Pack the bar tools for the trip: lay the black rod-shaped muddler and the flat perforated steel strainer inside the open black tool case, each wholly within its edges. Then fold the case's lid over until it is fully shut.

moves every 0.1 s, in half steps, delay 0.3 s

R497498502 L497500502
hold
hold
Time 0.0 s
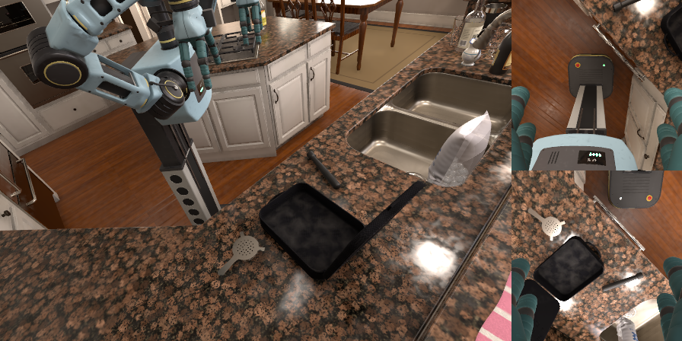C543 R459560398500600500506500600111t519434631i519566631m481566631r481434631e391535383 L487563465500600500495500400112t519566631i519434631m481434631r481566631e456525533

hold
L498498504
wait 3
R498500504
hold
R500500500
R502504489500500497500
R508514467501502494500e494512489
R513528438501502492500e490520483
R518544407501502492500e488528477
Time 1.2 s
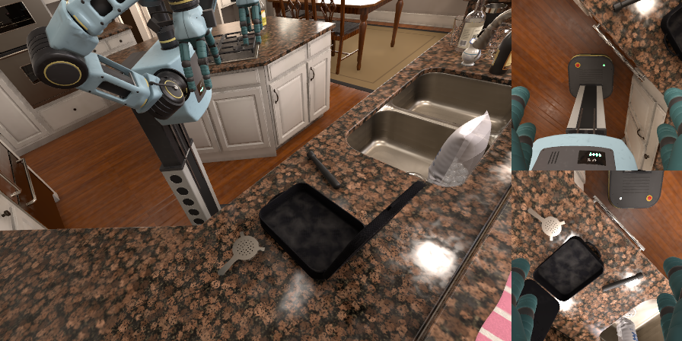C543 R460560398500600500506500600111t519434631i519566631m481566631r481434631e391535383 L487563465500600500495500400112t519566631i519434631m481434631r481566631e456525533

R517564380500500490500e486538468
R515590356497498492500e484548462
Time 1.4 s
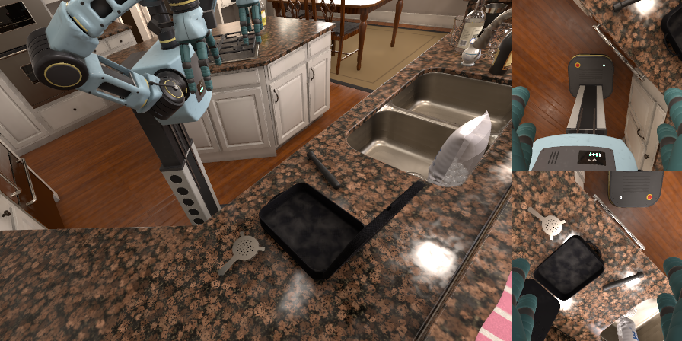C543 R461561395502600501506499600111t519434631i519566631m481566631r481434631e390536382 L487563466500600500495500400112t519566631i519434631m481434631r481566631e456525533

R510616343495496494500e483558458
R501644334492490499500e486566455
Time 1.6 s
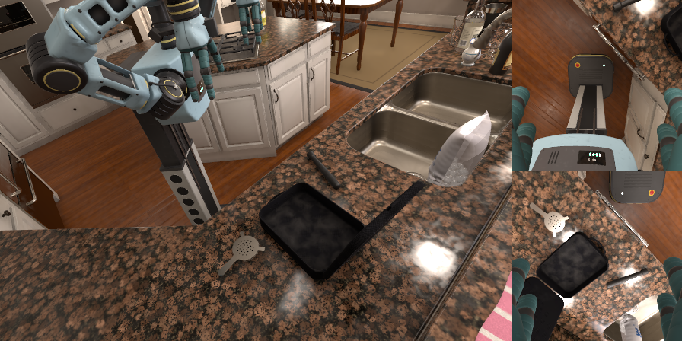C543 R462563390503600502506498600111t519434631i519566631m481566631r481434631e390537381 L487563465500600500495500400112t519566631i519434631m481434631r481566631e456525533

R491672337490482503500e488572454
R480696350486472508500e494578455
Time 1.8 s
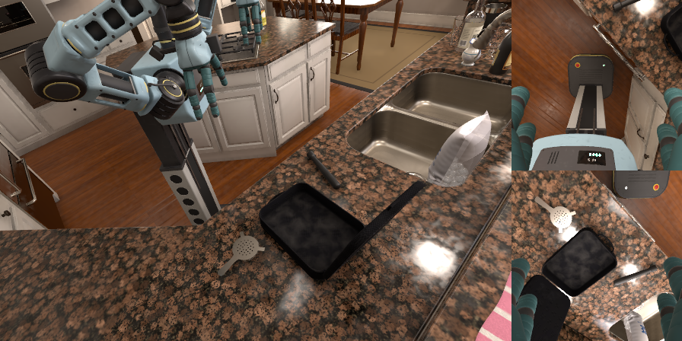C543 R464572375506600502506497600111t519434631i519566631m481566631r481434631e388543376 L487563465500600500495500400112t519566631i519434631m481434631r481566631e456525534

R470714370484464515500e498580457
R463724393483454520500e502582459
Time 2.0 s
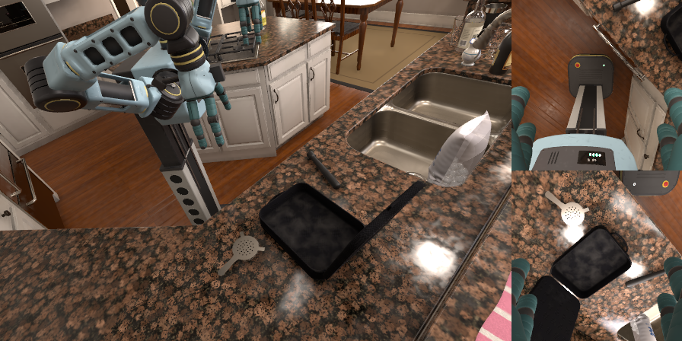C543 R464580365507600502504498600111t519434631i519566631m481566631r481434631e387546374 L487563465500600500495500400112t519566631i519434631m481434631r481566631e456525534

R457724420485444524500e507580462
R456716445486438525500e510576467
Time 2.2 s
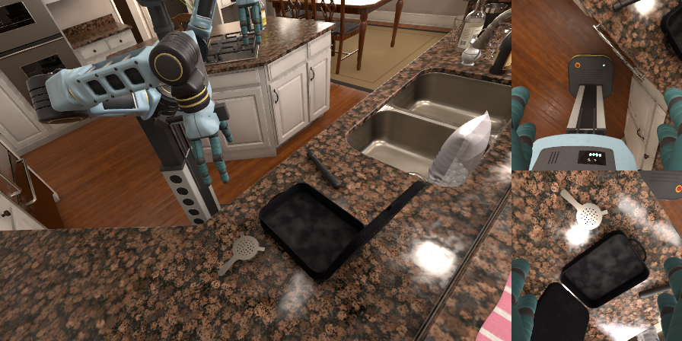C543 R463595352506600500498500600111t519434631i519566631m481566631r481434631e387552370 L487563465500600500495500400112t519566631i519434631m481434631r481566631e456525534

R457700470486434525500e512568473
R460678487488434524500e518562477
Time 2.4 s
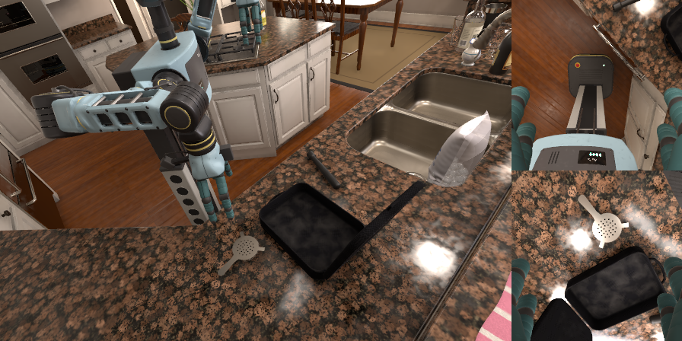C543 R461612342501600497487503599111t519434631i519566631m481566631r481434631e387559367 L487563465500600500495500400112t519566631i519434631m481434631r481566631e456525534

R463652500491436522500e518552481
R468624507494442519500e516544485
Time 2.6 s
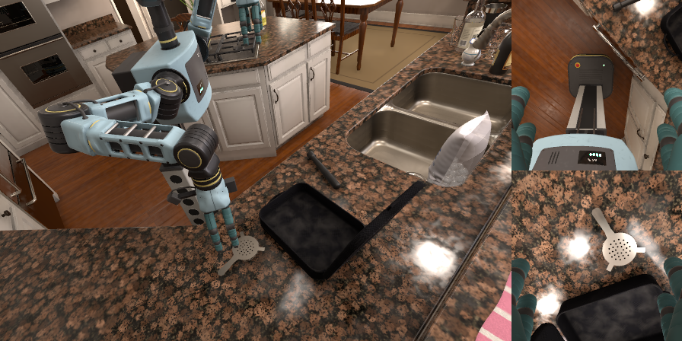C543 R457634336494600493467504594111t519434631i519566631m481566631r481434631e388568362 L487563465500600500495500400112t519566631i519434631m481434631r481566631e456525534

R473596510496452515500e514532489
R481568512497464510500e510524493 L497500502
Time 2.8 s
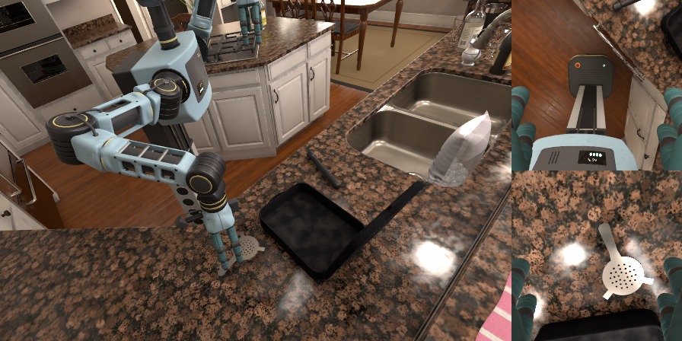C543 R454645335490599490454504589111t519434631i519566631m481566631r481434631e389570362 L487563465500600500495500400112t519566631i519434631m481434631r481566631e456525534

R489538508498478507500e506516495
R494518505
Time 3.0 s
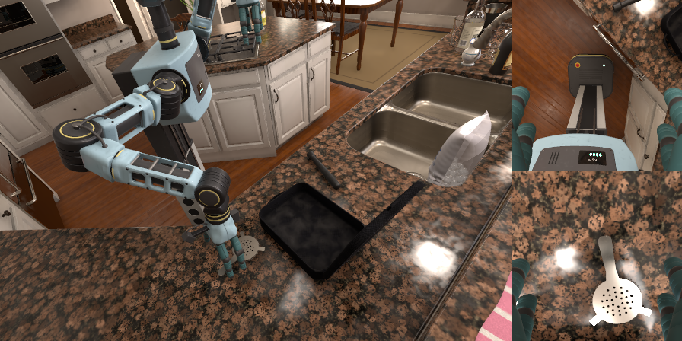C543 R452656335486598487440502580111t519434631i519566631m481566631r481434631e390574360 L487563465500600500495500400112t519566631i519434631m481434631r481566631e456525534

hold
R497500502
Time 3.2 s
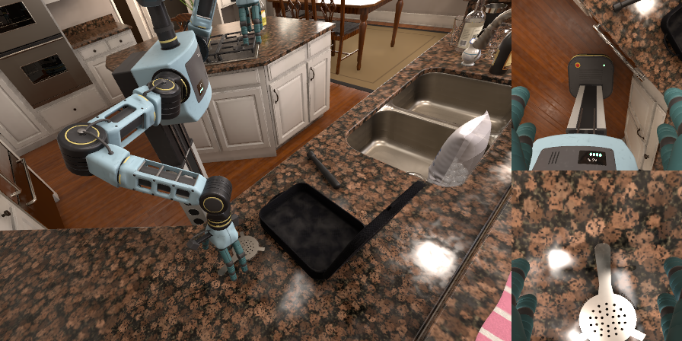C543 R450664335484597484430500571111t519434631i519566631m481566631r481434631e391577359 L487563465500600500495500400112t519566631i519434631m481434631r481566631e456525534

hold
hold
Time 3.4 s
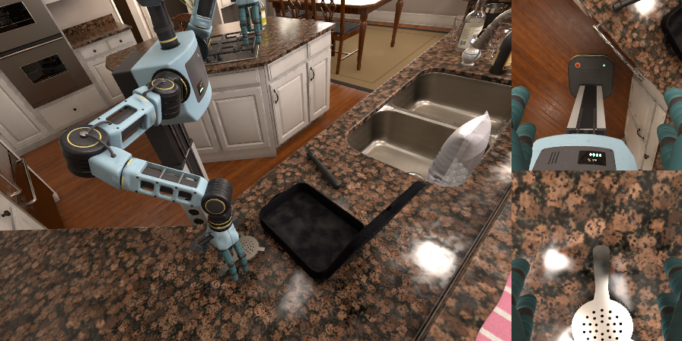C543 R449665336484597483428500569111t519434631i519566631m481566631r481434631e391577359 L487563465500600500495500400112t519566631i519434631m481434631r481566631e456525534

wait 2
R497496502
R495496504
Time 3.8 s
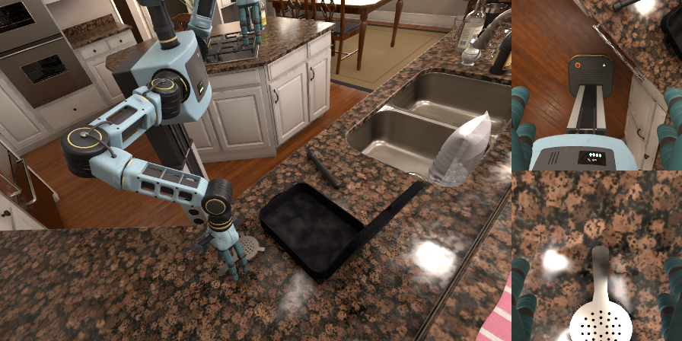C543 R449665336484597483428500569111t519434631i519566631m481566631r481434631e391577359 L487563465500600500495500400112t519566631i519434631m481434631r481566631e456525534

hold
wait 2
R498508504t500504500i500495500m500495500r500505500
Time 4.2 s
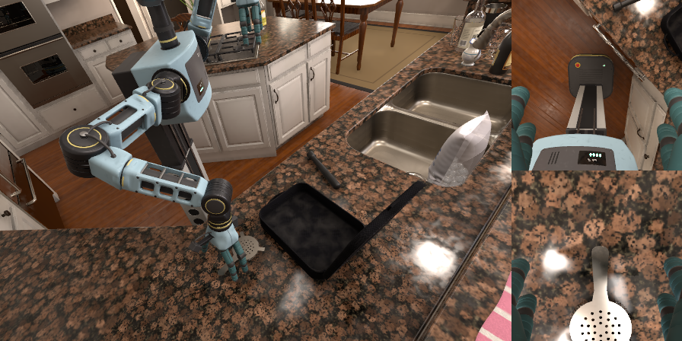C543 R449665336484597483428500569111t519434631i519566631m481566631r481434631e391577360 L487563465500600500495500400112t519566631i519434631m481434631r481566631e456525534

R498518504t500512500i500488500m500488500r500512500
R497528502t500512500i500488500m500488500
R495532504t500511500i500489500m500489500r500511500
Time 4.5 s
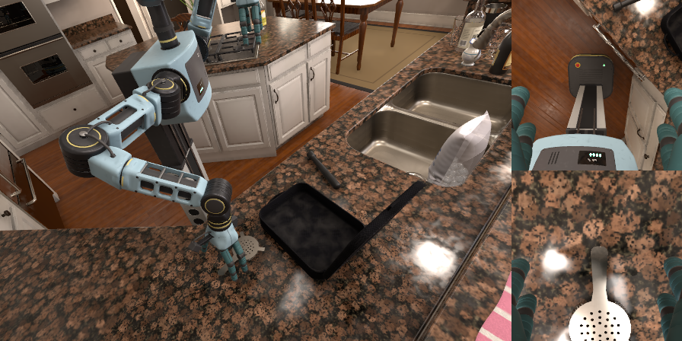C543 R449665336484597483428500569111t519434631i519566631m481566631r481434631e391577360 L487563465500600500495500400112t519566631i519434631m481434631r481566631e456525534

R495536504t500511500i500489500m500489500r500511500
R495540504t500511496i500489498m500489498r500511498
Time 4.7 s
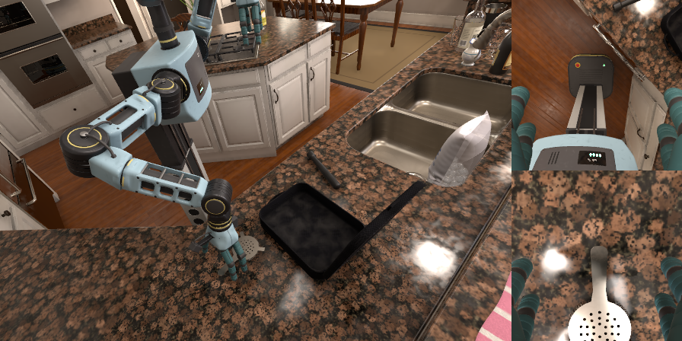C543 R449666336484597483428500569106t519439631i519561631m481561631r481439632e392577359 L487563465500600500495500400112t519566631i519434631m481434631r481566631e456525534

R497542502t500511491i500489493m500489493r500511493
R497544502t500516483i500487486m500487486r500513486
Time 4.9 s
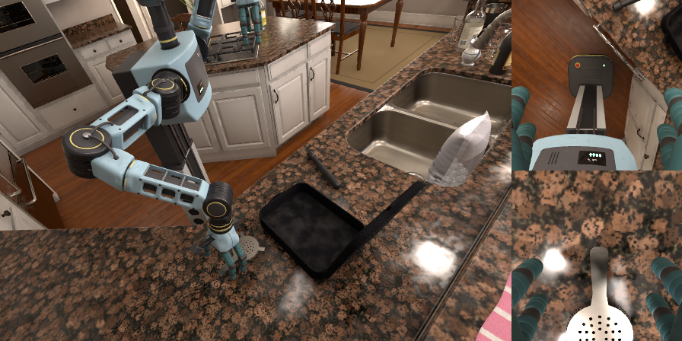C543 R449669336483597483428500569090t519447631i519554631m481554631r481446631e393577359 L487563465500600500495500400112t519566631i519434631m481434631r481566631e456525534

R498542504t500514484i500485483m500485483r500516483
R497540502t500511488i500487486m500487486r500513486
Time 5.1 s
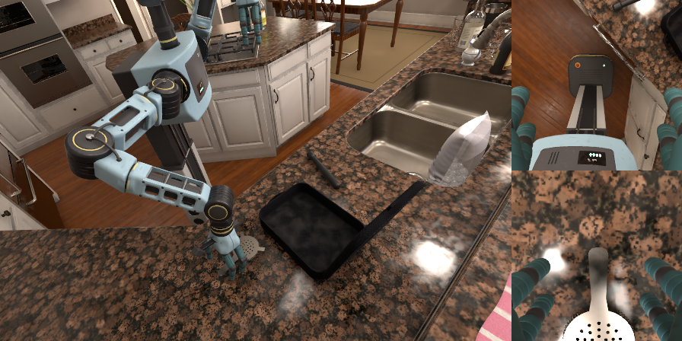C543 R448673336483597483428500569073t519456629i519545631m481545631r481454631e395578358 L487563465500600500495500400112t519566631i519434631m481434631r481566631e456525534

R500534503t500507493i500491490m500491490r500509490
R497528502t500502498i500497496m500497496r500503496
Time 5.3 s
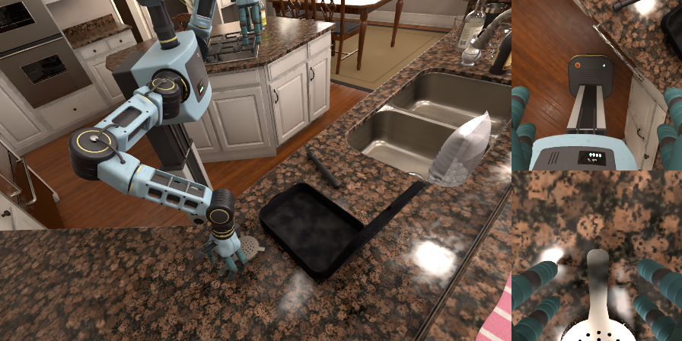C543 R449676336483597483428500569060t519463623i519540626m481540626r481460626e396579358 L487563465500600500495500400112t519566631i519434631m481434631r481566631e456525534

R498518501t500502498i500498497m500498497r500502497
Ri500498498m500497498r500502498
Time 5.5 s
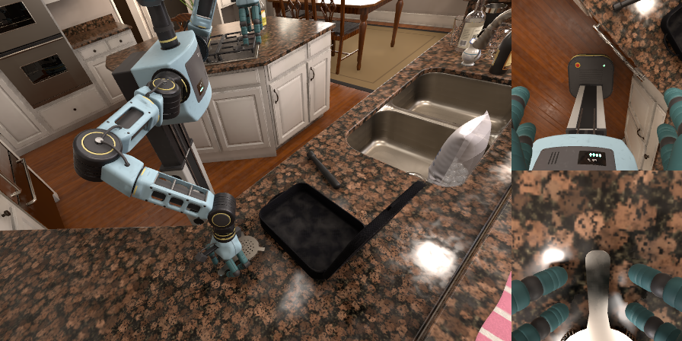C543 R449679336483597483428500569042t519472613i519530615m481530615r481470616e398579357 L487563465500600500495500400112t519566631i519434631m481434631r481566631e456525534

Rt500500499i500499500m500499500r500501500
Rt500503499i500496498m500496499r500504499
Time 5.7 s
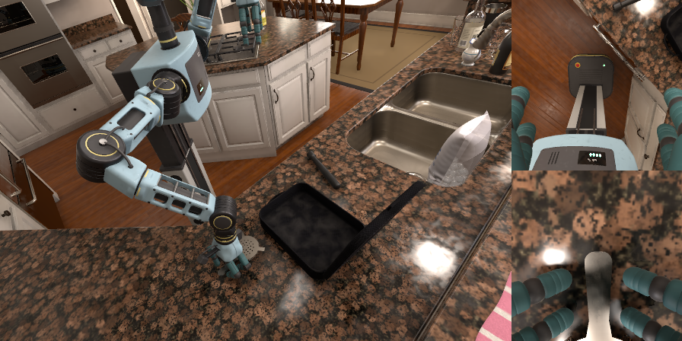C543 R449681336484597483428500569035t519475610i519527611m481527611r481473611e399580357 L487563465500600500495500400112t519566631i519434631m481434631r481566631e456525534

Rt500501500i500499499m500500501r500500501
Ri500499499
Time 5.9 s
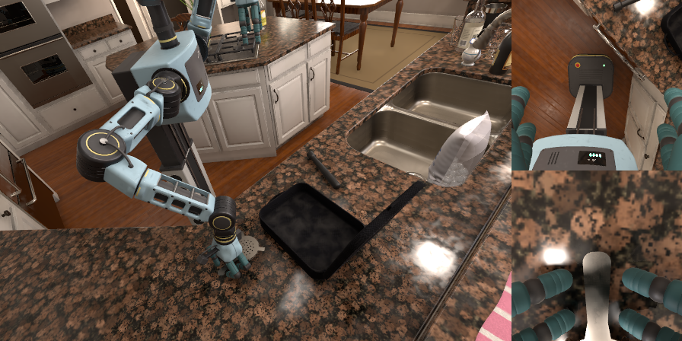C543 R448682336484597483428500569034t519475609i519526610m481525609r481475609e399580357 L487563466500600500495500400112t519566631i519434631m481434631r481566631e456525534

R497504502
R497502502t500499500m500501502r500499502
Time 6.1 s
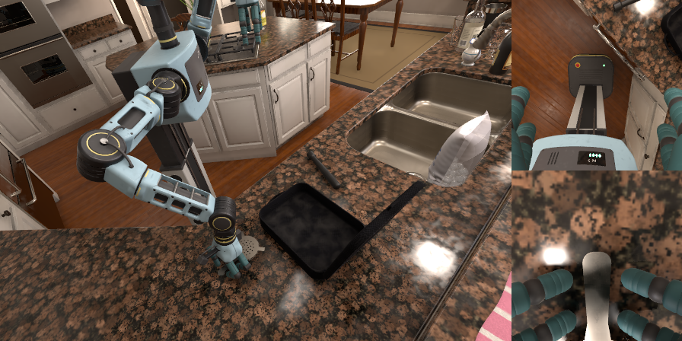C543 R448682336484597483428500569031t519477609i519524610m481524608r481476608e399580357 L487563465500600500495500400112t519566631i519434631m481434631r481566631e456525533

R498500501t500505500i500495500m500496502r500504502
Rt500505500
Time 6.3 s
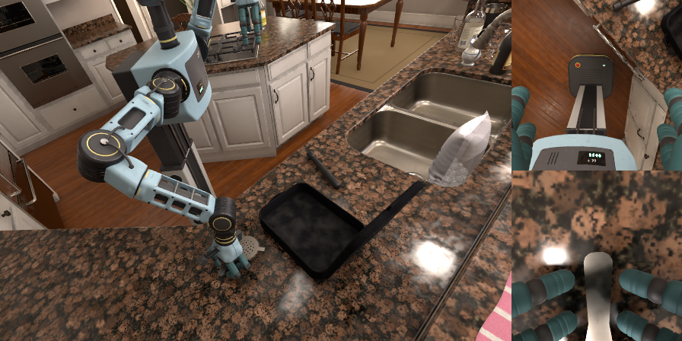C543 R449682336484597483428500569031t519477609i519524609m481523608r481477608e399580357 L487563465500600500495500400112t519566631i519434631m481434631r481566631e456525533

Rt500505500i500495500m500496501r500504501
R497502502t500505500i500495500m500496501r500504501
Rt500505500i500495500m500496501r500504501
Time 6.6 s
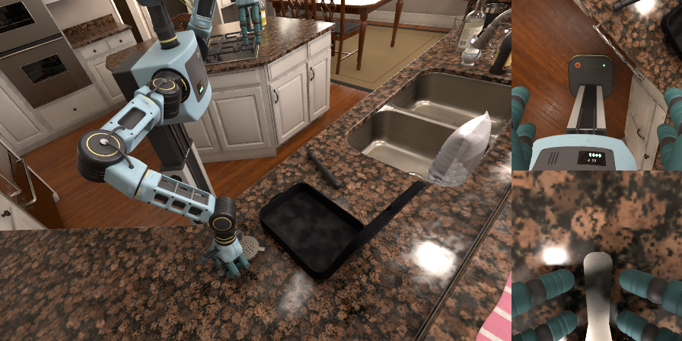C543 R449682336484597483428500569027t519479609i519522609m481522608r481478608e399580357 L487563465500600500495500400112t519566631i519434631m481434631r481566631e456525534

Rt500505500i500495500m500496501r500504501
Rt500505500i500495500m500496501r500504501
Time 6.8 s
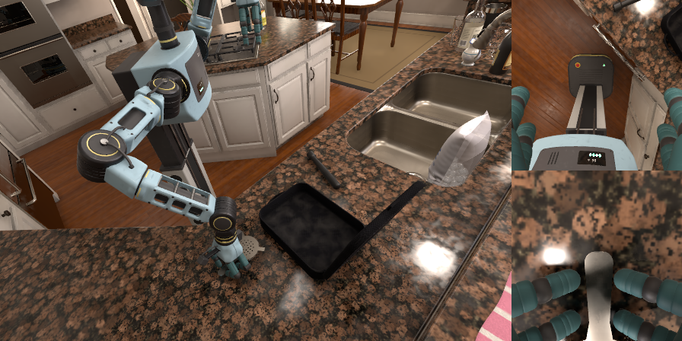C543 R449682336484597483428500569022t519481609i519520609m481520609r481480609e399580357 L487563465500600500495500400112t519566631i519434631m481434631r481566631e456525534

Rt500501500i500495500m500501500r500505500
R498502501t500499500i500495500m500501500r500499500
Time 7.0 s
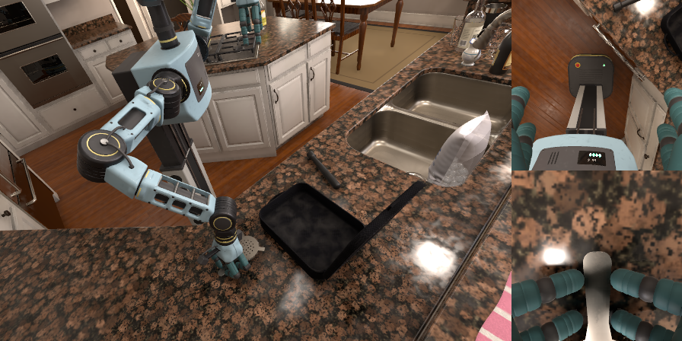C543 R449682336484597483428500569016t519484609i519517609m481518609r481482609e399580357 L487563465500600500495500400112t519566631i519434631m481434631r481566631e456525534

Rt500501499i500499499m500498499r500501499
Rt500504498i500497497m500495498r500503498
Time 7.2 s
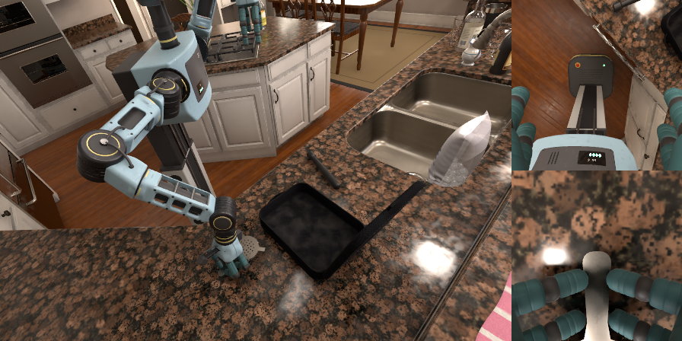C543 R449682336484597483428500569011t519487609i519514609m481517609r481483609e399580357 L487563465500600500495500400112t519566631i519434631m481434631r481566631e456525534

Rt500506497i500495495m500492497r500506497
Ri500493495r500507497
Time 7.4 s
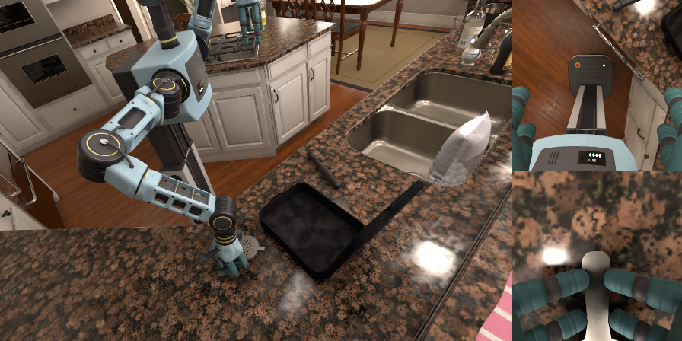C543 R449682336484597483428500569009t519486609i519512610m481518608r481484608e399580357 L487563465500600500495500400112t519566631i519434631m481434631r481566631e456525534

Rt500505497
R497492502
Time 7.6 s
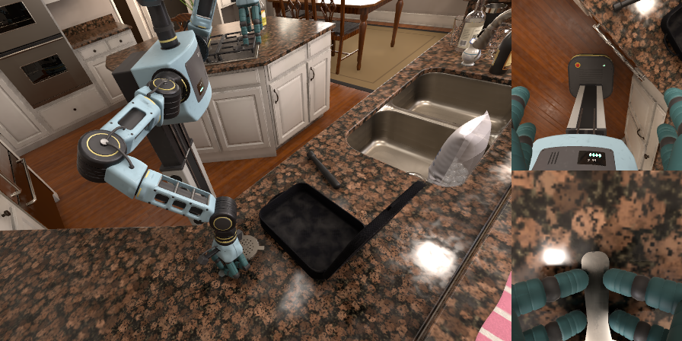C543 R449682336484597483428500569009t519487609i519513609m481517608r481484608e399580357 L487563465500600500495500400112t519566631i519434631m481434631r481566631e456525534

R497478502
R498452501i500494495m500495497r500505497
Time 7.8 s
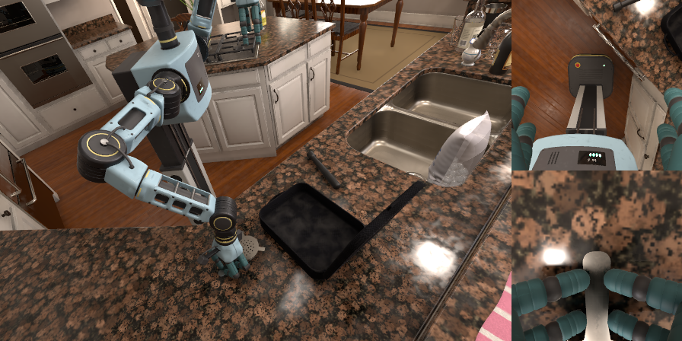C543 R449682336484597483428500569009t519488609i519513609m481516608r481484608e399580357 L487563465500600500495500400112t519566631i519434631m481434631r481566631e456525534

R500420503t500504498i500495496m500496498r500504498e458484514
R512396506500498500500e462490513
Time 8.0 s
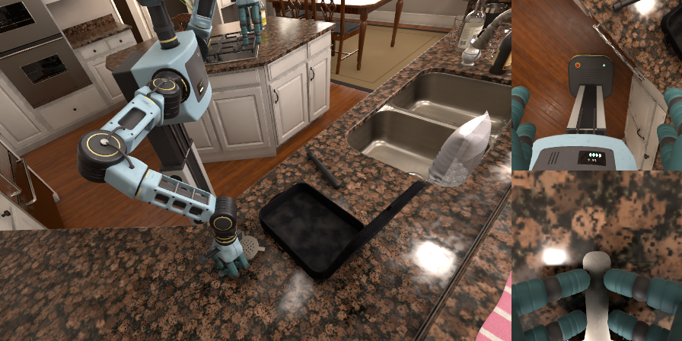C543 R449682336484597483428500569009t519488609i519513609m481516608r481485608e399580357 L487563465500600500495500400112t519566631i519434631m481434631r481566631e456525534

R536386511t500504497i500494496m500495497r500505497
R569400516500496500500i500493495m500494496
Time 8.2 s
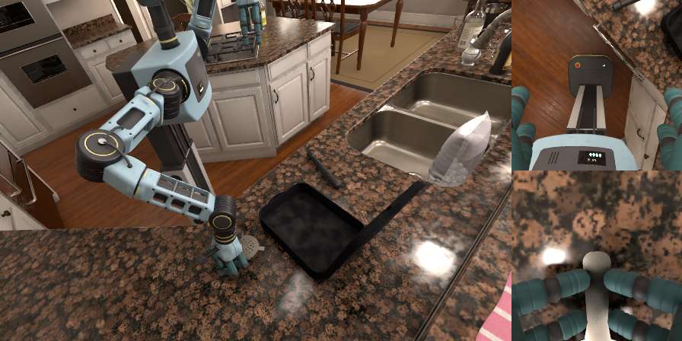C543 R449678336484597483427500569009t519488609i519513609m481516609r481485609e396578358 L487563465499600500495500400112t519566631i519434631m481434631r481566631e456525534

R604432522t500505496i500492495m500493496r500506496
R629462526500494500500
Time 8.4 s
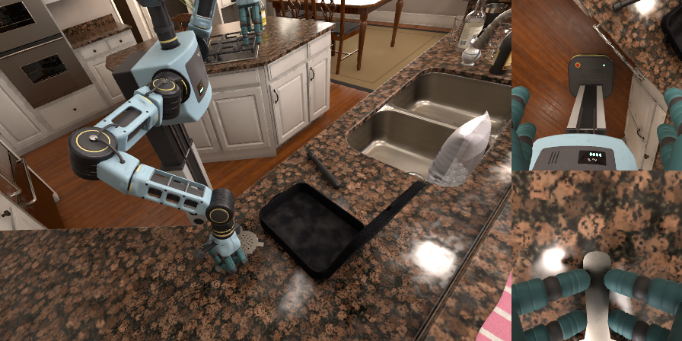C543 R449672336484597483427500569009t519488609i519513609m481516609r481485609e394578358 L487563465499600500495500400112t519566631i519434631m481434631r481566631e456525534

R642484529
R644494532500494500500
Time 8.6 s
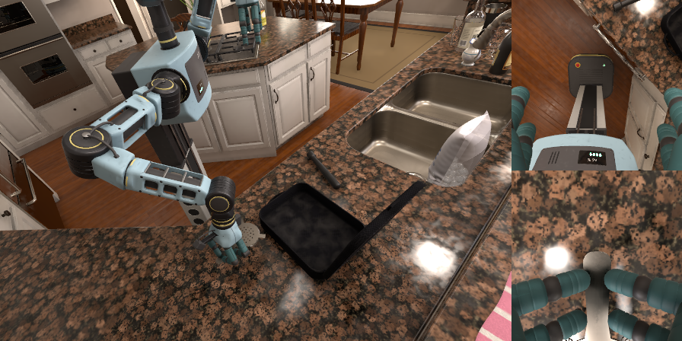C543 R453663337484597482427500568009t519488609i519513609m481516609r481485609e393578359 L487563465500600500495500400112t519566631i519434631m481434631r481566631e456525534

R642496533500494500500
R642496533499494498500
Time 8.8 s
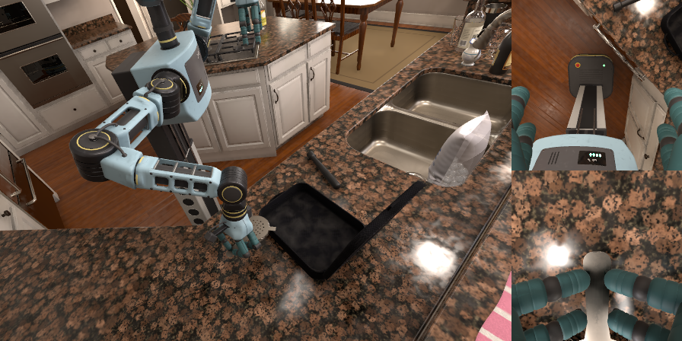C543 R463660339484597482426500567009t519488609i519513609m481516609r481485609e400580356 L487563465500600500495500400112t519566631i519434631m481434631r481566631e456525534

R642496533500494497500
R638504531500494497500
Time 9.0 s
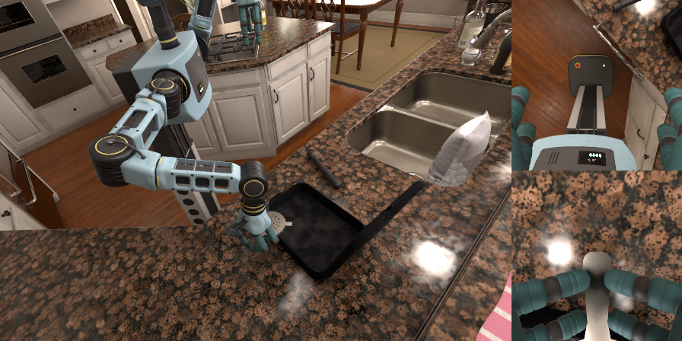C543 R474659341484597482425500566009t519488609i519513609m481516609r481485609e410583355 L487563465500600500495500400112t519566631i519434631m481434631r481566631e456525534

R629514529499494498500
R604526522499494498500e605524537
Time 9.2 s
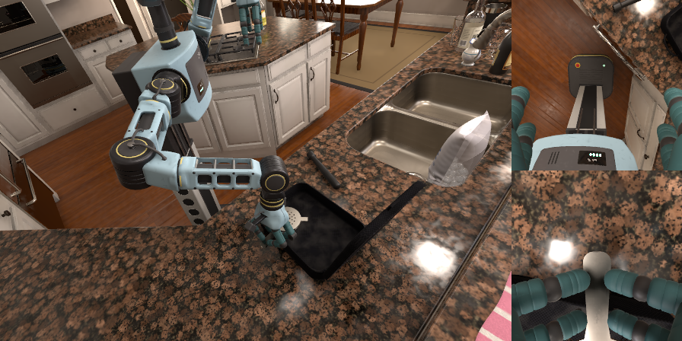C543 R488659344484597482424499565009t519488609i519513609m481516609r481485609e425588355 L487563465500600500495500400112t519566631i519434631m481434631r481566631e456525534

R569534516
R537530510
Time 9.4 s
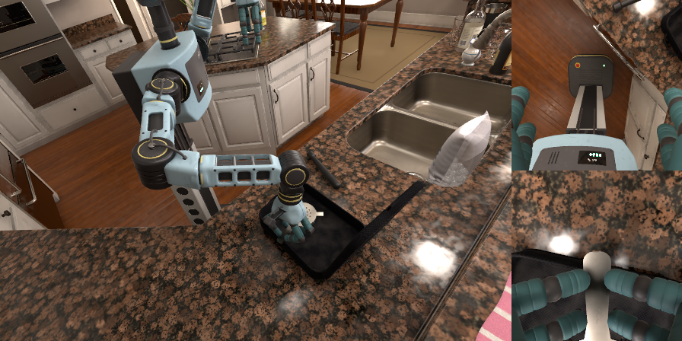C543 R497659345484597483423499564009t519488609i519513609m481516609r481485609e431590356 L487563465500600500495500400112t519566631i519434631m481434631r481566631e456525534

hold
hold
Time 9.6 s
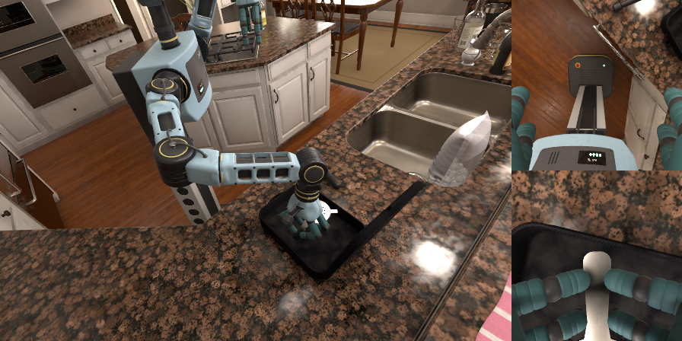C543 R508662348484597483422498563009t519488609i519513609m481516609r481485609e443593360 L487563465500600500495500400112t519566631i519434631m481434631r481566631e456525534

Rt500504498i500494496m500496498r500504498
hold
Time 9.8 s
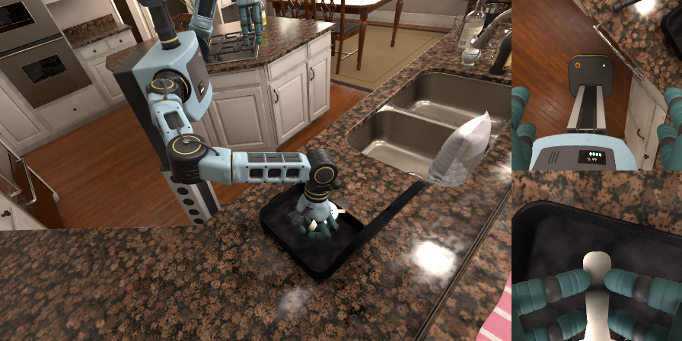C543 R511664348484597482422499562009t519488609i519513609m481516609r481485609e444593361 L487563465500600500495500400112t519566631i519434631m481434631r481566631e456525534

hold
R498514501
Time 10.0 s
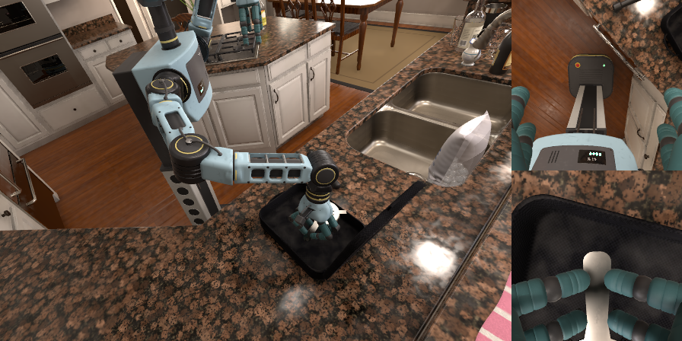C543 R512665348485597482421499562009t519488609i519513609m481516609r481485609e445593362 L487563465500600500495500400112t519566631i519434631m481434631r481566631e456525534

R498532501
R498558501
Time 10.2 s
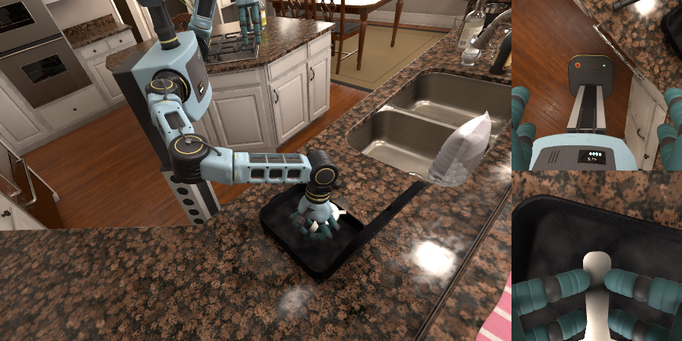C543 R512665348485597482421500562009t519488609i519513609m481516609r481484609e445593362 L487563465500600500495500400112t519566631i519434631m481434631r481566631e456525534

R501572502
R501570502t500504497m500495497r500505497
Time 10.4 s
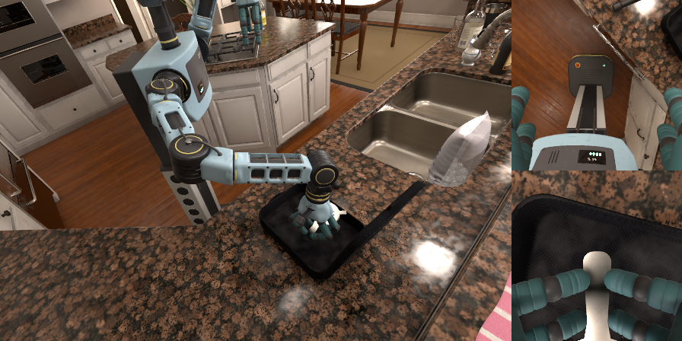C543 R512666348485597482421500562009t519488609i519513609m481516609r481484609e445594362 L487563465500600500495500400112t519566631i519434631m481434631r481566631e456525534

R500556503i500493495m500494496r500506496
R498534501t500505497i500492495m500493496r500507496
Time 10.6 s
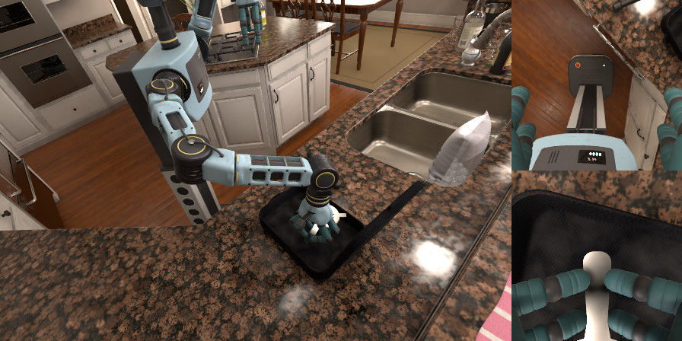C543 R512670348485597482421499562009t519488609i519513609m481516609r481484609e446595362 L487563465500600500495500400112t519566631i519434631m481434631r481566631e456525534

R497516502
Ri500493496m500494497r500505497
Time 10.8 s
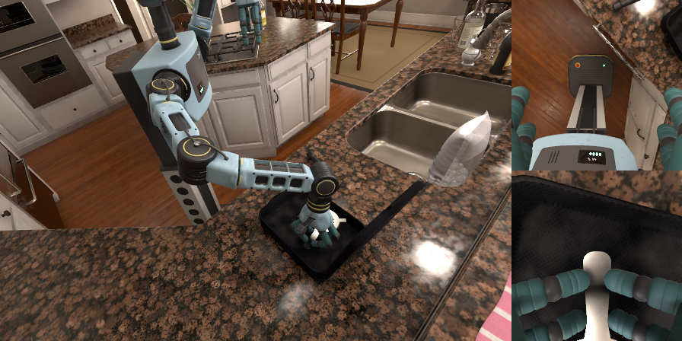C543 R512676348485597482421499562009t519488609i519513609m481516609r481484609e448597364 L487563465500600500495500400112t519566631i519434631m481434631r481566631e456525534

Rt500503498i500496497m500497498r500503498
Rt500501499i500499499m500499499r500501499
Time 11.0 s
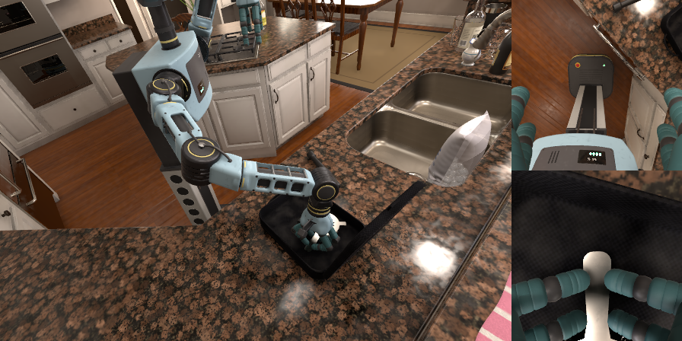C543 R512680348485597482421499562009t519488609i519513609m481516609r481485609e449599364 L487563465500600500495500400112t519566631i519434631m481434631r481566631e456525534

Rt500499500i500501500m500501500r500499500
Rt500496500i500503500m500503500r500497500
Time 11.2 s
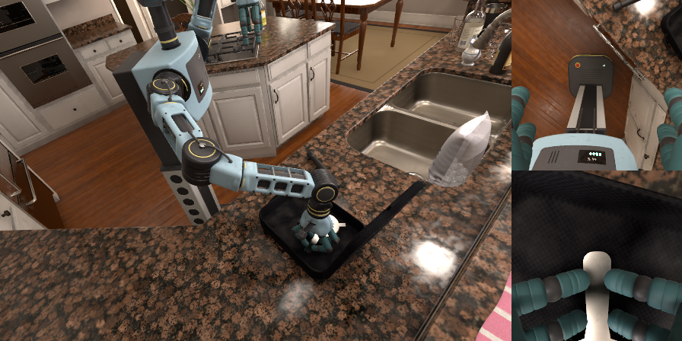C543 R512681348485597482421500562009t519488609i519513609m481516609r481485609e449599364 L487563465500600500495500400112t519566631i519434631m481434631r481566631e456525534

Rt500494500i500506500m500505500r500495500
Rt500488501i500512501m500511502r500489502
Rm500508501r500492501
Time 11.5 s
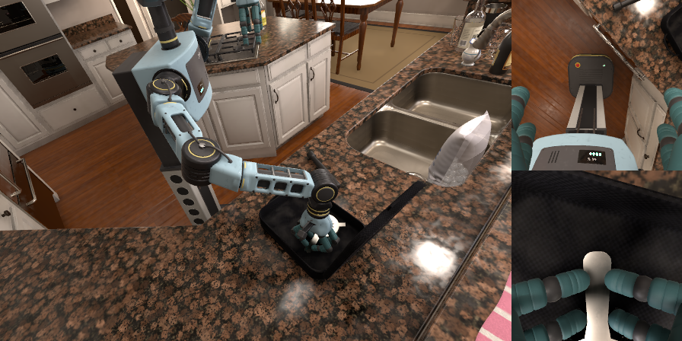C543 R512681348485597482421500562010t519487609i519514609m481517609r481483609e449599364 L487563465500600500495500400112t519566631i519434631m481434631r481566631e456525534

Rt500493501m500504501
Rm500501500
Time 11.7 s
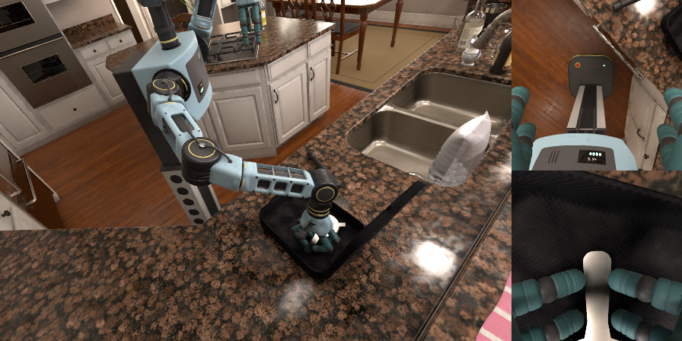C543 R512680348485597482421500562022t519481609i519519609m481522610r481479610e449599364 L487563465500600500495500400112t519566631i519434631m481434631r481566631e456525534

hold
hold
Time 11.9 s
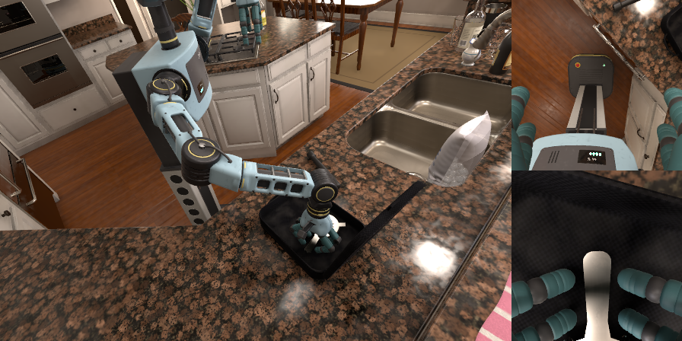C543 R512680348485597482421500562032t519476610i519524610m481526610r481475610e449599364 L487563465500600500495500400112t519566631i519434631m481434631r481566631e456525534

hold
R498484501
R498466501
R498434501
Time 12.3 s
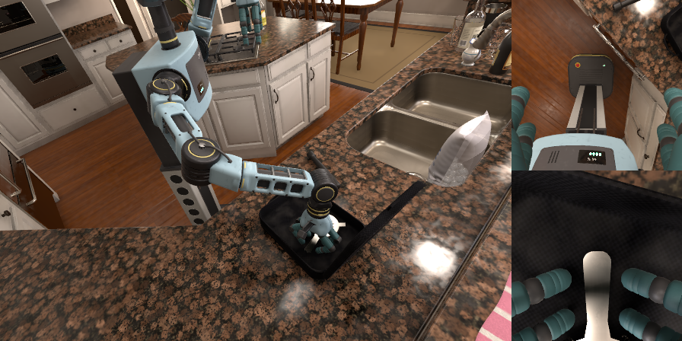C543 R512680348485597482421500562035t519474610i519526610m481526610r481474610e449599364 L487563465500600500495500400112t519566631i519434631m481434631r481566631e456525534

R498406507500498500500
R501384522502494499500
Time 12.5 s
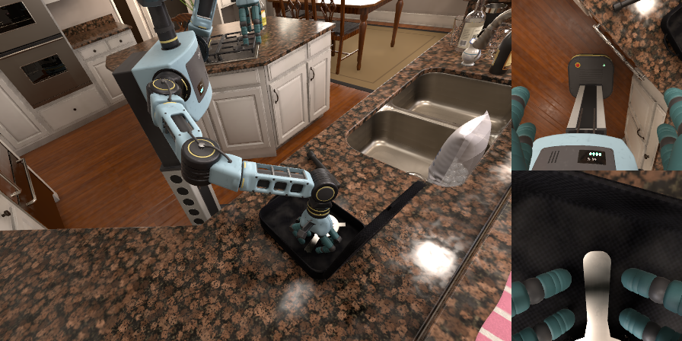C543 R512680348485597482421500562035t519474610i519526610m481526610r481474610e449599364 L487563465500600500495500400112t519566631i519434631m481434631r481566631e456525534

R508380541503486500500
R515400571506474501500
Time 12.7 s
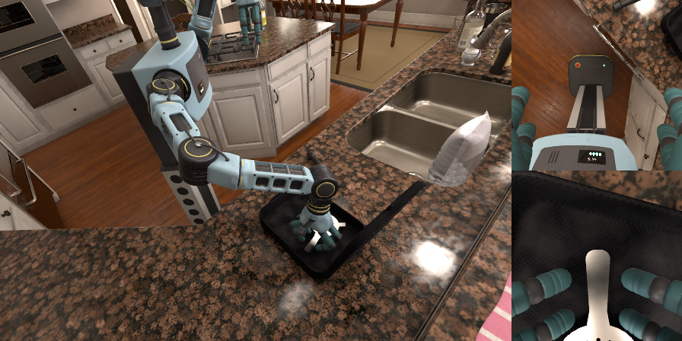C543 R512675348486597482421500562035t519474610i519526610m481526610r481474610e447597363 L487563465499600500495500400112t519566631i519434631m481434631r481566631e456525534

R524430599508462501500t500496504i500504504m500504504r500496504
R530462617510456500500t500485515i500517519m500517519r500483519
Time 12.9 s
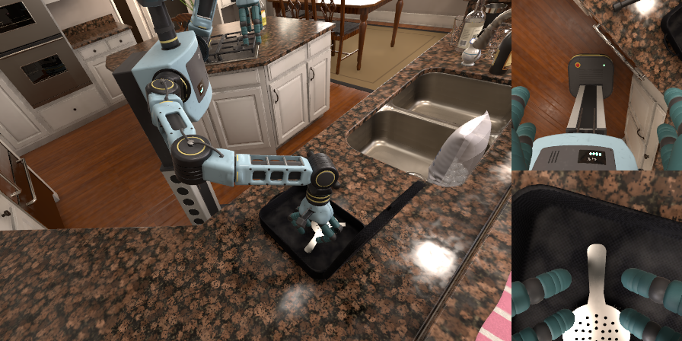C543 R512665349487597482420500560035t519474610i519526610m481526610r481474610e445595362 L487563465499600500495500400112t519566631i519434631m481434631r481566631e456525534

R533482628512452499500t500473520i500526520m500526520r500474520
R531492629513452498500t500473515i500528515m500527515r500473515
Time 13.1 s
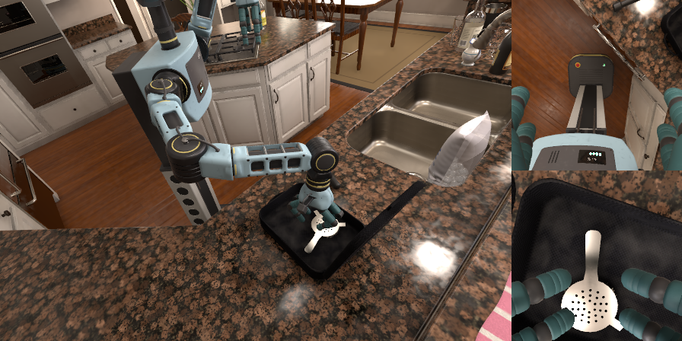C543 R514657355488598482416500555035t519474610i519526610m481526610r481474610e445592361 L487563465500600500495500400112t519566631i519434631m481434631r481566631e456525534

R531496629513452498500
R531498629513452498500
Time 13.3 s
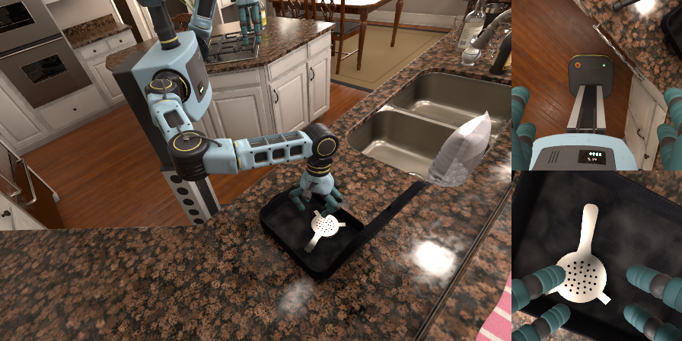C543 R518655366491598484409498541064t519459625i519540625m481540626r481460625e447592362 L487563465499600500495500400112t519566631i519434631m481434631r481566631e456525534

R531498629512452499500e551506534
R531498629512450499500m500501500e553502538
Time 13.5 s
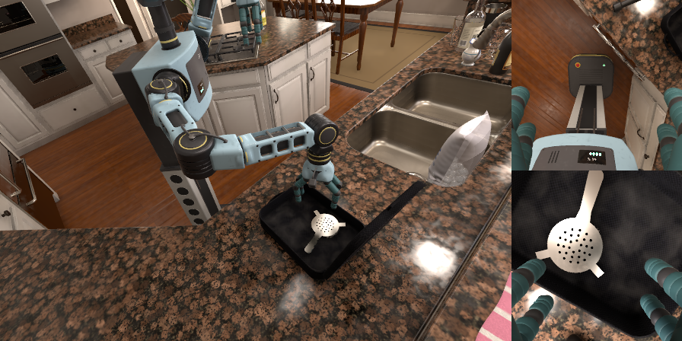C543 R520654377493599486404498528095t519443631i519555631m481555631r481445631e450592364 L487563465499600500495500400112t519566631i519434631m481434631r481566631e456525534

R533498628512450499500
R533498628513452498500
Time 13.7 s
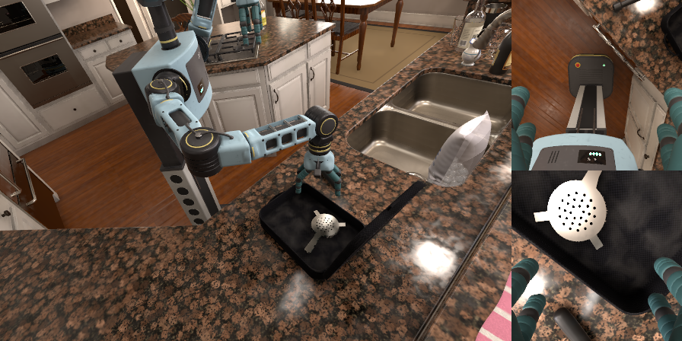C543 R523654387495599489401497515100t519442631i519558631m481558631r481442631e454593367 L487563465500600500495500400112t519566631i519434631m481434631r481566631e456525534

R532498626513452498500
R530498620513454498500
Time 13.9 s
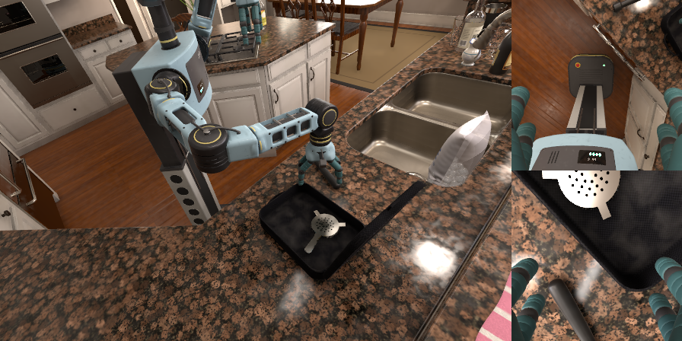C543 R525654394497599490400497505100t519442631i519559631m481558631r481442631e456593368 L487563465500600500495500400112t519566631i519434631m481434631r481566631e456525534

R527500610510458497500
R521504589509468498500
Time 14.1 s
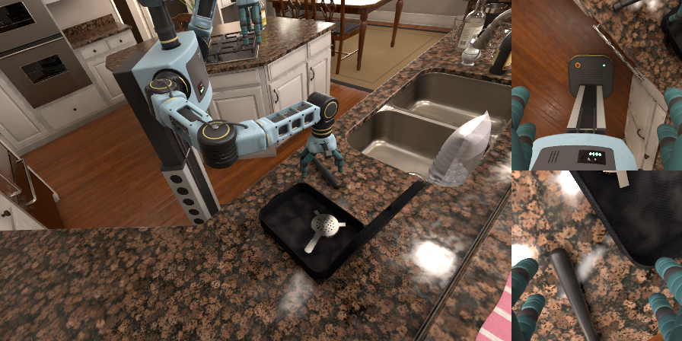C543 R529654407498600494401497488100t519442631i519559631m481558631r481442631e463594373 L487563465500600500495500400112t519566631i519434631m481434631r481566631e456525533

R513508565506476498500
R506508538
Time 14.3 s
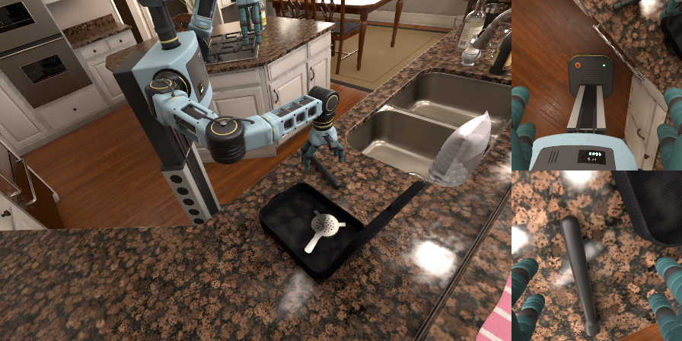C543 R531654416499600497403498475100t519442631i519559631m481558631r481442631e466595378 L487563465500600500495500400112t519566631i519434631m481434631r481566631e456525533

R502504519
R499502508502498499500
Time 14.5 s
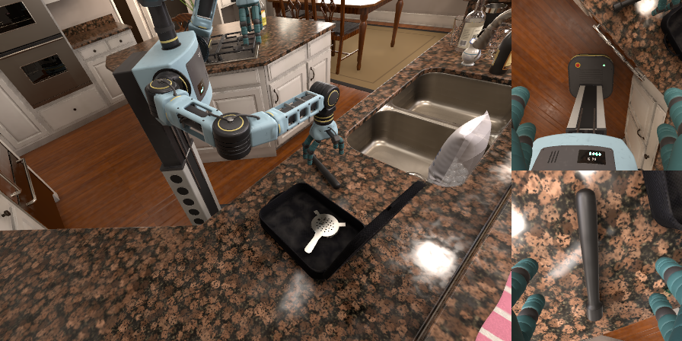C543 R533655421499600499405499469100t519442631i519559631m481558631r481442631e468595380 L487563465500600500495500400112t519566631i519434631m481434631r481566631e456525533

R498500504
hold
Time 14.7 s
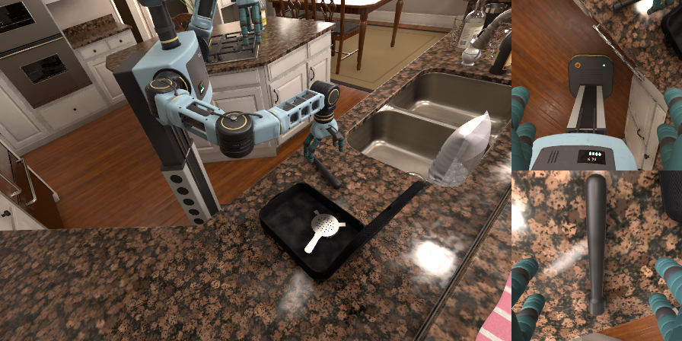C543 R533656424500600499406499465100t519442631i519559631m481558631r481442631e470595382 L487563465500600500495500400112t519566631i519434631m481434631r481566631e456525533

hold
R498498501r500499500
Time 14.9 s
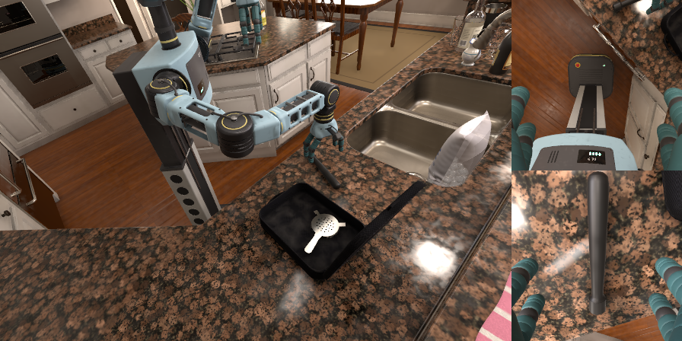C543 R533656424500600500406500465100t519442631i519559631m481558631r481442631e470596382 L487563465500600500495500400112t519566631i519434631m481434631r481566631e456525533

Rt500498500i500502500m500503500r500497500
Rt500495500i500505500m500505500r500495500
Rt500493500i500506500m500507500r500493500
Ri500505500m500506500
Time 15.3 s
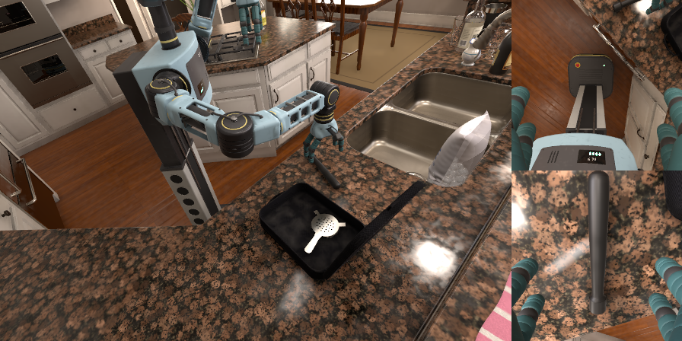C543 R534656424500600500406500465101t519441631i519559631m481558631r481441631e470596382 L487563465500600500495500400112t519566631i519434631m481434631r481566631e456525533

Ri500503500
hold
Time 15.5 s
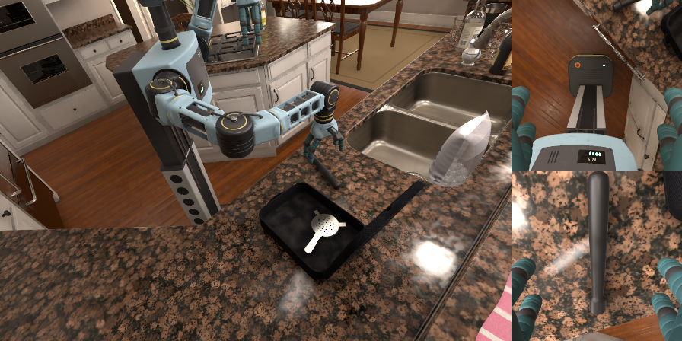C543 R534656424500600500406500465107t519438631i519562631m481561631r481438631e470596382 L487563465500600500495500400112t519566631i519434631m481434631r481566631e456525533

hold
hold
R497510502t500512500i500487500m500488500r500512500
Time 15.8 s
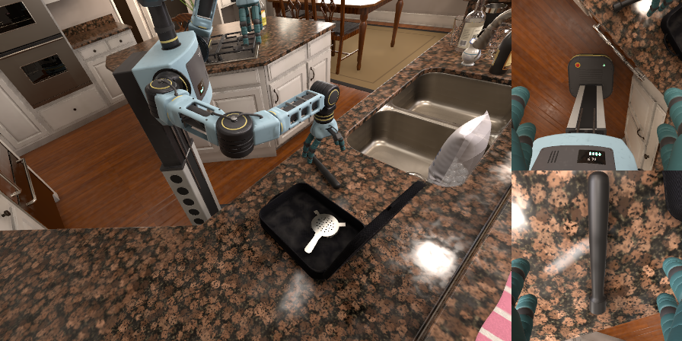C543 R534656424500600500406500465111t519434631i519566631m481566631r481434631e470596382 L487563465500600500495500400112t519566631i519434631m481434631r481566631e456525533

R496522501500502500500
R497540500t500511500i500488500m500489500r500511500
R496550498500504500500t500511499i500489499m500490499r500510499
R496558498t500511500i500488500m500489500r500511500
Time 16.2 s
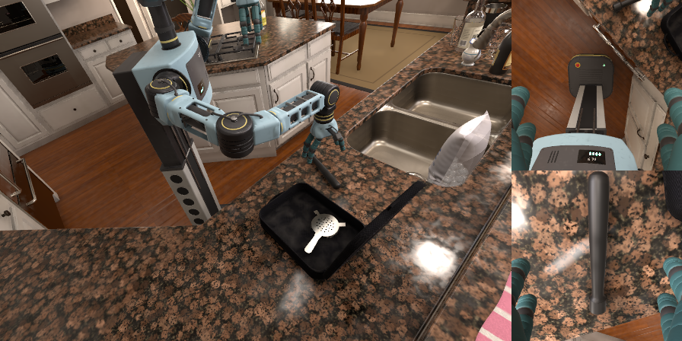C543 R534656424500600500406500465110t519437632i519563631m481564632r481436631e470596382 L487563465500600500495500400112t519566631i519434631m481434631r481566631e456525533

R497562500t500511500i500488500m500489500r500511500
R496564501t500512500i500488500m500489500r500512500
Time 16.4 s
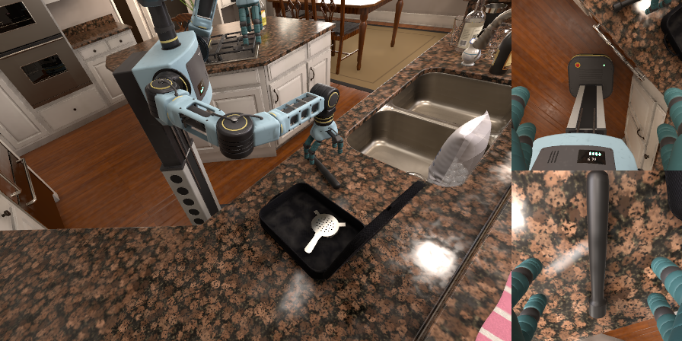C543 R533660424500600500406500466089t519447631i519553631m481554632r481446631e470598382 L487563465500600500495500400112t519566631i519434631m481434631r481566631e456525533

R498562501t500512500i500488500m500489500r500511500
R498554501t500512500i500488500m500489500r500511500
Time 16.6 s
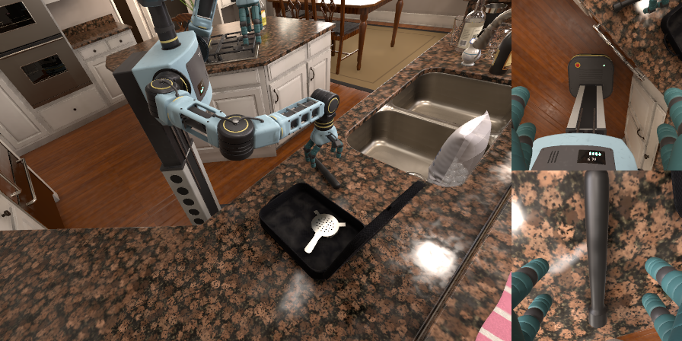C543 R533663424500600500406500467078t519453631i519548631m481550631r481451631e470599382 L487563465500600500495500400112t519566631i519434631m481434631r481566631e456525533

R498542501t500505500i500490500m500489500r500512500
R497526502t500505500i500495500m500490500r500505500
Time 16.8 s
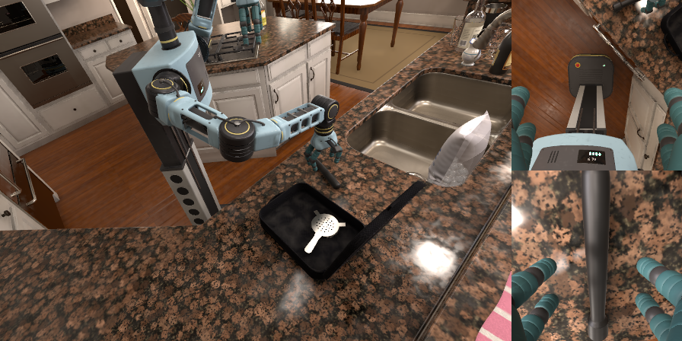C543 R533669424499600500406500467065t519460631i519541631m481543631r481457631e470601383 L487563465500600500495500400112t519566631i519434631m481434631r481566631e456525533

Ri500496500m500495500r500505500
Ri500497499m500497499r500503499
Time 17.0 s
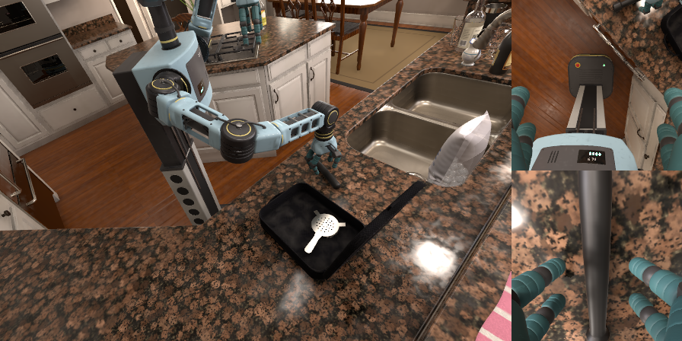C543 R533674423499600500406499467050t519467631i519534631m481537631r481464631e470603384 L487563465500600500495500400112t519566631i519434631m481434631r481566631e456525533

Rt500508498i500488497m500489497r500513497
Rt500501500i500499500m500498500r500502500
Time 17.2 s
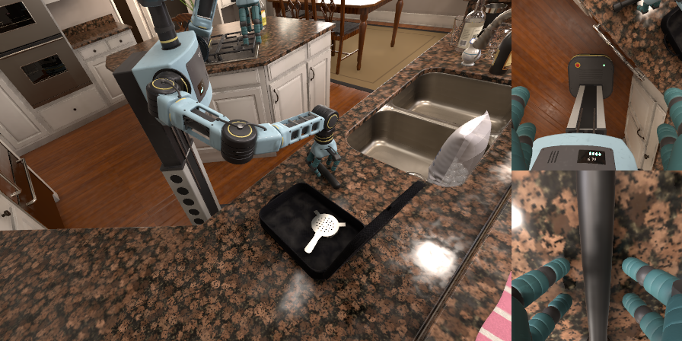C543 R533676424500600500406500467043t519470631i519529631m481531632r481469631e470604385 L487563465500600500495500400112t519566631i519434631m481434631r481566631e456525533

Rt500511500i500491500m500490500r500510500
Rt500502501i500500501m500500501r500500501
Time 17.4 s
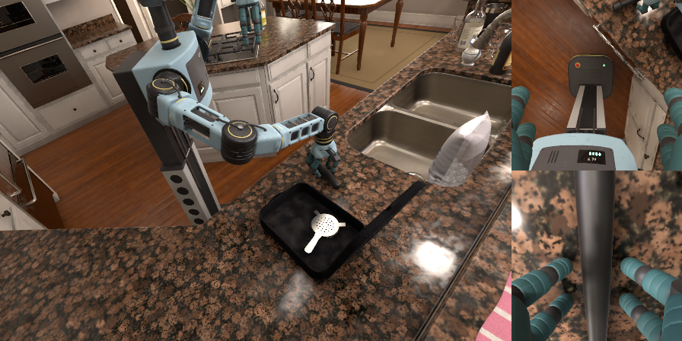C543 R533677424500600500406500467040t519472631i519528631m481529631r481471631e470604385 L487563465500600500495500400112t519566631i519434631m481434631r481566631e456525533

Rt500507498i500490498m500490498r500510498
Rt500505500i500496500m500496500r500504500
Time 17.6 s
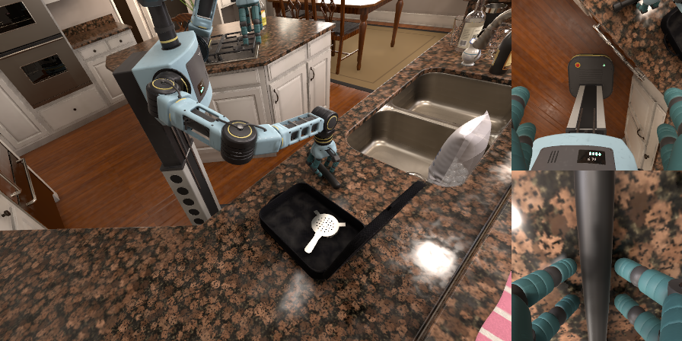C543 R533677424500600500406500467030t519476630i519522630m481523630r481477630e469604385 L487563465500600500495500400112t519566631i519434631m481434631r481566631e456525533

Rt500502500i500501500m500496500
Rt500502499i500496499m500496499r500503499
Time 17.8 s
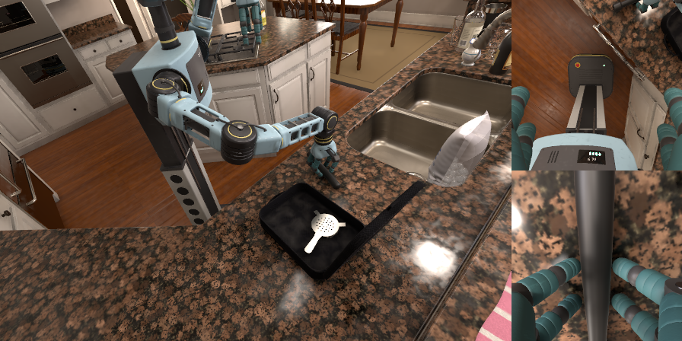C543 R533677424500600500406500467024t519480631i519521631m481521631r481479631e469604385 L487563465500600500495500400112t519566631i519434631m481434631r481566631e456525533

Rt500508496i500485494m500486494r500513495
Rt500515494i500475490m500477490r500522491
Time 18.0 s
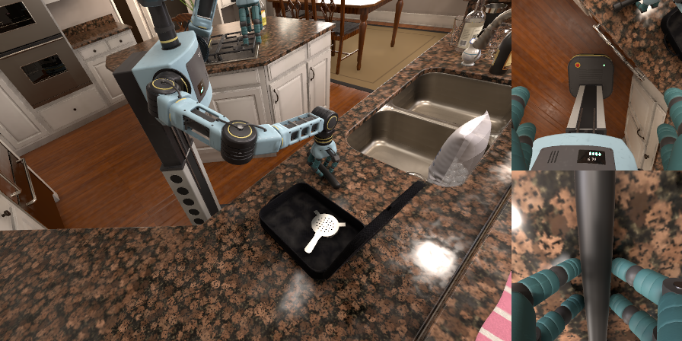C543 R533677424500600500406500467022t519481631i519519630m481519630r481482630e469604385 L487563465500600500495500400112t519566631i519434631m481434631r481566631e456525533

Rt500515494i500475489m500476489r500523490
Rm500477490r500522490
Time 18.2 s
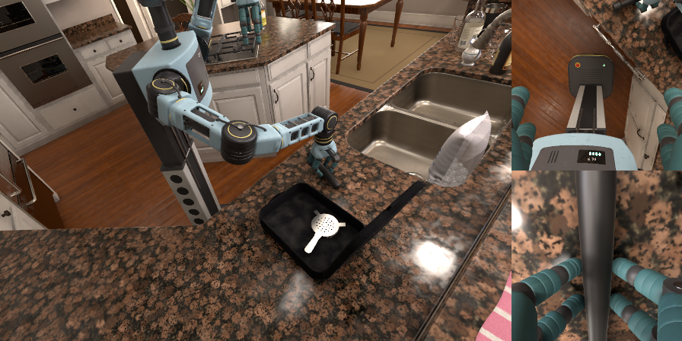C543 R533677424500600500406500467023t519481631i519520631m481519631r481482631e469604385 L487563465500600500495500400112t519566631i519434631m481434631r481566631e456525533

Ri500477490
Rm500478490
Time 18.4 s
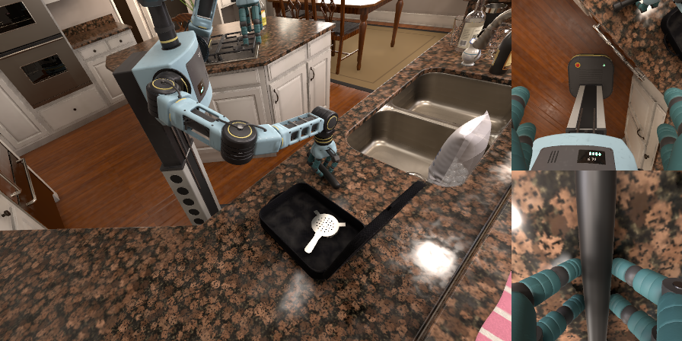C543 R533677423500600500406500467019t519482630i519518630m481517630r481483630e469604385 L487563465500600500495500400112t519566631i519434631m481434631r481566631e456525533

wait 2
R498484501
R498468501
R498438501
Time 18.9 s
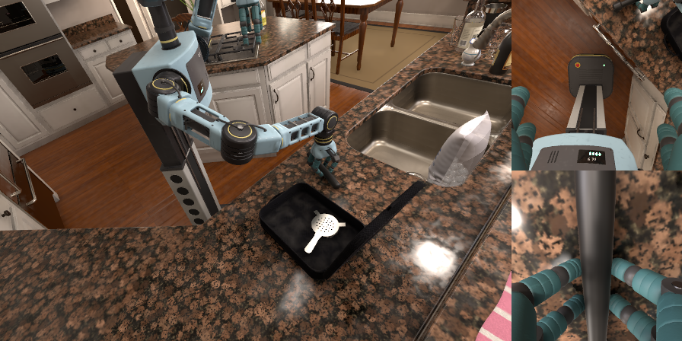C543 R533677424500600500406500467019t519482630i519518630m481517630r481483630e469604385 L487563465500600500495500400112t519566631i519434631m481434631r481566631e456525533

R494412499500502500500
R485394484500506500500
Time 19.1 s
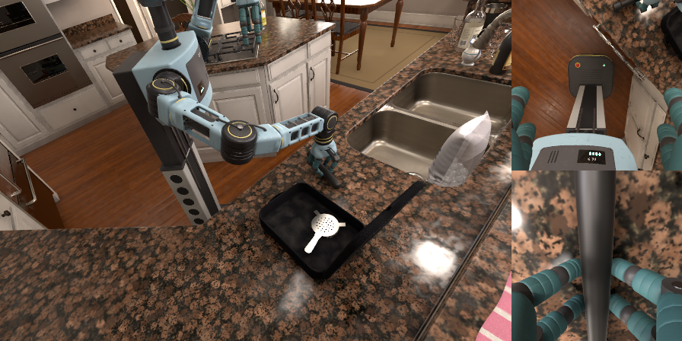C543 R533676423500600500406500467019t519482630i519518630m481517630r481483630e469604385 L487563465500600500495500400112t519566631i519434631m481434631r481566631e456525533

R473392460500514500500
R457414430498522501500
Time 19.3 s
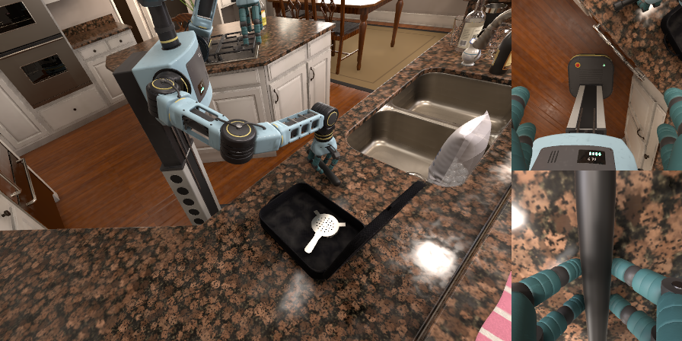C543 R533672423500600500406500467019t519482630i519518630m481517630r481483630e469603384 L487563465500600500495500400112t519566631i519434631m481434631r481566631e456525533

R444442405498530501500
R433472387500536503500
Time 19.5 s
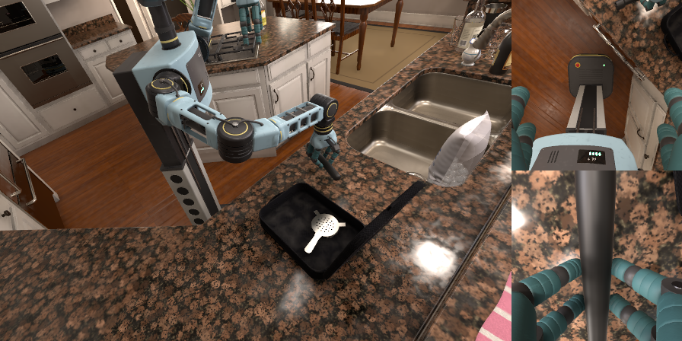C543 R532663422500600500405500469019t519482630i519518630m481517630r481483630e469600382 L487563465499600500495500400112t519566631i519434631m481434631r481566631e456525533

R429488378501538502500
R428496377501538502500
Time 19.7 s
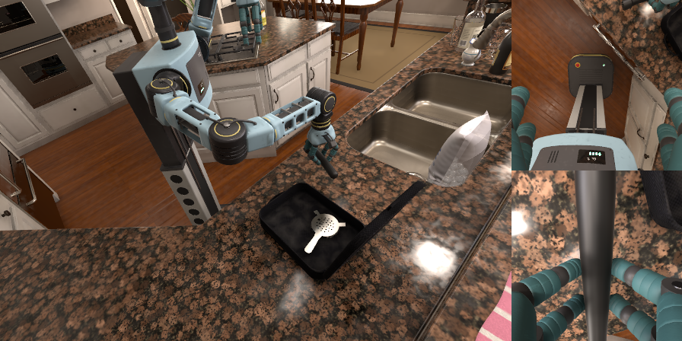C543 R529656417501600500403501474019t519482630i519518630m481517630r481483630e465596377 L487563465499600500495500400112t519566631i519434631m481434631r481566631e456525533

R428498377500538503500
R426498378498540501500
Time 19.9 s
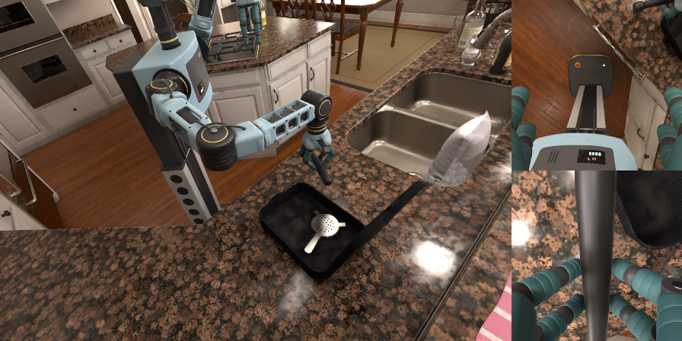C543 R524654407501600500401501484019t519482630i519518630m481517630r481483630e459595371 L487563465499600500495500400112t519566631i519434631m481434631r481566631e456525533

R427500379498538501500
R432512389498536501500
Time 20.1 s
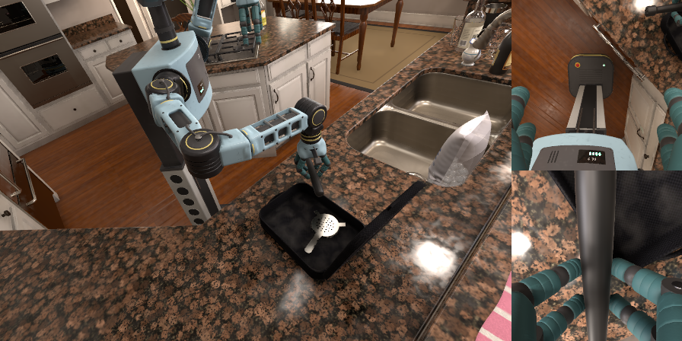C543 R517654395501600501400501497019t519482630i519518630m481517630r481483630e448593363 L487563465499600500495500400112t519566631i519434631m481434631r481566631e456525534

R443524403498530501500
R458534434500522503500
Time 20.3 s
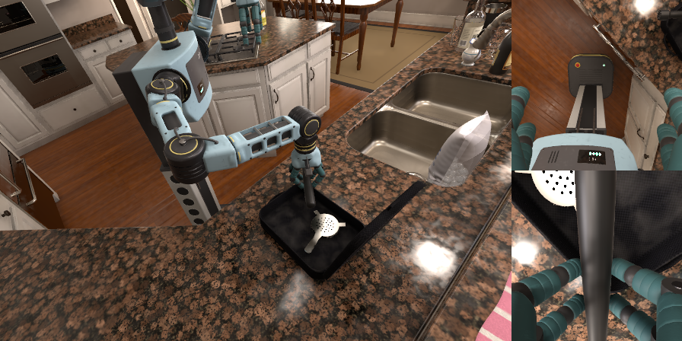C543 R513654388501600500400500505019t519482630i519518630m481517630r481483630e444592361 L487563465499600500495500400112t519566631i519434631m481434631r481566631e456525534

R476536461
R488528484500506500500
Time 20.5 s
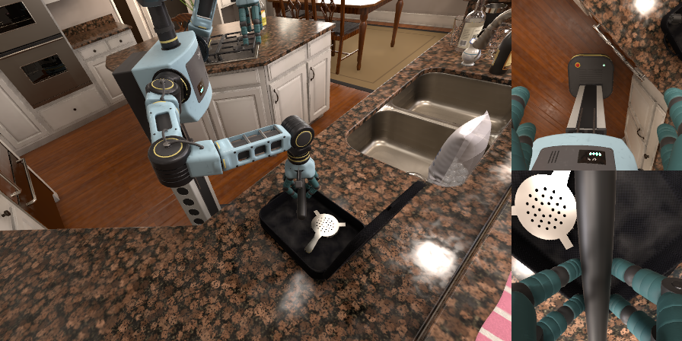C543 R508655378501600500401500515019t519482630i519518630m481517630r481483630e436591358 L487563465500600500495500400112t519566631i519434631m481434631r481566631e456525534

hold
hold
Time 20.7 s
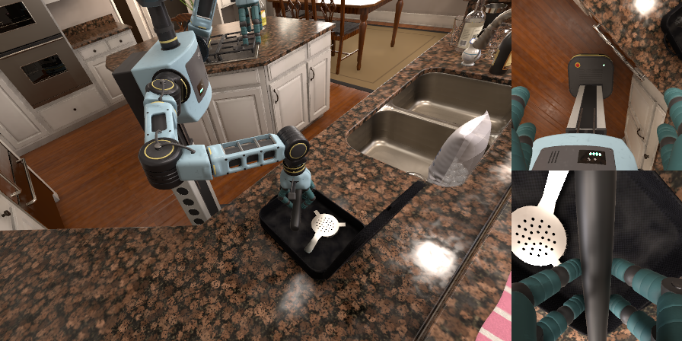C543 R504659372500600500402500522019t519482630i519518630m481517630r481483630e431590356 L487563465500600500495500400112t519566631i519434631m481434631r481566631e456525534

hold
hold
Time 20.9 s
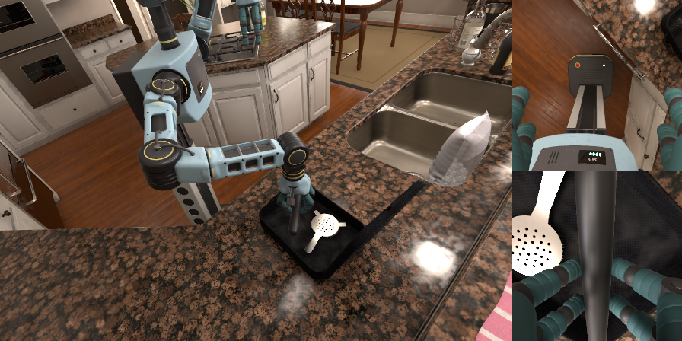C543 R504661371500600500403500523019t519482630i519518630m481517630r481483630e430590356 L487563465499600500495500400112t519566631i519434631m481434631r481566631e456525534

R497512502
R498530501
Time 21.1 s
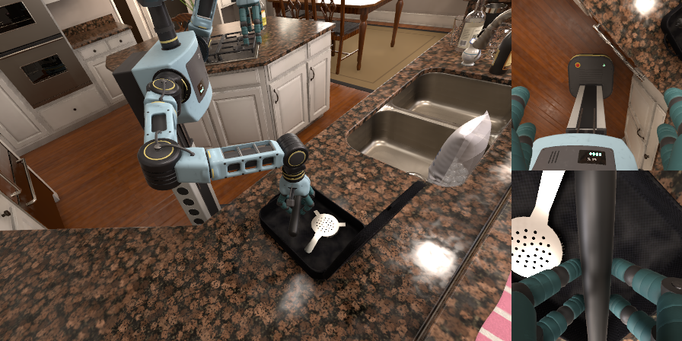C543 R504661371500600500403500523019t519482630i519518630m481517630r481483630e430590356 L487563465499600500495500400112t519566631i519434631m481434631r481566631e456525534

R498556501
R498572501
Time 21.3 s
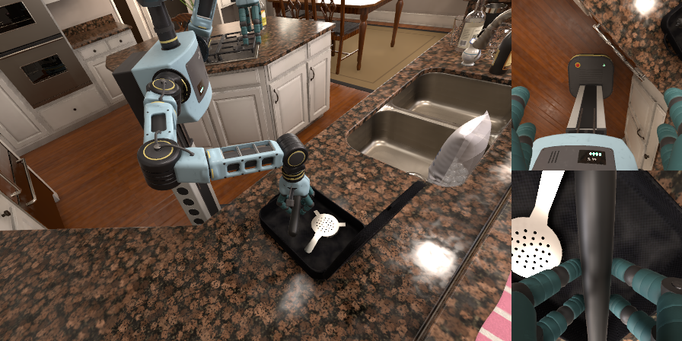C543 R504661371500600500403500523019t519482630i519518630m481517630r481483630e430590356 L487563465500600500495500400112t519566631i519434631m481434631r481566631e456525534

R497570502e519512506
R497556502
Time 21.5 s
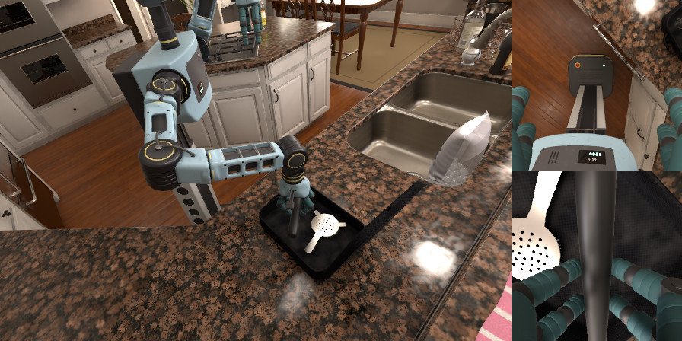C543 R504664371500600500403500523019t519482630i519518630m481517630r481483630e430591356 L487563465500600500495500400112t519566631i519434631m481434631r481566631e456525534

R497532502
R497516502
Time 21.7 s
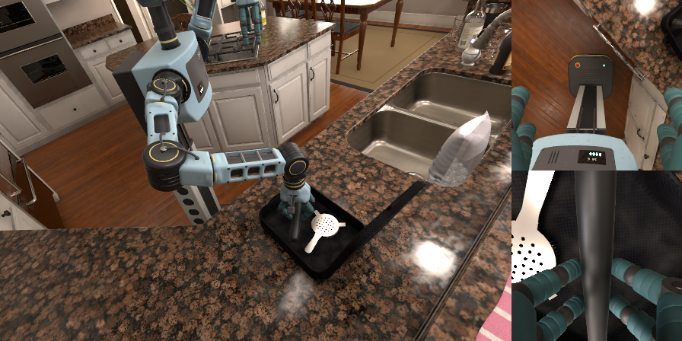C543 R504670371500600500403500523019t519482630i519518630m481517630r481483630e432592357 L487563465500600500495500400112t519566631i519434631m481434631r481566631e456525534

hold
Rt500511496i500482493m500483493r500517493
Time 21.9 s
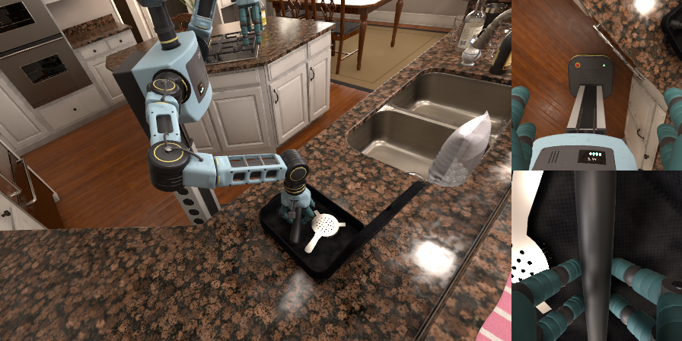C543 R504675371500600500403500523019t519482630i519518630m481517630r481483630e433593357 L487563465500600500495500400112t519566631i519434631m481434631r481566631e456525534

Rt500504499i500494498m500494498r500506498
Rt500499500i500501500m500501500r500499500
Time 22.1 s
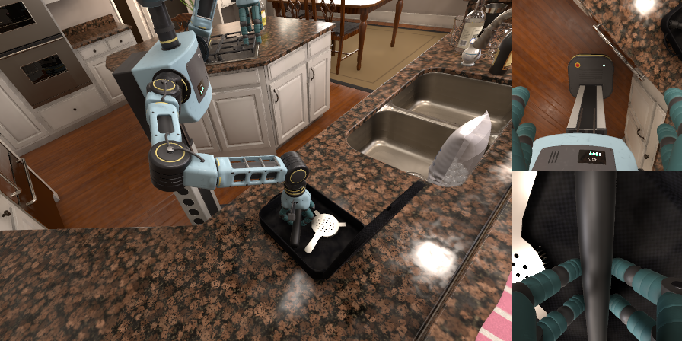C543 R504676371500600500403500523019t519482630i519518630m481517630r481483630e433593357 L487563465500600500495500400112t519566631i519434631m481434631r481566631e456525534

Rt500497500i500503500m500503500r500497500
Rt500495500i500504500m500504500r500495500
R500498503
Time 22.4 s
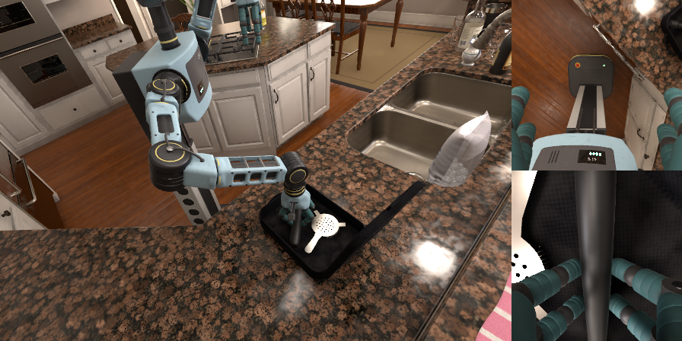C543 R504676371500600500403500523020t519482630i519519630m481518630r481483630e433593357 L487563465500600500495500400112t519566631i519434631m481434631r481566631e456525534

Rt500498500
Rm500502500r500498500
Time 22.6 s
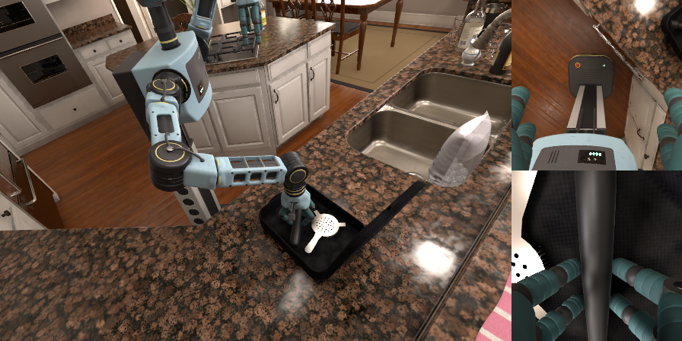C543 R504676371500600500403500523023t519480630i519520630m481519630r481481630e433593357 L487563465500600500495500400112t519566631i519434631m481434631r481566631e456525534

hold
hold
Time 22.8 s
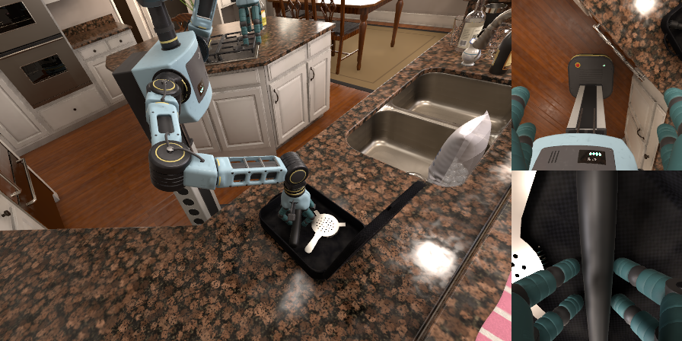C543 R504676371500600500403500523029t519477630i519523630m481522630r481478630e434593357 L487563465500600500495500400112t519566631i519434631m481434631r481566631e456525534

R497482502
R497462502
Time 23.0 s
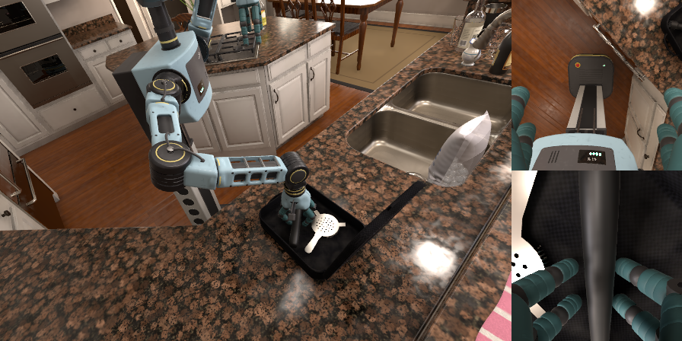C543 R504676371500600500403500523030t519477630i519523630m481522630r481478630e434593357 L487563465500600500495500400112t519566631i519434631m481434631r481566631e456525534

R498430501t500499500i500501500m500501500r500499500
R502402499499502498500t500499501
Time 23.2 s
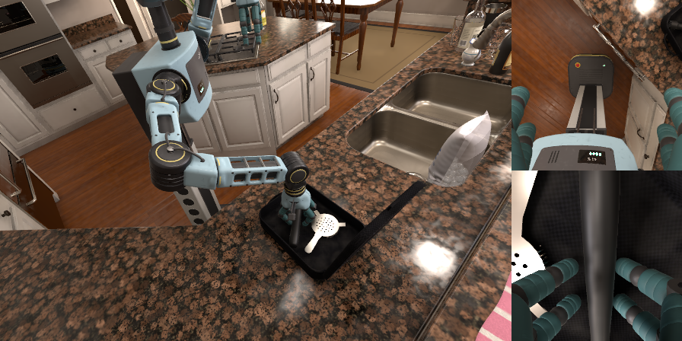C543 R504676371500600500403500523030t519477630i519523630m481523630r481477630e434593357 L487563465500600500495500400112t519566631i519434631m481434631r481566631e456525534

R513380490498508494500t500498501i500502501m500502501r500498501
R528368481496518488500
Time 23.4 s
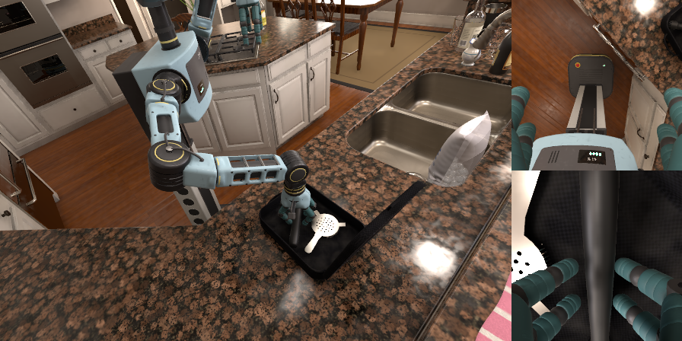C543 R504674371500600500403500523030t519477630i519523630m481523630r481477630e433593357 L487563465500600500495500400112t519566631i519434631m481434631r481566631e456525534

R547366470494528479500
R560370460494534475500t500494500i500506500m500506500r500494500
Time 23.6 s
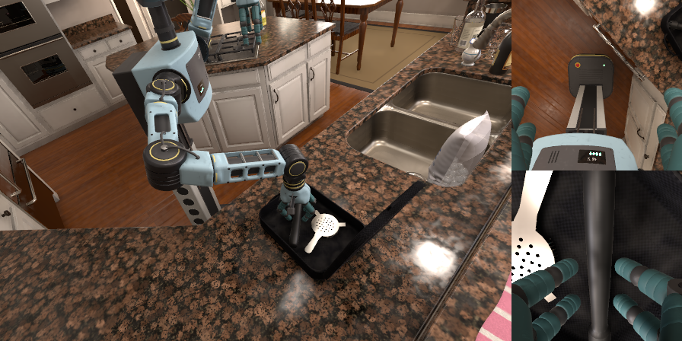C543 R504668371501600500403501523031t519476630i519524630m481524630r481476630e431591356 L487563465500600500495500400112t519566631i519434631m481434631r481566631e456525534

R568374454493538470500t500485500i500515500m500515500r500485500
R571376452492540469500
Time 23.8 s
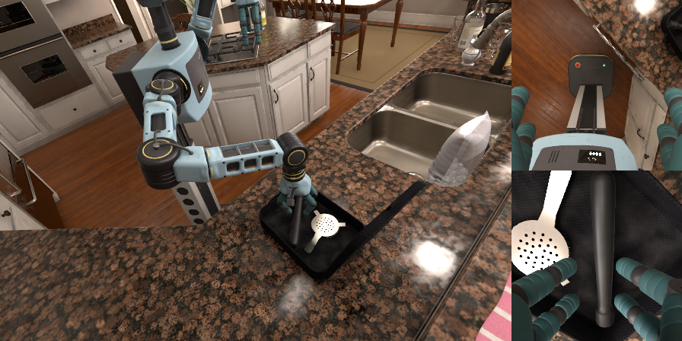C543 R506657370503600499404503526033t519475631i519525631m481525631r481475631e430589356 L487563465500600500495500400112t519566631i519434631m481434631r481566631e456525534

R573376451492540469500
R573378448492540469500
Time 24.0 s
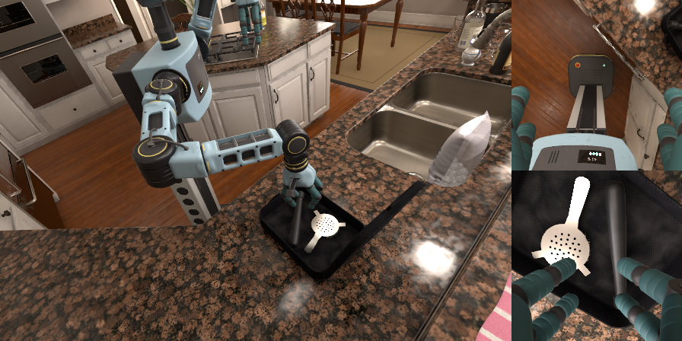C543 R510647367510599497407510534036t519474631i519526631m481526631r481474631e430588356 L487563465500600500495500400112t519566631i519434631m481434631r481566631e456525534

R575380447492538469500
R576382445490538470500
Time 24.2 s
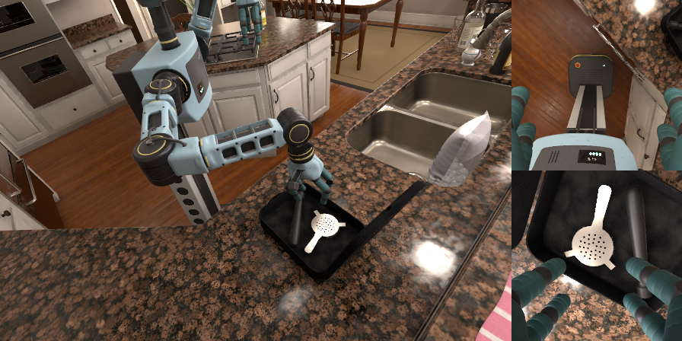C543 R516637363517598494412518544056t519463631i519536631m481536631r481464631e431587356 L487563465500600500495500400112t519566631i519434631m481434631r481566631e456525534

R579386441490538470500
R581390437491538472500e569472529
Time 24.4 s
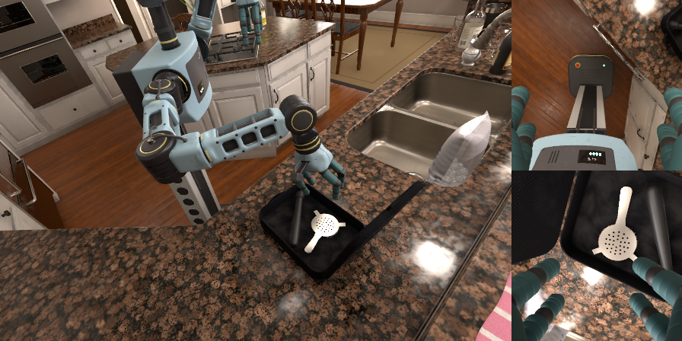C543 R523628358524596490419526553062t519461631i519539631m481539631r481461631e434586357 L487563465500600500495500400112t519566631i519434631m481434631r481566631e456525534

R586404428491536472500e569470536
R590422420490536470500
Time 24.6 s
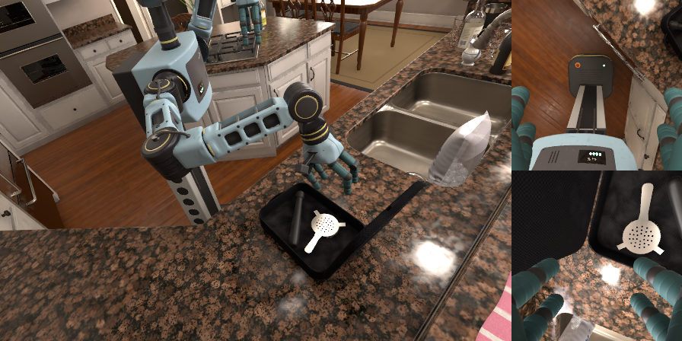C543 R530616352532593483430535562063t519460631i519540631m481540631r481460631e440584359 L487563465500600500495500400112t519566631i519434631m481434631r481566631e456525534

R589452411490532473500
R583476411489530476500
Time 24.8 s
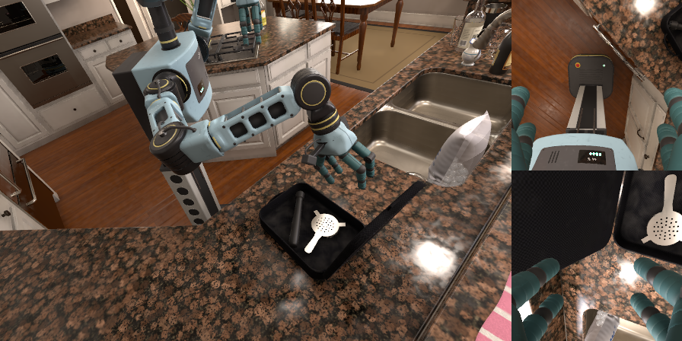C543 R535610348535591479437540566063t519460631i519540631m481540631r481460631e443583360 L487563465500600500495500400112t519566631i519434631m481434631r481566631e456525534

R565496424491522482500
R545508444492516486500
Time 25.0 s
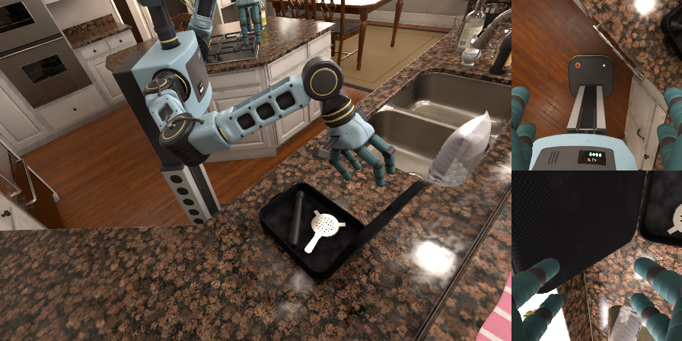C543 R543603342540588475446545572063t519460631i519540631m481540631r481460631e449580363 L487563465500600500495500400112t519566631i519434631m481434631r481566631e456525534

R523508468
hold
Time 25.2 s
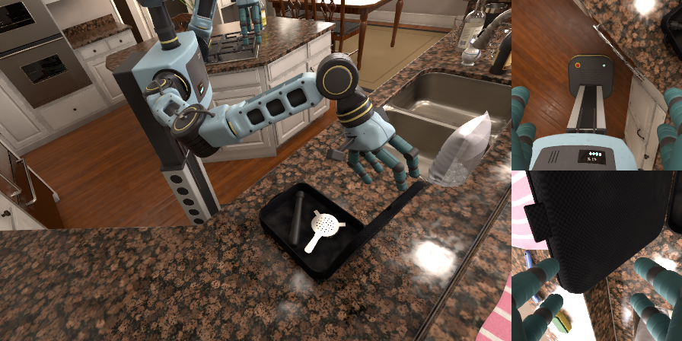C543 R550600335543585470456549575063t519460631i519540631m481540631r481460631e455578367 L487563465500600500495500400112t519566631i519434631m481434631r481566631e456525534

hold
R497498500
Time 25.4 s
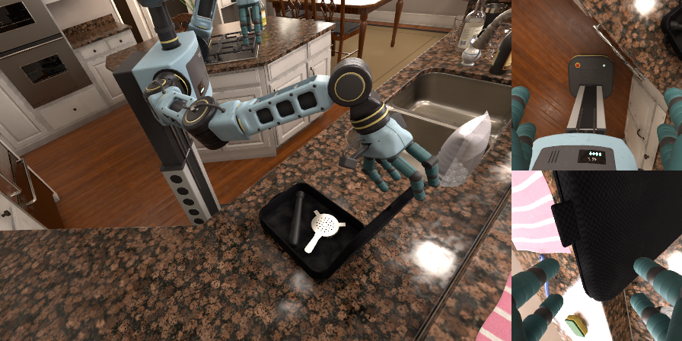C543 R555601329544583466461552576063t519460631i519540631m481540631r481460631e460577371 L487563465500600500495500400112t519566631i519434631m481434631r481566631e456525534

hold
hold
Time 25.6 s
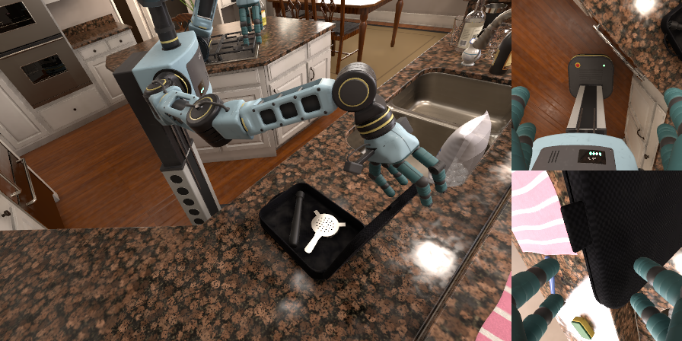C543 R556601327545582465463553576063t519460631i519540631m481540631r481460631e461577372 L487563465500600500495500400112t519566631i519434631m481434631r481566631e456525534

R498498504
hold
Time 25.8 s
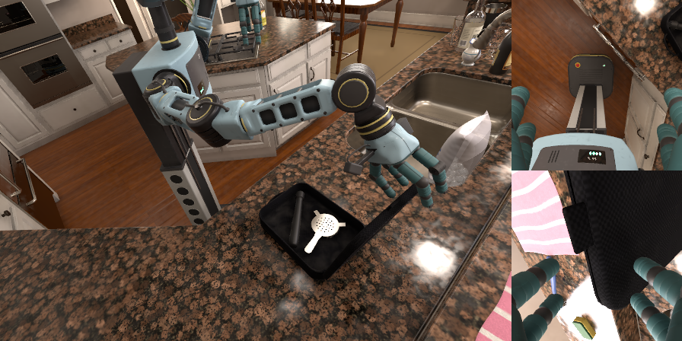C543 R556601327546581464464554576063t519460631i519540631m481540631r481460631e461577372 L487563465500600500495500400112t519566631i519434631m481434631r481566631e456525534

hold
R496498505
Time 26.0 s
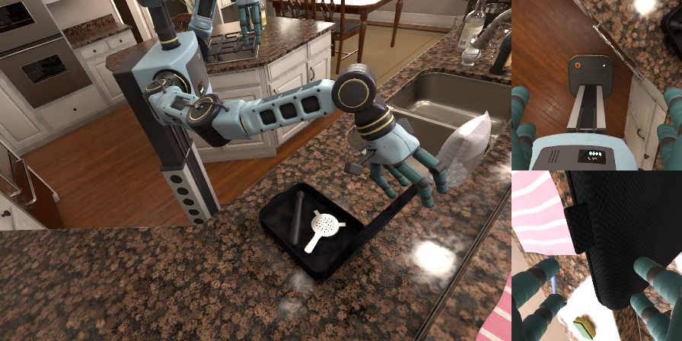C543 R556601326546581464464554576063t519460631i519540631m481540631r481460631e461577372 L487563465500600500495500400112t519566631i519434631m481434631r481566631e456525534

hold
R496498505
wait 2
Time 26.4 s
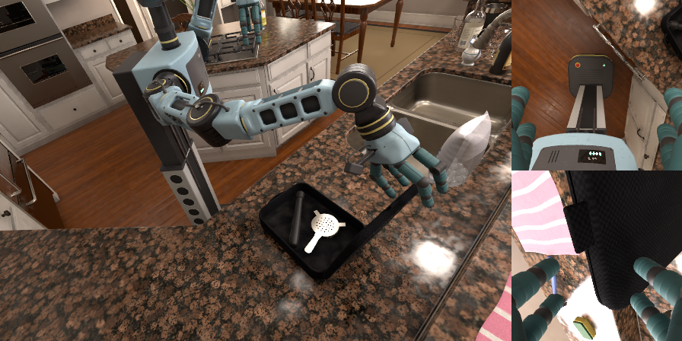C543 R556601327546581464464554576063t519460631i519540631m481540631r481460631e461577372 L487563465500600500495500400112t519566631i519434631m481434631r481566631e456525534

hold
R494510505
R492524509
R488538511
R487540512
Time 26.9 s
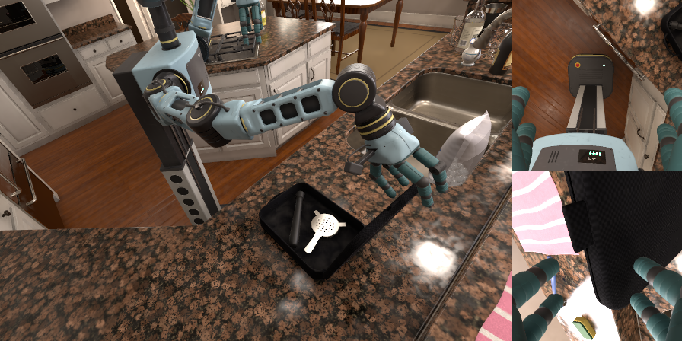C543 R556601327546581464464554576063t519460631i519540631m481540631r481460631e461577372 L487563465500600500495500400112t519566631i519434631m481434631r481566631e456525534

R485528516
R484510522
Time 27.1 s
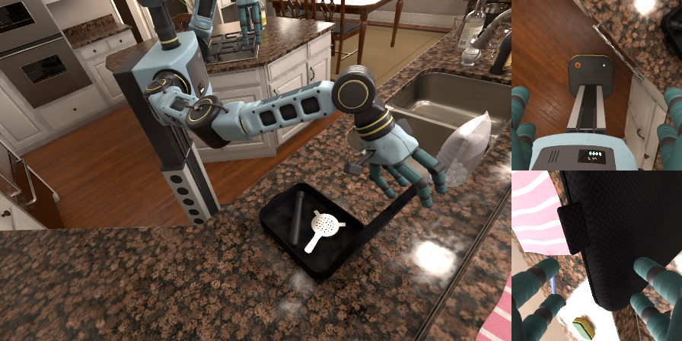C543 R556603327546581464464554576063t519460631i519540631m481540631r481460631e461578371 L487563465500600500495500400112t519566631i519434631m481434631r481566631e456525534

R476496531500498500500
R470486540500496500500
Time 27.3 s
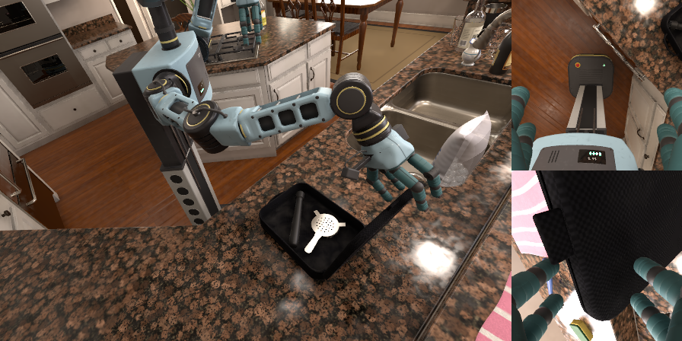C543 R555606328546581463464554576063t519460631i519540631m481540631r481460631e459580369 L487563465500600500495500400112t519566631i519434631m481434631r481566631e456525534

R458480551498494501500
R449478563500494503500t500501500i500499500m500499500r500501500
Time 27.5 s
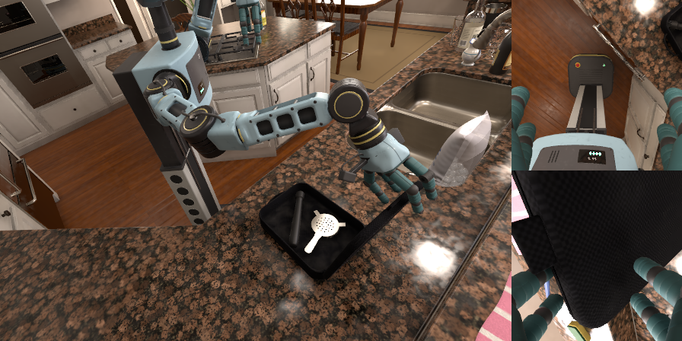C543 R554608329546581463464555576063t519460631i519540631m481540631r481460631e457581368 L487563465499600500495500400112t519566631i519434631m481434631r481566631e456525534

R439480575498492504500t500505500i500493500m500494500r500507500
R429484585498490504500t500509499i500487499m500487499r500513499
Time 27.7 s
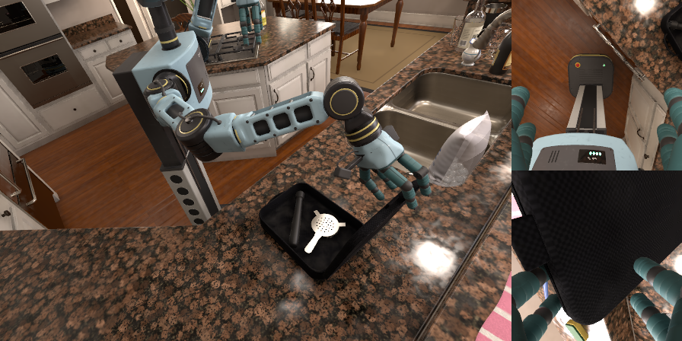C543 R553607332546581463464555575064t519460631i519540631m481540631r481460631e454582366 L487563465499600500495500400112t519566631i519434631m481434631r481566631e456525534

R421490594496490505500t500515498i500478496m500478496r500522496
R416498598495490506500t500501500i500499500m500499500r500501500
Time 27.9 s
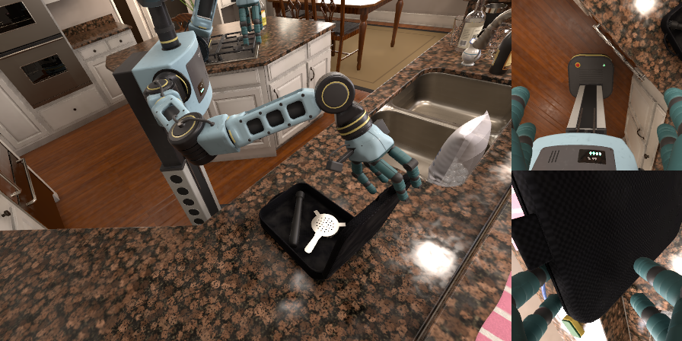C543 R549606336547581464462555574063t519460631i519540631m481540631r481460631e450582363 L487563465499600500495500400112t519566631i519434631m481434631r481566631e456525534

R408506594493492508500t500495501i500507501m500507501r500493501
R401514589493492510500t500494502m500510502r500490502
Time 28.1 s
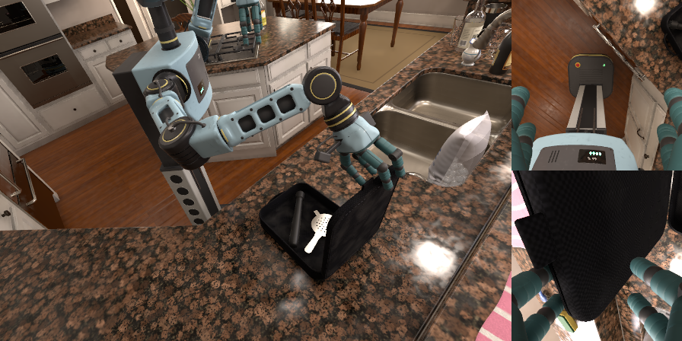C543 R544604342547581464460556573054t519464631i519535631m481535631r481466631e445582361 L487563465499600500495500400112t519566631i519434631m481434631r481566631e456525534

R399524583493492510500t500498501
R399536578493494510500i500502500
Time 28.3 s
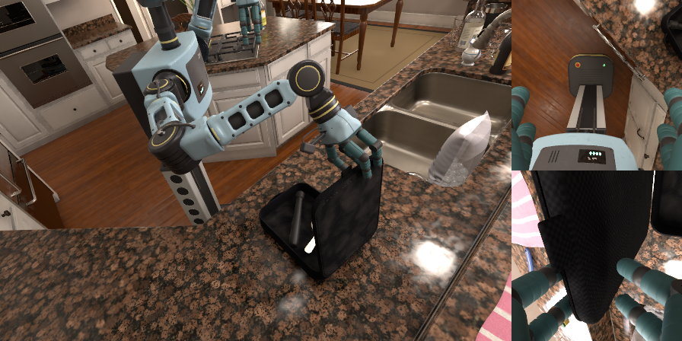C543 R538604350547581464458556571036t519471630i519524629m481525630r481476629e440583359 L487563465499600500495500400112t519566631i519434631m481434631r481566631e456525534

R406550575493496510500
R413564575494498509500i500499500
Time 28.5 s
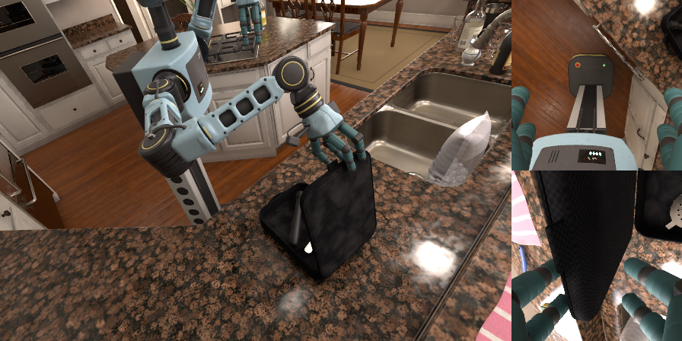C543 R531605357546580463455557569051t519465631i519533631m481533631r481467631e435583357 L487563465499600500495500400112t519566631i519434631m481434631r481566631e456525534

R422576573494500509500
R430586570496502508500t500501500i500498500m500498500r500502500
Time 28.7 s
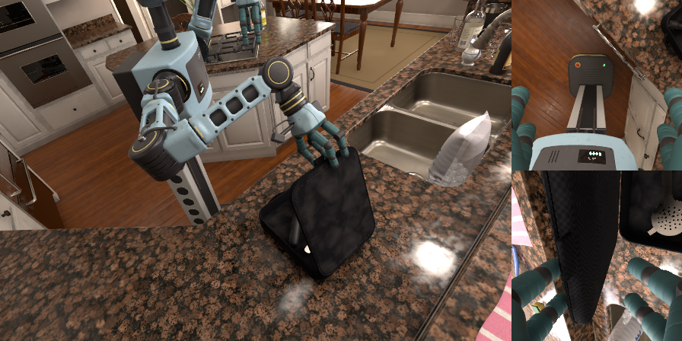C543 R523607363545581462453558566053t519465632i519535631m481534631r481466631e430583356 L487563465499600500495500400112t519566631i519434631m481434631r481566631e456525534

R437594567496502508500i500499500m500499500r500501500
R445598564496502508500i500499500
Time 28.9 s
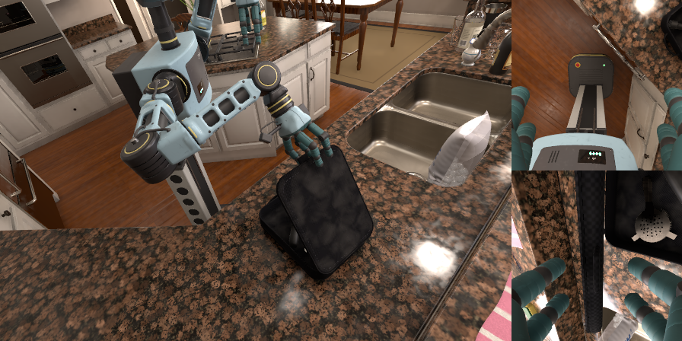C543 R516612369544581460451559565053t519465632i519535631m481534632r481466631e426584355 L487563465499600500495500400112t519566631i519434631m481434631r481566631e456525533

R453598560498504507500
R460596553
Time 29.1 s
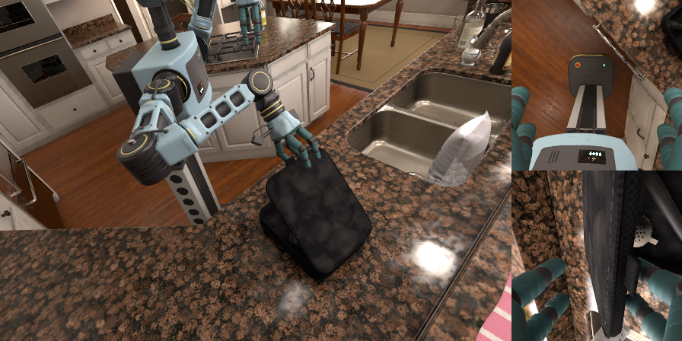C543 R509620375542581458450559564052t519466632i519534631m481534632r481466631e423585355 L487563465499600500495500400112t519566631i519434631m481434631r481566631e456525533

R466594545498504504500
R472590539498504504500e531516504
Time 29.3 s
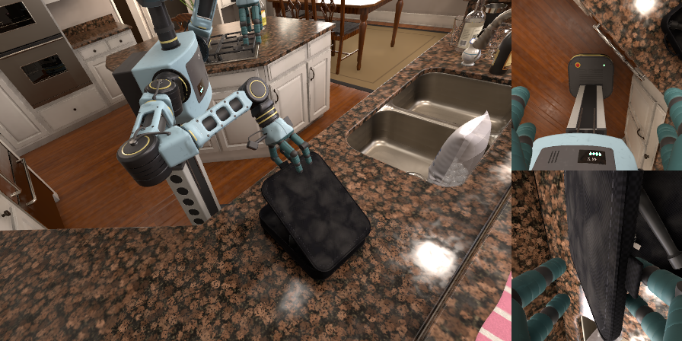C543 R506626379541581457450559563051t519466632i519534631m481534632r481467631e424585355 L487563465499600500495500400112t519566631i519434631m481434631r481566631e456525533

R476584531e529520508
R481576524498504501500e529518508
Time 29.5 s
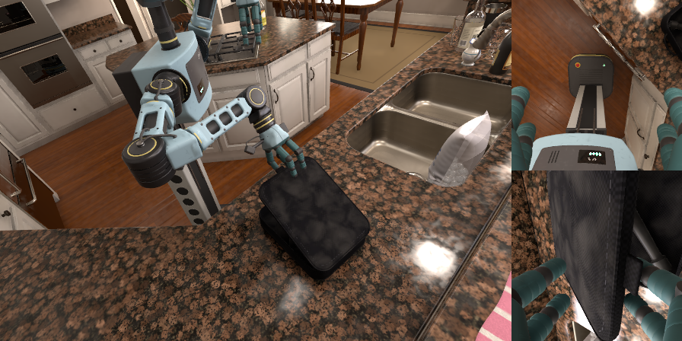C543 R502634383539581456450558564051t519466632i519534631m481534632r481467631e425587355 L487563465500600500495500400112t519566631i519434631m481434631r481566631e456525533

R484570519e523520508
R488562517e522520509
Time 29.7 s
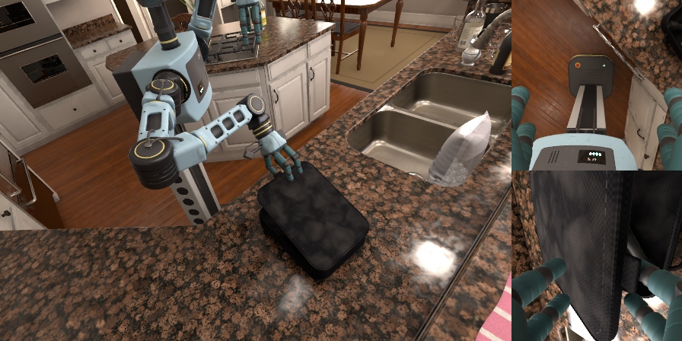C543 R500642386538581455450558564051t519466632i519534631m481534632r481467631e428589356 L487563465500600500495500400112t519566631i519434631m481434631r481566631e456525533

R490558513500502500500e519522508
R490552510498504501500
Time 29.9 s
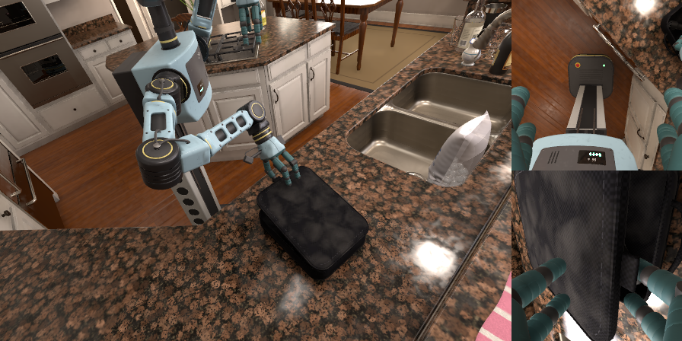C543 R499648388537581454450559564051t519466632i519534631m481534632r481467631e430590356 L487563465500600500495500400112t519566631i519434631m481434631r481566631e456525534

R493536508
R496518505
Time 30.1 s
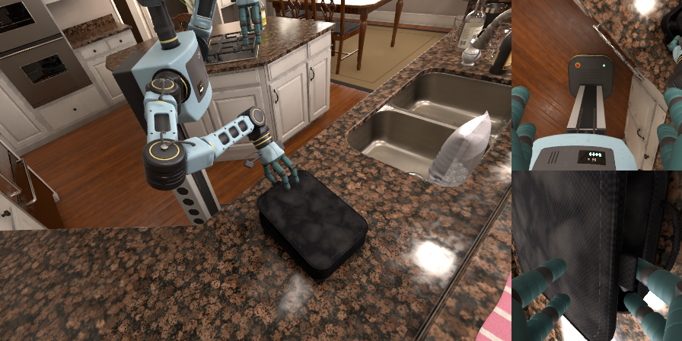C543 R498654390536581454451559564051t519466632i519534631m481534632r481467631e432592357 L487563465500600500495500400112t519566631i519434631m481434631r481566631e456525534

hold
hold
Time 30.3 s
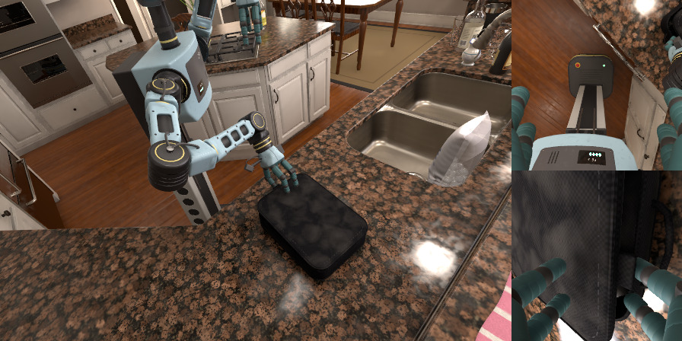C543 R497658390536581453451559564051t519466632i519534631m481534632r481467631e433594357 L487563465500600500495500400112t519566631i519434631m481434631r481566631e456525534

hold
hold
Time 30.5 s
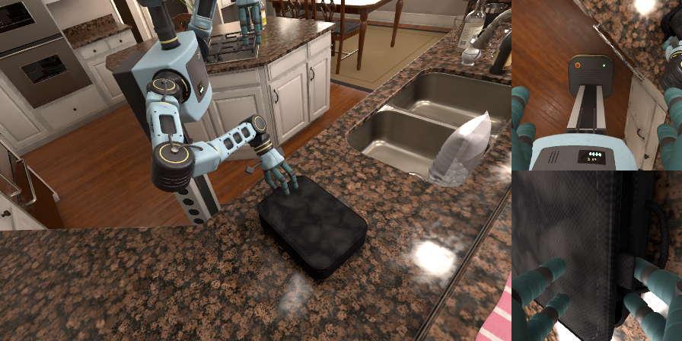C543 R497661391535581453451559565051t519466632i519534631m481534632r481467631e434595358 L487563465500600500495500400112t519566631i519434631m481434631r481566631e456525533

hold
R498500501
R500500500
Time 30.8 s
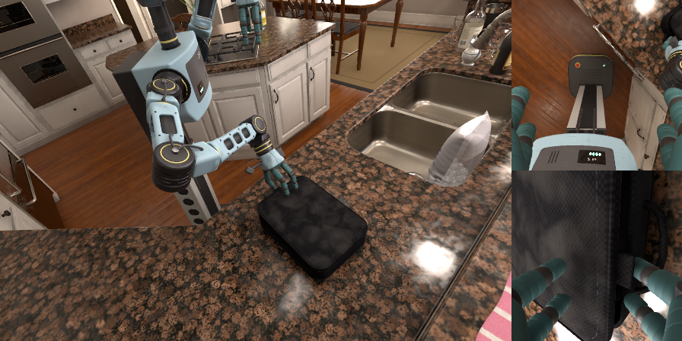C543 R497661391535581453451559565051t519466632i519534631m481534632r481467631e434595358 L487563465500600500495500400112t519566631i519434631m481434631r481566631e456525533

hold
R498498501
Ri500499500
hold
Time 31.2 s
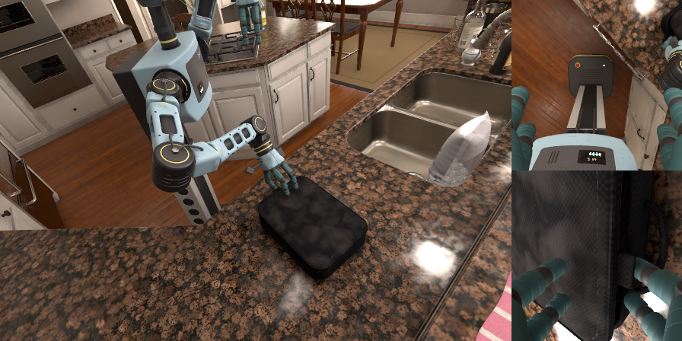C543 R497661391535581453451559565051t519466632i519534631m481534632r481467631e434595358 L487563465500600500495500400112t519566631i519434631m481434631r481566631e456525533

R498498501
hold
R498500501i500498500
R498504501
R497506502
R497508502
R498508501
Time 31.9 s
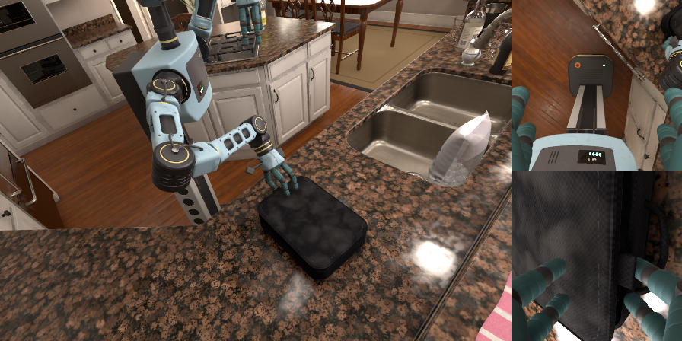C543 R497661390535581453451559565051t519466632i519534631m481534632r481467631e434595358 L487563465500600500495500400112t519566631i519434631m481434631r481566631e456525533

R498510501t500501499i500498499
R498510501
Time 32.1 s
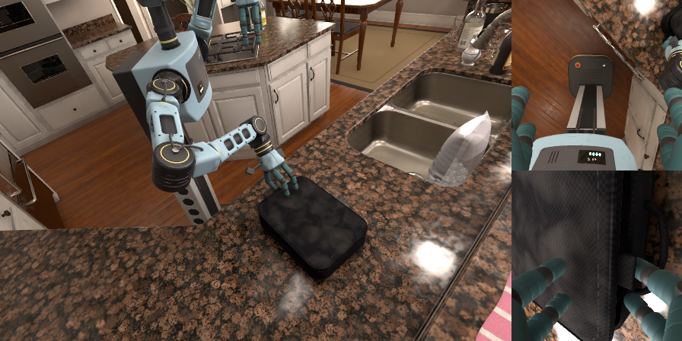C543 R497662390535581453451559565051t519466632i519534631m481534632r481467631e434595358 L487563465500600500495500400112t519566631i519434631m481434631r481566631e456525533

R497510502
R498508501
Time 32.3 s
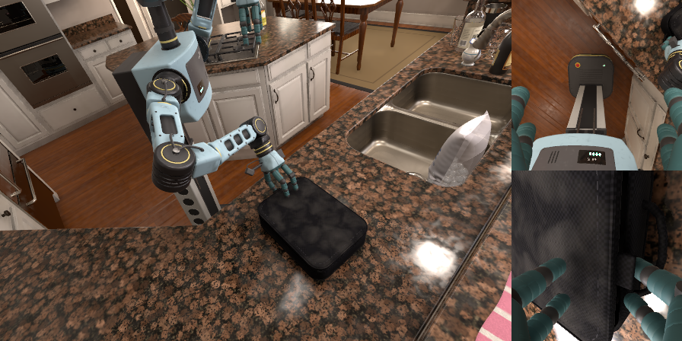C543 R497662390535581453451559565051t519466632i519533631m481534632r481467631e434595358 L487563465500600500495500400112t519566631i519434631m481434631r481566631e456525533

R498508501
R498508501i500499500
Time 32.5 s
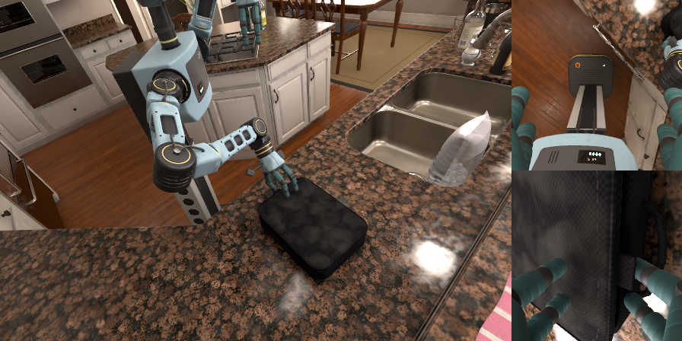C543 R497664390535581453452559565049t519467631i519533631m481534632r481467631e435596358 L487563465500600500495500400112t519566631i519434631m481434631r481566631e456525533

R497508502
R497506502
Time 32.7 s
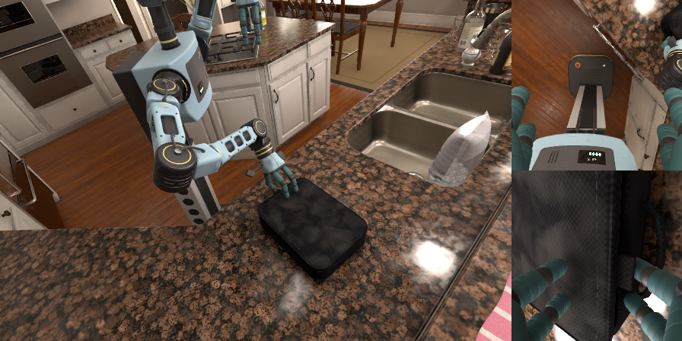C543 R497664390535581453452559565049t519467631i519533631m481534632r481467631e435596358 L487563465500600500495500400112t519566631i519434631m481434631r481566631e456525533

Ri500500501
hold
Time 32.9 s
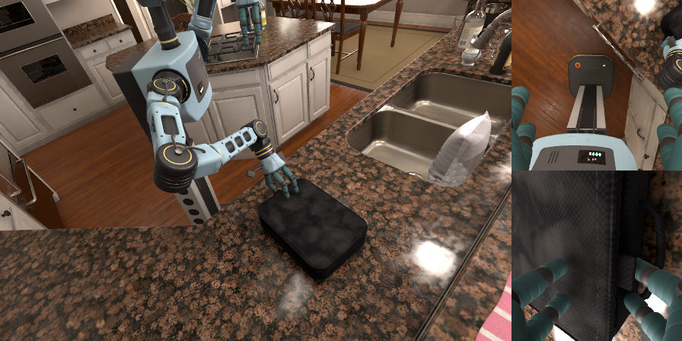C543 R497665390535581453451559565049t519467631i519533630m481534632r481467631e435596358 L487563465500600500495500400112t519566631i519434631m481434631r481566631e456525533

R500500503
Ri500501500
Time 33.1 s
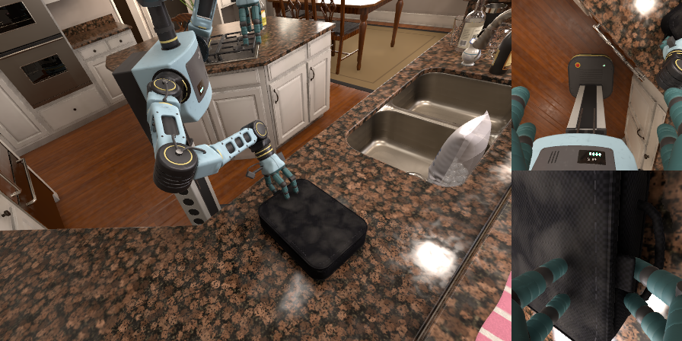C543 R497666390535581453451559565049t519467631i519532631m481534632r481467631e435596358 L487563465500600500495500400112t519566631i519434631m481434631r481566631e456525533

hold
R493498508
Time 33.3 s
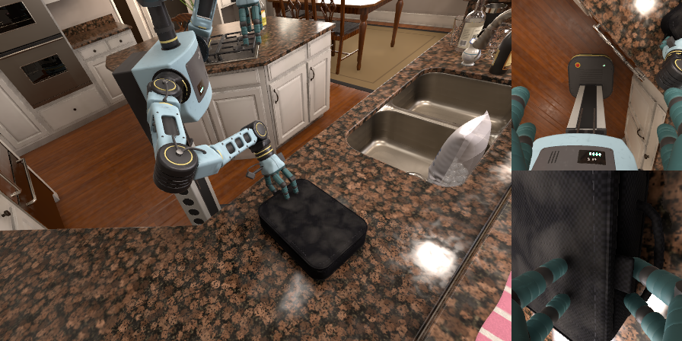C543 R497666390535581453451559565049t519467631i519533631m481534632r481467631e435596358 L487563465500600500495500400112t519566631i519434631m481434631r481566631e456525533

R486496518
R479480526504500502500
R479452528510500507500
R486418518518500514500
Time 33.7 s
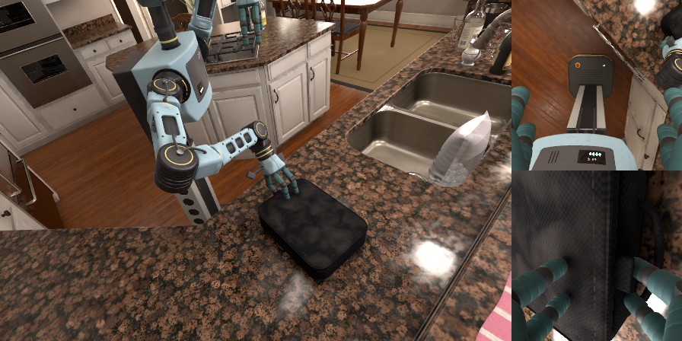C543 R497666391535581453451559565050t519467631i519533631m481534632r481467631e435597358 L487563465500600500495500400112t519566631i519434631m481434631r481566631e456525533

R498390501523500518500
R509376488524500519500
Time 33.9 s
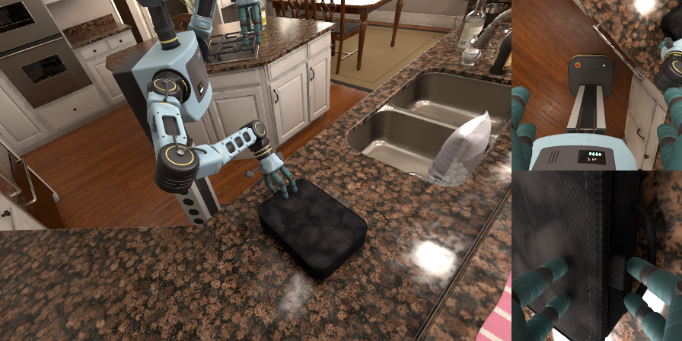C543 R495666392535581453451559565050t519467631i519533631m481534632r481467631e435597358 L487563465500600500495500400112t519566631i519434631m481434631r481566631e456525533

R516374481524500519500
R516390481522500516500t500488501i500512500m500511500r500488500
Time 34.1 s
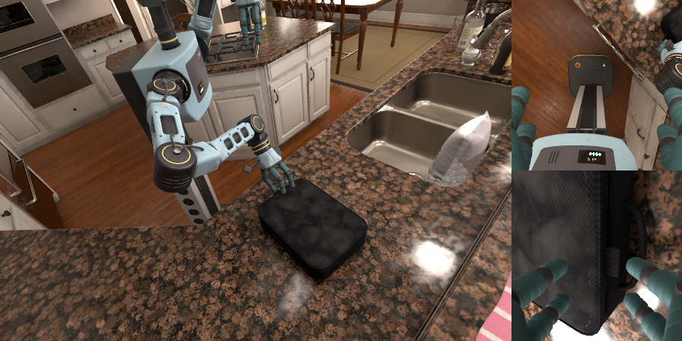C543 R494661394533584456450555567050t519467631i519533631m481534632r481467631e434595358 L487563465500600500495500400112t519566631i519434631m481434631r481566631e456525533

R512412483517500512500t500487501m500512500
R507442490512500509500t500490500
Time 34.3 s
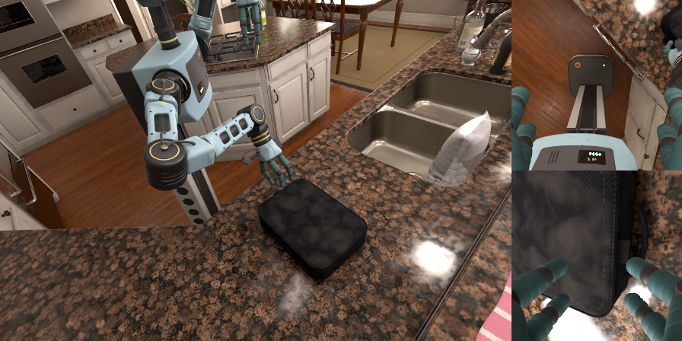C543 R494651394528588462447547571050t519467631i519533631m481534632r481467631e431591356 L487563465500600500495500400112t519566631i519434631m481434631r481566631e456525533

R504466495m500505499
hold
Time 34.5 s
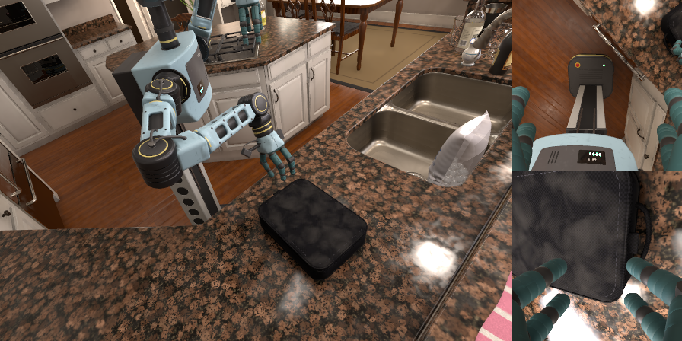C543 R496642392524592468445540573054t519465631i519535631m481535632r481465631e429588356 L487563465500600500495500400112t519566631i519434631m481434631r481566631e456525533

hold
hold
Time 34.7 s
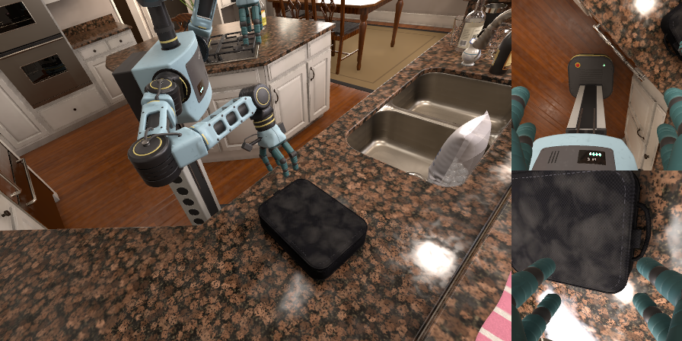C543 R497636391521594472444535575071t519456632i519543631m481544632r481457632e428586356 L487563465500600500495500400112t519566631i519434631m481434631r481566631e456525533

hold
hold
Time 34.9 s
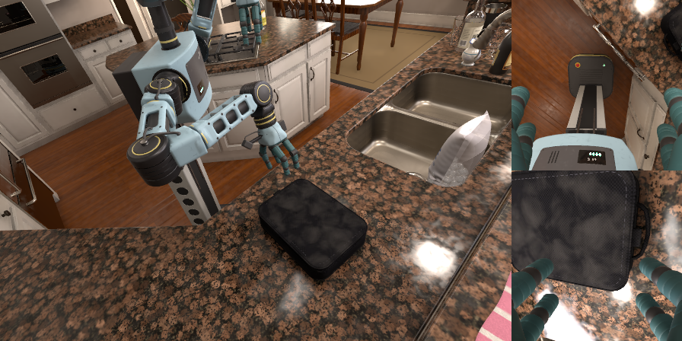C543 R497635390520594473443534575074t519455631i519545631m481545631r481455631e428586356 L487563465500600500495500400112t519566631i519434631m481434631r481566631e456525533

hold
hold
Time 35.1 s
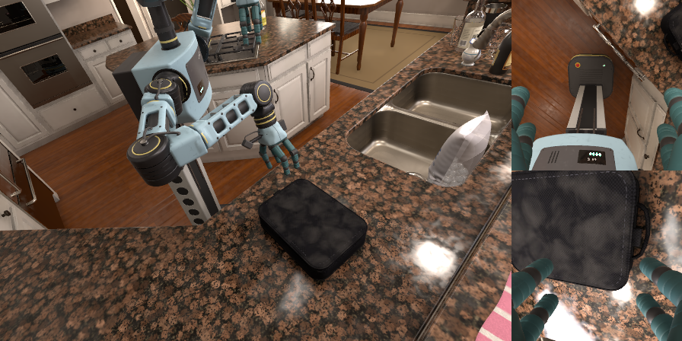C543 R497635390520594473443534575074t519455631i519545631m481545631r481455631e428586356 L487563465500600500495500400112t519566631i519434631m481434631r481566631e456525534

hold
hold
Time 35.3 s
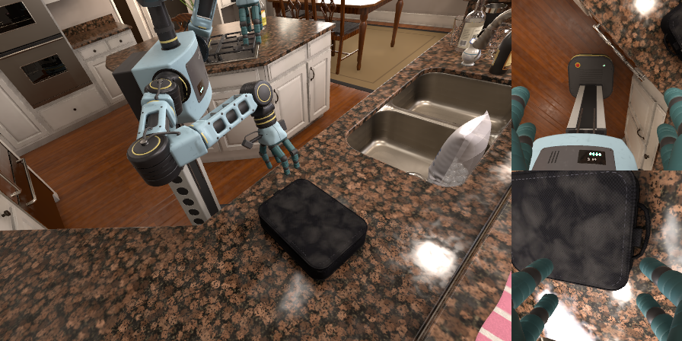C543 R497635390520594473443534575074t519455631i519545631m481545631r481455631e428586356 L487563465500600500495500400112t519566631i519434631m481434631r481566631e456525533

hold
hold
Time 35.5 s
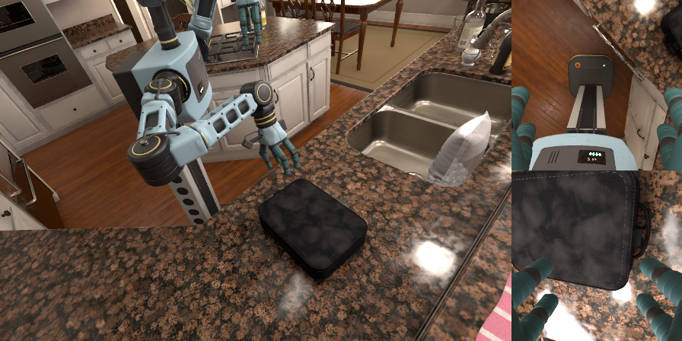C543 R497635390520594473443534575074t519455631i519545631m481545631r481455631e428586356 L487563465500600500495500400112t519566631i519434631m481434631r481566631e456525533

hold
hold
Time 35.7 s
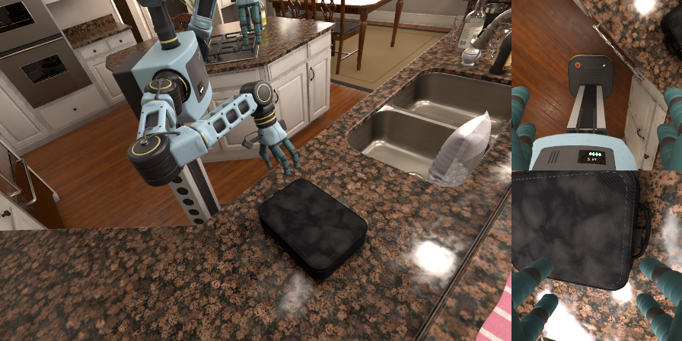C543 R497635390520594473443534575074t519455631i519545631m481545631r481455631e428586356 L487563465500600500495500400112t519566631i519434631m481434631r481566631e456525533

done
